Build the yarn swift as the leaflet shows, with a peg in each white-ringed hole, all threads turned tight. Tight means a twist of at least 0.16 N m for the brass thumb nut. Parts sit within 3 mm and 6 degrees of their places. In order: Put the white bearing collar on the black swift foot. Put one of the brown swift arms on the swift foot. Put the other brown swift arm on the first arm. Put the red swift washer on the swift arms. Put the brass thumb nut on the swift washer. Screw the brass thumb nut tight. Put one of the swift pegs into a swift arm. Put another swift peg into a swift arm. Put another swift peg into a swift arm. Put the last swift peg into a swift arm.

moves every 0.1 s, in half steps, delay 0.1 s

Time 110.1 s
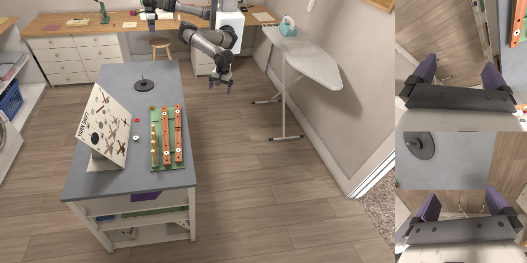C546 R425667671494599491475508597094e453649748 L537683508497600499412498547094e492633575

hold
B500502501
B500507504
B500515508
B500524512
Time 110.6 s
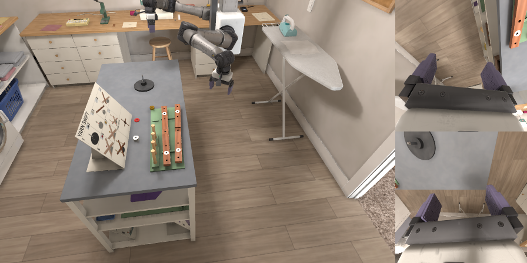C546 R425667669494599491475507596094e453649746 L538683506497600499411498546094e493633574

B501531516
B501538519
B502545522
B503551526
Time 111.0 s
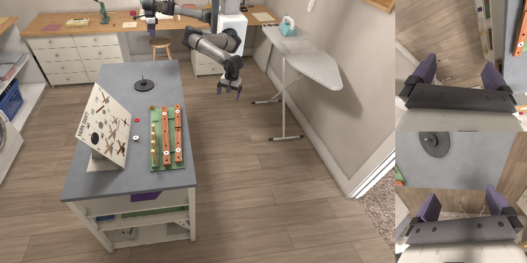C546 R427667652495599491471508595094e452649729 L547683494497600499409498542094e499633559

B504557529
B505561531
B508566533
B510568535
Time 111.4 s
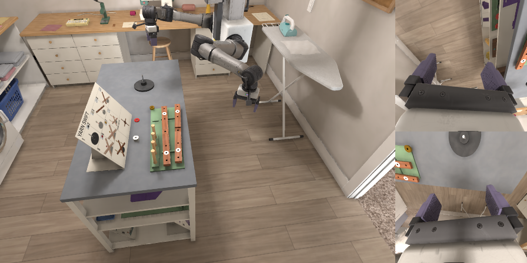C546 R433667612496599490462508592094e451649697 L567683466497600499406498534094e512633531

B511571536
B513573537
B516573537
B518572537
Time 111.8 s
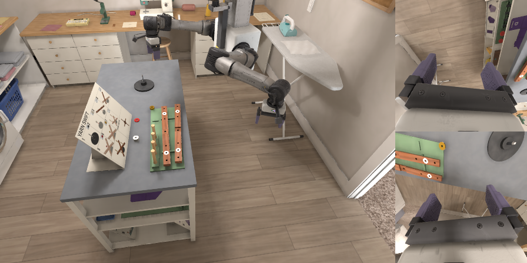C546 R442667568497599490453508588094e451649655 L591683437497600498403498523094e528633496

B519570536
B521568536
B522565535
B522560533
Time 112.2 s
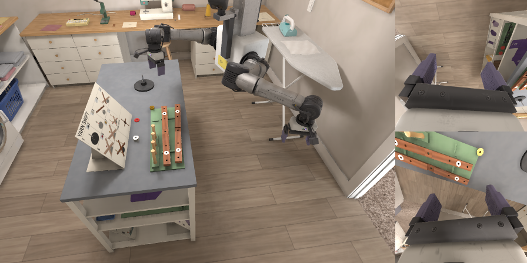C546 R451667524498599490444508582094e452649611 L613683410497600498401498513094e546633462

B521555530
B521550527
B520545524
B518539522
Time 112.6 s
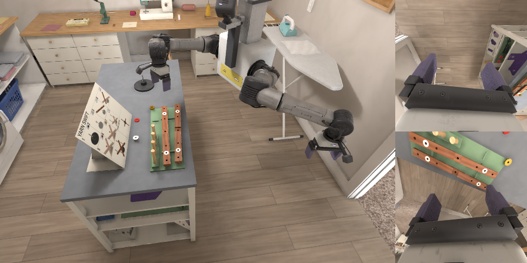C546 R460667490499599489437508577094e453649575 L631683390497600498400498505094e561633435

B515532519
B513525515
B510518510
B506511506
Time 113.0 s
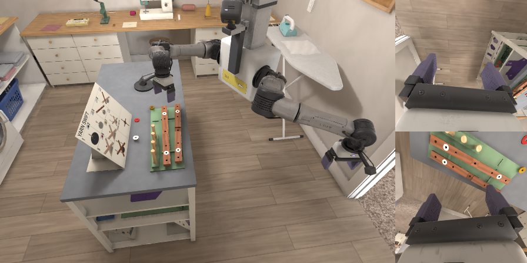C546 R466667470499599489433508574094e455649553 L642683378498600498400498499094e570633419

B502505503
hold
hold
hold
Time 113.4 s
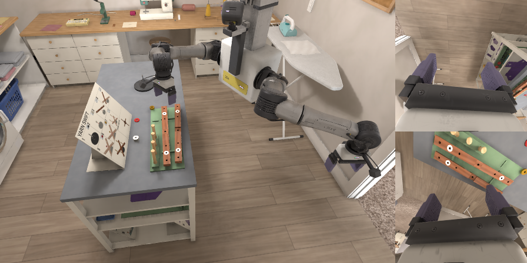C546 R467667467500599489432507573094e456649548 L644683377498600498400498499094e572633415

hold
hold
hold
hold
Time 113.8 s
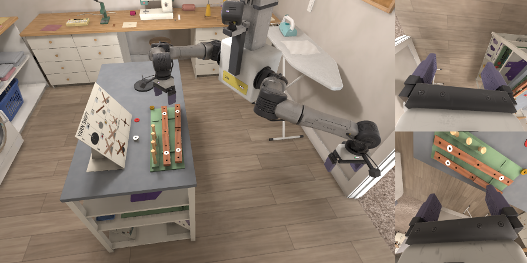C546 R467667467500599489432508573094e455649548 L644683377498600498400498499094e572633415

R483510501499500502460e497494510
R466520503498502503460e493490519
R440534506497502505460e488500523
R420546508495502509500
R407554507494504510467
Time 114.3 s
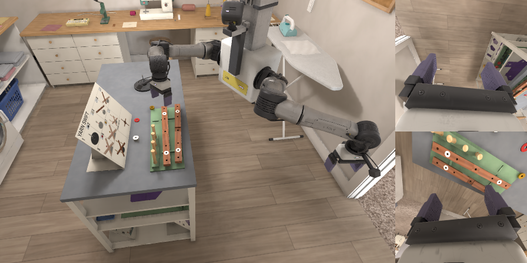C546 R460671467497599488433507574085e454648551 L644683377498600498400498499094e572633415

R403556510494504510500
R403560510496504511500
R406564509496504511500
R413572506496504511500e491546511
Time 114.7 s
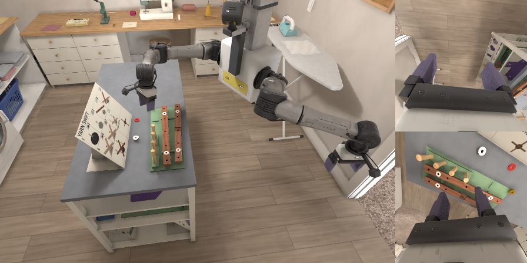C546 R440683469490598485434505575052e451655556 L644683377498600498400498499094e572633415

R419580507493504512500e489552510
R431590505493504512500
R441594504494504513500
R454604503496504511500
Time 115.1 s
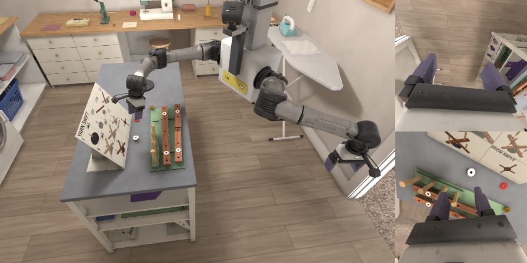C546 R423699470482596481436503577052e449664558 L644683377498600498400498499094e572632415

R466604503496504511500
R480596502495502509500
R490582501495502509500
R496560500
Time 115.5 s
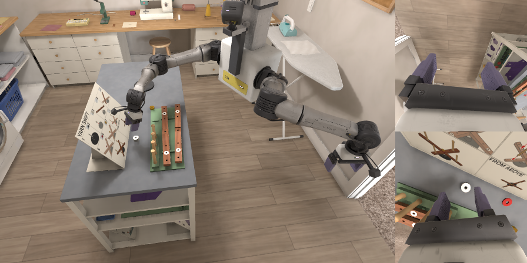C546 R416720470474594479438501578052e449675559 L644683377498600498400498499094e572632415

R499540497
R501520498
hold
hold
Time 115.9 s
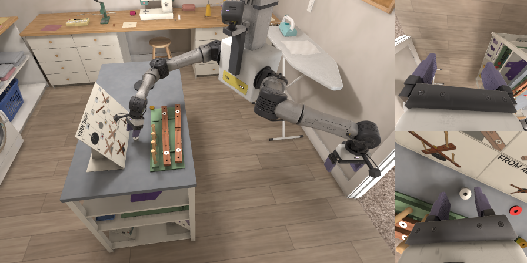C546 R415730470472593478438500578052e449680560 L644683377498600498400498499094e572632415

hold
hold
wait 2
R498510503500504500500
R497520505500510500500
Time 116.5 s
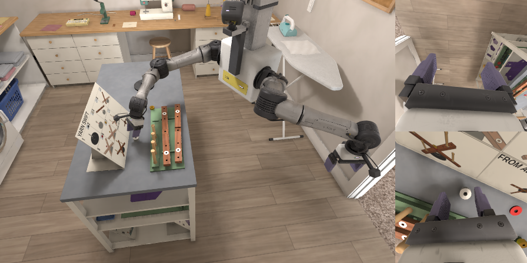C546 R415730470472593477438500579052e449680560 L644683377498600498400498499094e572632415

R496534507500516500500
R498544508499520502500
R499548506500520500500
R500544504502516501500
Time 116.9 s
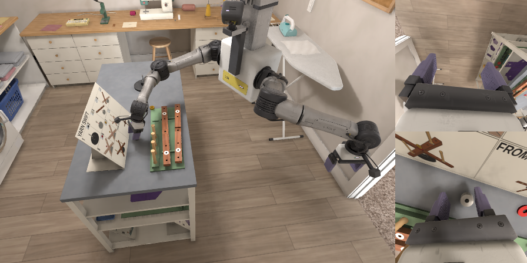C546 R414737472469593481448500585052e450683559 L644683377498600498400498499094e572632415

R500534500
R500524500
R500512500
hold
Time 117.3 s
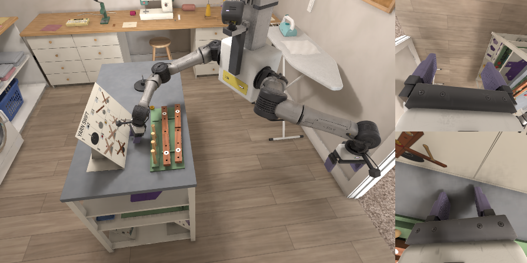C546 R414744472468593483453499588052e451687558 L644683377498600498400498499094e572632415

hold
hold
R500500500
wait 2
R500482500498498499500
R501462505498494499500
R510442527501482498500
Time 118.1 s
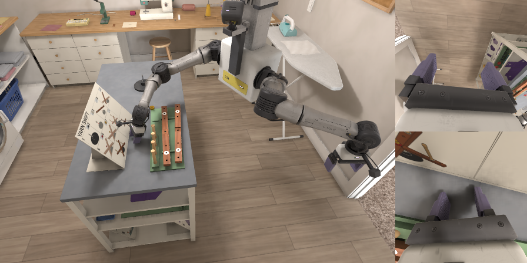C546 R415743472468593483452500588052e451687558 L644683377498600498400498499094e572632415

R521438550502472497500
R528452566502470497500
R530474570502474497500
R524490557502480497500
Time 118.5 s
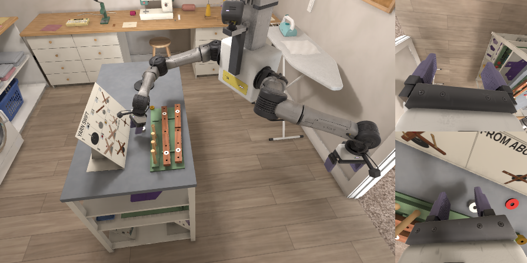C546 R418731481472594478438500579052e446681571 L643683377498600498400497499094e572632415

R517496538501486498500
R509500520501492498500
hold
hold
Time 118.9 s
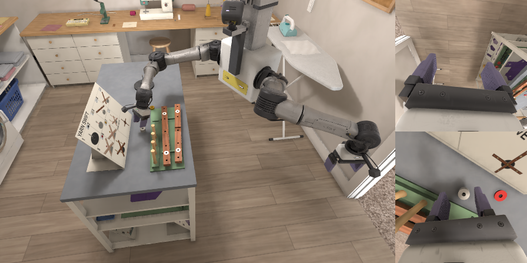C546 R421730489476594476430500572052e444680582 L644683377498600498400498499094e572632415

hold
hold
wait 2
R500516500
R499534502
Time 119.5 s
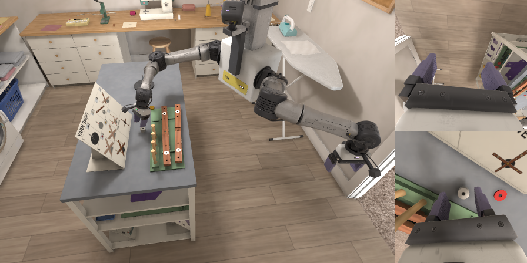C546 R422730490476594476430500571052e444680582 L644683377498600498400498499094e572632415

R501552503
R502558501
R502552501
R500536500
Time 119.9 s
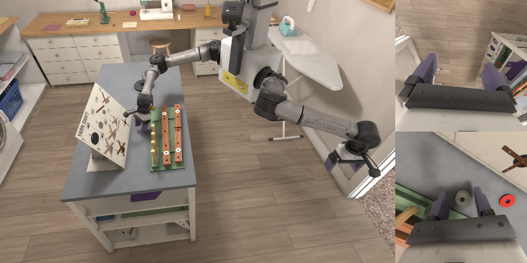C546 R422741490476594477430500571052e445685581 L644683377498600498400498499094e572632415

R500516500
R500506500
hold
hold
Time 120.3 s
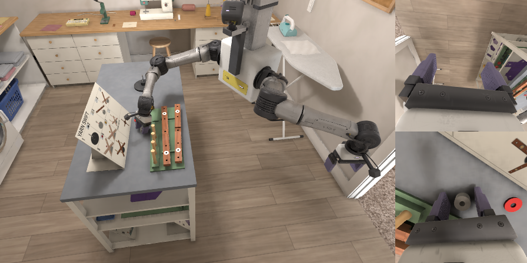C546 R422744490476594476430500571052e446687581 L644683377498600498400498499094e572632415

R500500500500500500460
R500498500500500500460
R500498500500500500460
hold
R500500500500500500460
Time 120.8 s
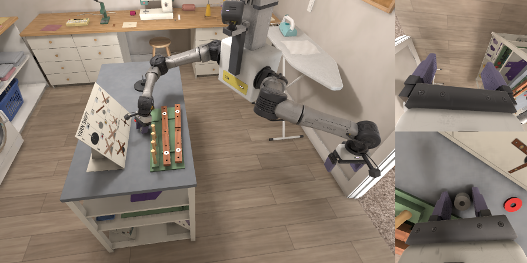C546 R422744490476594476430500571040e446687581 L644683377498600498400498499094e572632415

R500500500500500500465
hold
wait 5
R499482502500502500500
R497462510500504500500
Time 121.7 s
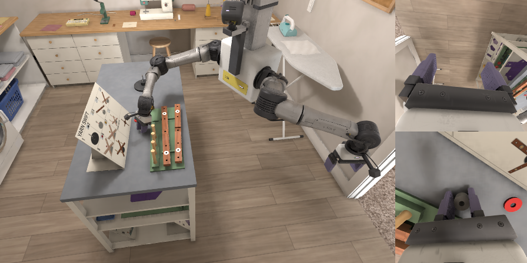C546 R422744490476594476430500571030e446687581 L644683377498600498400498499094e572632415

R494442534500510500500e491466534
R491436562500516500500e490458559
R489440589502520501500
R488450602500522500500
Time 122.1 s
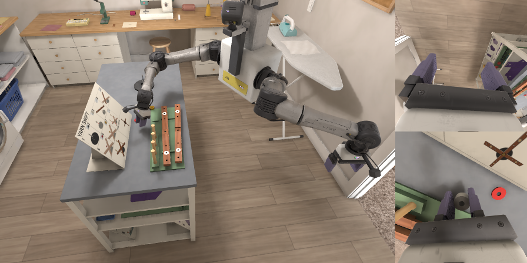C546 R421734497474594478435500576029e444681588 L644683377498600497400498499094e572633415

R486460608500522500500
R485468610501522498500
R485472610501522498500
R484472612501522498500
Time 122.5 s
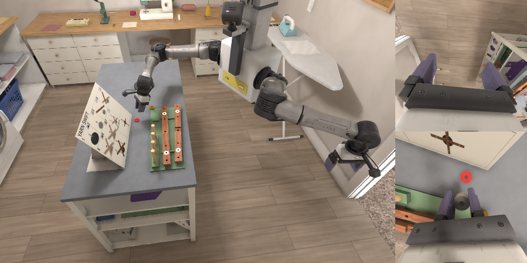C546 R418725519471594482448500585029e445677607 L644683377498600498400498499094e572633415

R486474613500522500500
R485474615500522500500
R486476613500522500500
R483476614501522498500e541478583
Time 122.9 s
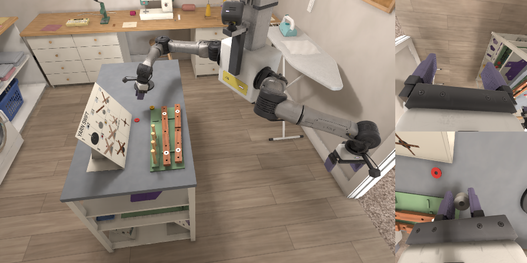C546 R415720539469594486460500592029e451674627 L644683377498600498400498499094e572633415

R484476612503522499500
R486474613502522501500
R487474611500522500500
R486476613500522500500
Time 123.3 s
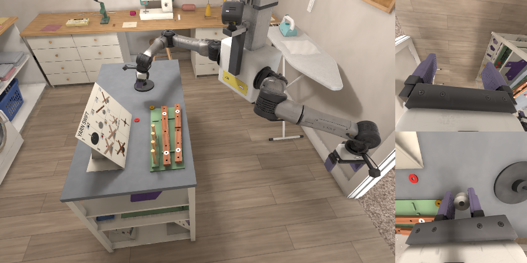C546 R410714566467594492477500597029e460670644 L644683377498600498400497499094e572633415

R486478613500522500500
R486480613500522500500
R486490613501520498500
R485502610501520498500
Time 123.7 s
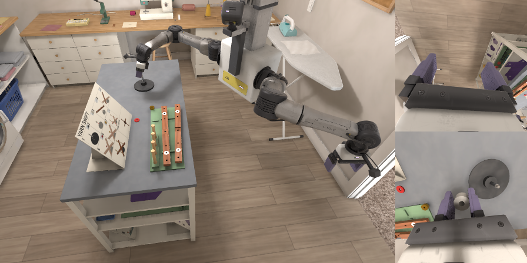C546 R407709589466594497493501600029e471668657 L644683377498600498400498499094e572633415

R489524589500520500500
R492542563502516501500
R497546533502510501500
R498536511
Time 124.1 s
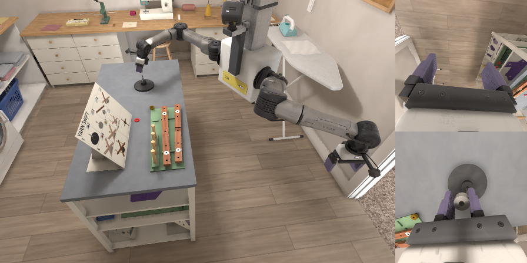C546 R405713608467594502506500600029e479667664 L644683377498600498400498499094e572633415

R500520500
hold
hold
hold
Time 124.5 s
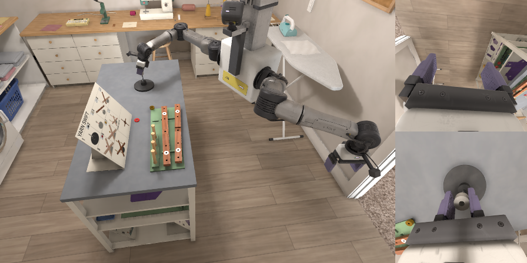C546 R404718610467594503508500600029e479668665 L644683377498600498400498499094e572633415

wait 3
R501502503
R501504505
hold
R502504501
R500508500
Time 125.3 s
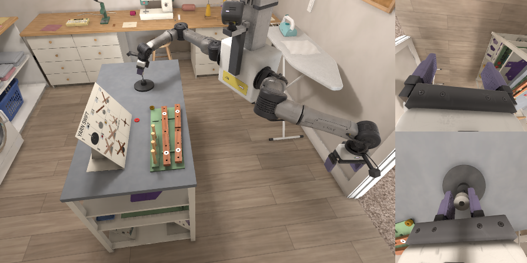C546 R405718610466594503508500600029e479668665 L644683377498600498400498499094e572633415

R500514500
R500516500
R500514500
R500508500
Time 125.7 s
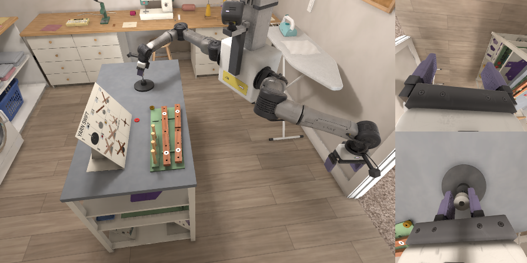C546 R405721610467594503508500600029e479668665 L644683377498600498400498499094e572633415

hold
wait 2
R500502500
hold
R502506501
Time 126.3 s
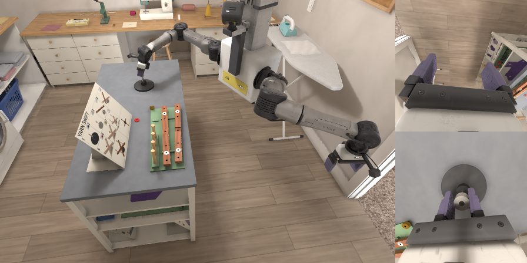C546 R405722610466594503508500600029e479668665 L644683377498600498400498499094e572633415

R500508500
R500512500
R500512500
R500512500
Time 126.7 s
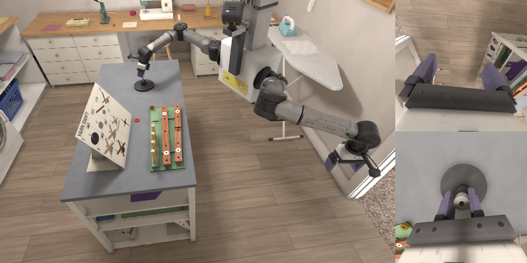C546 R405724610467594503508500600029e479668665 L644683377498600498400498499094e572633415

R500512500
R500512500
R500512500
R500512500
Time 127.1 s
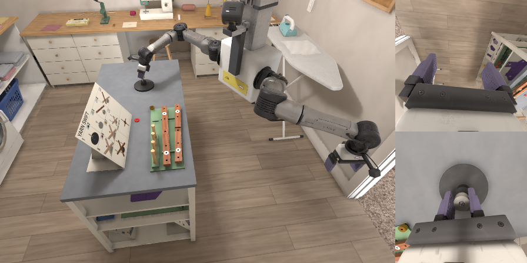C546 R405726610467594503508500600029e479668664 L644683377498600498400498499094e572633415

R500512500
R500512500
R500512500
R500510500
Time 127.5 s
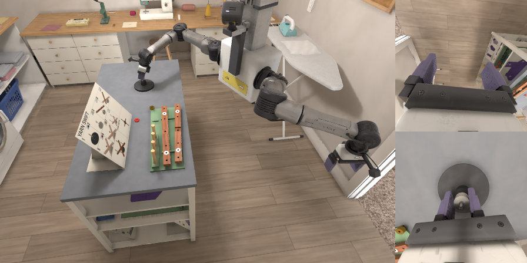C546 R405729610466594503508500600029e479669664 L644683377498600498400498499094e572633415

R500510500
R500512500
R500512500
R500512500
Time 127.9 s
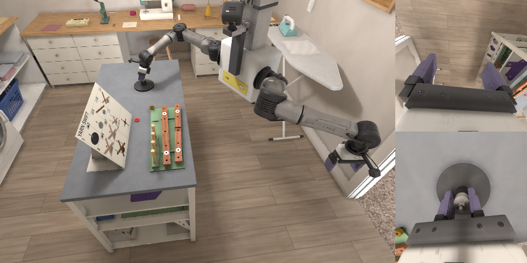C546 R405731610467594503508500600029e478669664 L644683377498600498400498499094e572633415

R500512500
R500512500
R500510500
R500504500
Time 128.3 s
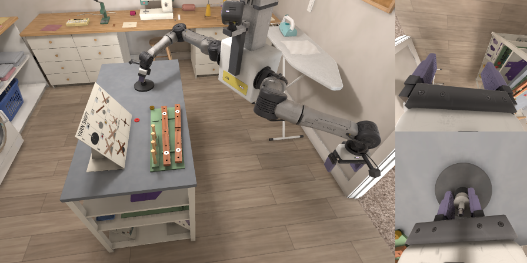C546 R405734610466594503508500600029e478669663 L644683377498600498400498499094e572633415

hold
hold
R500502500500500500519
hold
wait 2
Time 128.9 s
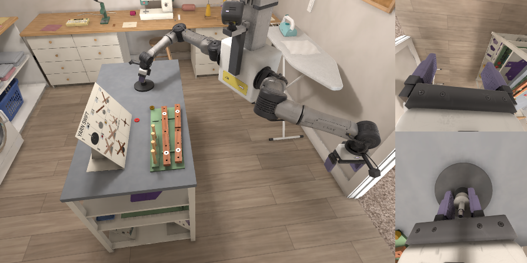C546 R405734610466594503508500600030e478669663 L644683377498600498400498499094e572633415

hold
hold
hold
hold
R500480500500500500503
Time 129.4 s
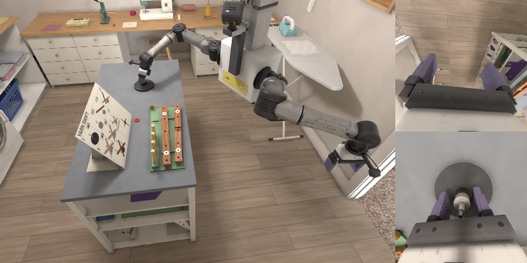C546 R405734610466594503508500600048e478669663 L644683377498600498400498499094e572633415

R500456500
R501426498500496500500
R504408493500490500500
R520404475500478500500
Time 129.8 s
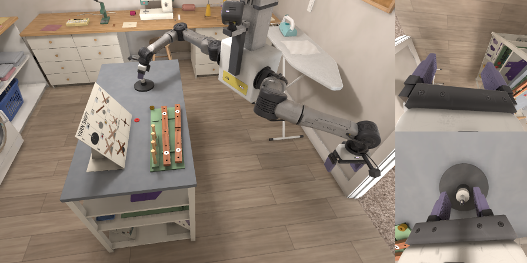C546 R405723610466594502506500600051e479668664 L644683377498600498400498499094e572633415

R541414452501466498500
R560440431501462498500
R571462417498460499500
R577484411498460499500
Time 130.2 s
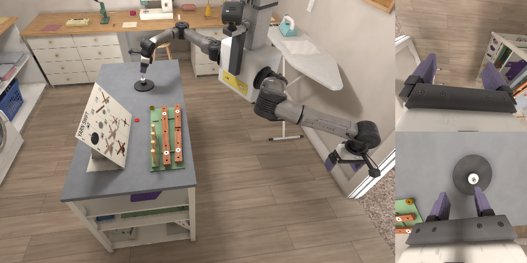C546 R415707599467594495483500599051e481666666 L644683377498600498400498499094e572633415

R578496409501460498500
R578504409501460498500
R577506406499460497500
R574508404499462497500
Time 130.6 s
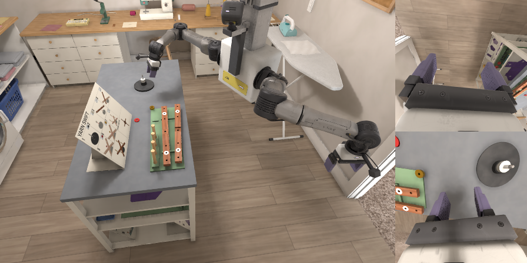C546 R431706581470594486456499590051e478667663 L644683377498600498400498499094e572633415

R570508402501462498500e449504453 Le500500500
R569508401501460498500e443500443
R565506399498460499500
R562510397499460497500
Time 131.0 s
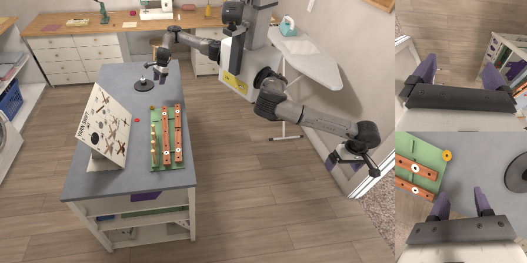C546 R446707561476595479432499573051e467668654 L644683377498600498400498499094e572633415

R557508397501462498500
R554506395500462500500e438506402
R551506393500462500500e442500395
R546506392500460500500
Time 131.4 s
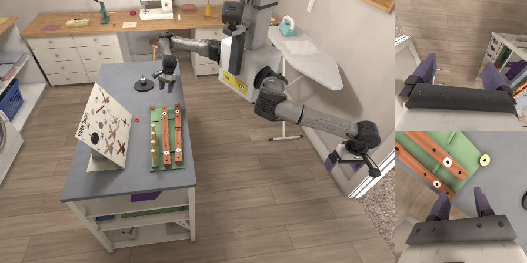C546 R458709539483595473414499552051e454670635 L644683377498600498400498499094e572632415

R544506391501460498500
R544508391499460497500
R543514390498462499500
R542524392500462500500
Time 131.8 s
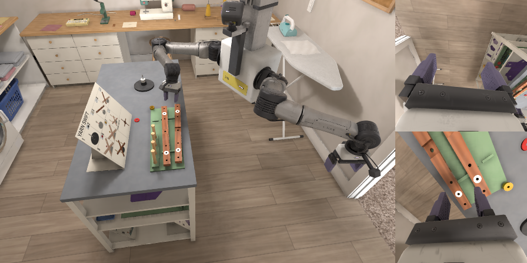C546 R468711516492595470403500525051e445671610 L644683377498600497400498499094e572633415

R539534400500462500500e491518394
R530548423500466500500
R520558447500472500500
R511554474500482500500
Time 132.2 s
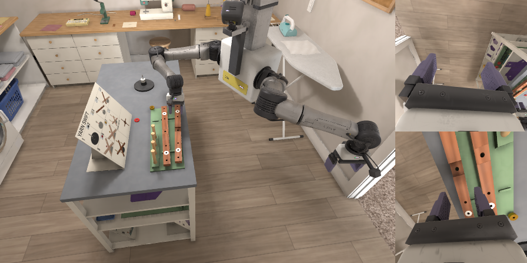C546 R476719498500595470400500500051e443675588 L644683377498600497400498499094e572632415

R504540493
R499522502
hold
hold
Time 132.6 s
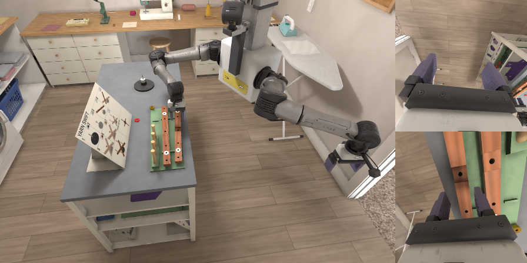C546 R477726496502595470400500494051e444680585 L644683377498600498400498499094e572632415

hold
R499514502
R498532503
R499552506
R500558504
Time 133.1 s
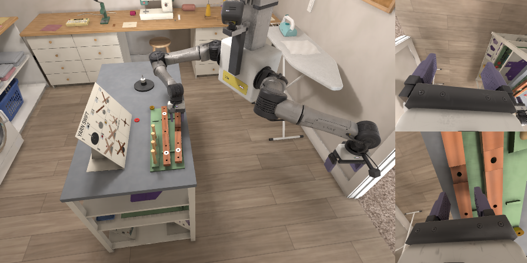C546 R476730496502595470400500494051e444682585 L644683377498600498400498499094e572632415

R499550502
R500534500
R500516500
R500506500
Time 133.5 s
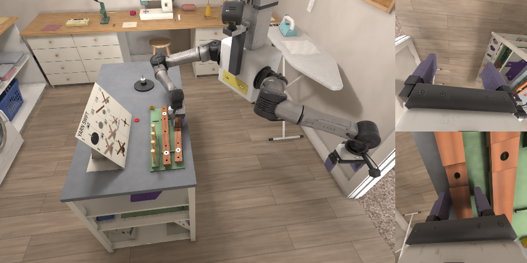C546 R476740496502595470400500494051e445688586 L644683377498600498400498499094e572632415

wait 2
R500500500500500500460
R500500500500500500460
R500500500500500500460
hold
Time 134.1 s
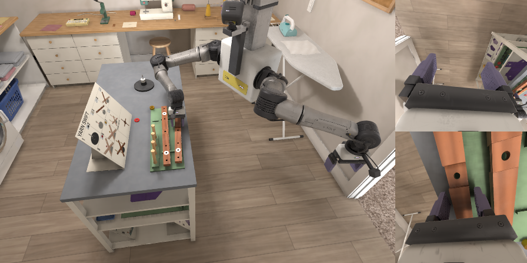C546 R476740496502595470400500494047e446688586 L644683377498600498400498499094e572632415

R500500500500500500460
R500500500500500500464
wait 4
R500480500e496482500
R497460505
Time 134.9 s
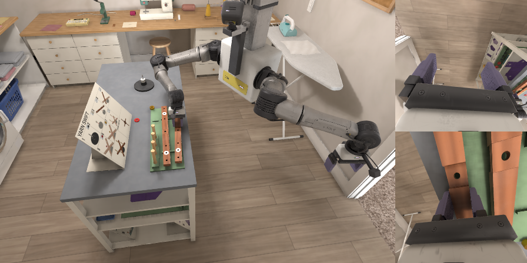C546 R476740496502595470400500494035e446688586 L644683377498600498400498499094e572632415

R485440528
R471432555
R462438580
R456454593
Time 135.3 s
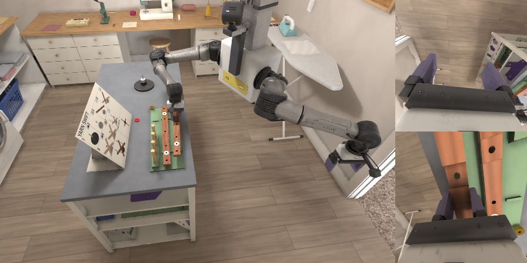C546 R473729502501595470400500494035e444681593 L644683377498600497400498499094e572633415

R455466599
R453472602e527474619
R450478603e535476617
R449480605e543476615
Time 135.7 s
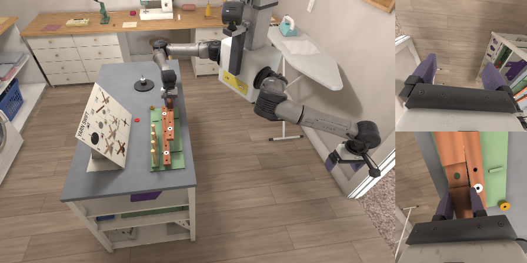C546 R464721522502595470400500494035e447675616 L644683377498600498400498499094e572632415

R450482603500502500500
R450480603500508500500
R448480602500520500500
R447482604500530500500
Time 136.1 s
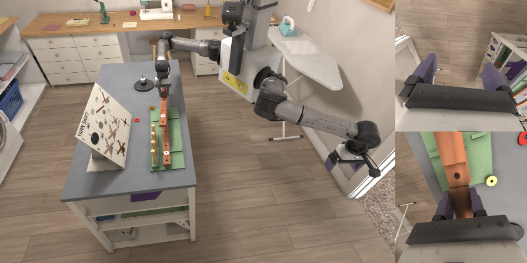C546 R453717544501595470400500496035e457671639 L644683377498600498400498499094e572633415

R449482605500536500500
R449482605500538500500
R447480604500538500500
R447480604500538500500
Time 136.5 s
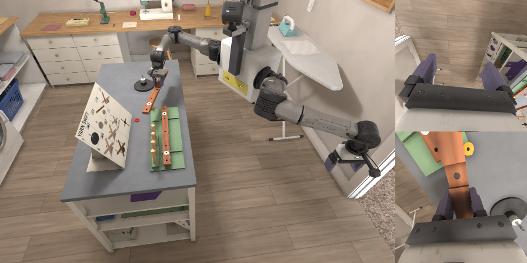C546 R442713565494595470402500520035e470669657 L644683377498600498400498499094e572633415

R447480604500538500500
R447482604500538500500
R449484605500538500500
R449486605502536501500e544498529
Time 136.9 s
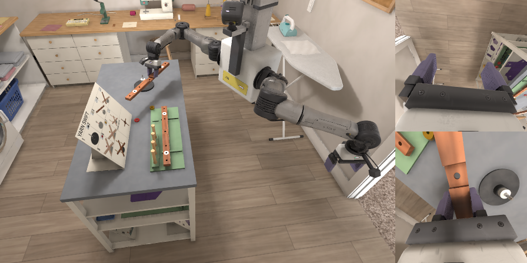C546 R430709587486595473411501546035e483666667 L644683377498600498400498499094e572633415

R449494605502536501500e535502523
R449506600500536500500e531502519
R459528580499534502500e524500514
R472548558501528503500
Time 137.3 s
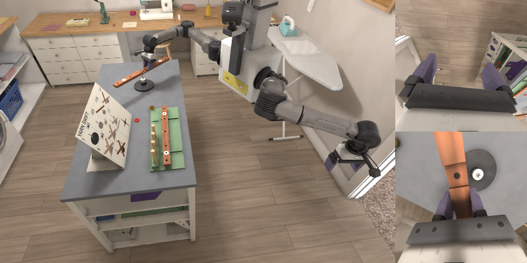C546 R419708609480595478427501568035e491666672 L644683377498600498400498499094e572632415

R487548529502516501500
R495536509500506500500
R498520499
hold
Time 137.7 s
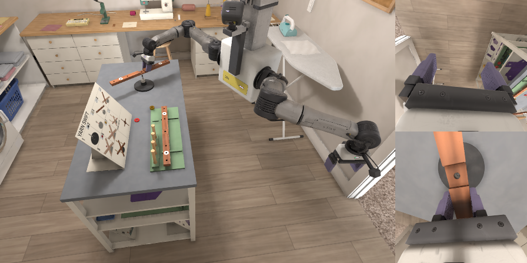C546 R415717616477595481437500577035e492666673 L644683377498600498400498499094e572633415

hold
hold
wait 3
R498502499
R497504501
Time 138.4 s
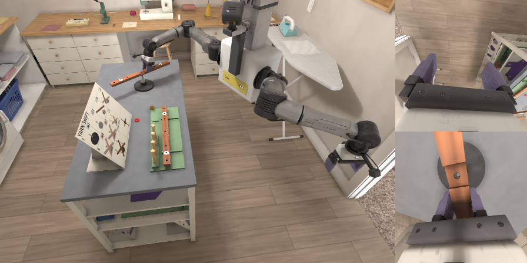C546 R415718616477595481437500577035e492666673 L644683377498600498400498499094e572633415

R497510501
R500512500
R500514500
R500514500
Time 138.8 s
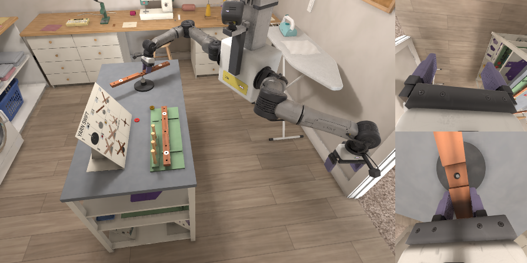C546 R415720616477595481437500577035e492666673 L644683377498600498400498499094e572633415

hold
hold
hold
hold
hold
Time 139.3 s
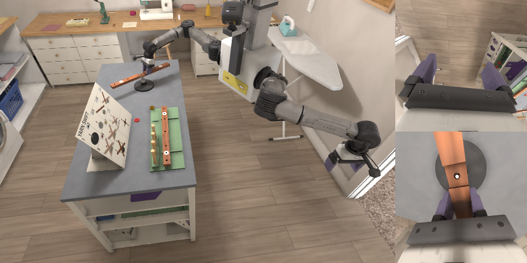C546 R415722616477595481437500577035e491666673 L644683377498600498400498499094e572633415

R500500500
R500504500
R500508500
R500510500
R500510500
R500514500
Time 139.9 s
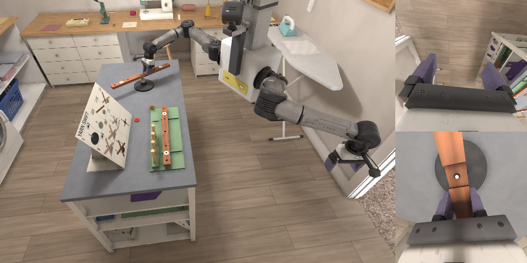C546 R415723616476595481437500577035e491666673 L644683377498600498400498499094e572632415

R500498500
hold
hold
hold
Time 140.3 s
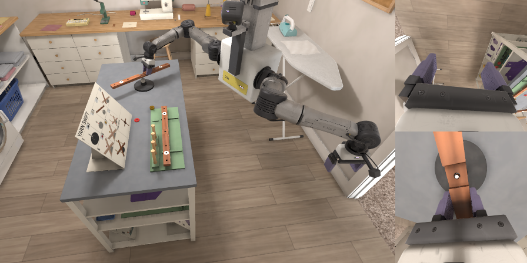C546 R415723616477595481437500577035e491666673 L644683377498600498400498499094e572633415

R499500502499500502500
hold
R502500501
R503502502
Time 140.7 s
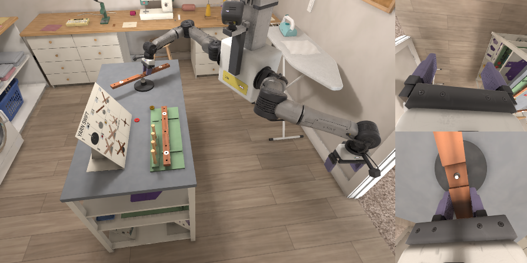C546 R415724616476595480437500577035e491666673 L644683377498600498400498499094e572633415

R502502504
hold
R499502502501502498500
R497500501
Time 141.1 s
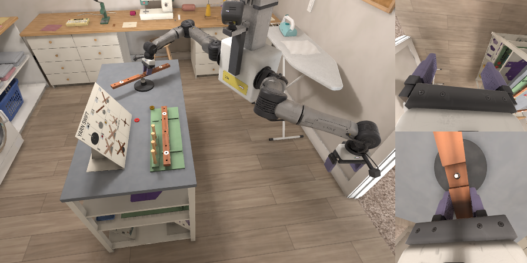C546 R415724617476595480437500577035e492666673 L644683377498600498400498499094e572633415

R496498500
R496498500
R497498498
hold
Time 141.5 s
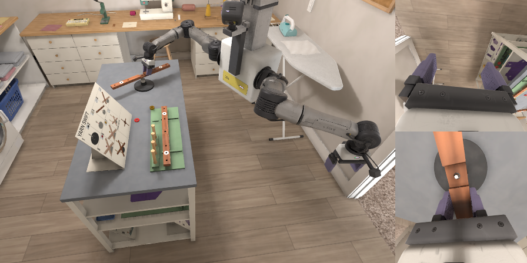C546 R415724617477595481437500578035e491666673 L644683377498600498400498499094e572633415

R499498497
hold
R501498498
R503498499
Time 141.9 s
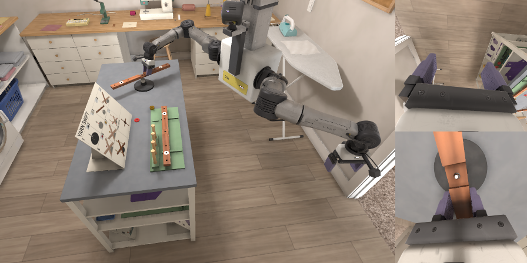C546 R415724616477595481437500578035e491666673 L644683377498600498400498499094e572633415

R502498501
R501500503
hold
R499500502
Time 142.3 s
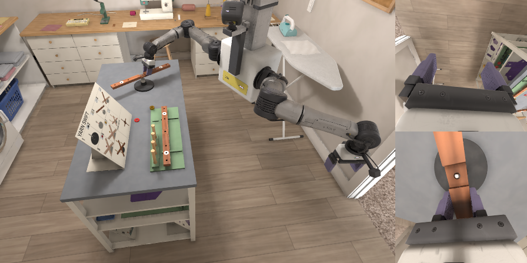C546 R416724617477595481437500578035e492666673 L644683377498600498400498499094e572633415

R497500501
R498504499
R498508499
R500510500
R500512500
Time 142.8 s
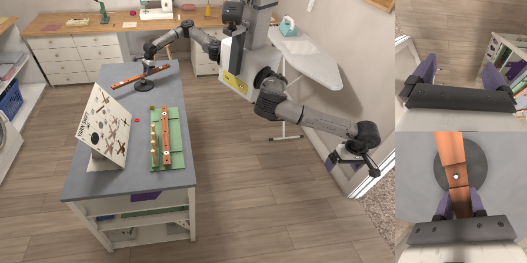C546 R415725617477595481437500578035e491666673 L644683377498600498400498499094e572633415

R500512500
R500510500
R500510500
R500510500
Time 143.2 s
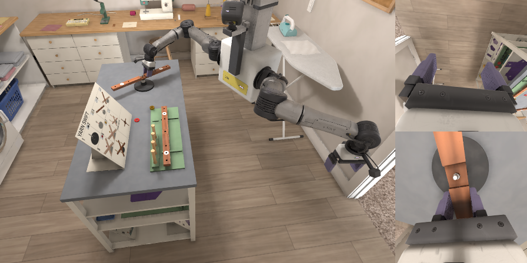C546 R415727617477595481437500578035e491666672 L644683377498600498400498499094e572633415

R500510500
hold
R498500499
hold
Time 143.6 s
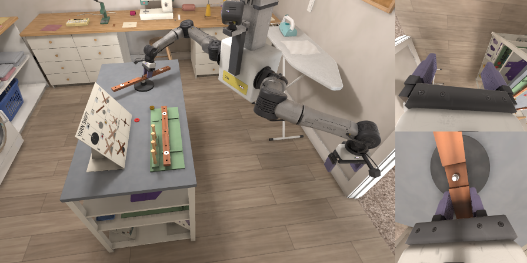C546 R415730617476595481437500578035e491666672 L644683377498600498400498499094e572632415

hold
R500500500500500500513
hold
hold
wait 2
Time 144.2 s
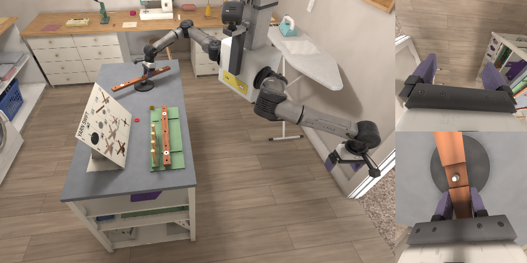C546 R415730617476595481437500578042e490666672 L644683377498600498400498499094e572633415

hold
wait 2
R500482500500500500503
R500460496500498500500
R507440476500490500500
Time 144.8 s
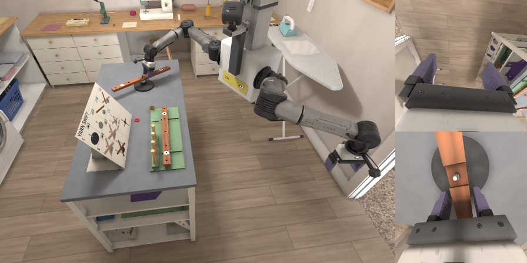C546 R415728616476595481437500578048e491666672 L644683377498600498400498499094e572633415

R517434449500482500500
R525446419500478500500
R530464399500476500500
R533480391500476500500
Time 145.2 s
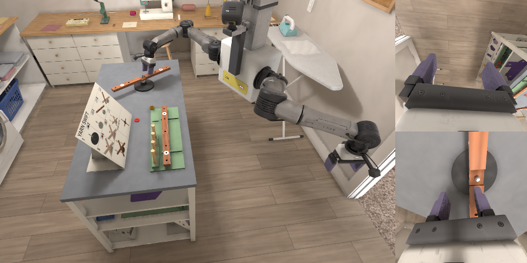C546 R419715604479595478428500569051e489666671 L644683377498600498400498499094e572633415

R535490391500476500500
R536496389500476500500
R535496388498476499500
R534498390498478499500
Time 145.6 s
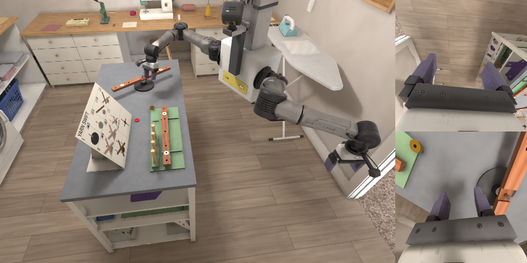C546 R427713581483595475417499556051e479667664 L644683377498600498400498499094e572633415

R536498389500476500500e434508439
R536498389500476500500e434504432
R535498391500476500500e436506424
R535500391500476500500e437504418
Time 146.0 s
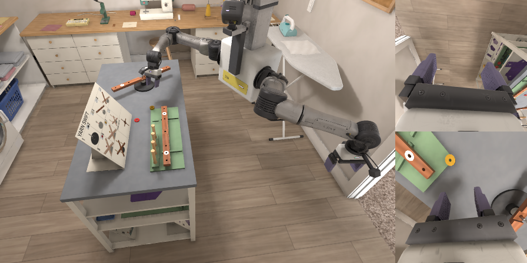C546 R435713558487595472409500541051e465669651 L644683377498600498400498499094e572632415

R536498389498476499500
R535498388498476499500
R535498391500476500500
R535498391500476500500
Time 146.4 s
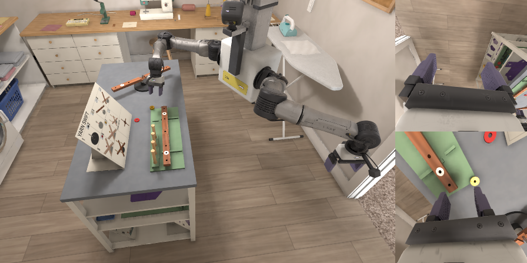C546 R443712535493595471403500524051e453670633 L644683377498600498400498499094e572633415

R535500391498476499500
R535502391497478501500
R535506391499478502500e476502392
R534516392500476500500e484506387
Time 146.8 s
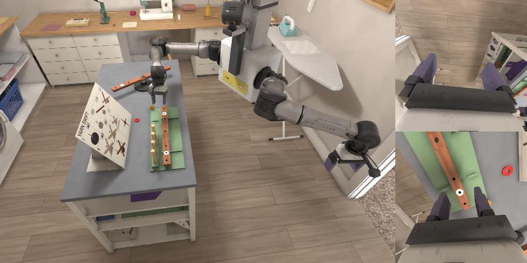C546 R451713512498595469400500508051e445672611 L644683377498600498400498499094e572633415

R531526397500476500500e490510396
R527544420498480499500
R519554446497482501500
R508550475
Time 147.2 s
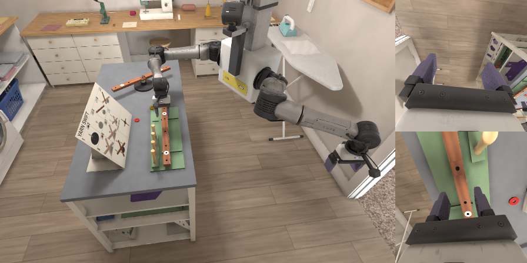C546 R457719493503595470400500492051e443674589 L644683377498600497400498499094e572633415

R502538492500496500500
R500520500
hold
hold
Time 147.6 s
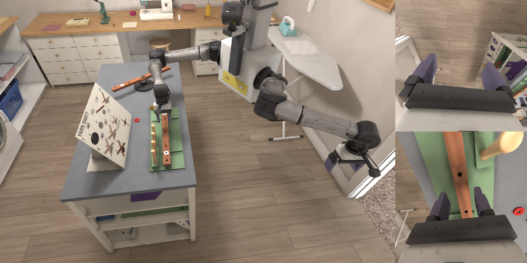C546 R458726491504595470401500488051e444679586 L644683377498600498400498499094e572633415

R501516503
R500534504
R500552504
R501558503
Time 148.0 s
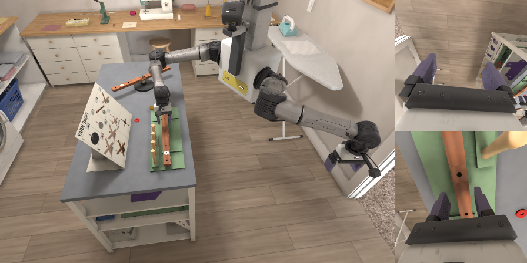C546 R458731491504595470401500488051e444681586 L644683377498600498400498499094e572633415

R500548500
R500534500
R500518500
hold
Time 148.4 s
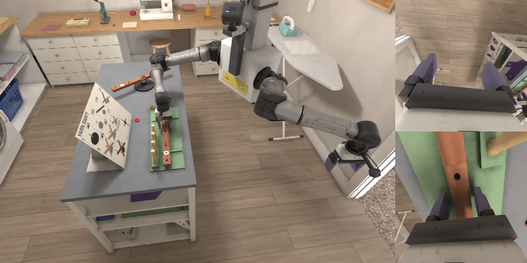C546 R458740491504595470401500488051e445686586 L644683377498600498400498499094e572633415

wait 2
R499498502500500500460
R499500502500500500460
R500500500500500500460
hold
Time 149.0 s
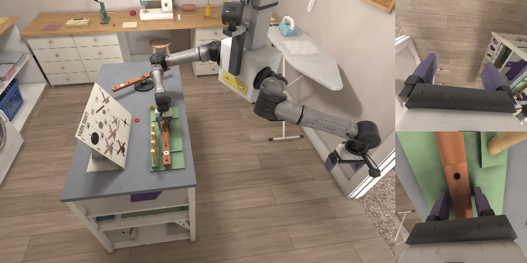C546 R458740492504595469401500488051e445686586 L644683377498600498400498499094e572633415

R500500500500500500460
R500500500500500500461
hold
hold
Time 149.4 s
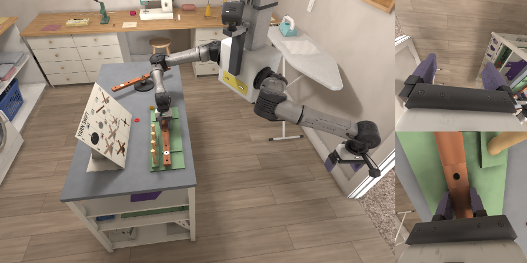C546 R458740491504595469401500488035e445686586 L644683377498600498400498499094e572633415

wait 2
R500480500
R499458502
R500428504
R499408513e493452515
R500396528e493440531
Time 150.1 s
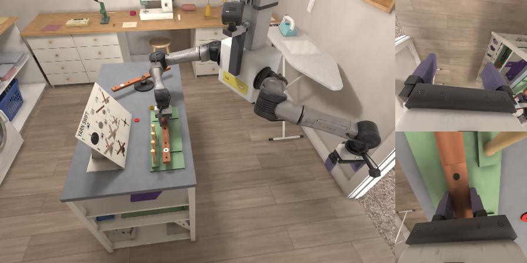C546 R458732492504595470401500488035e444682587 L644683377498600498400498499094e572633415

R502398543
R502412562500502500500
R502428574500508500500
R502450574500520500500
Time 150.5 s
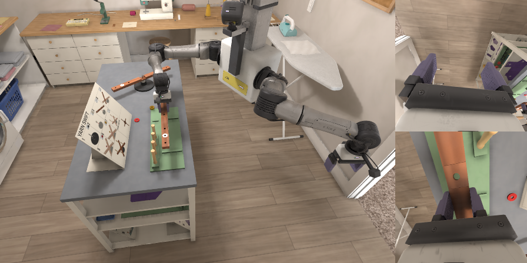C546 R458712500503595470401500489035e443671595 L644683377498600498400498499094e572633415

R503470565500532500500
R501482561500538500500
R501486561498540499500
R500490563498540499500
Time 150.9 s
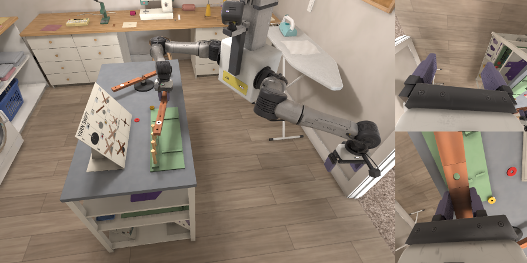C546 R458704515497595469400499509035e445668609 L644683377498600498400498499094e572633415

R499494564500538500500
R499496564500538500500
R496496565500540500500
R494498564501538498500
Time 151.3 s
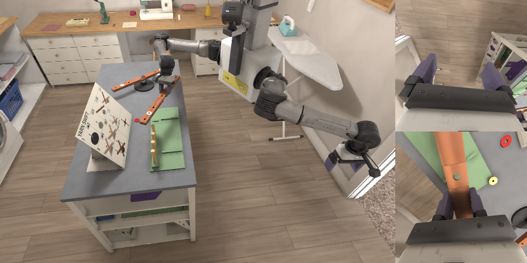C546 R458703528488595471407500537035e448667622 L644683377498600498400498499094e572633415

R491496562501538498500
R488496563500540500500e528490554
R485496563499538502500
R482496564500538500500
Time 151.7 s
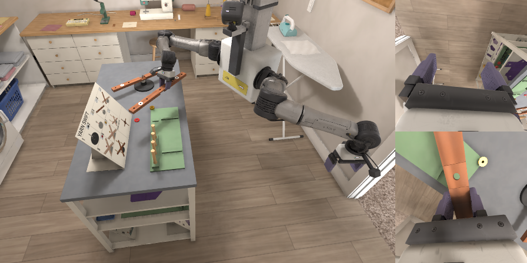C546 R456702541481595476422500562035e454666634 L644683377498600498400498499094e572633415

R479496562500538500500
R476494560500540500500
R474496559502540501500
R471496560502538501500
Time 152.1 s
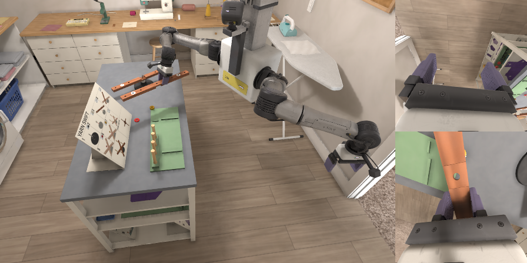C546 R451701555475595482442501582035e460666644 L644683377498600498400498499094e572633415

R469496559500538500500
R466494557500540500500
R463494554500540500500
R460494551499538502500
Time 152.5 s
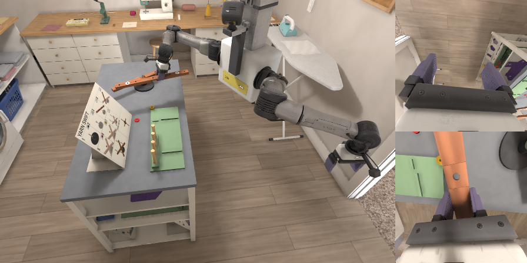C546 R445701567471595490468500595035e466666652 L644683377498600498400498499094e572633415

R460496551499538502500
R458496550502540501500
R457496549502540501500
R455496548502538501500
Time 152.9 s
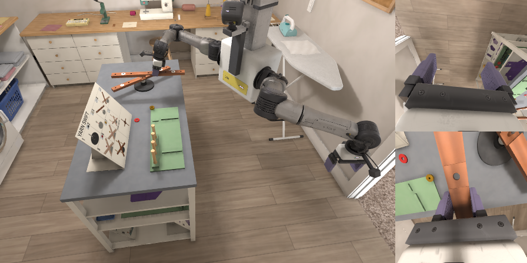C546 R438700576469595497492501600035e470666657 L644683377498600498400498499094e572633415

R457500549500538500500
R457502549500538500500
R458506547499540502500
R457512544501540503500
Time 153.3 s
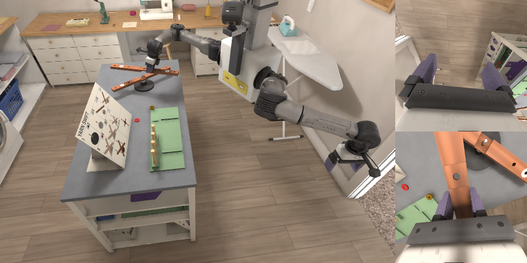C546 R427700588471595507524500597035e472667659 L644683377498600498400498499094e572633415

R459520545502538501500
R463528543500538500500
R467534539500538500500
R473544530502538501500
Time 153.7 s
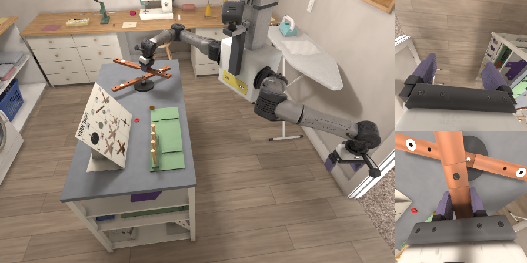C546 R418704597474595515551500586035e473667659 L644683377498600498400498499094e572633415

R480550521502538501500
R489550514501534503500
R495544509499528502500
R498540503500518500500
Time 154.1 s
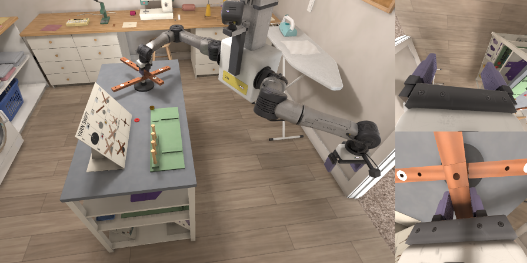C546 R414713602478595522571500571035e472669658 L644683377498600498400498499094e572633415

R500532500
R500516500
R500504500
hold
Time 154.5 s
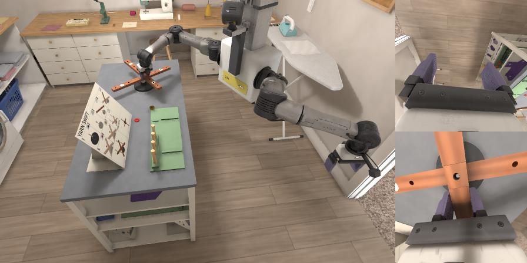C546 R414721602481595524578500563035e471670657 L644683377498600498400498499094e572633415

hold
hold
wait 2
R500502500
R500506500
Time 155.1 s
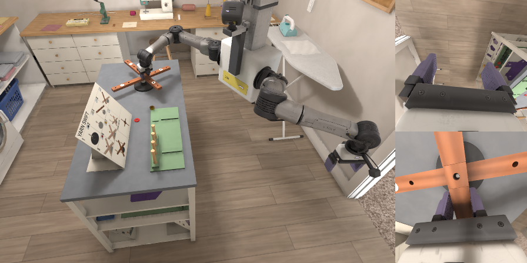C546 R414721602481595524578500563035e471670657 L644683377498600498400498499094e572633415

R500510500
R500512500
R500514500
R500512500
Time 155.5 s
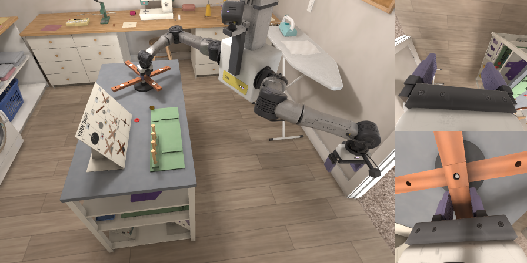C546 R414723602481595524578500563035e471670657 L644683377498600498400498499094e572633415

R500508500
hold
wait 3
R500500500
R500504500
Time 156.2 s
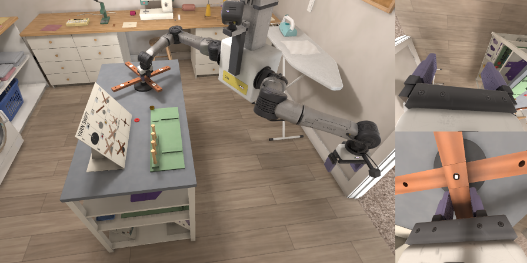C546 R414725602481595524578500563035e471670657 L644683377498600498400498499094e572633415

R500508500
R500510500
R500512500
R500512500
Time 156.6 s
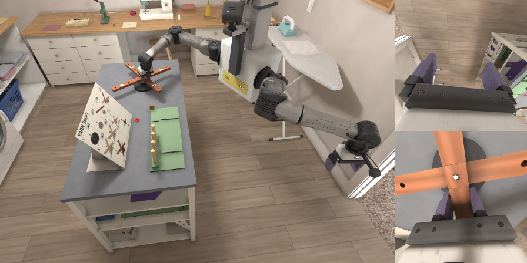C546 R414727602481595524578500563035e470671657 L644683377498600498400498499094e572633415

R497510501
R498512499
R500498500
R500498500
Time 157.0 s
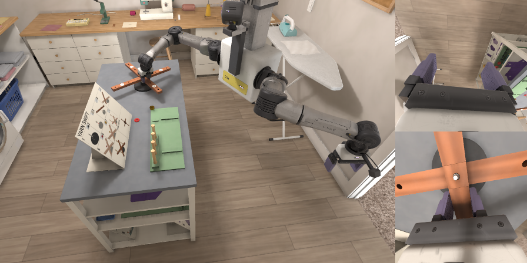C546 R414728602480595525578499563035e470671656 L644683377498600498400498499094e572632415

hold
hold
hold
hold
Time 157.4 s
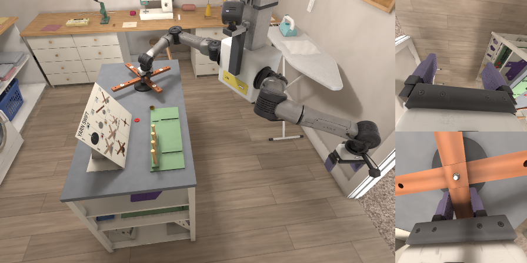C546 R414727602481595524578500563035e470671657 L644683377498600498400498499094e572633415

hold
R498502499
R499502497
hold
R503500499
hold
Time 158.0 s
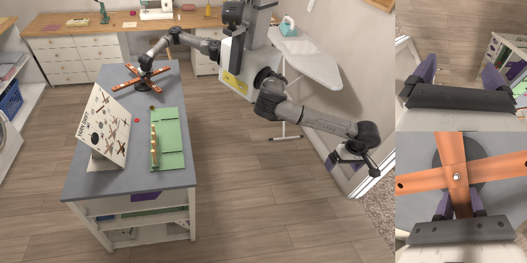C546 R414728602481595524578500563035e470671656 L644683377498600498400498499094e572633415

R502500501
R501500503
R500500504
hold
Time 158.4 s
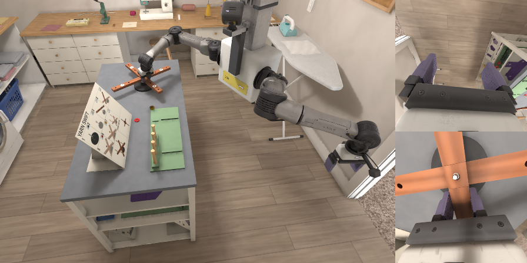C546 R414728602481595524578500563035e470671657 L644683377498600498400498499094e572633415

R498498503
R496498502
R496498500
hold
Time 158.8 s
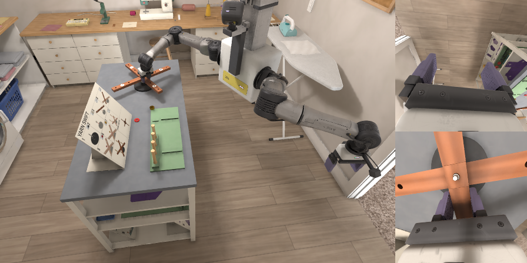C546 R414728602481595524578500563035e470671657 L644683377498600497400498499094e572633415

R497498498
hold
R499498497
R500500500
R502502501
R501506503
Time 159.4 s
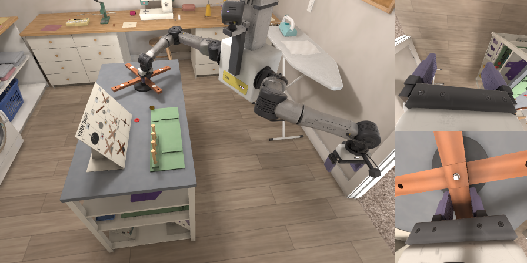C546 R414728602481595524578500563035e470671656 L644683377498600498400498499094e572633415

R500510500
R500510500
hold
R500500500
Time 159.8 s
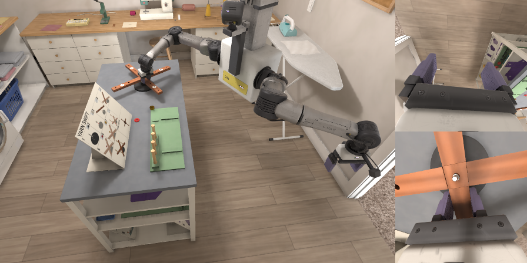C546 R414730602481595524578500563035e470671656 L644683377498600498400498499094e572633415

hold
hold
R500500500500500500513
hold
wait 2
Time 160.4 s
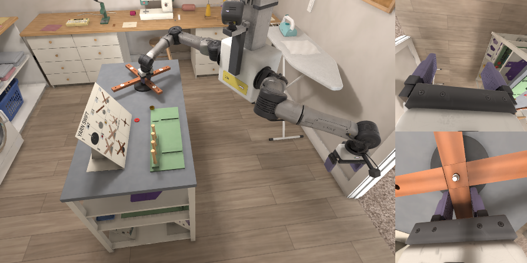C546 R414730602480595524578500563042e470671656 L644683377498600498400498499094e572633415

hold
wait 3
R500482500500500500504
R499464495500498500500
R494454464500488500500
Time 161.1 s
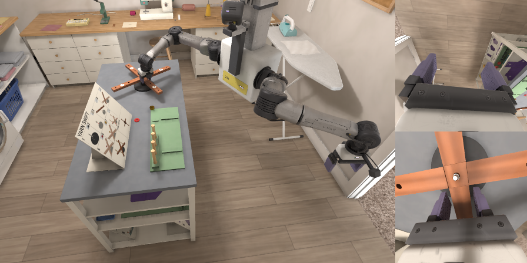C546 R414727602480595524578500563048e470671657 L644683377498600498400498499094e572633415

R490458427500476500500
R489470398500468500500
R488482388502466501500
R487490385502466501500
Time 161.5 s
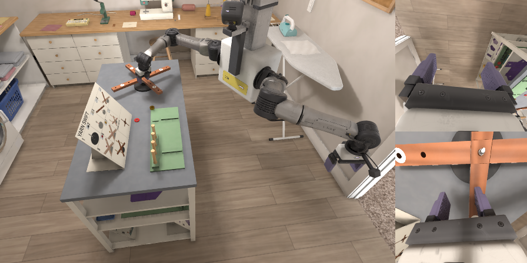C546 R412720586477595520565500576052e464672650 L644683377498600498400498499094e572633415

R488492383500466500500e449504425
R488494383500466500500
R487494382499466502500
R487496382499464502500
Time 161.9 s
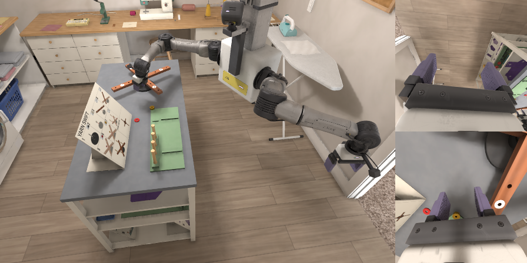C546 R410718562472595515545500589052e454673634 L644683377498600498400498499094e572633415

R488496383499464502500
R488498383501466503500
R488502383501466503500
R490512384500466500500
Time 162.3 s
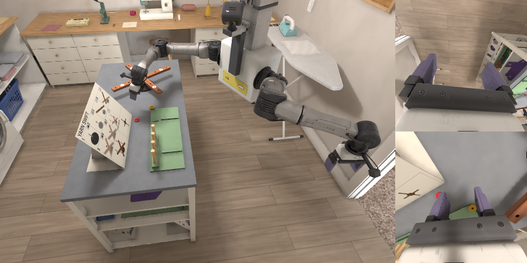C546 R408718537468594507521500598052e447675615 L644683377498600498400498499094e572633415

R491524392500466500500
R492542413499468502500
R494554440499474502500e499520455
R498552473499484502500e501516479
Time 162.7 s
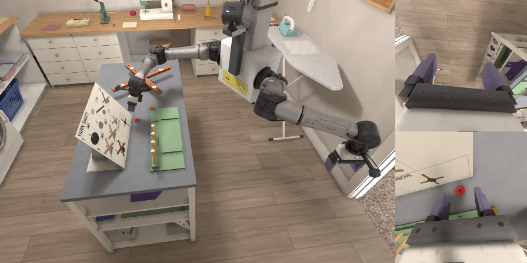C546 R406724516467594499497500600052e444678597 L644683377498600497400498499094e572633415

R500540493
R499522502
hold
hold
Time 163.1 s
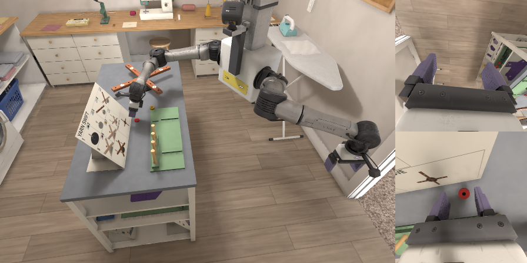C546 R406731514467594498492500600052e444680594 L644683377498600498400498499094e572632415

hold
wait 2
R499516502
R499534502
R501552503
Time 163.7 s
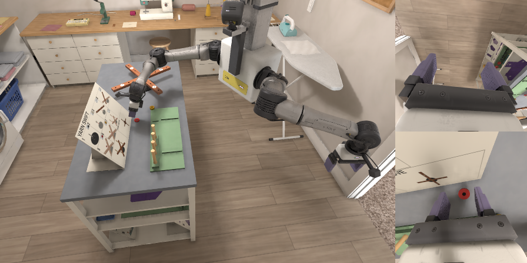C546 R406732514466594497493500600052e444681594 L644683377498600498400498499094e572632415

R502558501
R502552501
R500534500
R500516500
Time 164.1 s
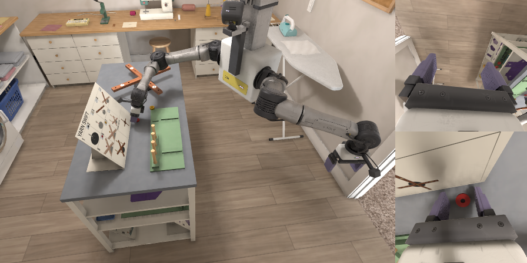C546 R406743515467594498493500600052e445686593 L644683377498600498400498499094e572632415

hold
R500500500
hold
R500500500501500498460
R500500500501500498460
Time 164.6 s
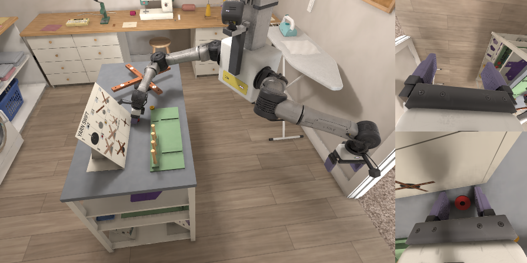C546 R406745515467594498493500600052e445687593 L644683377498600498400498499094e572632415

R500500500500500500460
R500500500
hold
R500500500500500500460
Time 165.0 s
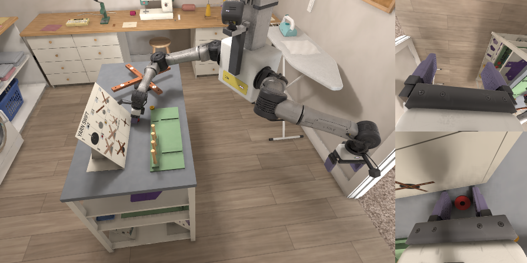C546 R406745515467594498493500600041e445687593 L644683377498600498400498499094e572632415

R500500500500500500464
hold
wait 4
R499480502
R499460509
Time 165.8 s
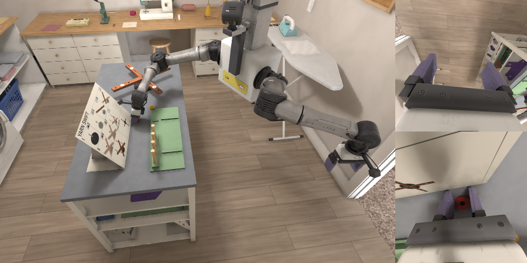C546 R406745515467594498493500600033e445687593 L644683377498600498400498499094e572632415

R499440532500502500500
R498434562500504500500
R499436588500506500500
R499446599
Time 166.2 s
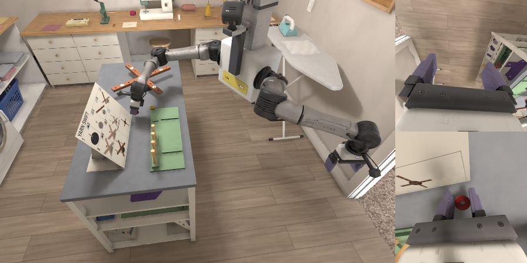C546 R406732523466594498494500600033e445682600 L644683377498600498400498499094e572632415

R499456607501506498500
R498462608501506498500e525470594
R499466611500506500500
R497468613500504500500
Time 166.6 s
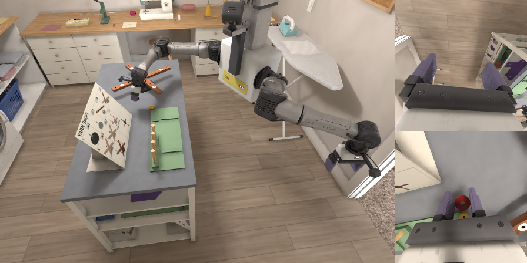C546 R405724543467594499498500600033e448676620 L644683377498600498400498499094e572632415

R499470614501506498500
R499470611501506498500
R499470611500504500500
R499470611500504500500
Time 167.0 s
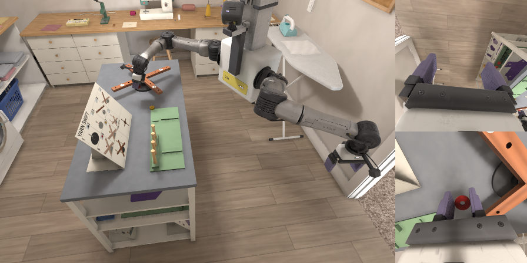C546 R405717566467594501502500600033e457672639 L644683377498600498400498499094e572633415

R497470613500506500500
R499474611500506500500
R499484614500506500500
R499496611
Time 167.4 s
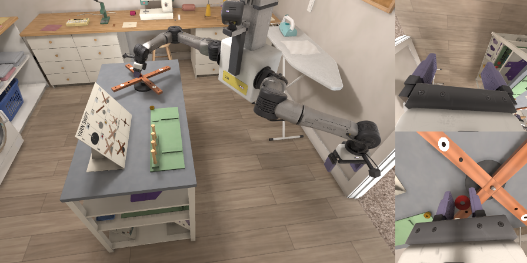C546 R404711593467594502506500600033e468669655 L644683377498600498400498499094e572633415

R499518591500504500500
R499538564500504500500
R499544532
R501538510
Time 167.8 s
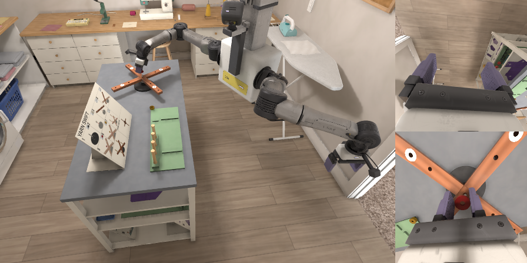C546 R403715610467594503508500600033e478667664 L644683377498600498400498499094e572633415

R500522500
hold
hold
hold
hold
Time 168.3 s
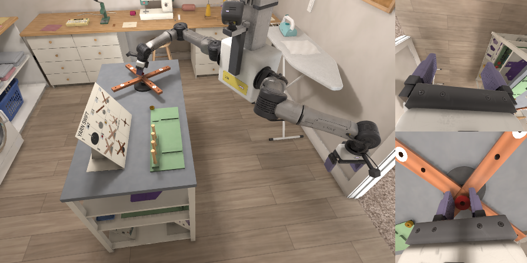C546 R403719610467594503508500600033e479668664 L644683377498600498400498499094e572633415

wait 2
R500502500
R500506500
R500510500
R500514500
R500514500
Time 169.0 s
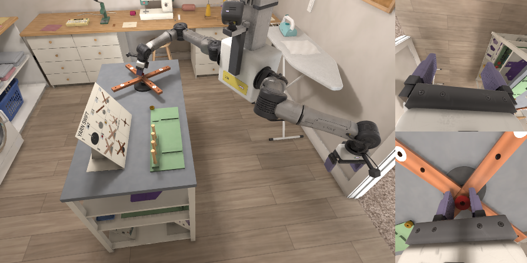C546 R403720610467594503508500600033e479668664 L644683377498600498400498499094e572633415

R500514500
hold
hold
hold
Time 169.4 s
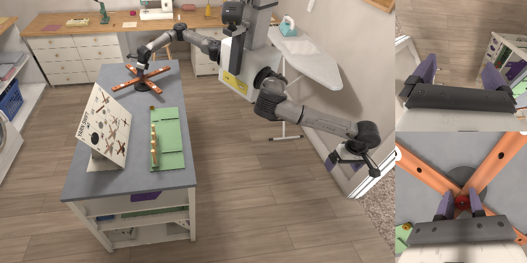C546 R403723610467594503508500600033e478668664 L644683377498600498400498499094e572633415

R500500500
R501502498
R503506499
R500510500
R500512500
R500512500
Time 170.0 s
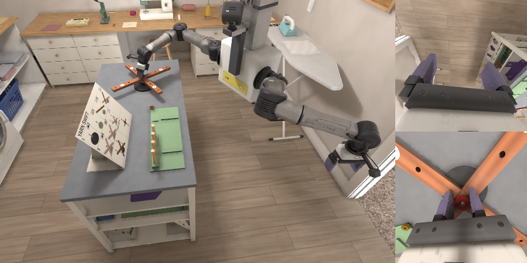C546 R403724610467594503508500600033e478668664 L644683377498600498400498499094e572633415

R500508500
hold
hold
hold
R500500500500500500516
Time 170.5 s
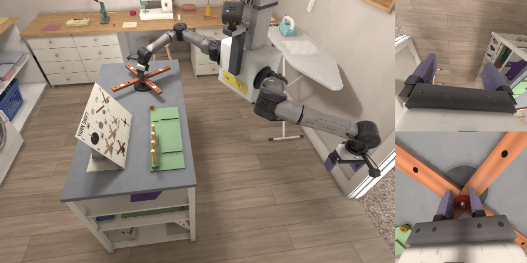C546 R403725610467594503508500600033e478668664 L644683377498600498400498499094e572633415

hold
hold
hold
hold
hold
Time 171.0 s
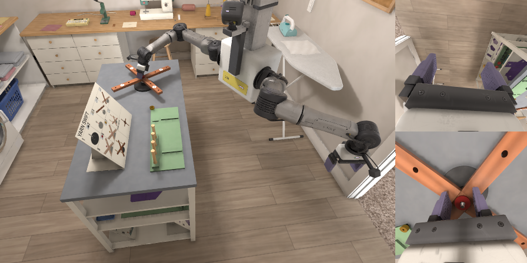C546 R403726610467594503508500600049e478668664 L644683377498600498400498499094e572633415

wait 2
R500482500
R500464500500498500500
R502454497499486497503
R503452490500472496500
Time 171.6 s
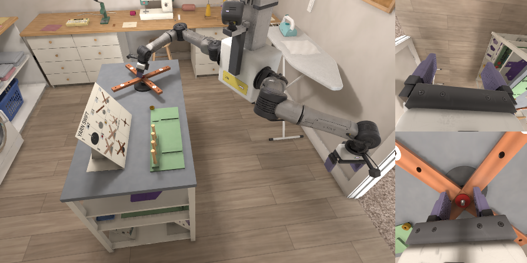C546 R403722610467594502508500600049e479668664 L644683377498600498400498499094e572633415

R507454481501464494500
R510458471501462494500
R513462463500460496500
R514468457500460496500
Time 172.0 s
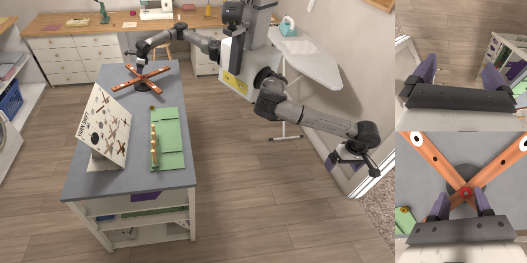C546 R405712607471596496485500599052e479667664 L644683377498600498400498499094e572633415

R516476454501462494500
R518482450501462494500
R521486450501462494500
R519490449503462495500
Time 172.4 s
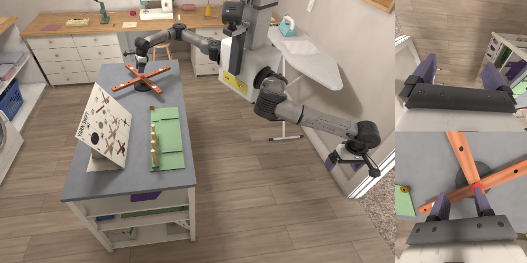C546 R408707597477597489458500591052e476667662 L644683377498600498400498499094e572633415

R519492449503462495500
R519494449503462495500
R521496450503462495500e477496477 Le500500500
R521498450502462497500
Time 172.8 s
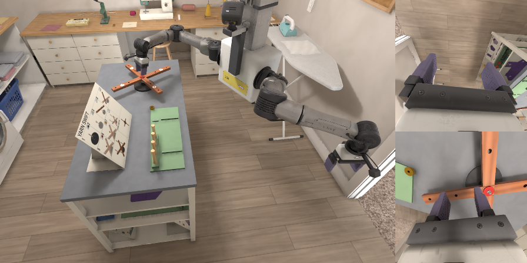C546 R413705587484598486434500575052e471668657 L644683377498600498400498499094e572633415

R519498449504462498500
R518504450505460496500
R519502449505460496500
R521502450504462498500
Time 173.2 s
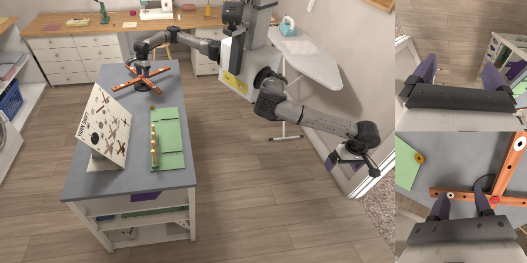C546 R417705576490598485416500554052e466668652 L644683377498600498400498499094e572633415

R521502450504462498500
R518502450505462499500
R518504450505462499500
R518506450505462499500
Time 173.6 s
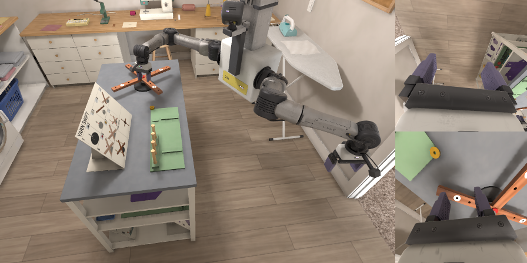C546 R421705566496599487404500528052e460669644 L644683377498600498400498499094e572633415

R520508451505462499500
R520510451505462499500
R519514453505462499500
R516518454504460500500
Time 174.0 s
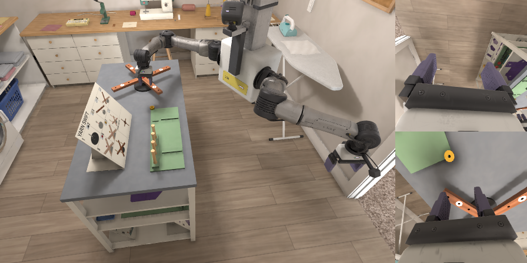C546 R426707555500600490400500501052e455670636 L644683377498600498400498499094e572633415

R515524455504462500500
R516530458506462501500
R514534464506462501500
R511538469503462502500e488508469
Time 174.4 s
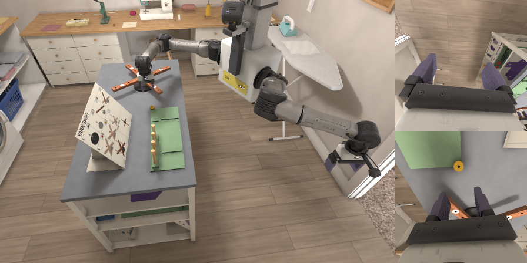C546 R429712546502600494404500473052e451672627 L644683377498600498400498499094e572633415

R508546475503462502500e490510473
R506548483505462503500e493514477
R503546490505466503500e495512485
R503538495503472502500e498514492
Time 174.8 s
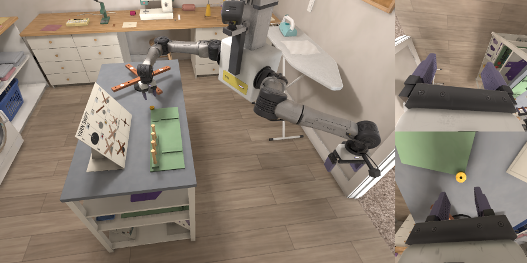C546 R431721541501600499415500447052e449674621 L644683377498600498400498499094e572632415

R501534498502484501500e499512495
R500528500500494500500e501512498
R500518500e500506500
R500506500e501500503
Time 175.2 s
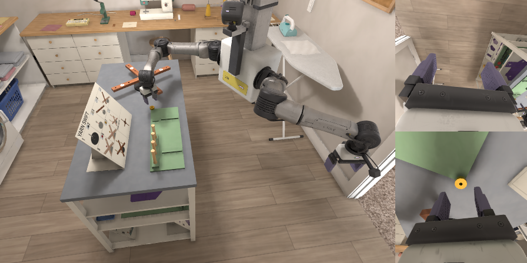C546 R432728540500600500423500436052e448677620 L644683377498600497400498499094e572633415

hold
hold
hold
hold
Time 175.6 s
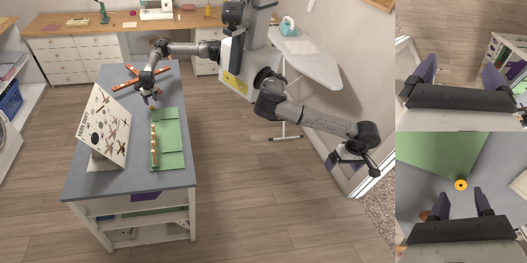C546 R432729540500600500423500436052e448677620 L644683377498600498400498499094e572633415

hold
R501516503
R501534503
R501552503
R502558501
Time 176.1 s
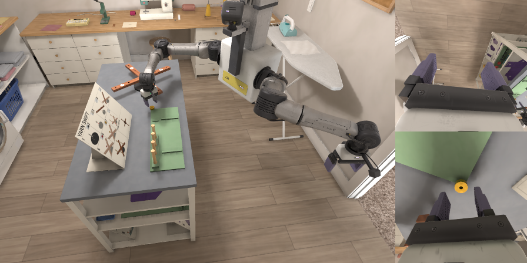C546 R432732540500600500423500436052e448678620 L644683377498600498400498499094e572633415

R502550501
R500534500
R500516500
R500506500
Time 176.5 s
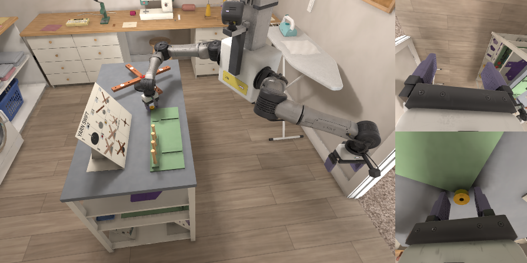C546 R432743540501600500423501436052e449682619 L644683377498600498400498499094e572633415

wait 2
R500498500500500500460
R500498500500500500460
R500500500499500502460
hold
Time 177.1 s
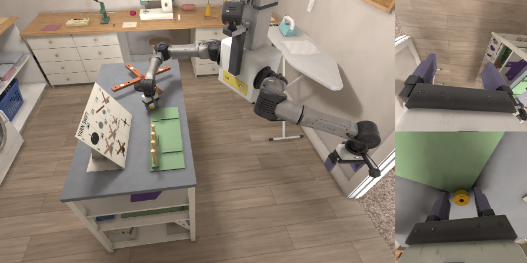C546 R432743540500600500423500436052e449682619 L644683377498600498400498499094e572633415

R500500500500500500460
R500500500501500498461
hold
hold
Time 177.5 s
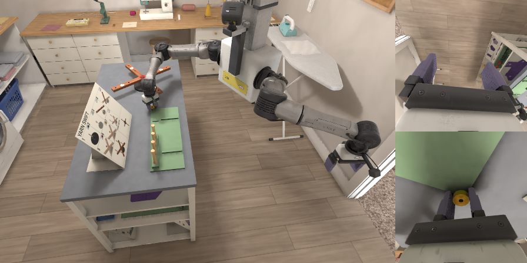C546 R432743541500600500423500436031e449682619 L644683377498600498400498499094e572633415

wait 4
R500482500500496500500
R498460503500490500500
R492436516499480502500
R487422537500470500500
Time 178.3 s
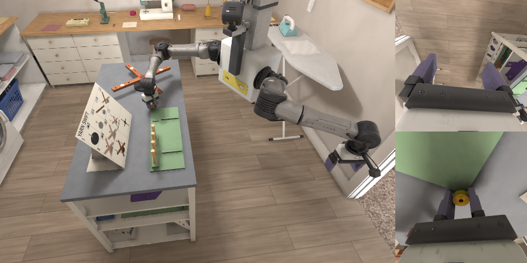C546 R432739541500600500425500434031e449681620 L644683377498600498400498499094e572633415

R481420559500462500500
R476432574500460500500
R471444587500460500500
R468454593501462498500
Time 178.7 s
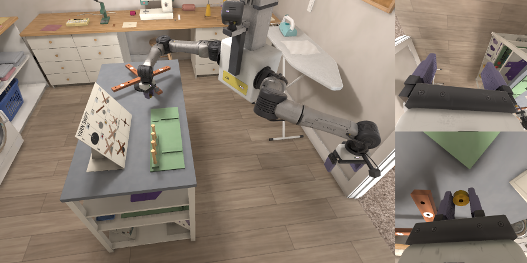C546 R428724551500600500444499417031e452674630 L644683377498600498400498499094e572633415

R468462595501462498500
R467466597502460501500
R466472599502460501500
R466474599500460500500
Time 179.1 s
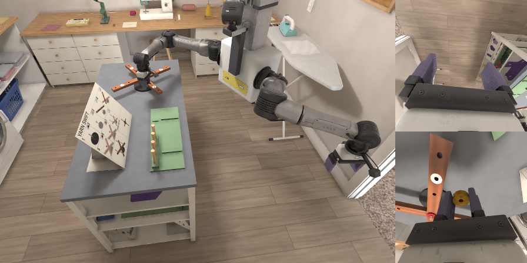C546 R421715571500600500469500405031e460671644 L644683377498600498400498499094e572633415

R465476600500460500500
R465480600500460500500
R465488600502460501500
R467502597502462501500
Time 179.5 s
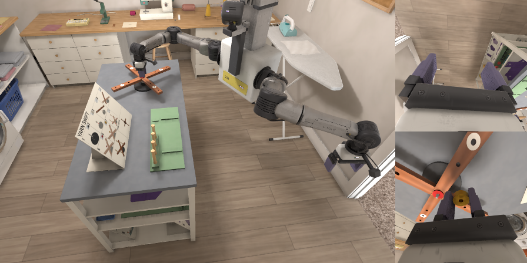C546 R413710592500600500498500400031e467669654 L644683377498600498400498499094e572633415

R473524580500464500500
R481540554500470500500
R491544527502482501500
R498536508
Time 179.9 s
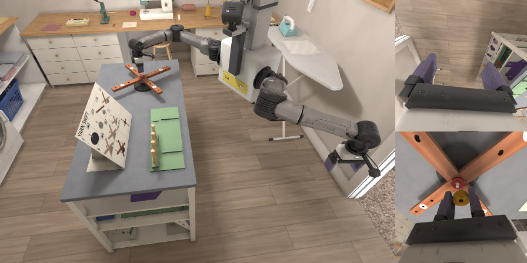C546 R408714609500600500523500403031e472669659 L644683377498600498400498499094e572633415

R500520500500498500500
hold
hold
hold
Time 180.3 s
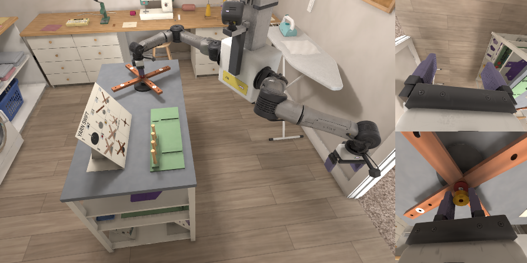C546 R407719610500600500527500404031e473669659 L644683377498600498400498499094e572633415

hold
R500500500
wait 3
R502504501
R503508502
R502510501
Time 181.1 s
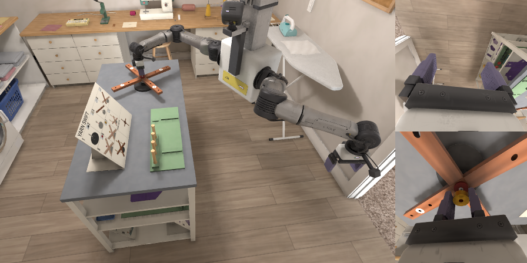C546 R407720610500600500527500404031e473669659 L644683377498600498400498499094e572633415

R500510500
R500512500
R500512500
R500508500
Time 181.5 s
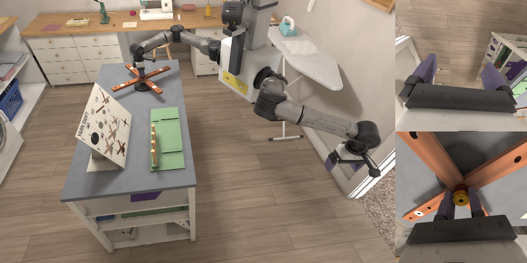C546 R408722610500600500527500404031e473669659 L644683377498600498400498499094e572633415

hold
R500500500
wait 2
R500500500500546500500
R500500500500592500500
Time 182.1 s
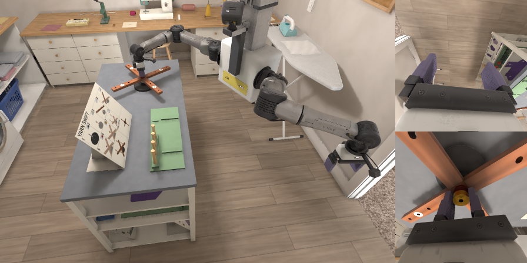C546 R408723610500600500524500403031e473669659 L644683377498600498400498499094e572633415

R500500500500614500500
R500500500500614500500
R498500499500614500500
R498500499500614500500
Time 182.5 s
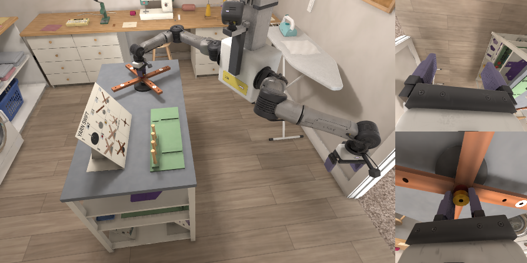C546 R408723610500600500447500415031e473670659 L644683377498600498400498499094e572633415

R497500501500614500500
R497500501500614500500
R497500501500616500500
R497500501500616500500
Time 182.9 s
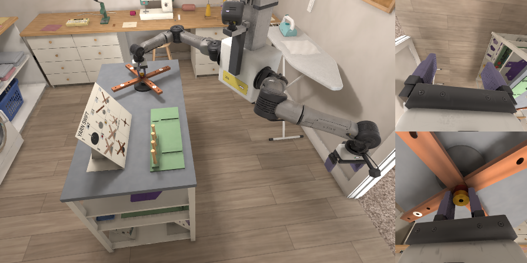C546 R408723610500600500402500482031e473670659 L644683377498600498400498499094e572633415

R497500501500614500500
R497500501500614500500
R497500501500616500500
R497500501500616500500
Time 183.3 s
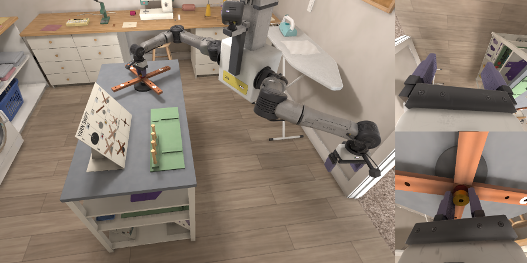C546 R408723610500600500420500560031e473670659 L644683377498600498400498499094e572633415

R499500502500616500500
R499500502500616500500e499494502
R499500502500614500500
R499500502500614500500
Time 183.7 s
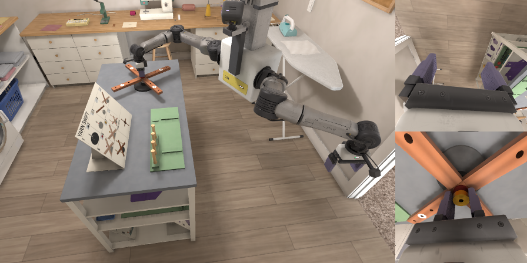C546 R408723610500600500491500600031e473670659 L644683377498600498400498499094e572632415

R499500502500614500500
R499500502500614500500
R499500502500616500500
R499500502500614500500
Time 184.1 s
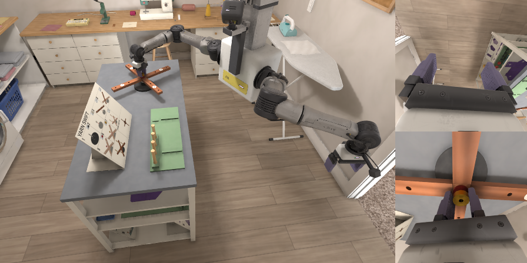C546 R408723610500600500567500574031e473669659 L644683377498600498400498499094e572632415

R499500502500616500500
R499500502500616500500
R499500502500614500500
R499500502500606500500
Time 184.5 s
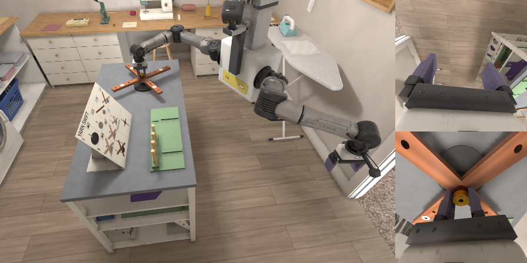C546 R408723610500600500600500500031e473669659 L644683377498600498400498499094e572632415

R499500502500570500500
hold
hold
R500500500500500500500
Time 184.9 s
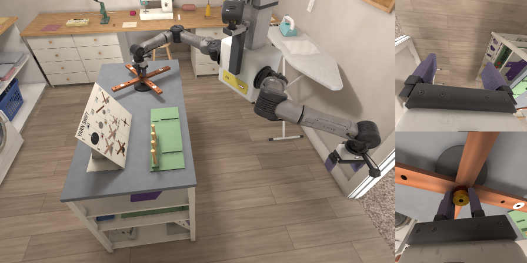C546 R408723610500600500592500460031e473670659 L644683377498600498400498499094e572632415

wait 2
R499502502500496500510
R499502502500490500509
R499502502500482500500
R499502502500470500500
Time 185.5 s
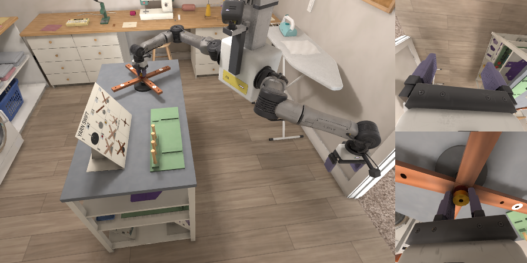C546 R408723610500600500593500464031e473670659 L644683377498600498400498499094e572632415

R499502502500438500500
R498500499500406500500
R501500498500390500500
R500500500500388500500
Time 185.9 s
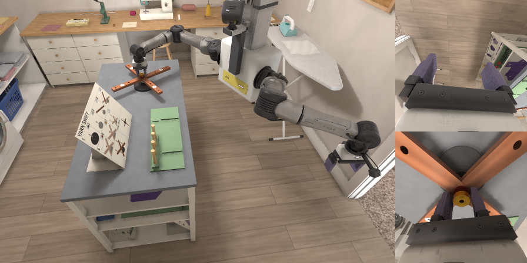C546 R407723610500600500599500514040e473670659 L644683377498600498400498499094e572632415

R500498500500388500500
R500498500500388500500
R500500500500386500500
R500502500500386500500
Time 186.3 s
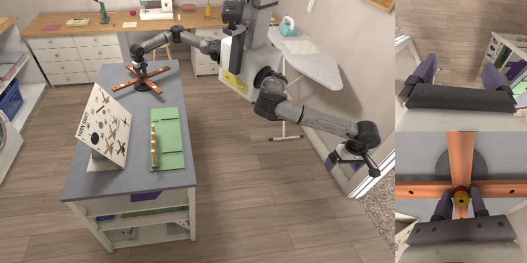C546 R407723610500600500566500575040e473670659 L644683377498600498400498499094e572632415

R500500500500388500500
R500500500500388500500
R500500500500386500500
R500500500500388500500
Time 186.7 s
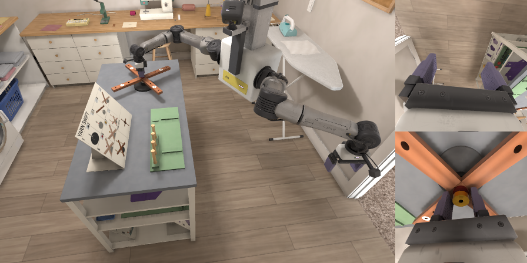C546 R407723610500600500480500598040e473670659 L644683377498600498400498499094e572632415

R500500500500388500500
R500500500500388500500
R500500500500388500500
R500500500500388500500
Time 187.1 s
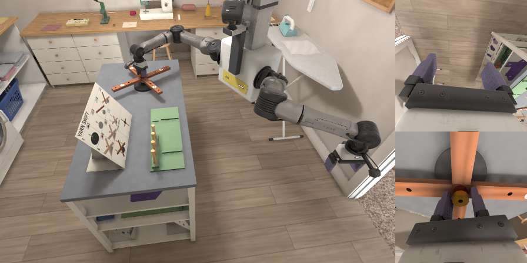C546 R407723610500600500415500552040e473670659 L644683377498600498400498499094e572632415

R500500500500388500500
R500500500500386500500
R500500500500386500500
R500500500500388500500
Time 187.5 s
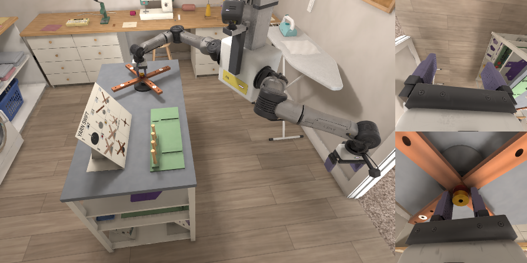C546 R407723610500600500404500473040e473670659 L644683377498600498400498499094e572632415

R500500500500388500500
R500500500501386498500
R500500500501388498500
R500500500500388500500
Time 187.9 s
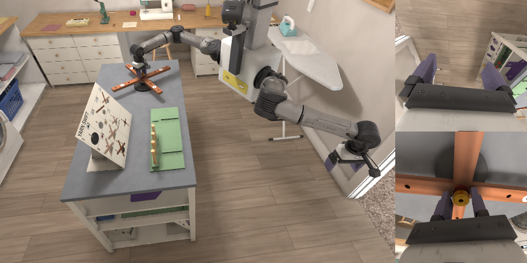C546 R407723610500600500453500412040e473670659 L644683377498600498400498499094e572632415

R500500500500388500500
R500500500500394500500
R500500500500432500500
R500500500500474500500
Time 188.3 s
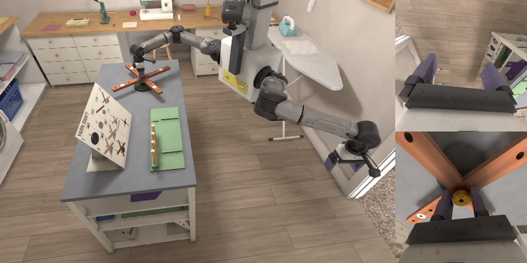C546 R407723610500600500527500404040e473670659 L644683377498600498400498499094e572632415

hold
hold
R500500500500504500460
R500500500500510500500
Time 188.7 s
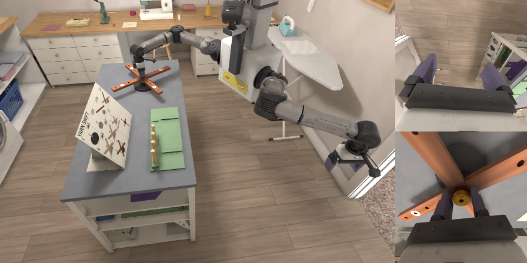C546 R407723610500600500532500405040e473670659 L644683377498600498400498499094e572632415

R500500500500518500500
R500500500500530500500
R500500500500562500500
R499500502500594500500
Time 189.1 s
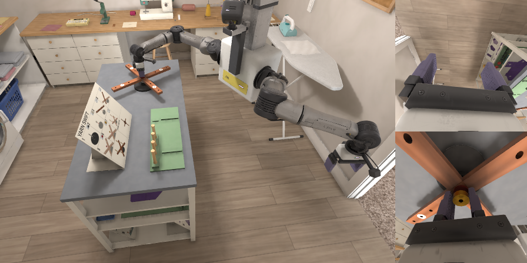C546 R407723610500600500514500401031e473670659 L644683377498600498400498499094e572632415

R500500500500608500500
R500500500500612500500
R500500500500614500500
R500500500500614500500
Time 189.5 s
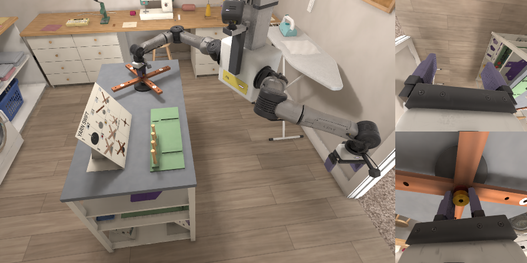C546 R408723610500600500441500420031e473671659 L644683377498600498400498499094e572632415

R500500500500612500500
R500500500500612500500
R498500499500614500500
R498500499500614500500
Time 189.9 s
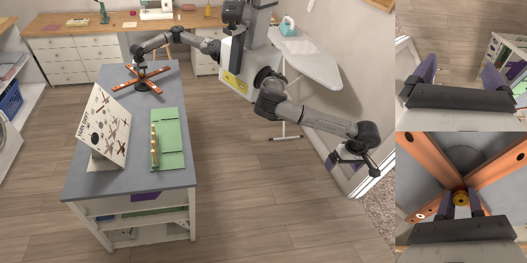C546 R408723610500600500401500488031e473671659 L644683377498600498400498499094e572632415

R498500499500614500500
R498500499500612500500
R498500499500614500500
R498500499500614500500
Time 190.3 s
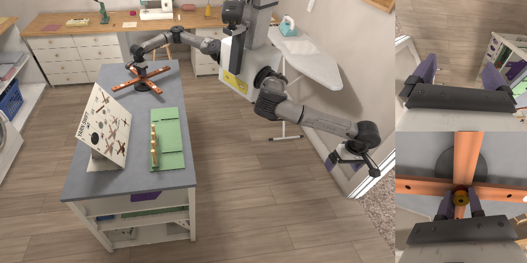C546 R408723610500600500423500564031e473671659 L644683377498600498400498499094e572632415

R497500501500614500500
R497500501500612500500
R497500501500612500500
R497500501500612500500
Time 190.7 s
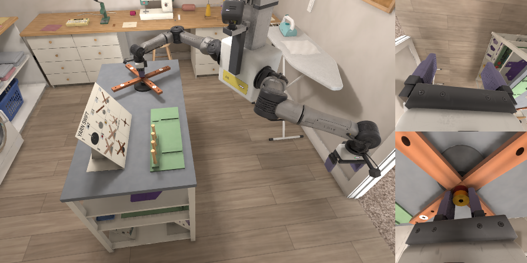C546 R408723610500600500495500600031e473671659 L644683377498600498400498499094e572632415

R497500501500612500500
R497500501500614500500
R497500501500614500500
R497500501500614500500
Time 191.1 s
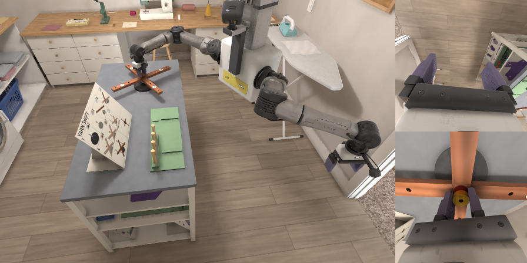C546 R408724610500600500569500572031e473671659 L644683377498600498400498499094e572632415

R497500501500614500500
R497500501500614500500
R499500502500612500500
R499500502500606500500
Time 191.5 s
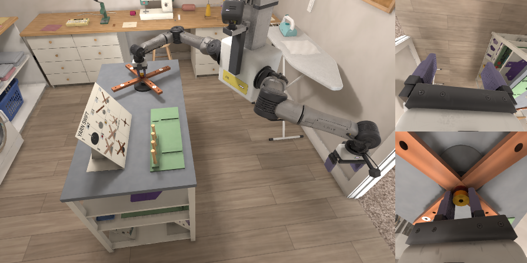C546 R408724610500600500600500499031e473671659 L644683377498600498400498499094e572632415

R499500502500568500500
hold
R499500502500504500500
hold
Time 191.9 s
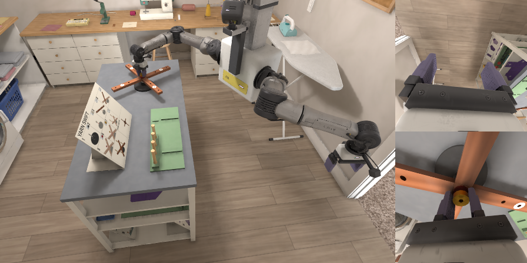C546 R408724610500600500592500460031e473671659 L644683377498600498400498499094e572632415

R499500502500500500510
R499500502500496500509
R499500502500490500500
R499500502500482500500
R499500502500470500500
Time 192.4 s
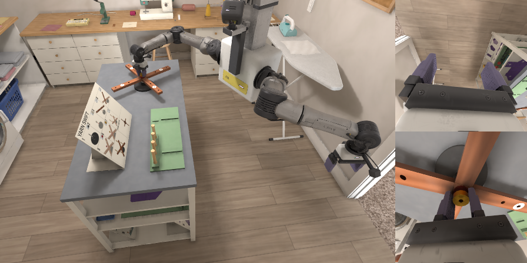C546 R408724610500600500592500462031e473671659 L644683377498600498400498499094e572632415

R500500500500438500500
R501500498500406500500
R500500500500390500500
R500500500500386500500
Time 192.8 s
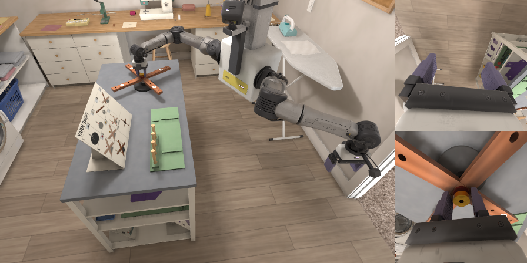C546 R407724610500600500600500503040e473671659 L644683377498600498400498499094e572632415

R500500500500386500500
R500500500500386500500
R500500500500388500500
R500500500500388500500
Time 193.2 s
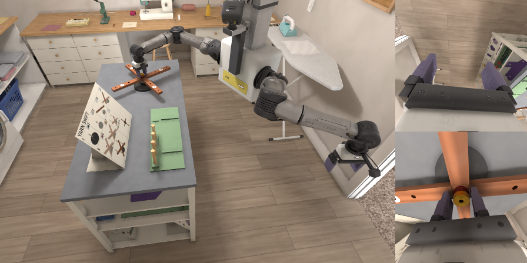C546 R407724610500600500566500575040e473671659 L644683377498600498400498499094e572632415

R500500500500388500500
R500500500500386500500
R500500500500386500500
R500500500500388500500
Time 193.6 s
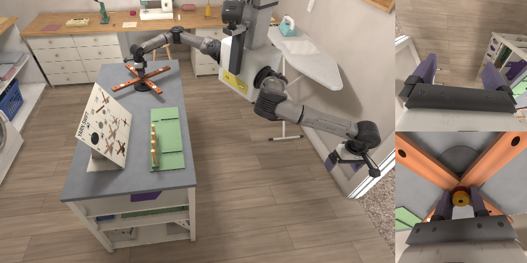C546 R407724610500600500490500600040e473672659 L644683377498600498400498499094e572632415

R500500500500388500500
R500500500500386500500
R500500500500386500500
R500500500500388500500
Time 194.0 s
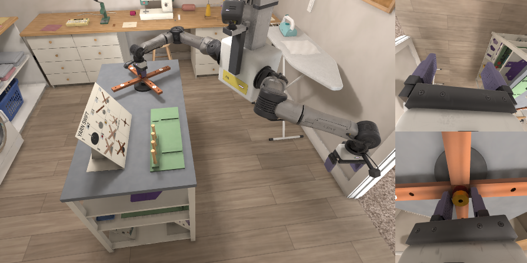C546 R407724610500600500421500561040e473672659 L644683377498600498400498499094e572632415

R500500500498388499500
R500500500498386499500
R500500500500386500500
R500500500500386500500
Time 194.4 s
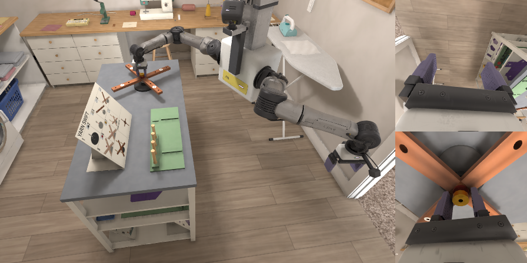C546 R407724610500600500401500484040e473672659 L644683377498600498400498499094e572632415

R500500500500388500500
R498500499500388500500
R498500499500386500500
R500500500500386500500
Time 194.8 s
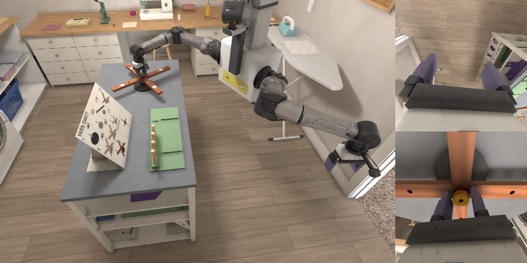C546 R407724610500600500444500417040e473672659 L644683377498600498400498499094e572632415

R500500500500388500500
R500500500500394500500
R500500500500432500500
hold
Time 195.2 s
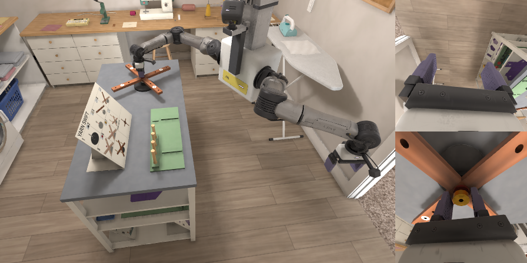C546 R407724610500600500511500401040e473672659 L644683377498600498400498499094e572632415

hold
hold
R500500500500504500460
R500500500500508500500
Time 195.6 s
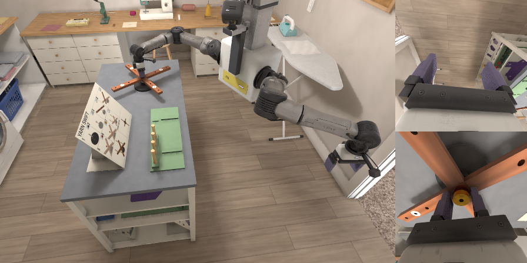C546 R407724610500600500531500405040e473672659 L644683377498600498400498499094e572632415

R500500500500518500500
R500500500500530500500
R500502500500562500500
R500502500500594500500
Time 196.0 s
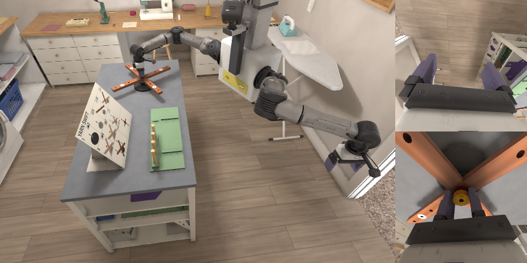C546 R407724610500600500514500401030e473672659 L644683377498600498400498499094e572632415

R500500500500610500500
R500502500500612500500
R500502500500612500500
R500502500500612500500
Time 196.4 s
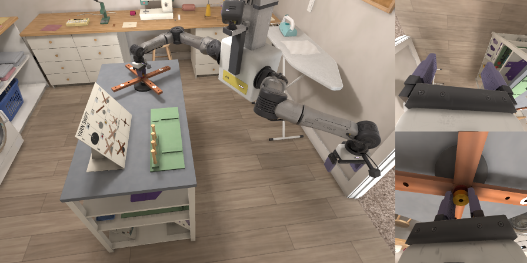C546 R407724610500600500440500420029e473672659 L644683377498600498400498499094e572632415

R500502500500612500500
R500502500500614500500
R498502499500614500500
R498502499500614500500e497494501
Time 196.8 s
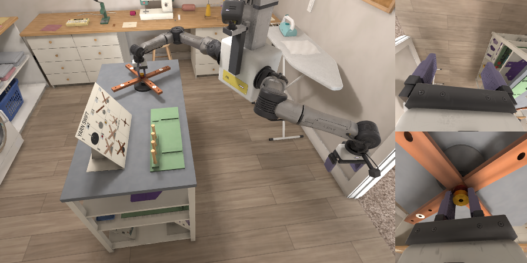C546 R408724610500600500401500489029e473672659 L644683377498600498400498499094e572632415

R498502499500614500500
R498502499500614500500
R498502499500612500500
R498502499500612500500
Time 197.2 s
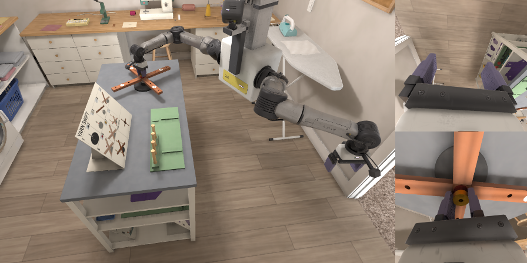C546 R408724610500600500424500565029e473671659 L644683377498600498400498499094e572632415

R497502498500614500500
R496502500500614500500
R496502500500612500500
R496502500500612500500
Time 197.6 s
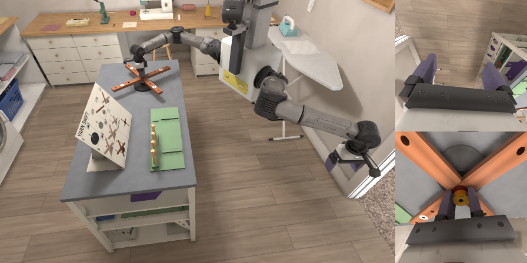C546 R408724610500600500495500600029e473671659 L644683377498600498400498499094e572632415

R497502501500612500500
R497502501500614500500
R497502501500614500500
R496502502500612500500
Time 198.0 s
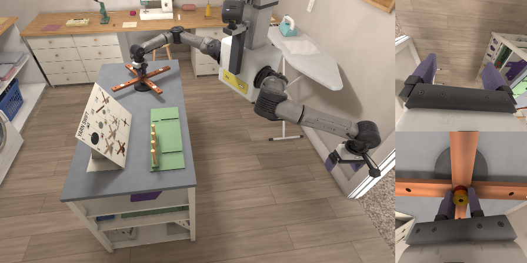C546 R408724610500600500569500572029e473671659 L644683377498600498400498499094e572632415

R496502502500612500500
R496502502500614500500
R498502503500614500500
R498502503500606500500
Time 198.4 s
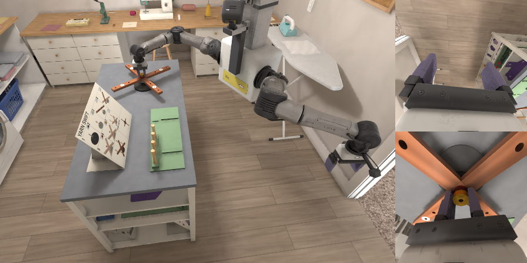C546 R408724610500600500600500499029e473672659 L644683377498600498400498499094e572632415

R499502502500568500500
hold
R499502502500504500500
hold
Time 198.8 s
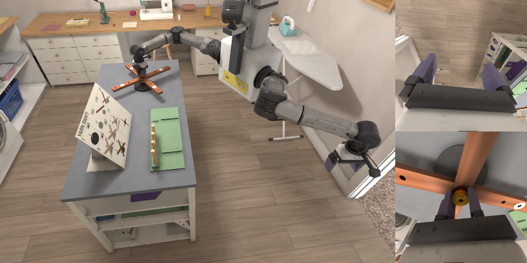C546 R407724610500600500592500460029e473672659 L644683377498600498400498499094e572632415

R500500500
hold
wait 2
R499500502500496500511
R499500502500492500500
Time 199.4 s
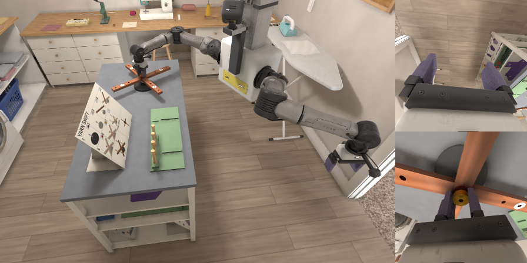C546 R407724610500600500592500460029e473672659 L644683377498600498400498499094e572632415

R499502502500482500500
R499502502500470500500
R499502502500438500500
R500500500500406500500
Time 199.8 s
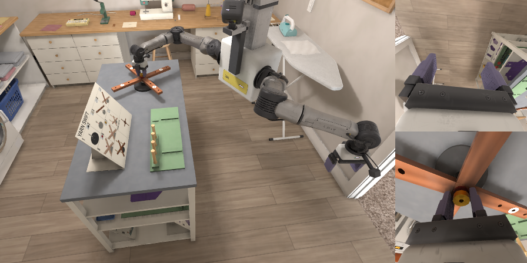C546 R407724610500600500597500476039e473672659 L644683377498600498400498499094e572632415

R500500500500390500500
R500500500500388500500
R500500500500386500500
R500500500500388500500
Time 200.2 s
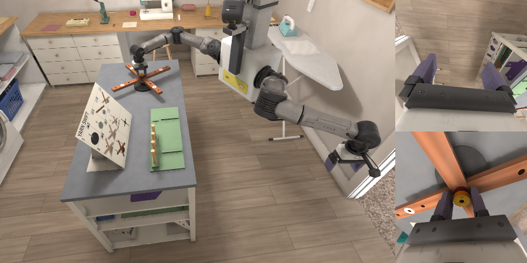C546 R407724610500600500586500552040e473672659 L644683377498600498400498499094e572632415

R500500500500388500500
R500500500500386500500
R500500500500386500500
R500500500500388500500
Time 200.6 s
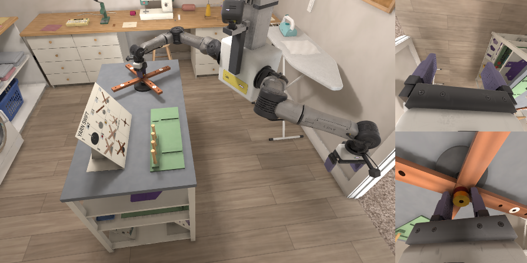C546 R407724610500600500520500598040e473672659 L644683377498600498400498499094e572632415

R500500500500388500500
R500500500500388500500
R500500500500386500500
R500500500500386500500
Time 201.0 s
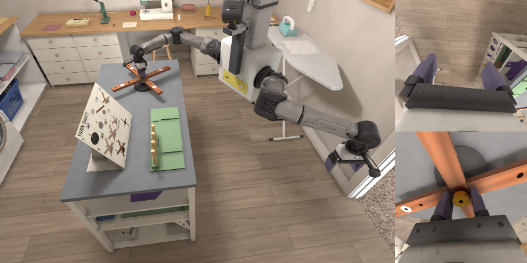C546 R407724610500600500443500582040e473672659 L644683377498600498400498499094e572632415

R500500500498388499500
R500500500498388499500
R500500500500388500500
R500500500500388500500
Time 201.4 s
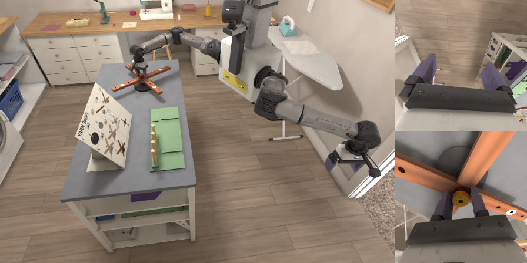C546 R407724610500600500401500515040e473672659 L644683377498600498400498499094e572632415

R500500500500386500500
R500500500500388500500
R500500500500388500500
R500500500500386500500
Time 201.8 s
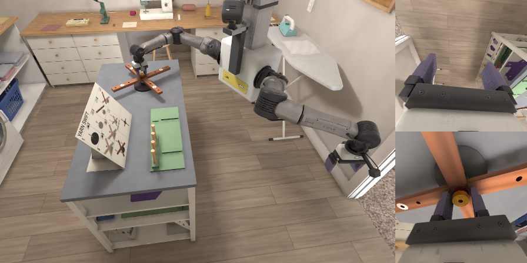C546 R407724610500600500421500438040e473672659 L644683377498600498400498499094e572632415

R500500500500386500500
R500500500500386500500
R500500500500388500500
R500500500500396500500
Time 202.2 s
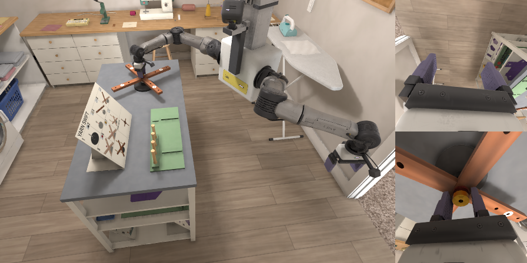C546 R407724610500600500481500402040e473672659 L644683377498600498400498499094e572632415

R500498500500432500500
R500498500500472500500
R500500500
hold
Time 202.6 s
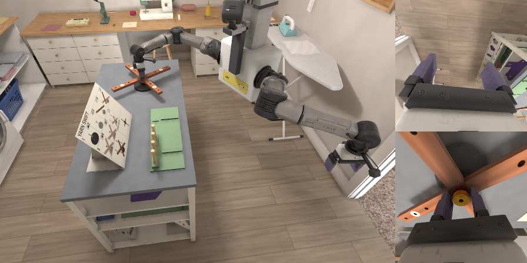C546 R407724610500600500532500405040e473672659 L644683377498600498400498499094e572632415

R500500500500502500460
R500500500500504500500
R500500500500510500500
R500500500500518500500
R500500500500530500500
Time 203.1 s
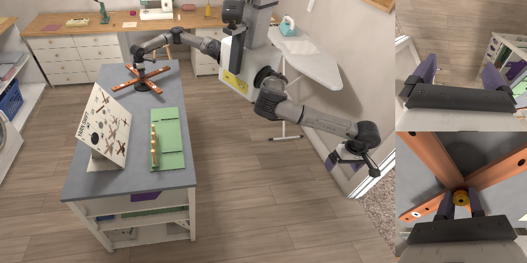C546 R407724610500600500528500404031e473672659 L644683377498600498400498499094e572632415

R500500500500562500500
R500500500500594500500
R500500500500610500500
R500500500500612500500
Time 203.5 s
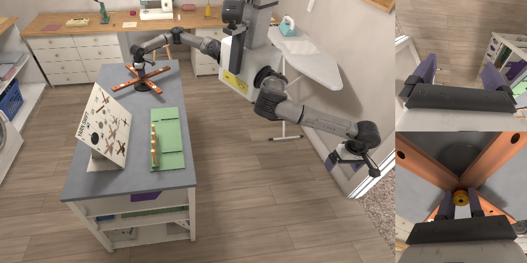C546 R407724610500600500486500401030e473672659 L644683377498600498400498499094e572632415

R500500500500612500500
R500500500500614500500
R500500500500612500500
R500500500500612500500
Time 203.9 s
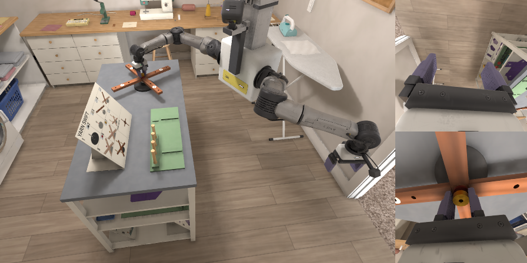C546 R408724610500600500419500442030e473673659 L644683377498600498400498499094e572632415

R498500499500614500500
R498500499500614500500
R498500499500614500500
R498500499500612500500
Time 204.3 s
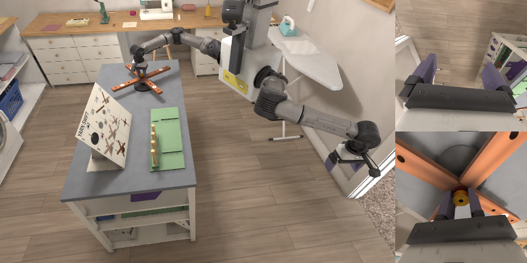C546 R408724610500600500402500519030e473673659 L644683377498600498400498499094e572632415

R498500499500612500500
R498500499500614500500
R498500499500614500500e499494502
R497500501500614500500
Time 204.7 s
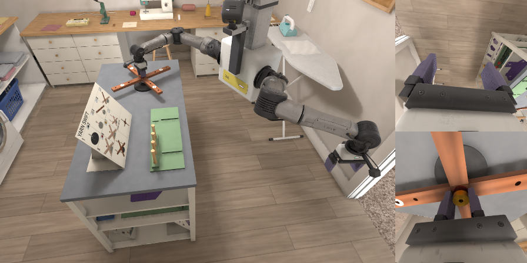C546 R408724610501600500447500585030e473673659 L644683377498600498400498499094e572632415

R497500501500612500500
R497500501502614501500
R497500501502614501500
R497500501502612501500
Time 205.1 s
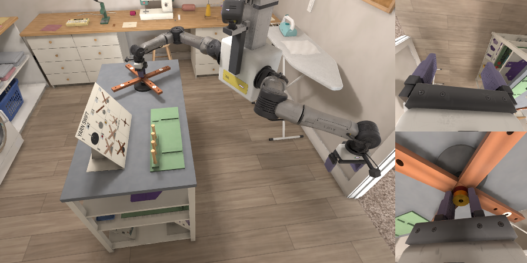C546 R408724610500600500526500597030e473672659 L644683377498600498400498499094e572632415

R497500501500612500500
R497500501500614500500
R497500501500614500500
R497500501502612501500
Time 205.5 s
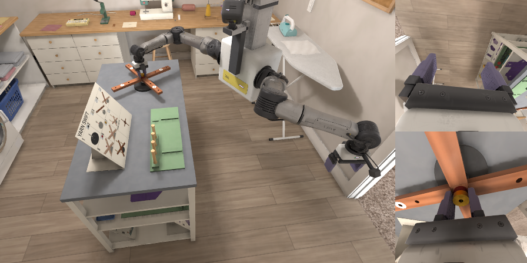C546 R408724610500600499588500547030e473672659 L644683377498600498400498499094e572632415

R499500502502612501500
R499500502500606500500
R499500502500568500500
R499500502500526500500
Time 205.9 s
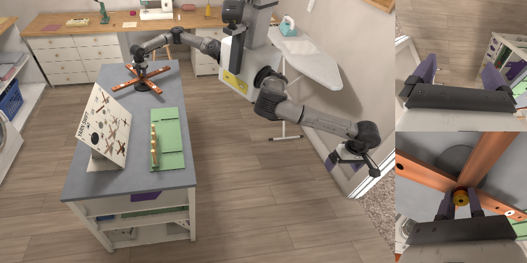C546 R408724610500600500595500470030e473672659 L644683377498600498400498499094e572632415

hold
hold
R499500502500496500510
R499500502500492500500
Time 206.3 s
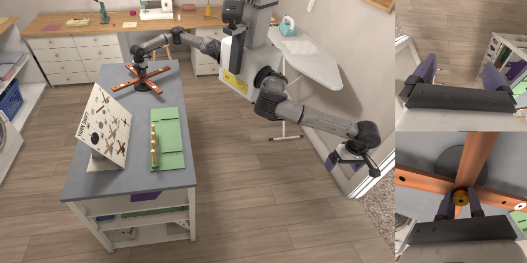C546 R408724610500600500591500459030e473672659 L644683377498600498400498499094e572632415

R499500502500482500500
R499500502500470500500
R499500502500438500500
R500500500500406500500
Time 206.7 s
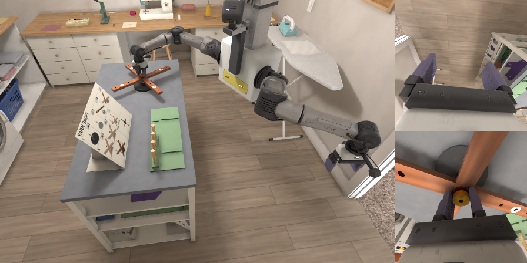C546 R408724610500600500595500468033e473672659 L644683377498600498400498499094e572632415

R501500498500390500500
R500500500500386500500
R500500500500386500500
R500502500500388500500
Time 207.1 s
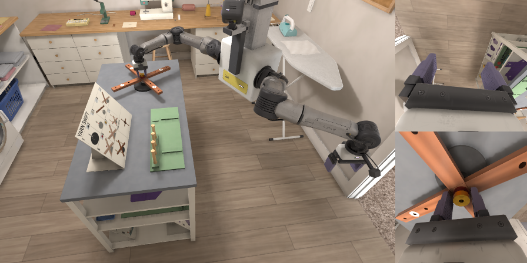C546 R407724610500600500591500543040e473672659 L644683377498600498400498499094e572632415

R500502500500388500500
R500500500500388500500
R500500500500386500500
R500500500500386500500
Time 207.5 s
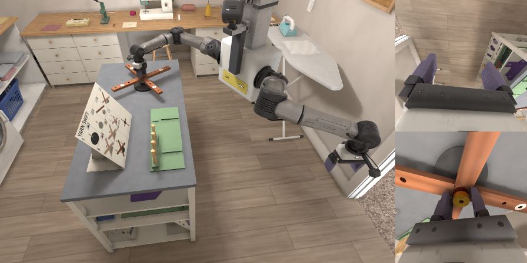C546 R407724610500600500531500595040e473673659 L644683377498600498400498499094e572632415

R500500500500388500500
R500500500500388500500
R500500500500386500500
R500500500500386500500
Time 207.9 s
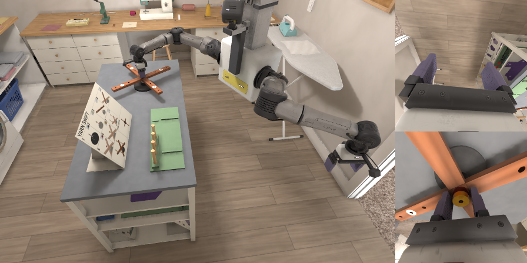C546 R407724610500600500452500588040e473673659 L644683377498600498400498499094e572632415

R500500500500388500500
R500500500498388499500
R500498500498388499500
R500498500500388500500
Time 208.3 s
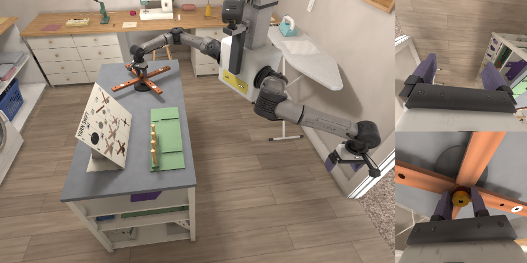C546 R407724610500600500406500535040e473673659 L644683377498600498400498499094e572632415

R500500500500386500500
R500500500500386500500
R500500500500388500500
R500500500500388500500
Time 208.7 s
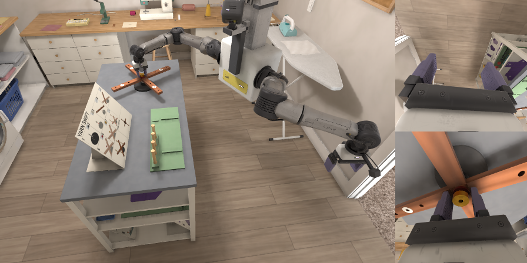C546 R407724610500600500416500446040e473673659 L644683377498600498400498499094e572632415

R500500500500386500500
R500500500500386500500
R500500500500388500500
R500500500500394500500
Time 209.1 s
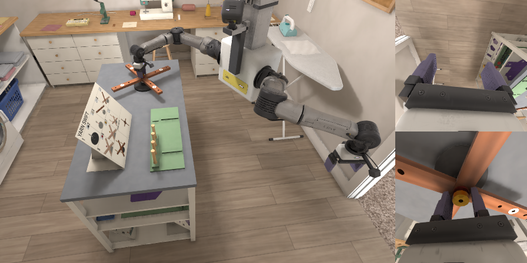C546 R407724610500600500481500402040e473673659 L644683377498600498400498499094e572632415

R500500500500432500500
R500500500500474500500
hold
hold
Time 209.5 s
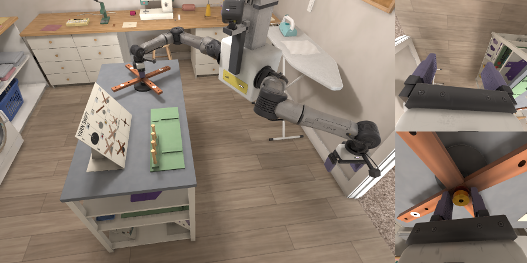C546 R407724610500600500531500405040e473673659 L644683377498600498400498499094e572632415

R500500500500504500460
R500500500500510500500
R500500500500518500500
R500502500500530500500
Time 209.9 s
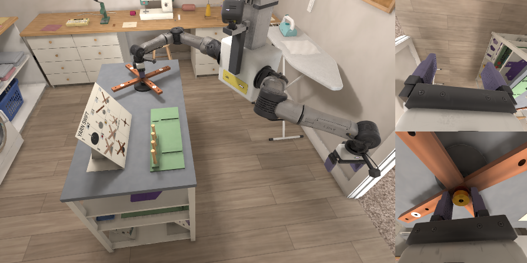C546 R407724610500600500528500404040e473673659 L644683377498600498400498499094e572632415

R500502500500560500500
R500502500500592500500
R500502500500608500500
R500502500500610500500
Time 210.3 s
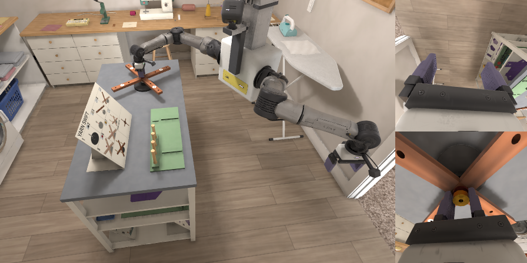C546 R407724610500600500487500401031e473673659 L644683377498600498400498499094e572632415

R500502500500610500500
R500502500500612500500
R500502500500612500500
R500502500500610500500
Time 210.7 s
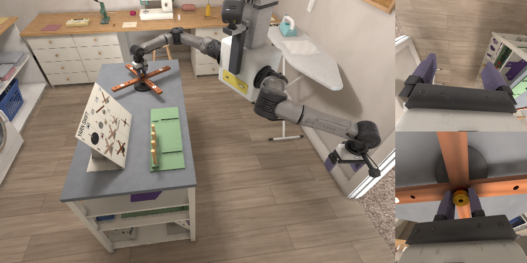C546 R408724610500600500420500440031e473673659 L644683377498600498400498499094e572632415

R498502499500610500500
R498502499500612500500
R498502499500612500500
R498502499500612500500
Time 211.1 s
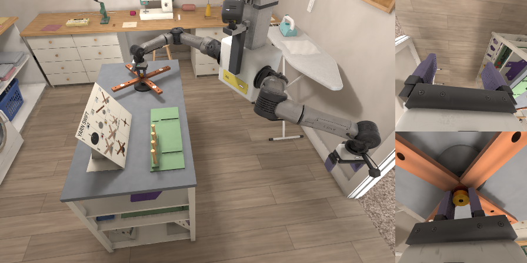C546 R408724610500600500401500516031e473673659 L644683377498600498400498499094e572632415

R498502499500610500500
R498502499500612500500
R498502499500612500500
R498502499500612500500
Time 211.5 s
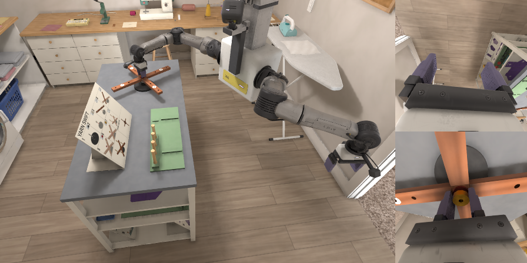C546 R408724610500600500442500582031e473673659 L644683377498600498400498499094e572632415

R497502501500610500500
R497502501500606500500
R497502501500582500500
R497502501500554500500
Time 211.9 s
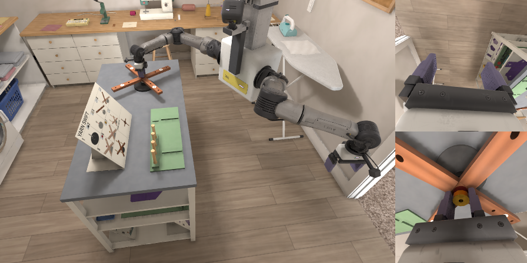C546 R408724610500600500518500598031e473673659 L644683377498600498400498499094e572632415

R497502501500540500500
R497502501500536500500
R497502501500528500500
R497502501500518500500
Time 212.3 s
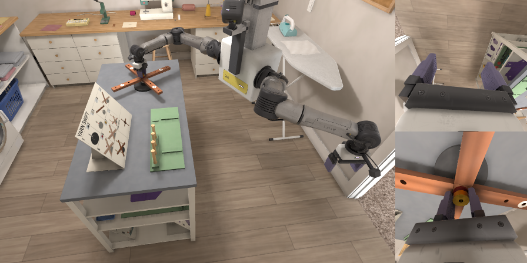C546 R408724610500600499549500587031e473673659 L644683377498600498400498499094e572632415

R497502501500514500500
R497502501500514500500
R497502501500514500500
R500502500500514500500
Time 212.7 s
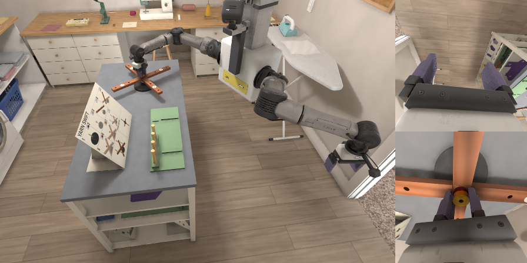C546 R408724610501600500557500582031e473673659 L644683377498600498400498499094e572632415

R500502500500522500500
R500502500500532500500
R500500500500536500500
R500500500500536500500
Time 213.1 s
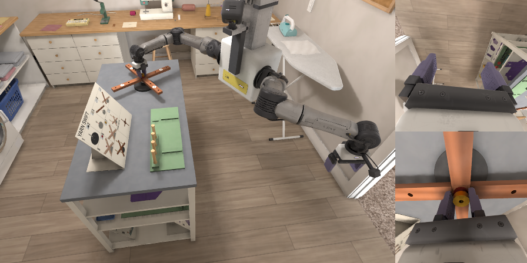C546 R407724610501600500570500571031e473673659 L644683377498600498400498499094e572632415

R500500500500536500500
R498500499502536501500
R498500499502536501500
R500500500500500500500
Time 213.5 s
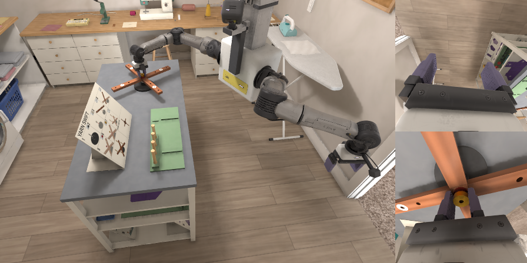C546 R407724610500600500586500552029e473673659 L644683377498600498400498499094e572632415

hold
hold
hold
hold
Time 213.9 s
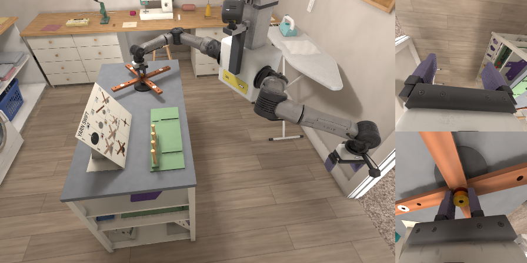C546 R407724610500600500586500552029e473673659 L644683377498600498400498499094e572632415

R500500500500502500500
R500500500500518500500
R500500500500532500500
R500500500500528500500
R498500499500514500500
hold
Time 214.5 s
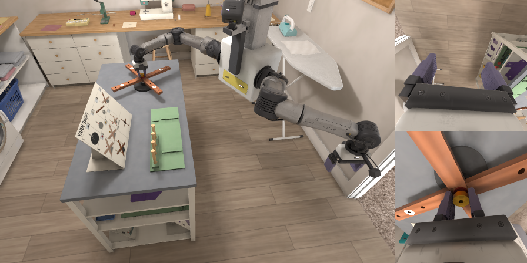C546 R408724610500600500592500540030e473673659 L644683377498600498400498499094e572632415

hold
R500500500500504500513
hold
hold
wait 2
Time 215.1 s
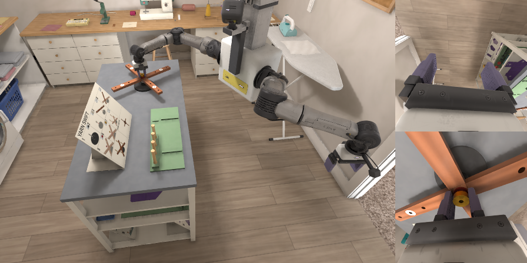C546 R408724610500600500592500539030e473673659 L644683377498600498400498499094e572632415

hold
hold
hold
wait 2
R500482500500498500496
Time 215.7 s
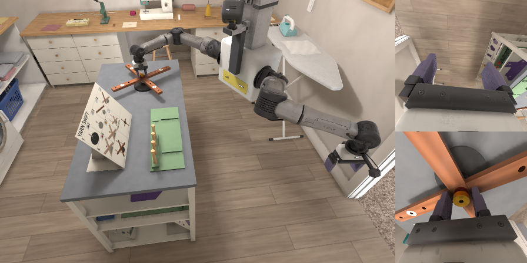C546 R408724610500600500593500538043e473673659 L644683377498600498400498499094e572632415

R500464496500494500500
R503446479503484502500
R509444459505472503500
R517452438505464503500
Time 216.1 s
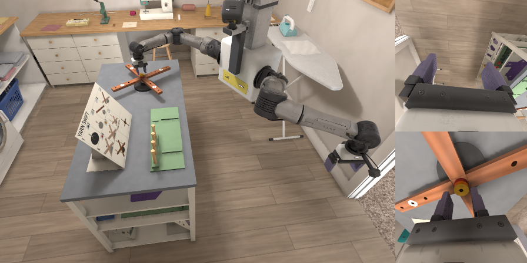C546 R408716608499600501589500545039e473673659 L644683377498600498400498499094e572632415

R520464424505460503500
R521474415505460503500
R520482412505462503500
R522488413505462503500
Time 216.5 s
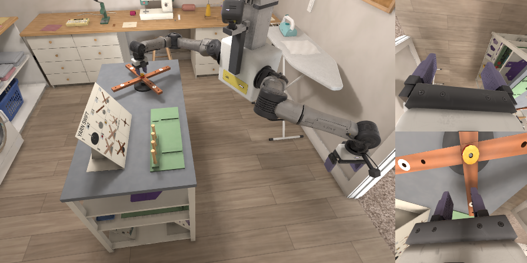C546 R412709592496600504573500568039e467680652 L644683377498600498400498499094e572632415

R522490413504460505500e466516452
R521492410504460505500e465494453
R521492410502462504500e467490454
R521492410501462505500e466494447
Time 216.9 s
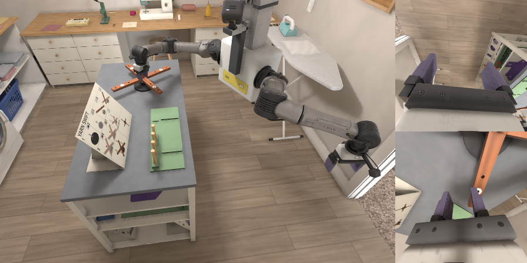C546 R417707575492599506554500584039e460683641 L644683377498600498400498499094e572632415

R520494412501462505500e467490445
R520494412501462505500e469486444
R521494410501460505500e470484442
R521494410501460505500
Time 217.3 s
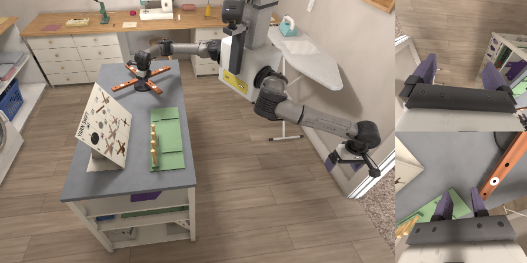C546 R422705554486599504525500597039e453681630 L644683377498600498400498499094e572632415

R521494410500462507500e475496436
R521494410499462506500e477486437
R522492408499460506500
R521494410499462506500
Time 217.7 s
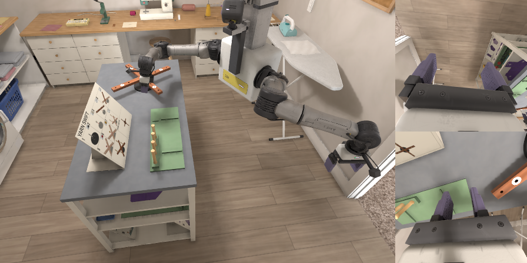C546 R427704535481598500497500600039e448679616 L644683377498600498400498499094e572632415

R522494408499462506500
R521494410499462506500
R521492410499460506500
R524492409497460505500
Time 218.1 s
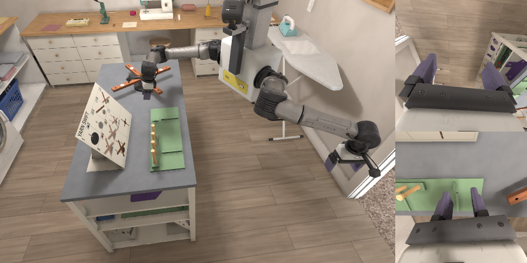C546 R432703516477597493469500595039e445679601 L644683377498600498400498499094e572632415

R522494408497462505500
R522494408496462507500
R522494408496462507500
R524498409495460504500
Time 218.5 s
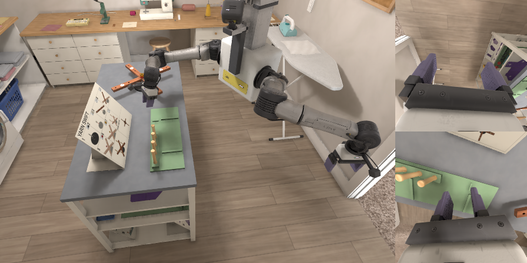C546 R437701497476596484444500583039e444679585 L644683377498600498400498499094e572632415

R524504409495460504500
R523514411495462504500
R523524416495462504500
R519538434493466503500
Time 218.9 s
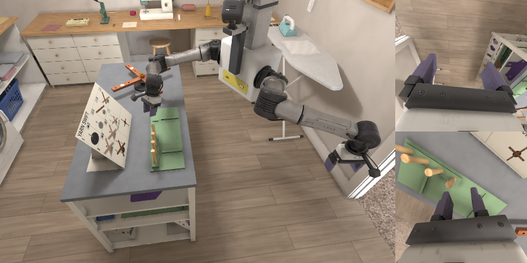C546 R442703478479595475423500563039e446679571 L644683377498600498400498499094e572632415

R511546458493472503500
R504546481496482502500
R500536496
R500522500
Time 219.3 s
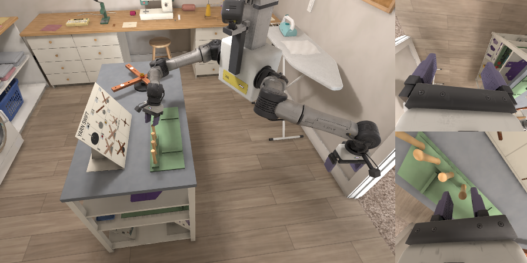C546 R444712470482594469413500549039e448683565 L644683377498600498400498499094e572632415

hold
hold
hold
R499512502500496500500
R500526500500492500500
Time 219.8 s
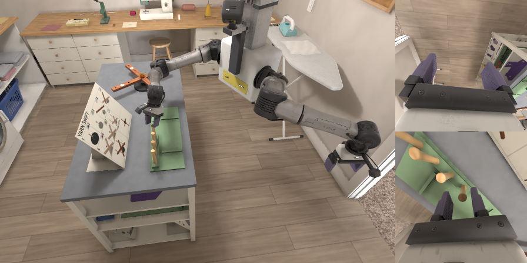C546 R444714470482593469413500549039e448685565 L644683377498600498400498499094e572632415

R502542501500488500500
R502546501500488500500
R499540502500492500500
R500528500
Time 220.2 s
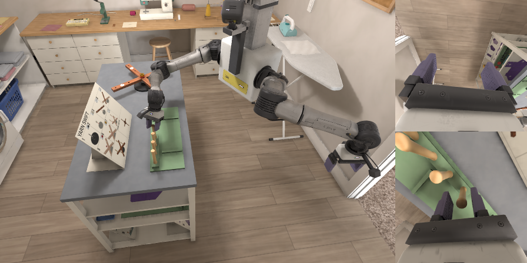C546 R444722471485593468409500542039e449688567 L644683377498600498400498499094e572632415

R500514500
hold
hold
hold
hold
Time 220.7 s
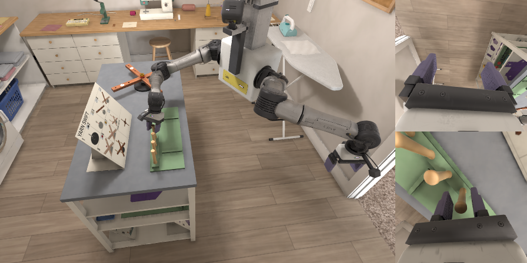C546 R444725471485593468409500541039e449690567 L644683377498600498400498499094e572632415

R500500500500500500461
hold
hold
hold
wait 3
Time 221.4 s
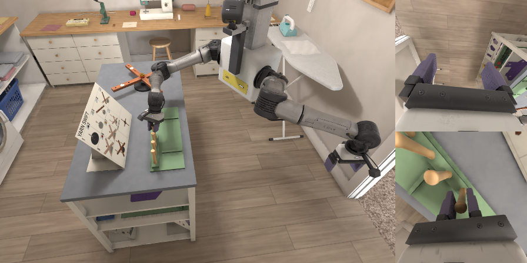C546 R444725471485593468409500541020e449690567 L644683377498600498400498499094e572632415

hold
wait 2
R500484500
R498468503
R492456521500506500500
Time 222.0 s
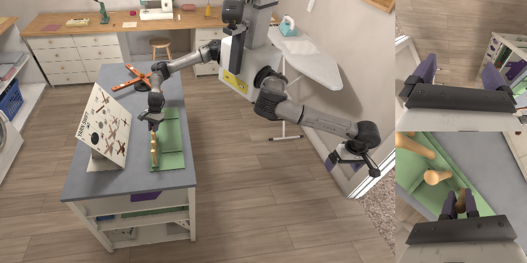C546 R444724471485593468409500541019e449690567 L644683377498600498400498499094e572632415

R483456544501512498500
R474460575501518498500
R465468598500524500500
R460476609500526500500
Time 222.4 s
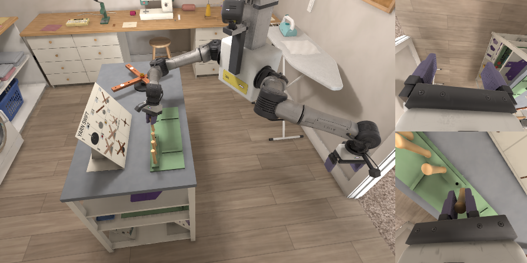C546 R441715479483593469412500548019e447686574 L644683377498600498400498499094e572632415

R460480609500526500500
R461484607501524498500e498480597
R460484609501524498500e503480595
R459484611500526500500
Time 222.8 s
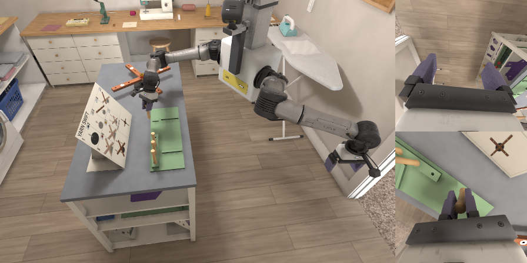C546 R433710502478593472423500563019e445683595 L644683377498600498400498499094e572632415

R461486612500526500500
R463486608502524501500
R460484609503524499500
R460484609501526498500
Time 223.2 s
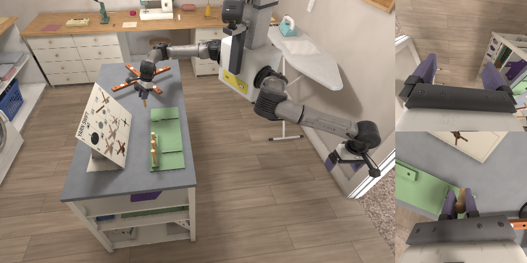C546 R424707525473593477435500576019e447680615 L644683377498600498400498499094e572632415

R459484611500526500500
R462484610500524500500
R462484610500524500500
R460484609500526500500
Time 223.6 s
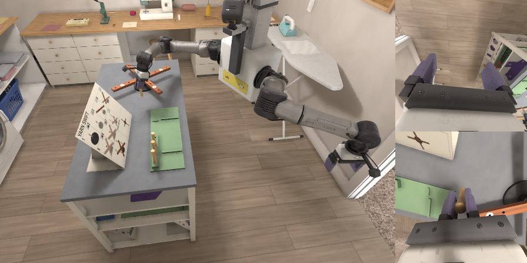C546 R415703548469593482450500587019e454676632 L644683377498600498400498499094e572632415

R460484609502526501500
R462484610502526501500
R462484610500524500500
R462484610500524500500
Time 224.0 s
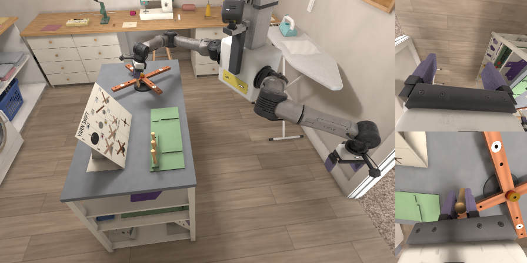C546 R408700568467593488465500594019e461672646 L644683377498600498400498499094e572632415

R459484611500526500500
R459484611500526500500
R462484610500524500500
R462484610502524501500
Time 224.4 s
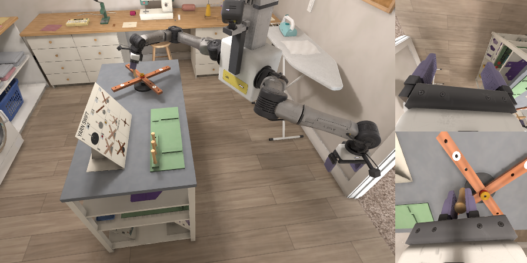C546 R399697591465594493483501598019e469669655 L644683377498600498400498499094e572632415

R462484610502526501500
R462484610502526501500
R462488610500526500500
R462498610500524500500
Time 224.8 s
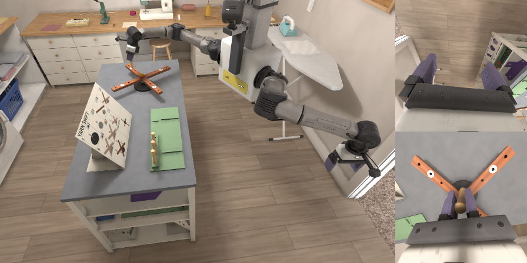C546 R390693617465594501503500600019e474666660 L644683377498600498400498499094e572632415

R463512604502524501500
R471532583502522501500
R479548558500518500500
R490550529500512500500
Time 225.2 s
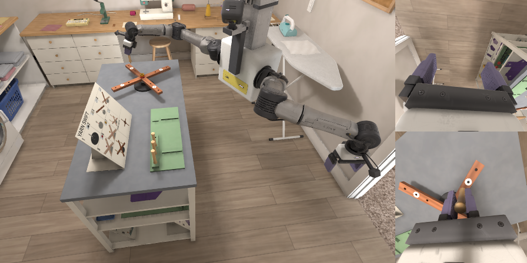C546 R382696638466594507520500598019e475666661 L644683377498600498400498499094e572632415

R497540510
R500520500
R500508500
hold
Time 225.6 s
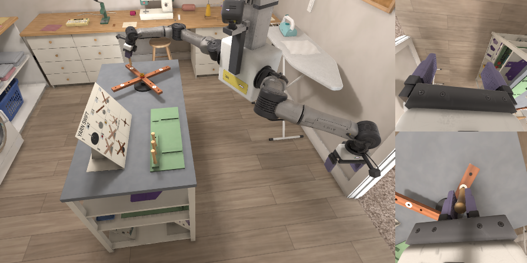C546 R381704642466594509525500597019e475667661 L644683377498600498400498499094e572632415

hold
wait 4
R500504500
R500508500
R500510500
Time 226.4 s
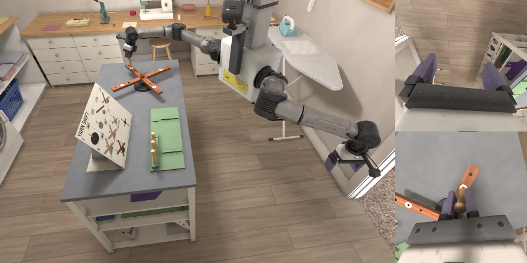C546 R381704642466594509525500597019e475667661 L644683377498600498400498499094e572632415

R500510500
R500512500
R500512500
R500512500
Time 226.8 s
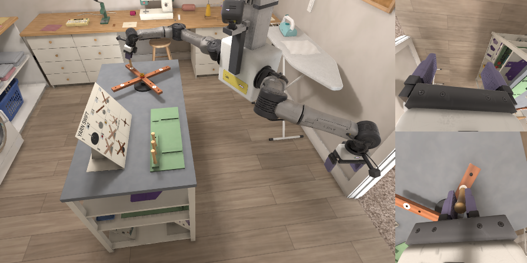C546 R381706642466594509525500597019e475667661 L644683377498600498400498499094e572632415

R500512500
R500512500
R500512500
R500512500
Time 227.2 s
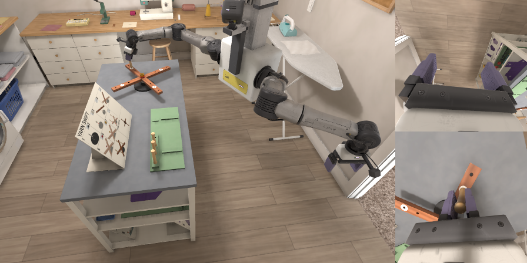C546 R381709642466594509525500597019e475667661 L644683377498600498400498499094e572632415

R500510500
R500508500
hold
hold
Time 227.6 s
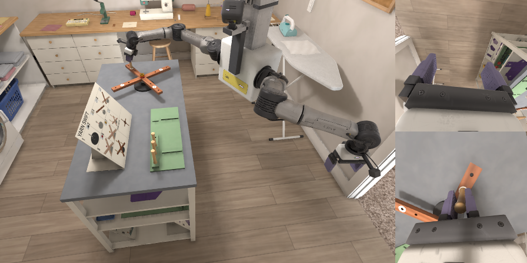C546 R381711642466594509525500597019e475667661 L644683377498600498400498499094e572632415

hold
R500500500500500500517
hold
hold
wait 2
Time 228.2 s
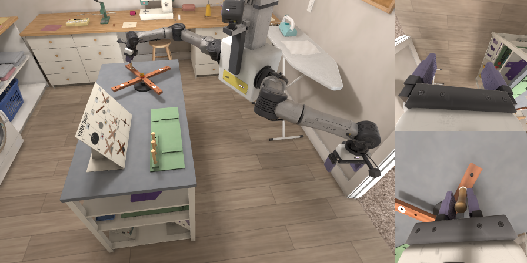C546 R381711642466594509525500597030e475667661 L644683377498600498400498499094e572632415

hold
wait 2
R500482500500500500504
R501458498
R502430497500496500500
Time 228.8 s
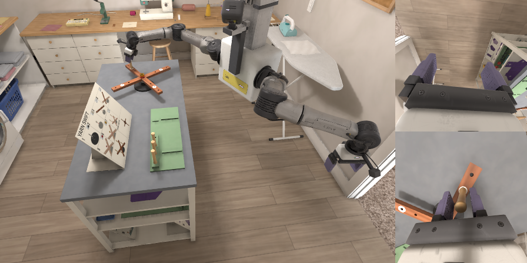C546 R381711642466594509525500597036e475667661 L644683377498600498400498499094e572632415

R504410486500492500500
R513412459500486500500
R522426429500480500500
R531452406500478500500
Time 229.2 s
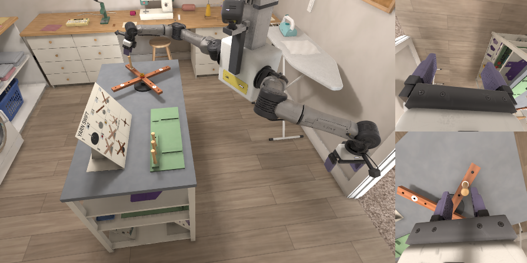C546 R382694638465594507520500598040e474666661 L644683377498600498400498499094e572632415

R533472394500478500500
R536490389500478500500
R536500389500478500500e483500485 Le500500500
R537508387500478500500
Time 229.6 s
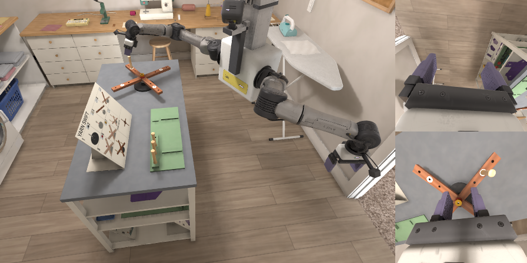C546 R389686617464593501504500600040e472666658 L644683377498600498400498499094e572632415

R535508388498478499500
R536512389499478497500
R536510389501476498500
R536510389500478500500
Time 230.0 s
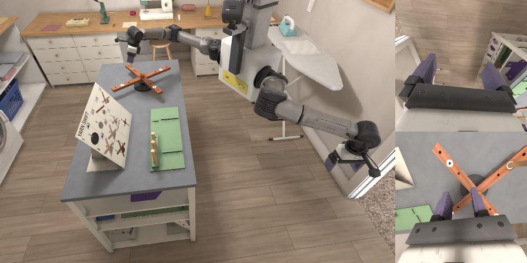C546 R397688594465593496488500599040e467668653 L644683377498600498400498499094e572632415

R536510389498478499500
R536510389498478499500
R535510391500478500500e461506444
R536510389500478500500e461508437
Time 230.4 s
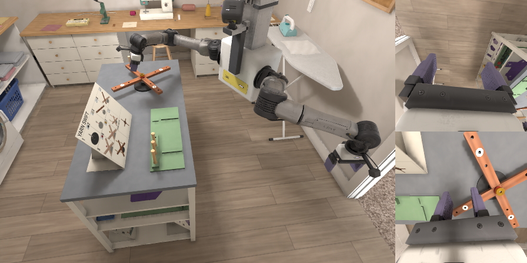C546 R405690571466594490472500596040e460671643 L644683377498600498400498499094e572632415

R535508391500478500500e461510430
R536510389498478499500
R536508389498478499500
R537508392500478500500
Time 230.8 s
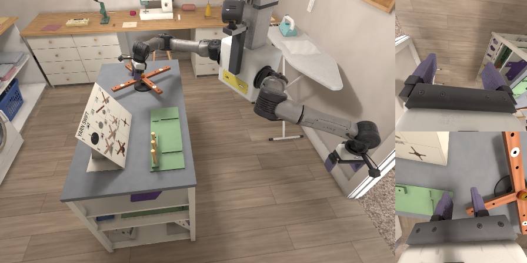C546 R413692548468594485457500590040e452673629 L644683377498600498400498499094e572632415

R536510389500478500500
R535510391500478500500
R538510390500478500500
R537508392500478500500
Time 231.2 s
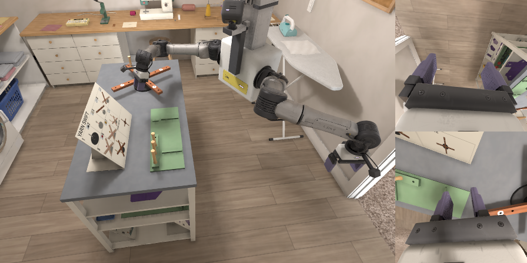C546 R421694525471594480443500582040e446676611 L644683377498600498400498499094e572632415

R536508389498478499500
R536510389498478499500
R538510390500478500500
R538508390499478502500
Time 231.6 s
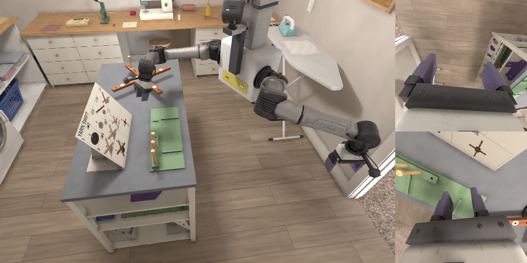C546 R429696502475594476431500572040e444677591 L644683377498600498400498499094e572632415

R538508390499478502500
R537512392500478500500
R536516393500478500500
R536526393498478499500
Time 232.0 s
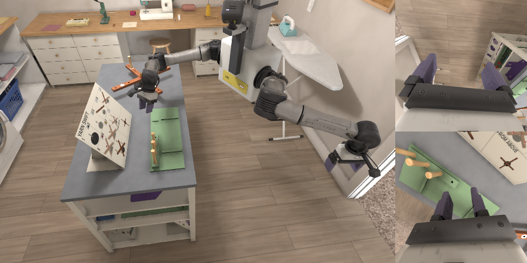C546 R438698479479594473420500560040e446677570 L644683377498600498400498499094e572632415

R535538400497478501500
R528552423499480502500
R519560449500484500500
R507552476500490500500
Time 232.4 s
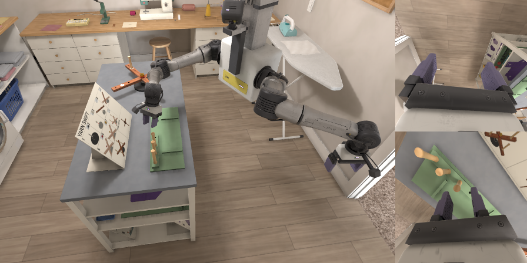C546 R445705459483594469412500547040e452680553 L644683377498600497400498499094e572632415

R500538493
R497520501
R500508500
hold
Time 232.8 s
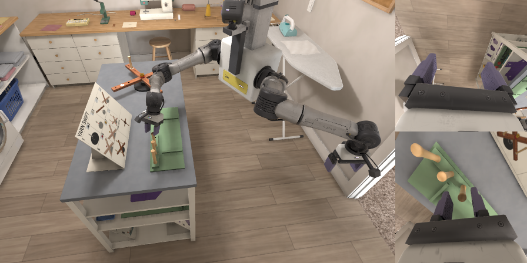C546 R446714456485594469410499543040e454683551 L644683377498600498400498499094e572632415

hold
R499512502
R501526503
R501542503
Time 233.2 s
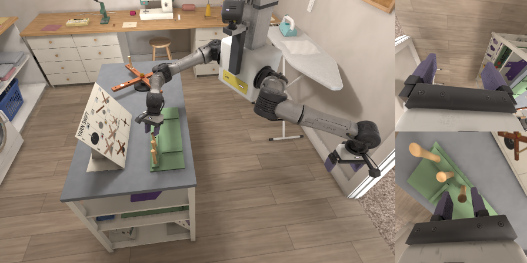C546 R446715456485594469410500543040e454684551 L644683377498600498400498499094e572632415

R502546501
R500540500
R500528500
hold
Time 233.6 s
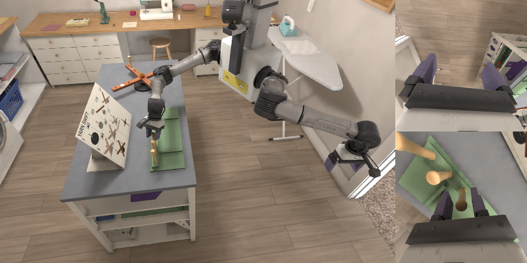C546 R446724456485594469410500543040e454688552 L644683377498600498400498499094e572632415

hold
R500500500
hold
R500500500498500499460
hold
R500500500500500500500
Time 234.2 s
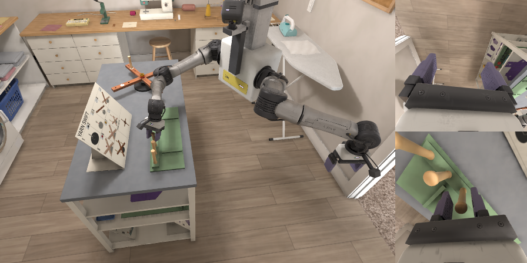C546 R446725456485594468410500543040e455689552 L644683377498600498400498499094e572632415

hold
hold
hold
hold
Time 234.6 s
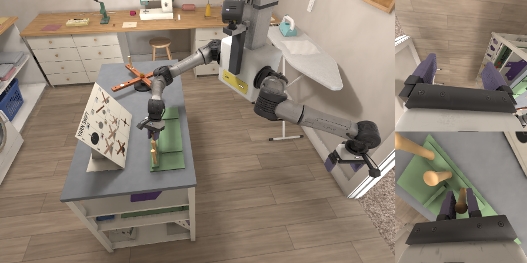C546 R446725456485594468410500543020e455689552 L644683377498600498400498499094e572632415

hold
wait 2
R500484500
R499466502
R497448512500506500500
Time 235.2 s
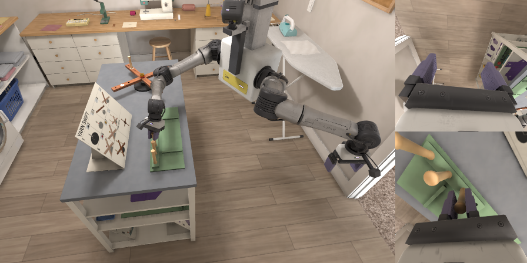C546 R446724456485594468410500543019e454689552 L644683377498600498400498499094e572632415

R498440531500514500500
R497440563500520500500
R496448591500524500500
R495462609501526498500
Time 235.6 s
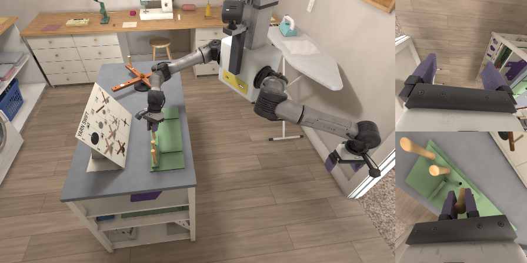C546 R446712462482593469414500551019e451684557 L644683377498600498400498499094e572632415

R495474614501526498500
R494482618501526498500
R496486619503528499500
R496488619503528499500
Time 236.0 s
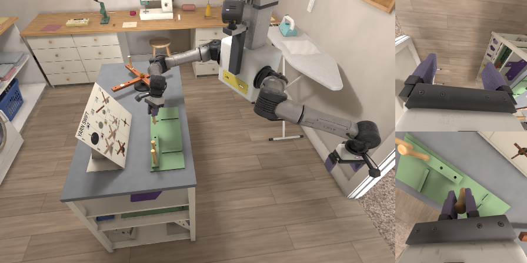C546 R444705486477593473425500566019e446683577 L644683377498600498400498499094e572632415

R494490618500526500500e498488604
R494490618500526500500
R496488619501526498500
R496490619501528498500
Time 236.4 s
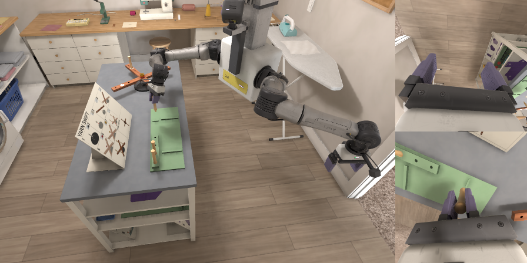C546 R443703510471593478439500579019e445681599 L644683377498600498400498499094e572632415

R496490619501528498500
R496490619501526498500
R496490619503526499500
R495490621503528499500
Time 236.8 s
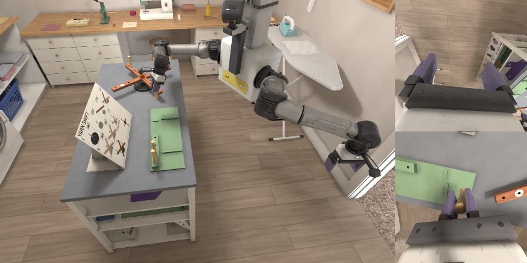C546 R442700535468593483455501589019e449678621 L644683377498600498400498499094e572632415

R494488618500528500500
R496488619500526500500
R497488617500526500500
R497488617501526498500
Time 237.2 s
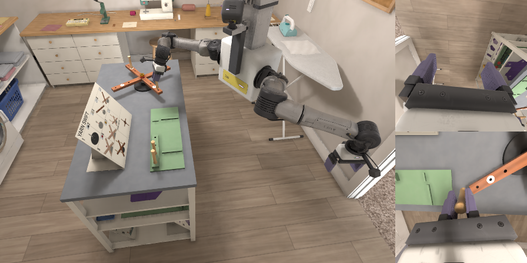C546 R440698560466593490474500596019e460673644 L644683377498600498400497499094e572632415

R497488617501526498500
R497488617500526500500
R496488619500528500500
R496488619500528500500e601464565
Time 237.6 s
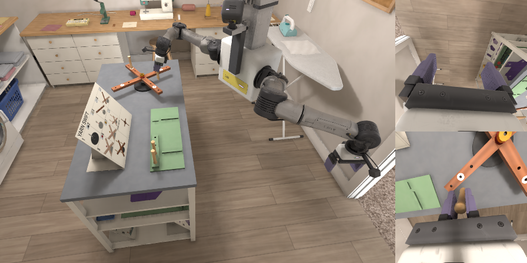C546 R439695584465594497492500600019e478664663 L644683377498600498400497499094e572632415

R495488616500526500500
R495490616500526500500
R497494617503526499500
R497504617502528501500
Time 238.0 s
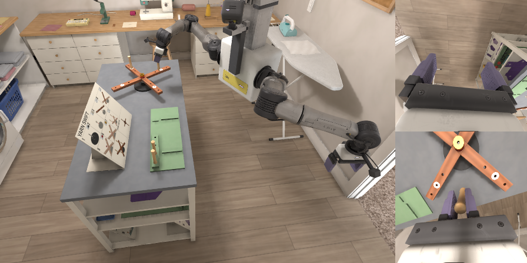C546 R438693606465594503509501600019e499656676 L644683377498600498400498499094e572632415

R497514610500526500500e575486522
R498534590500524500500e555492514
R498548562500520500500
R499550532502512501500
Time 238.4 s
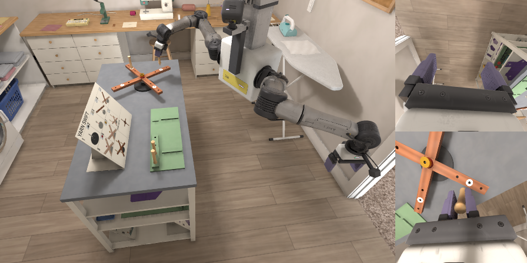C546 R437696631466594510530501595019e514653681 L644683377498600498400498499094e572632415

R500538512
R500520500500502500500
R501506498
hold
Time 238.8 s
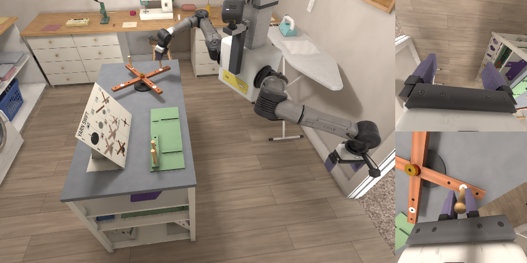C546 R437704636467594512536500593019e516652681 L644683377498600498400498499094e572632415

hold
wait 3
R500502500
R498506499
R498508499
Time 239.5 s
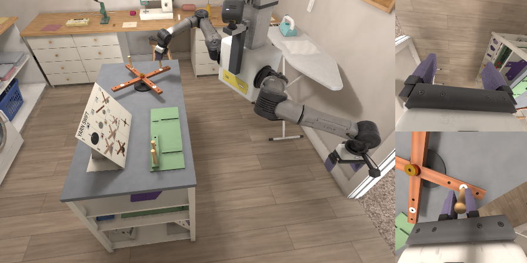C546 R437704636467594512536500593019e516652681 L644683377498600498400498499094e572632415

R498510499
R500512500
R500512500
R502512501
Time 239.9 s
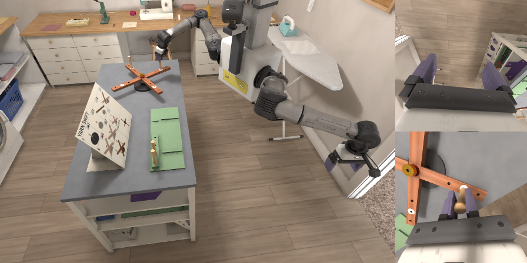C546 R437707635467594512536500593019e515652681 L644683377498600498400498499094e572632415

R500512500
R500512500
R500510500
R500510500
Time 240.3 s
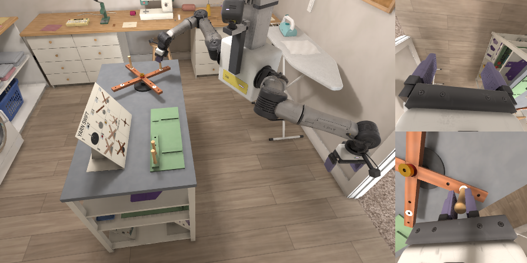C546 R437709636467594512536500593019e515652681 L644683377498600498400498499094e572632415

R500512500
R500512500
R500510500
hold
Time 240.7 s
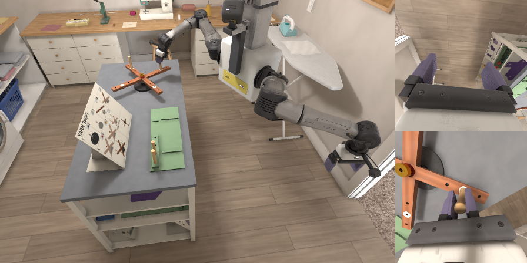C546 R437711636467594512536500593019e514652681 L644683377498600498400498499094e572632415

hold
hold
R500500500500500500517
hold
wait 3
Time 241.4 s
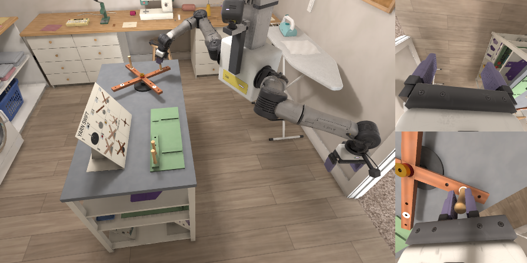C546 R437712636467594512536500593020e514652681 L644683377498600498400498499094e572632415

hold
hold
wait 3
R500480500500500500504
R500458500500498500500
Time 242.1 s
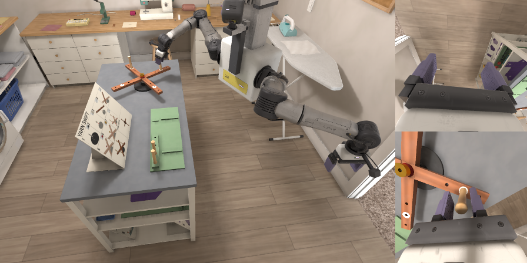C546 R437712636467594512536500593036e514652681 L644683377498600498400498499094e572632415

R500430496500494500500e509500501
R499412486500490500500e505506503
R500412458500484500500
R501426428500480500500
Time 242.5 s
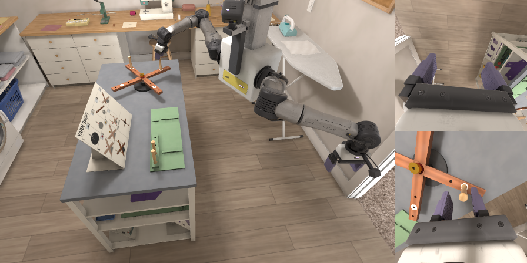C546 R437699634466594511532500595040e516652681 L644683377498600498400498499094e572632415

R502452403500478500500
R503472390500476500500
R505490384500476500500
R505500384500476500500
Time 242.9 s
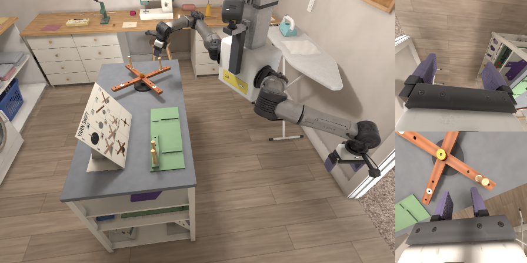C546 R438687616465593506517500598040e504654678 L644683377498600498400498499094e572632415

R504506385500476500500
R502508384500476500500
R503508383500478500500
R505508384500478500500
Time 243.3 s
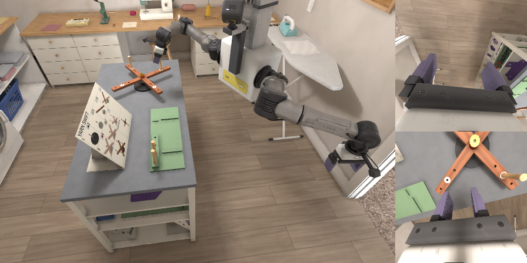C546 R439688592464593500500500600040e483661667 L644683377498600498400498499094e572632415

R505510384500476500500
R505510384500476500500e412538405
R505508384499476502500
R504508385499478502500
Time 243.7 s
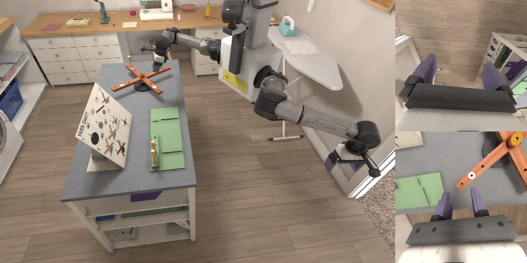C546 R440690568465593494483500599040e463670648 L644683377498600498400498499094e572632415

R504510385498476499500
R505510384498476499500
R505508386500476500500e459502398
R505508386499478502500e466494398
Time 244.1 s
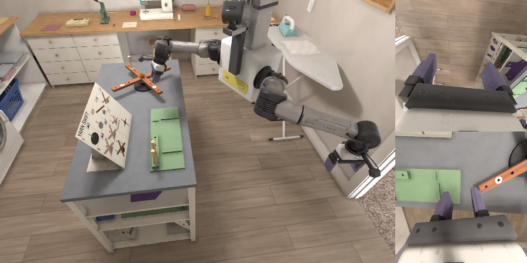C546 R442691543466593488467500594040e450676626 L644683377498600498400498499094e572632415

R505508386499478502500e473498402
R506510385500476500500
R506508385498476499500
R504510385497476501500
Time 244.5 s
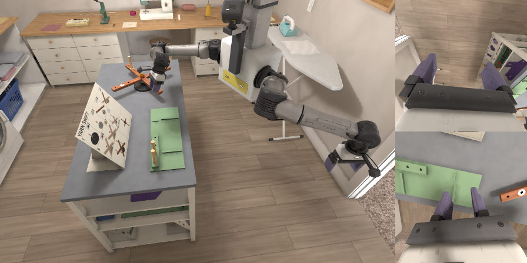C546 R443693519468593483452500588040e445675604 L644683377498600497400498499094e572632415

R503508387499476502500
R504508385499478502500
R505510386497478501500
R506508385497476501500
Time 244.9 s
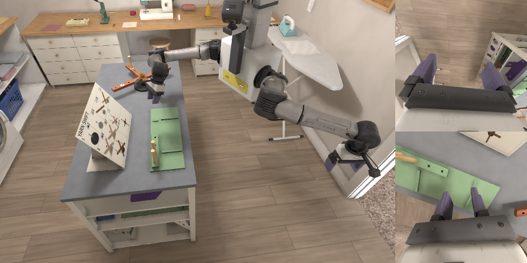C546 R445695495471593478438500578040e444677582 L644683377498600498400498499094e572632415

R505508386500476500500
R504510385500476500500
R504512385497476501500
R504516385497476501500
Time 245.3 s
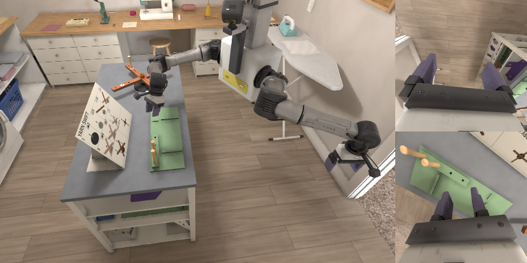C546 R446697471476593473425500566040e448676562 L644683377498600497400498499094e572632415

R503526390497478501500
R504536397497478501500
R502550422497480501500
R500560449499484502500
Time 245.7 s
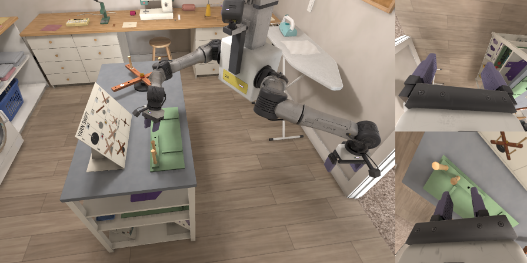C546 R448702448481593469415500553040e457676543 L644683377498600497400498499094e572632415

R497556475500490500500
R496540491
R497522501
hold
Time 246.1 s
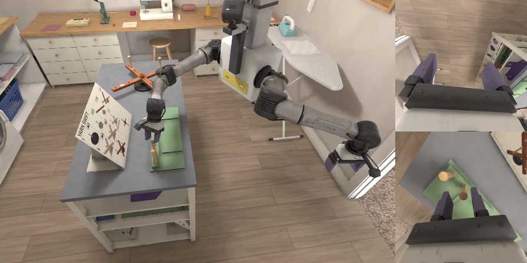C546 R448713441483593468411500546040e461680537 L644683377498600498400498499094e572632415

hold
hold
R497512501
R496526500
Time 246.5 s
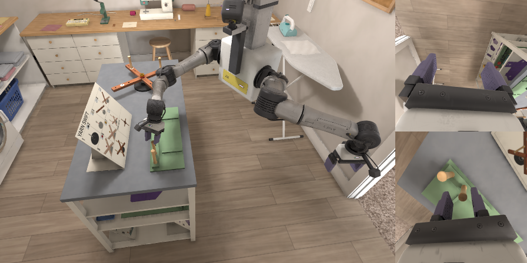C546 R448714441483593467411500546040e461680537 L644683377498600498400498499094e572632415

R496542502
R499546502
R500540500
R500528500
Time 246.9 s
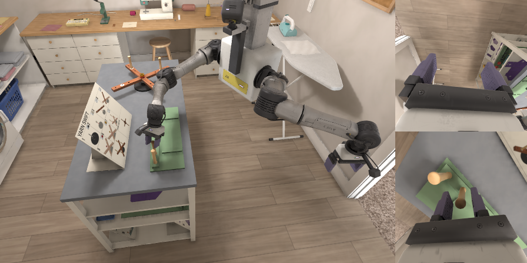C546 R447722441483593467411500546040e462684538 L644683377498600498400498499094e572632415

R500514500
hold
hold
R500500500499500502460
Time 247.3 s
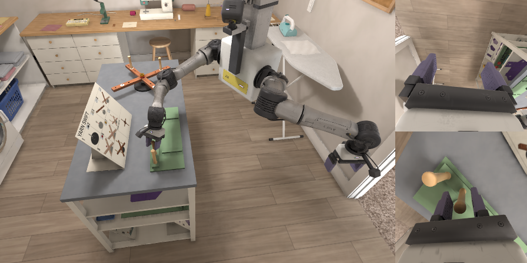C546 R448725441483593467411500546040e462686538 L644683377498600498400498499094e572632415

hold
hold
hold
hold
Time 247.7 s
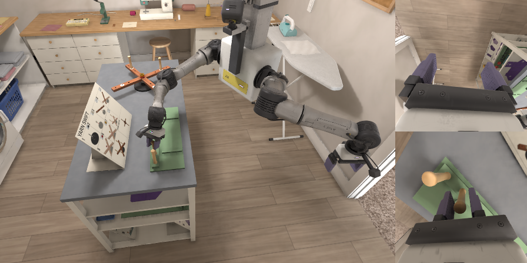C546 R448725441483593467411500546027e462686538 L644683377498600498400498499094e572632415

hold
hold
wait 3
R500484500
R498468503
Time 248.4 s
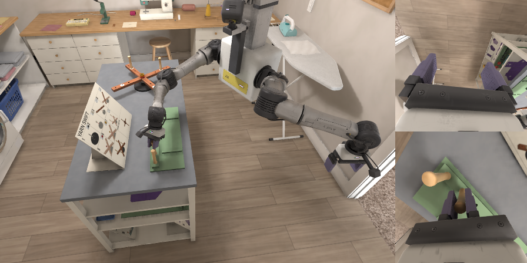C546 R448725441483593467411500546019e462686538 L644683377498600498400498499094e572632415

R489456519500504500500
R478456540501510498500
R465462570501516498500
R454470592500518500500
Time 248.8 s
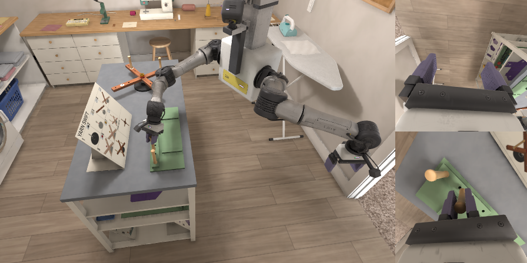C546 R446718444482593467412500548019e459683541 L644683377498600497400498499094e572632415

R449478605500520500500e456506593
R448484606501520498500
R449486605501520498500
R447484604500522500500
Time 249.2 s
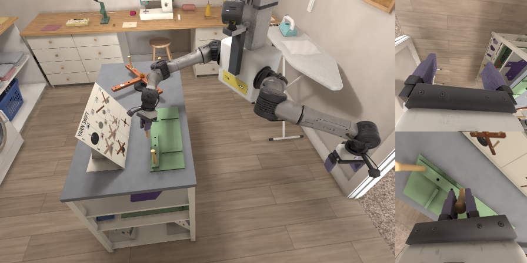C546 R435712465478593470420500560019e450683559 L644683377498600498400498499094e572633415

R446488605500522500500
R448488606500520500500
R449488607501520498500
R449488605503520499500
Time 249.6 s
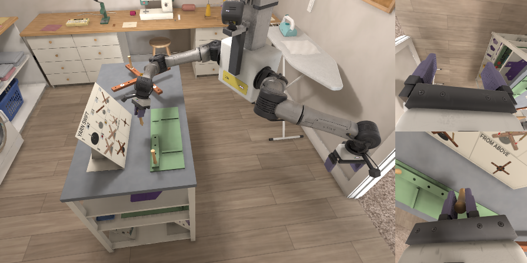C546 R424709487473593473430500572019e445682579 L644683377498600498400498499094e572632415

R449486605500520500500
R449486605500520500500
R448488606500520500500
R449486605500522500500
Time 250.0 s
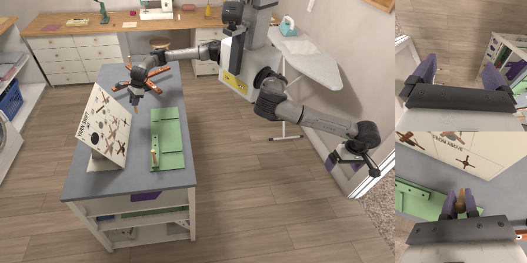C546 R413706509470593478442501581019e444681597 L644683377498600498400498499094e572632415

R449486605500522500500
R449486605503520499500
R448486606503520499500
R448486606500520500500
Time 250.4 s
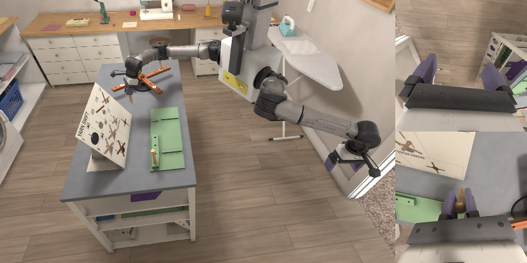C546 R402703531467593483455500589019e446679613 L644683377498600498400498499094e572632415

R449488605500520500500
R449488605500520500500
R449488605500522500500
R448488606500522500500
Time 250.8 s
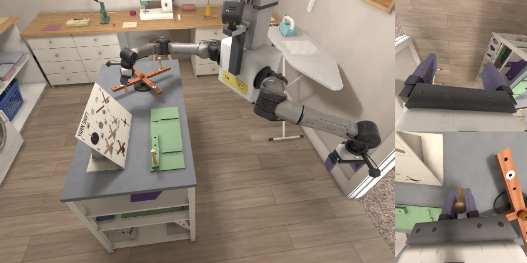C546 R391700553465593488468500595019e450677625 L644683377498600498400498499094e572632415

R449490605502520501500
R450494603502520501500
R456506593500518500500e515486530
R465518574500516500500e511494521
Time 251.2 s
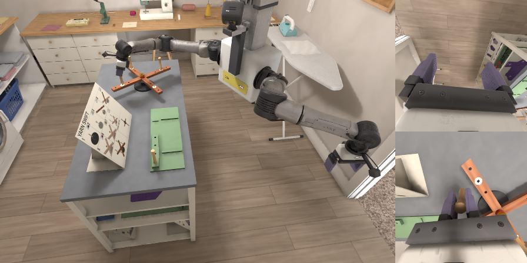C546 R379698575464593494483500598019e453675633 L644683377498600498400498499094e572633415

R479526543
R493530515
R500520500
hold
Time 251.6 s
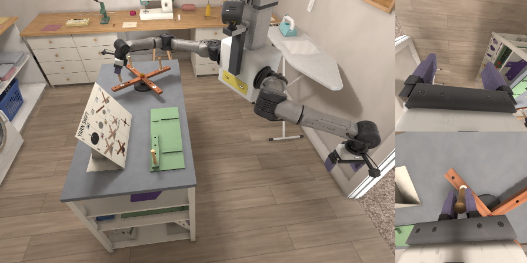C546 R374703585464593496490500599019e455675636 L644683377498600498400498499094e572632415

R500500500500502500500
hold
hold
hold
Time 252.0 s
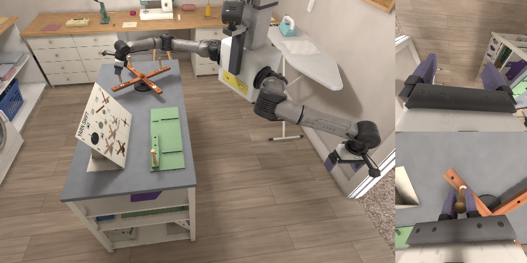C546 R374704585463593496490500600019e455675636 L644683377498600498400498499094e572632415

hold
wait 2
R502504501
R502508501
R502510501
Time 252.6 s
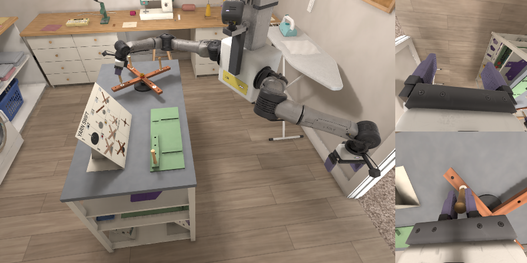C546 R375704585463593496490500600019e455675636 L644683377498600498400498499094e572632415

R500512500
R500512500
R500512500
R500512500
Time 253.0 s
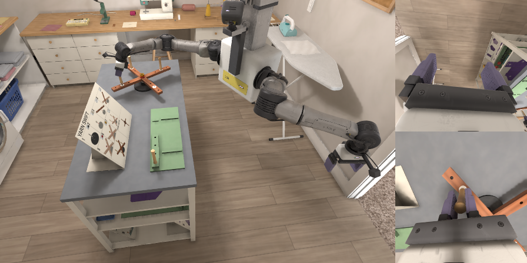C546 R375707585463593496491500600019e455676636 L644683377498600498400498499094e572632415

R500512500
R500512500
R500512500
R499512502
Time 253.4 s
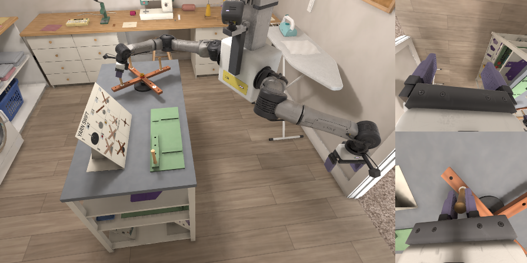C546 R375709585463593496491500600019e456676637 L644683377498600498400498499094e572632415

R499512502
R500508500
hold
hold
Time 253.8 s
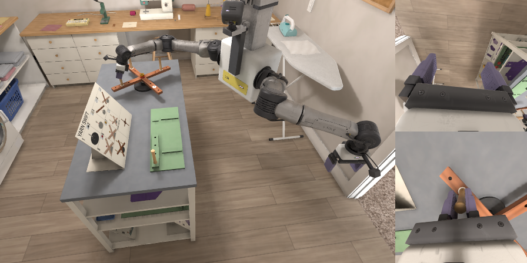C546 R375712585463593497491500600019e456677637 L644683377498600498400498499094e572632415

R500500500
hold
R500500500500500500517
hold
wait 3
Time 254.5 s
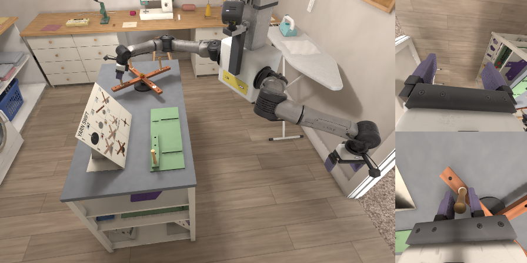C546 R375712585463593497491500600035e456677637 L644683377498600498400498499094e572632415

hold
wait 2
R500482500500500500504
R500458500
R502428497499496502500
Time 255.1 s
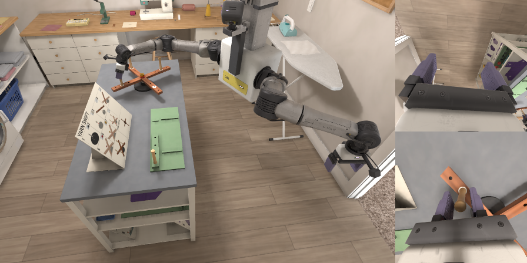C546 R375709585463593496491500600036e456677637 L644683377498600498400498499094e572632415

R508412486499492502500
R524412461500486500500
R540428433502482501500
R553456415502482501500
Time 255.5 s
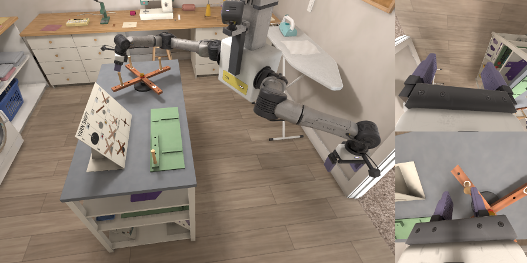C546 R378692580463593493483500599040e455672635 L644683377498600498400498499094e572632415

R560478408499482502500
R561496402499482502500
R563506400500480500500e485500470
R563512400500480500500
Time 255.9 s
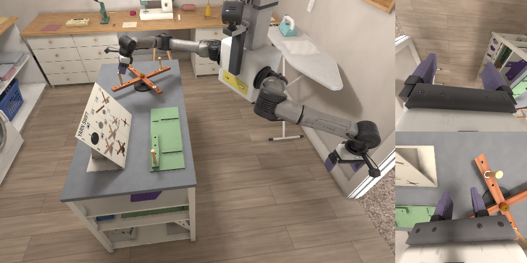C546 R391688560463592489470500595040e452672630 L644683377498600498400498499094e572632415

R560512403498480499500
R560514401497482501500
R560516401499482502500
R558516400500480500500
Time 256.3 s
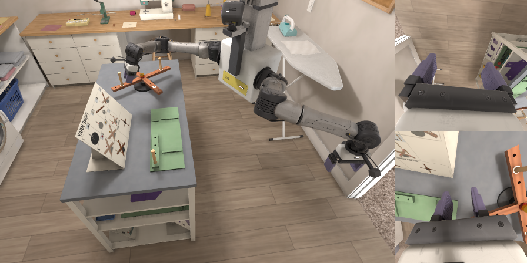C546 R404690540464592483457500590040e449673622 L644683377498600498400498499094e572633415

R556514399500480500500
R553514396499482502500
R551514395499482502500
R549514394497480501500
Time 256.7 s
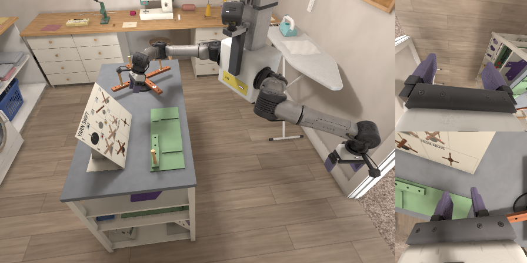C546 R416694518466591478445500584040e445676607 L644683377498600498400498499094e572633415

R548512393497480501500
R546514392499482502500
R544514391499482502500
R543514390499480502500
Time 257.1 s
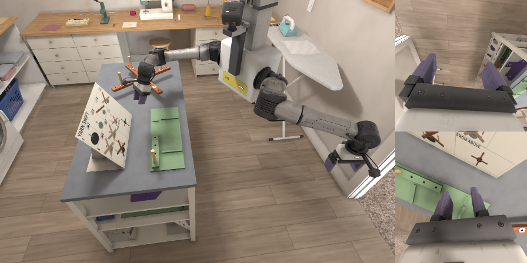C546 R426697496469591473434500576040e444678589 L644683377498600498400498499094e572633415

R540512391500480500500
R537512392498482499500
R535514391497482501500
R534514390498482503500
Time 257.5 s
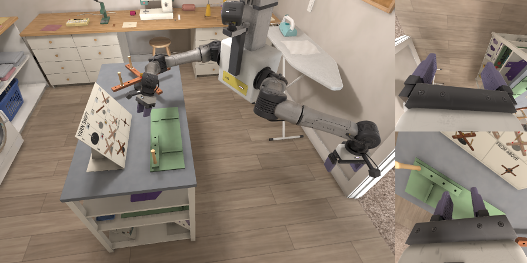C546 R435699473473591468425500566040e446679569 L644683377498600498400498499094e572633415

R533514387499480502500
R533514387497480501500
R534514390497482501500
R533518391497482501500
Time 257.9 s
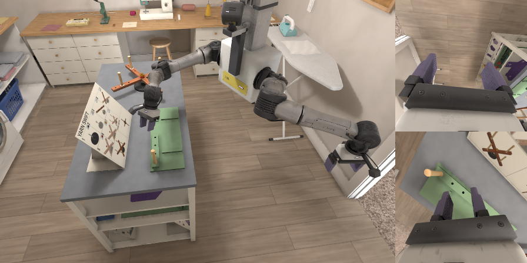C546 R442702450477590464416500555040e454678549 L644683377498600497400498499094e572633415

R532522393497482501500
R526530406499482502500
R521536426499486502500
R511538458499492502500
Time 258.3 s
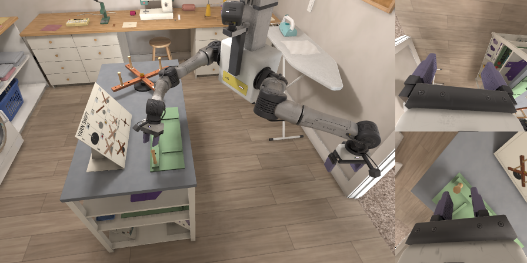C546 R449708429481590461410500543040e466677529 L644683377498600497400498499094e572633415

R504534486
R497520501
hold
hold
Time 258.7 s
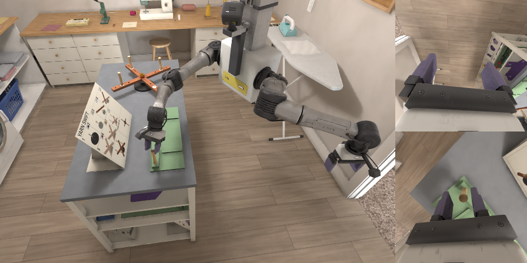C546 R450713426482590460409500541040e471679524 L644683377498600498400498499094e572633415

hold
R497514501
R495528501
R496542500
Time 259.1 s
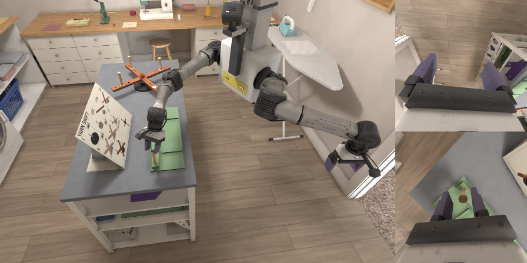C546 R450715426481590460409500541040e471679524 L644683377498600498400498499094e572633415

R500548500
R500542500
R499528502
R500514500
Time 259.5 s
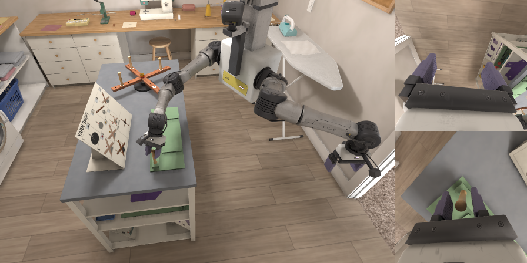C546 R449724426482590460409500541040e472684524 L644683377498600498400498499094e572633415

hold
R500500500498500499500
hold
hold
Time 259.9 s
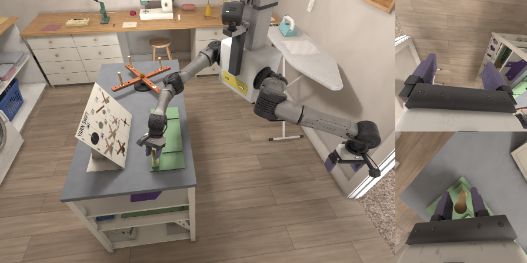C546 R449725426482590460409500541040e472685525 L644683377498600498400498499094e572633415

R500500500500500500460
hold
hold
hold
hold
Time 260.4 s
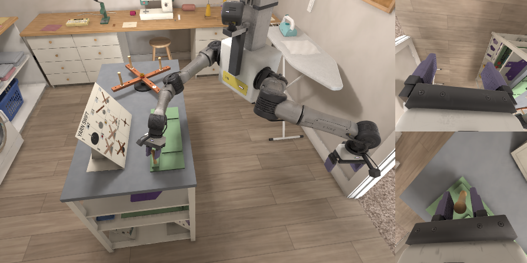C546 R449725426482590460409500541032e472685525 L644683377498600498400498499094e572633415

hold
hold
hold
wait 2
R500484500
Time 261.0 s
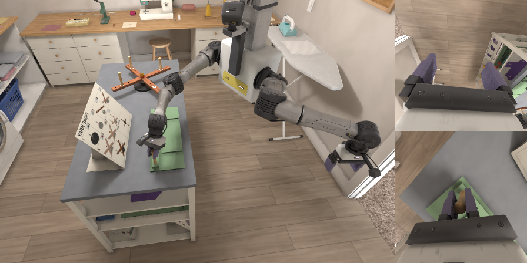C546 R449725426482590460409500541019e472685525 L644683377498600498400498499094e572633415

R499466502
R496444514500504500500
R495436532500510500500
R491438565500516500500
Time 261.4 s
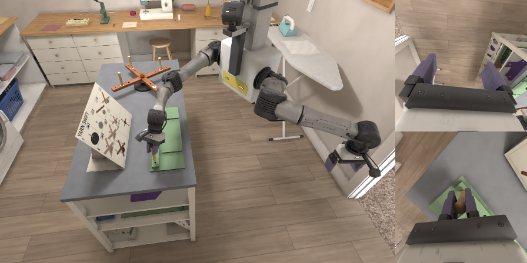C546 R449716427481590460410500543019e470682526 L644683377498600497400498499094e572633415

R489450592500518500500
R488464609503520499500
R488472614503520499500
R488480614501520498500
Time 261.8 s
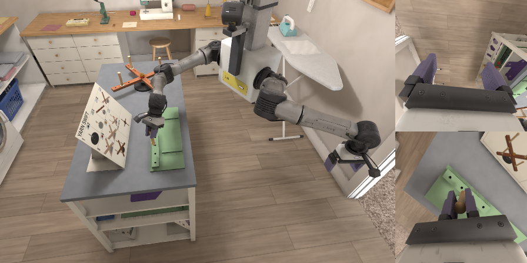C546 R447706447475589463417500555019e458680542 L644683377498600498400498499094e572633415

R487486616501520498500
R488488617501520498500
R487488618501520498500
R488488617501520498500
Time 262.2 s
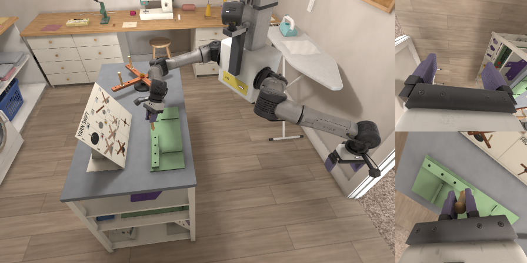C546 R444703470470589466425500566019e448680563 L644683377498600498400498499094e572633415

R488488617503520499500
R488488617503520499500
R485488617501520498500
R485488617501520498500
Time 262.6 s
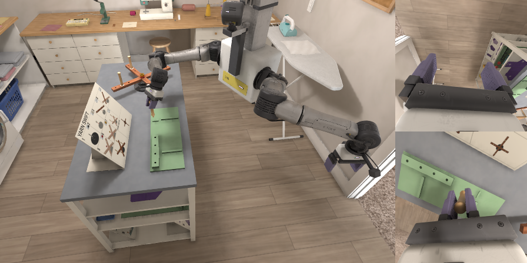C546 R441700495466590471435500576019e444680583 L644683377498600498400498499094e572633415

R487488618501520498500
R488488617500520500500
R488488617500520500500
R487488618501520498500
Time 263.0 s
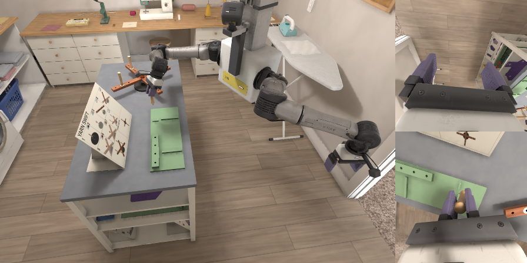C546 R438697519462589476447501585019e445679605 L644683377498600498400498499094e572633415

R487488616501520498500
R487488616503520499500
R488488617502522501500
R488488617500522500500
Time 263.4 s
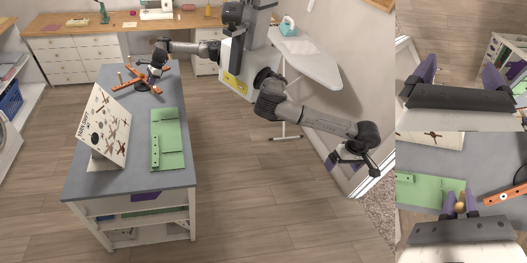C546 R435694543459590482460500592019e451676627 L644683377498600498400498499094e572633415

R488492617501520498500e563470605
R488502617501518498500
R489514612500520500500
R491534588500518500500
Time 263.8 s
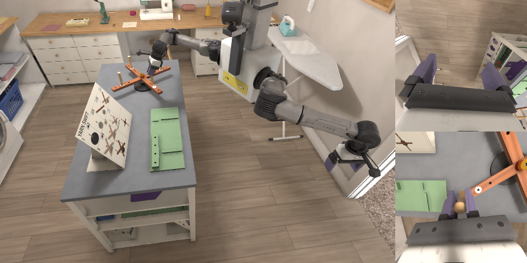C546 R432693568457590488474500596019e464671649 L644683377498600498400497499094e572633415

R494548560500514500500
R496548530500510500500
R498536511
R500520500
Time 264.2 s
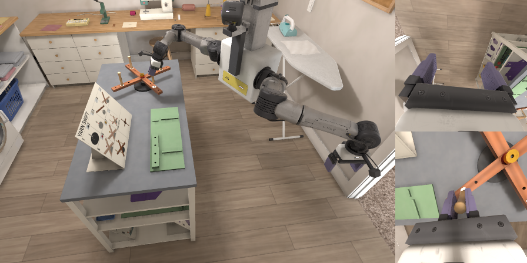C546 R430702579456590492483501599019e474668660 L644683377498600498400498499094e572633415

hold
hold
R500500500
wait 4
R500502500
R502504501
R501508503
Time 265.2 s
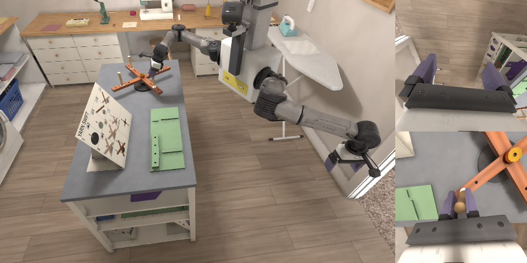C546 R430704579456590492483500599019e474668660 L644683377498600498400498499094e572633415

R499510502
R500512500
R500512500
R500512500
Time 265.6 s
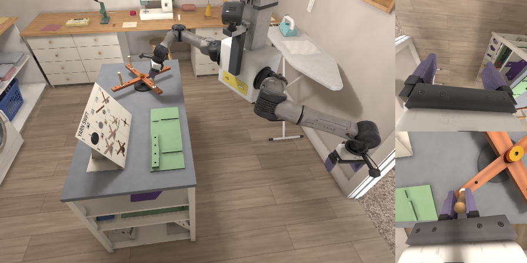C546 R430706579456590492483500599019e475668661 L644683377498600498400498499094e572633415

R500512500
R500512500
R500512500
R500510500
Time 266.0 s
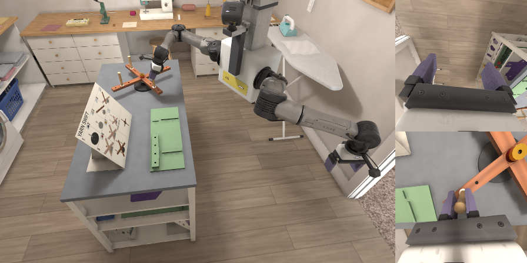C546 R430709579456590492483500599019e475669661 L644683377498600498400498499094e572633415

R500510500
R500512500
R500510500
hold
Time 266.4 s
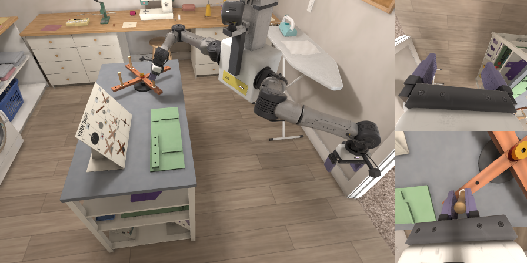C546 R430711579456590492483500599019e475669661 L644683377498600498400498499094e572633415

hold
hold
R500500500500500500517
hold
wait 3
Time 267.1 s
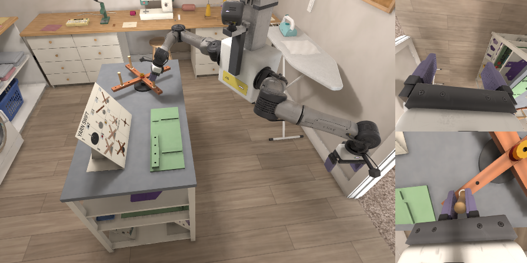C546 R430712579456590492483500599020e475669661 L644683377498600498400498499094e572633415

hold
hold
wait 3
R500484500500500500540
R500464500500500500540
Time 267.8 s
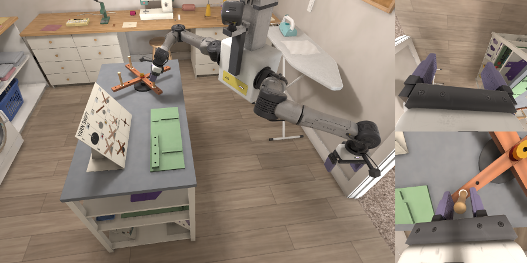C546 R430712579456590492483500599036e475669661 L644683377498600498400498499094e572633415

R502438501500500500540
R504420500500500500540
R522410502500500500540
R540414503500500500538
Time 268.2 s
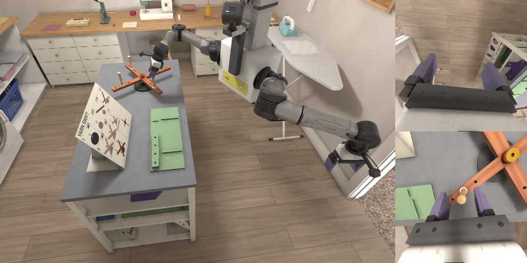C546 R431700579456590492483501599056e475668661 L644683377498600498400498499094e572633415

R552436506
R557460506
R548478506501500498500
R533488503
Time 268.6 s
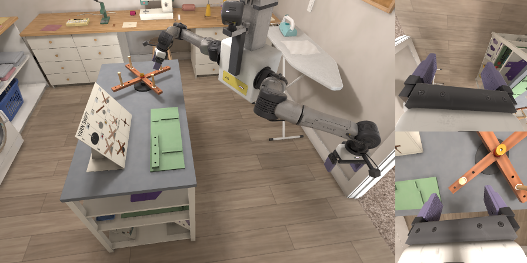C546 R441686580456589492483501599092e476666662 L644683377498600498400498499094e572633415

R516496500
hold
hold
R500500500
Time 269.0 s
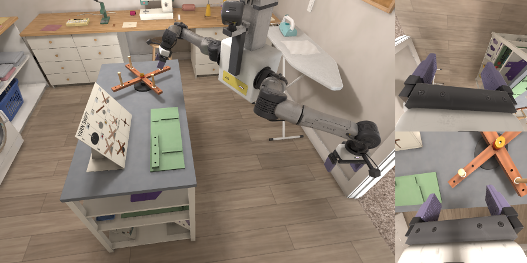C546 R445684581457590492483500598094e476665662 L644683377498600498400498499094e572633415

hold
hold
hold
hold
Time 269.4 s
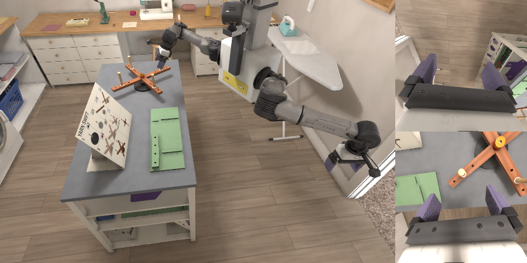C546 R445684581457590492483500598094e476665662 L644683377498600498400498499094e572633415

hold
hold
hold
hold
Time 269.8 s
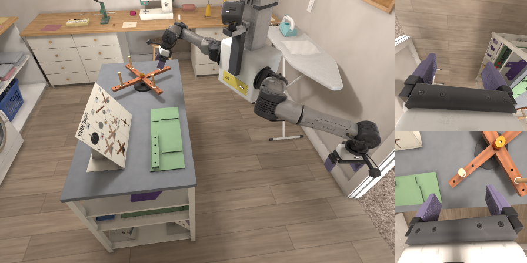C546 R445684581457590492483500598094e476665662 L644683377498600498400498499094e572633415

done
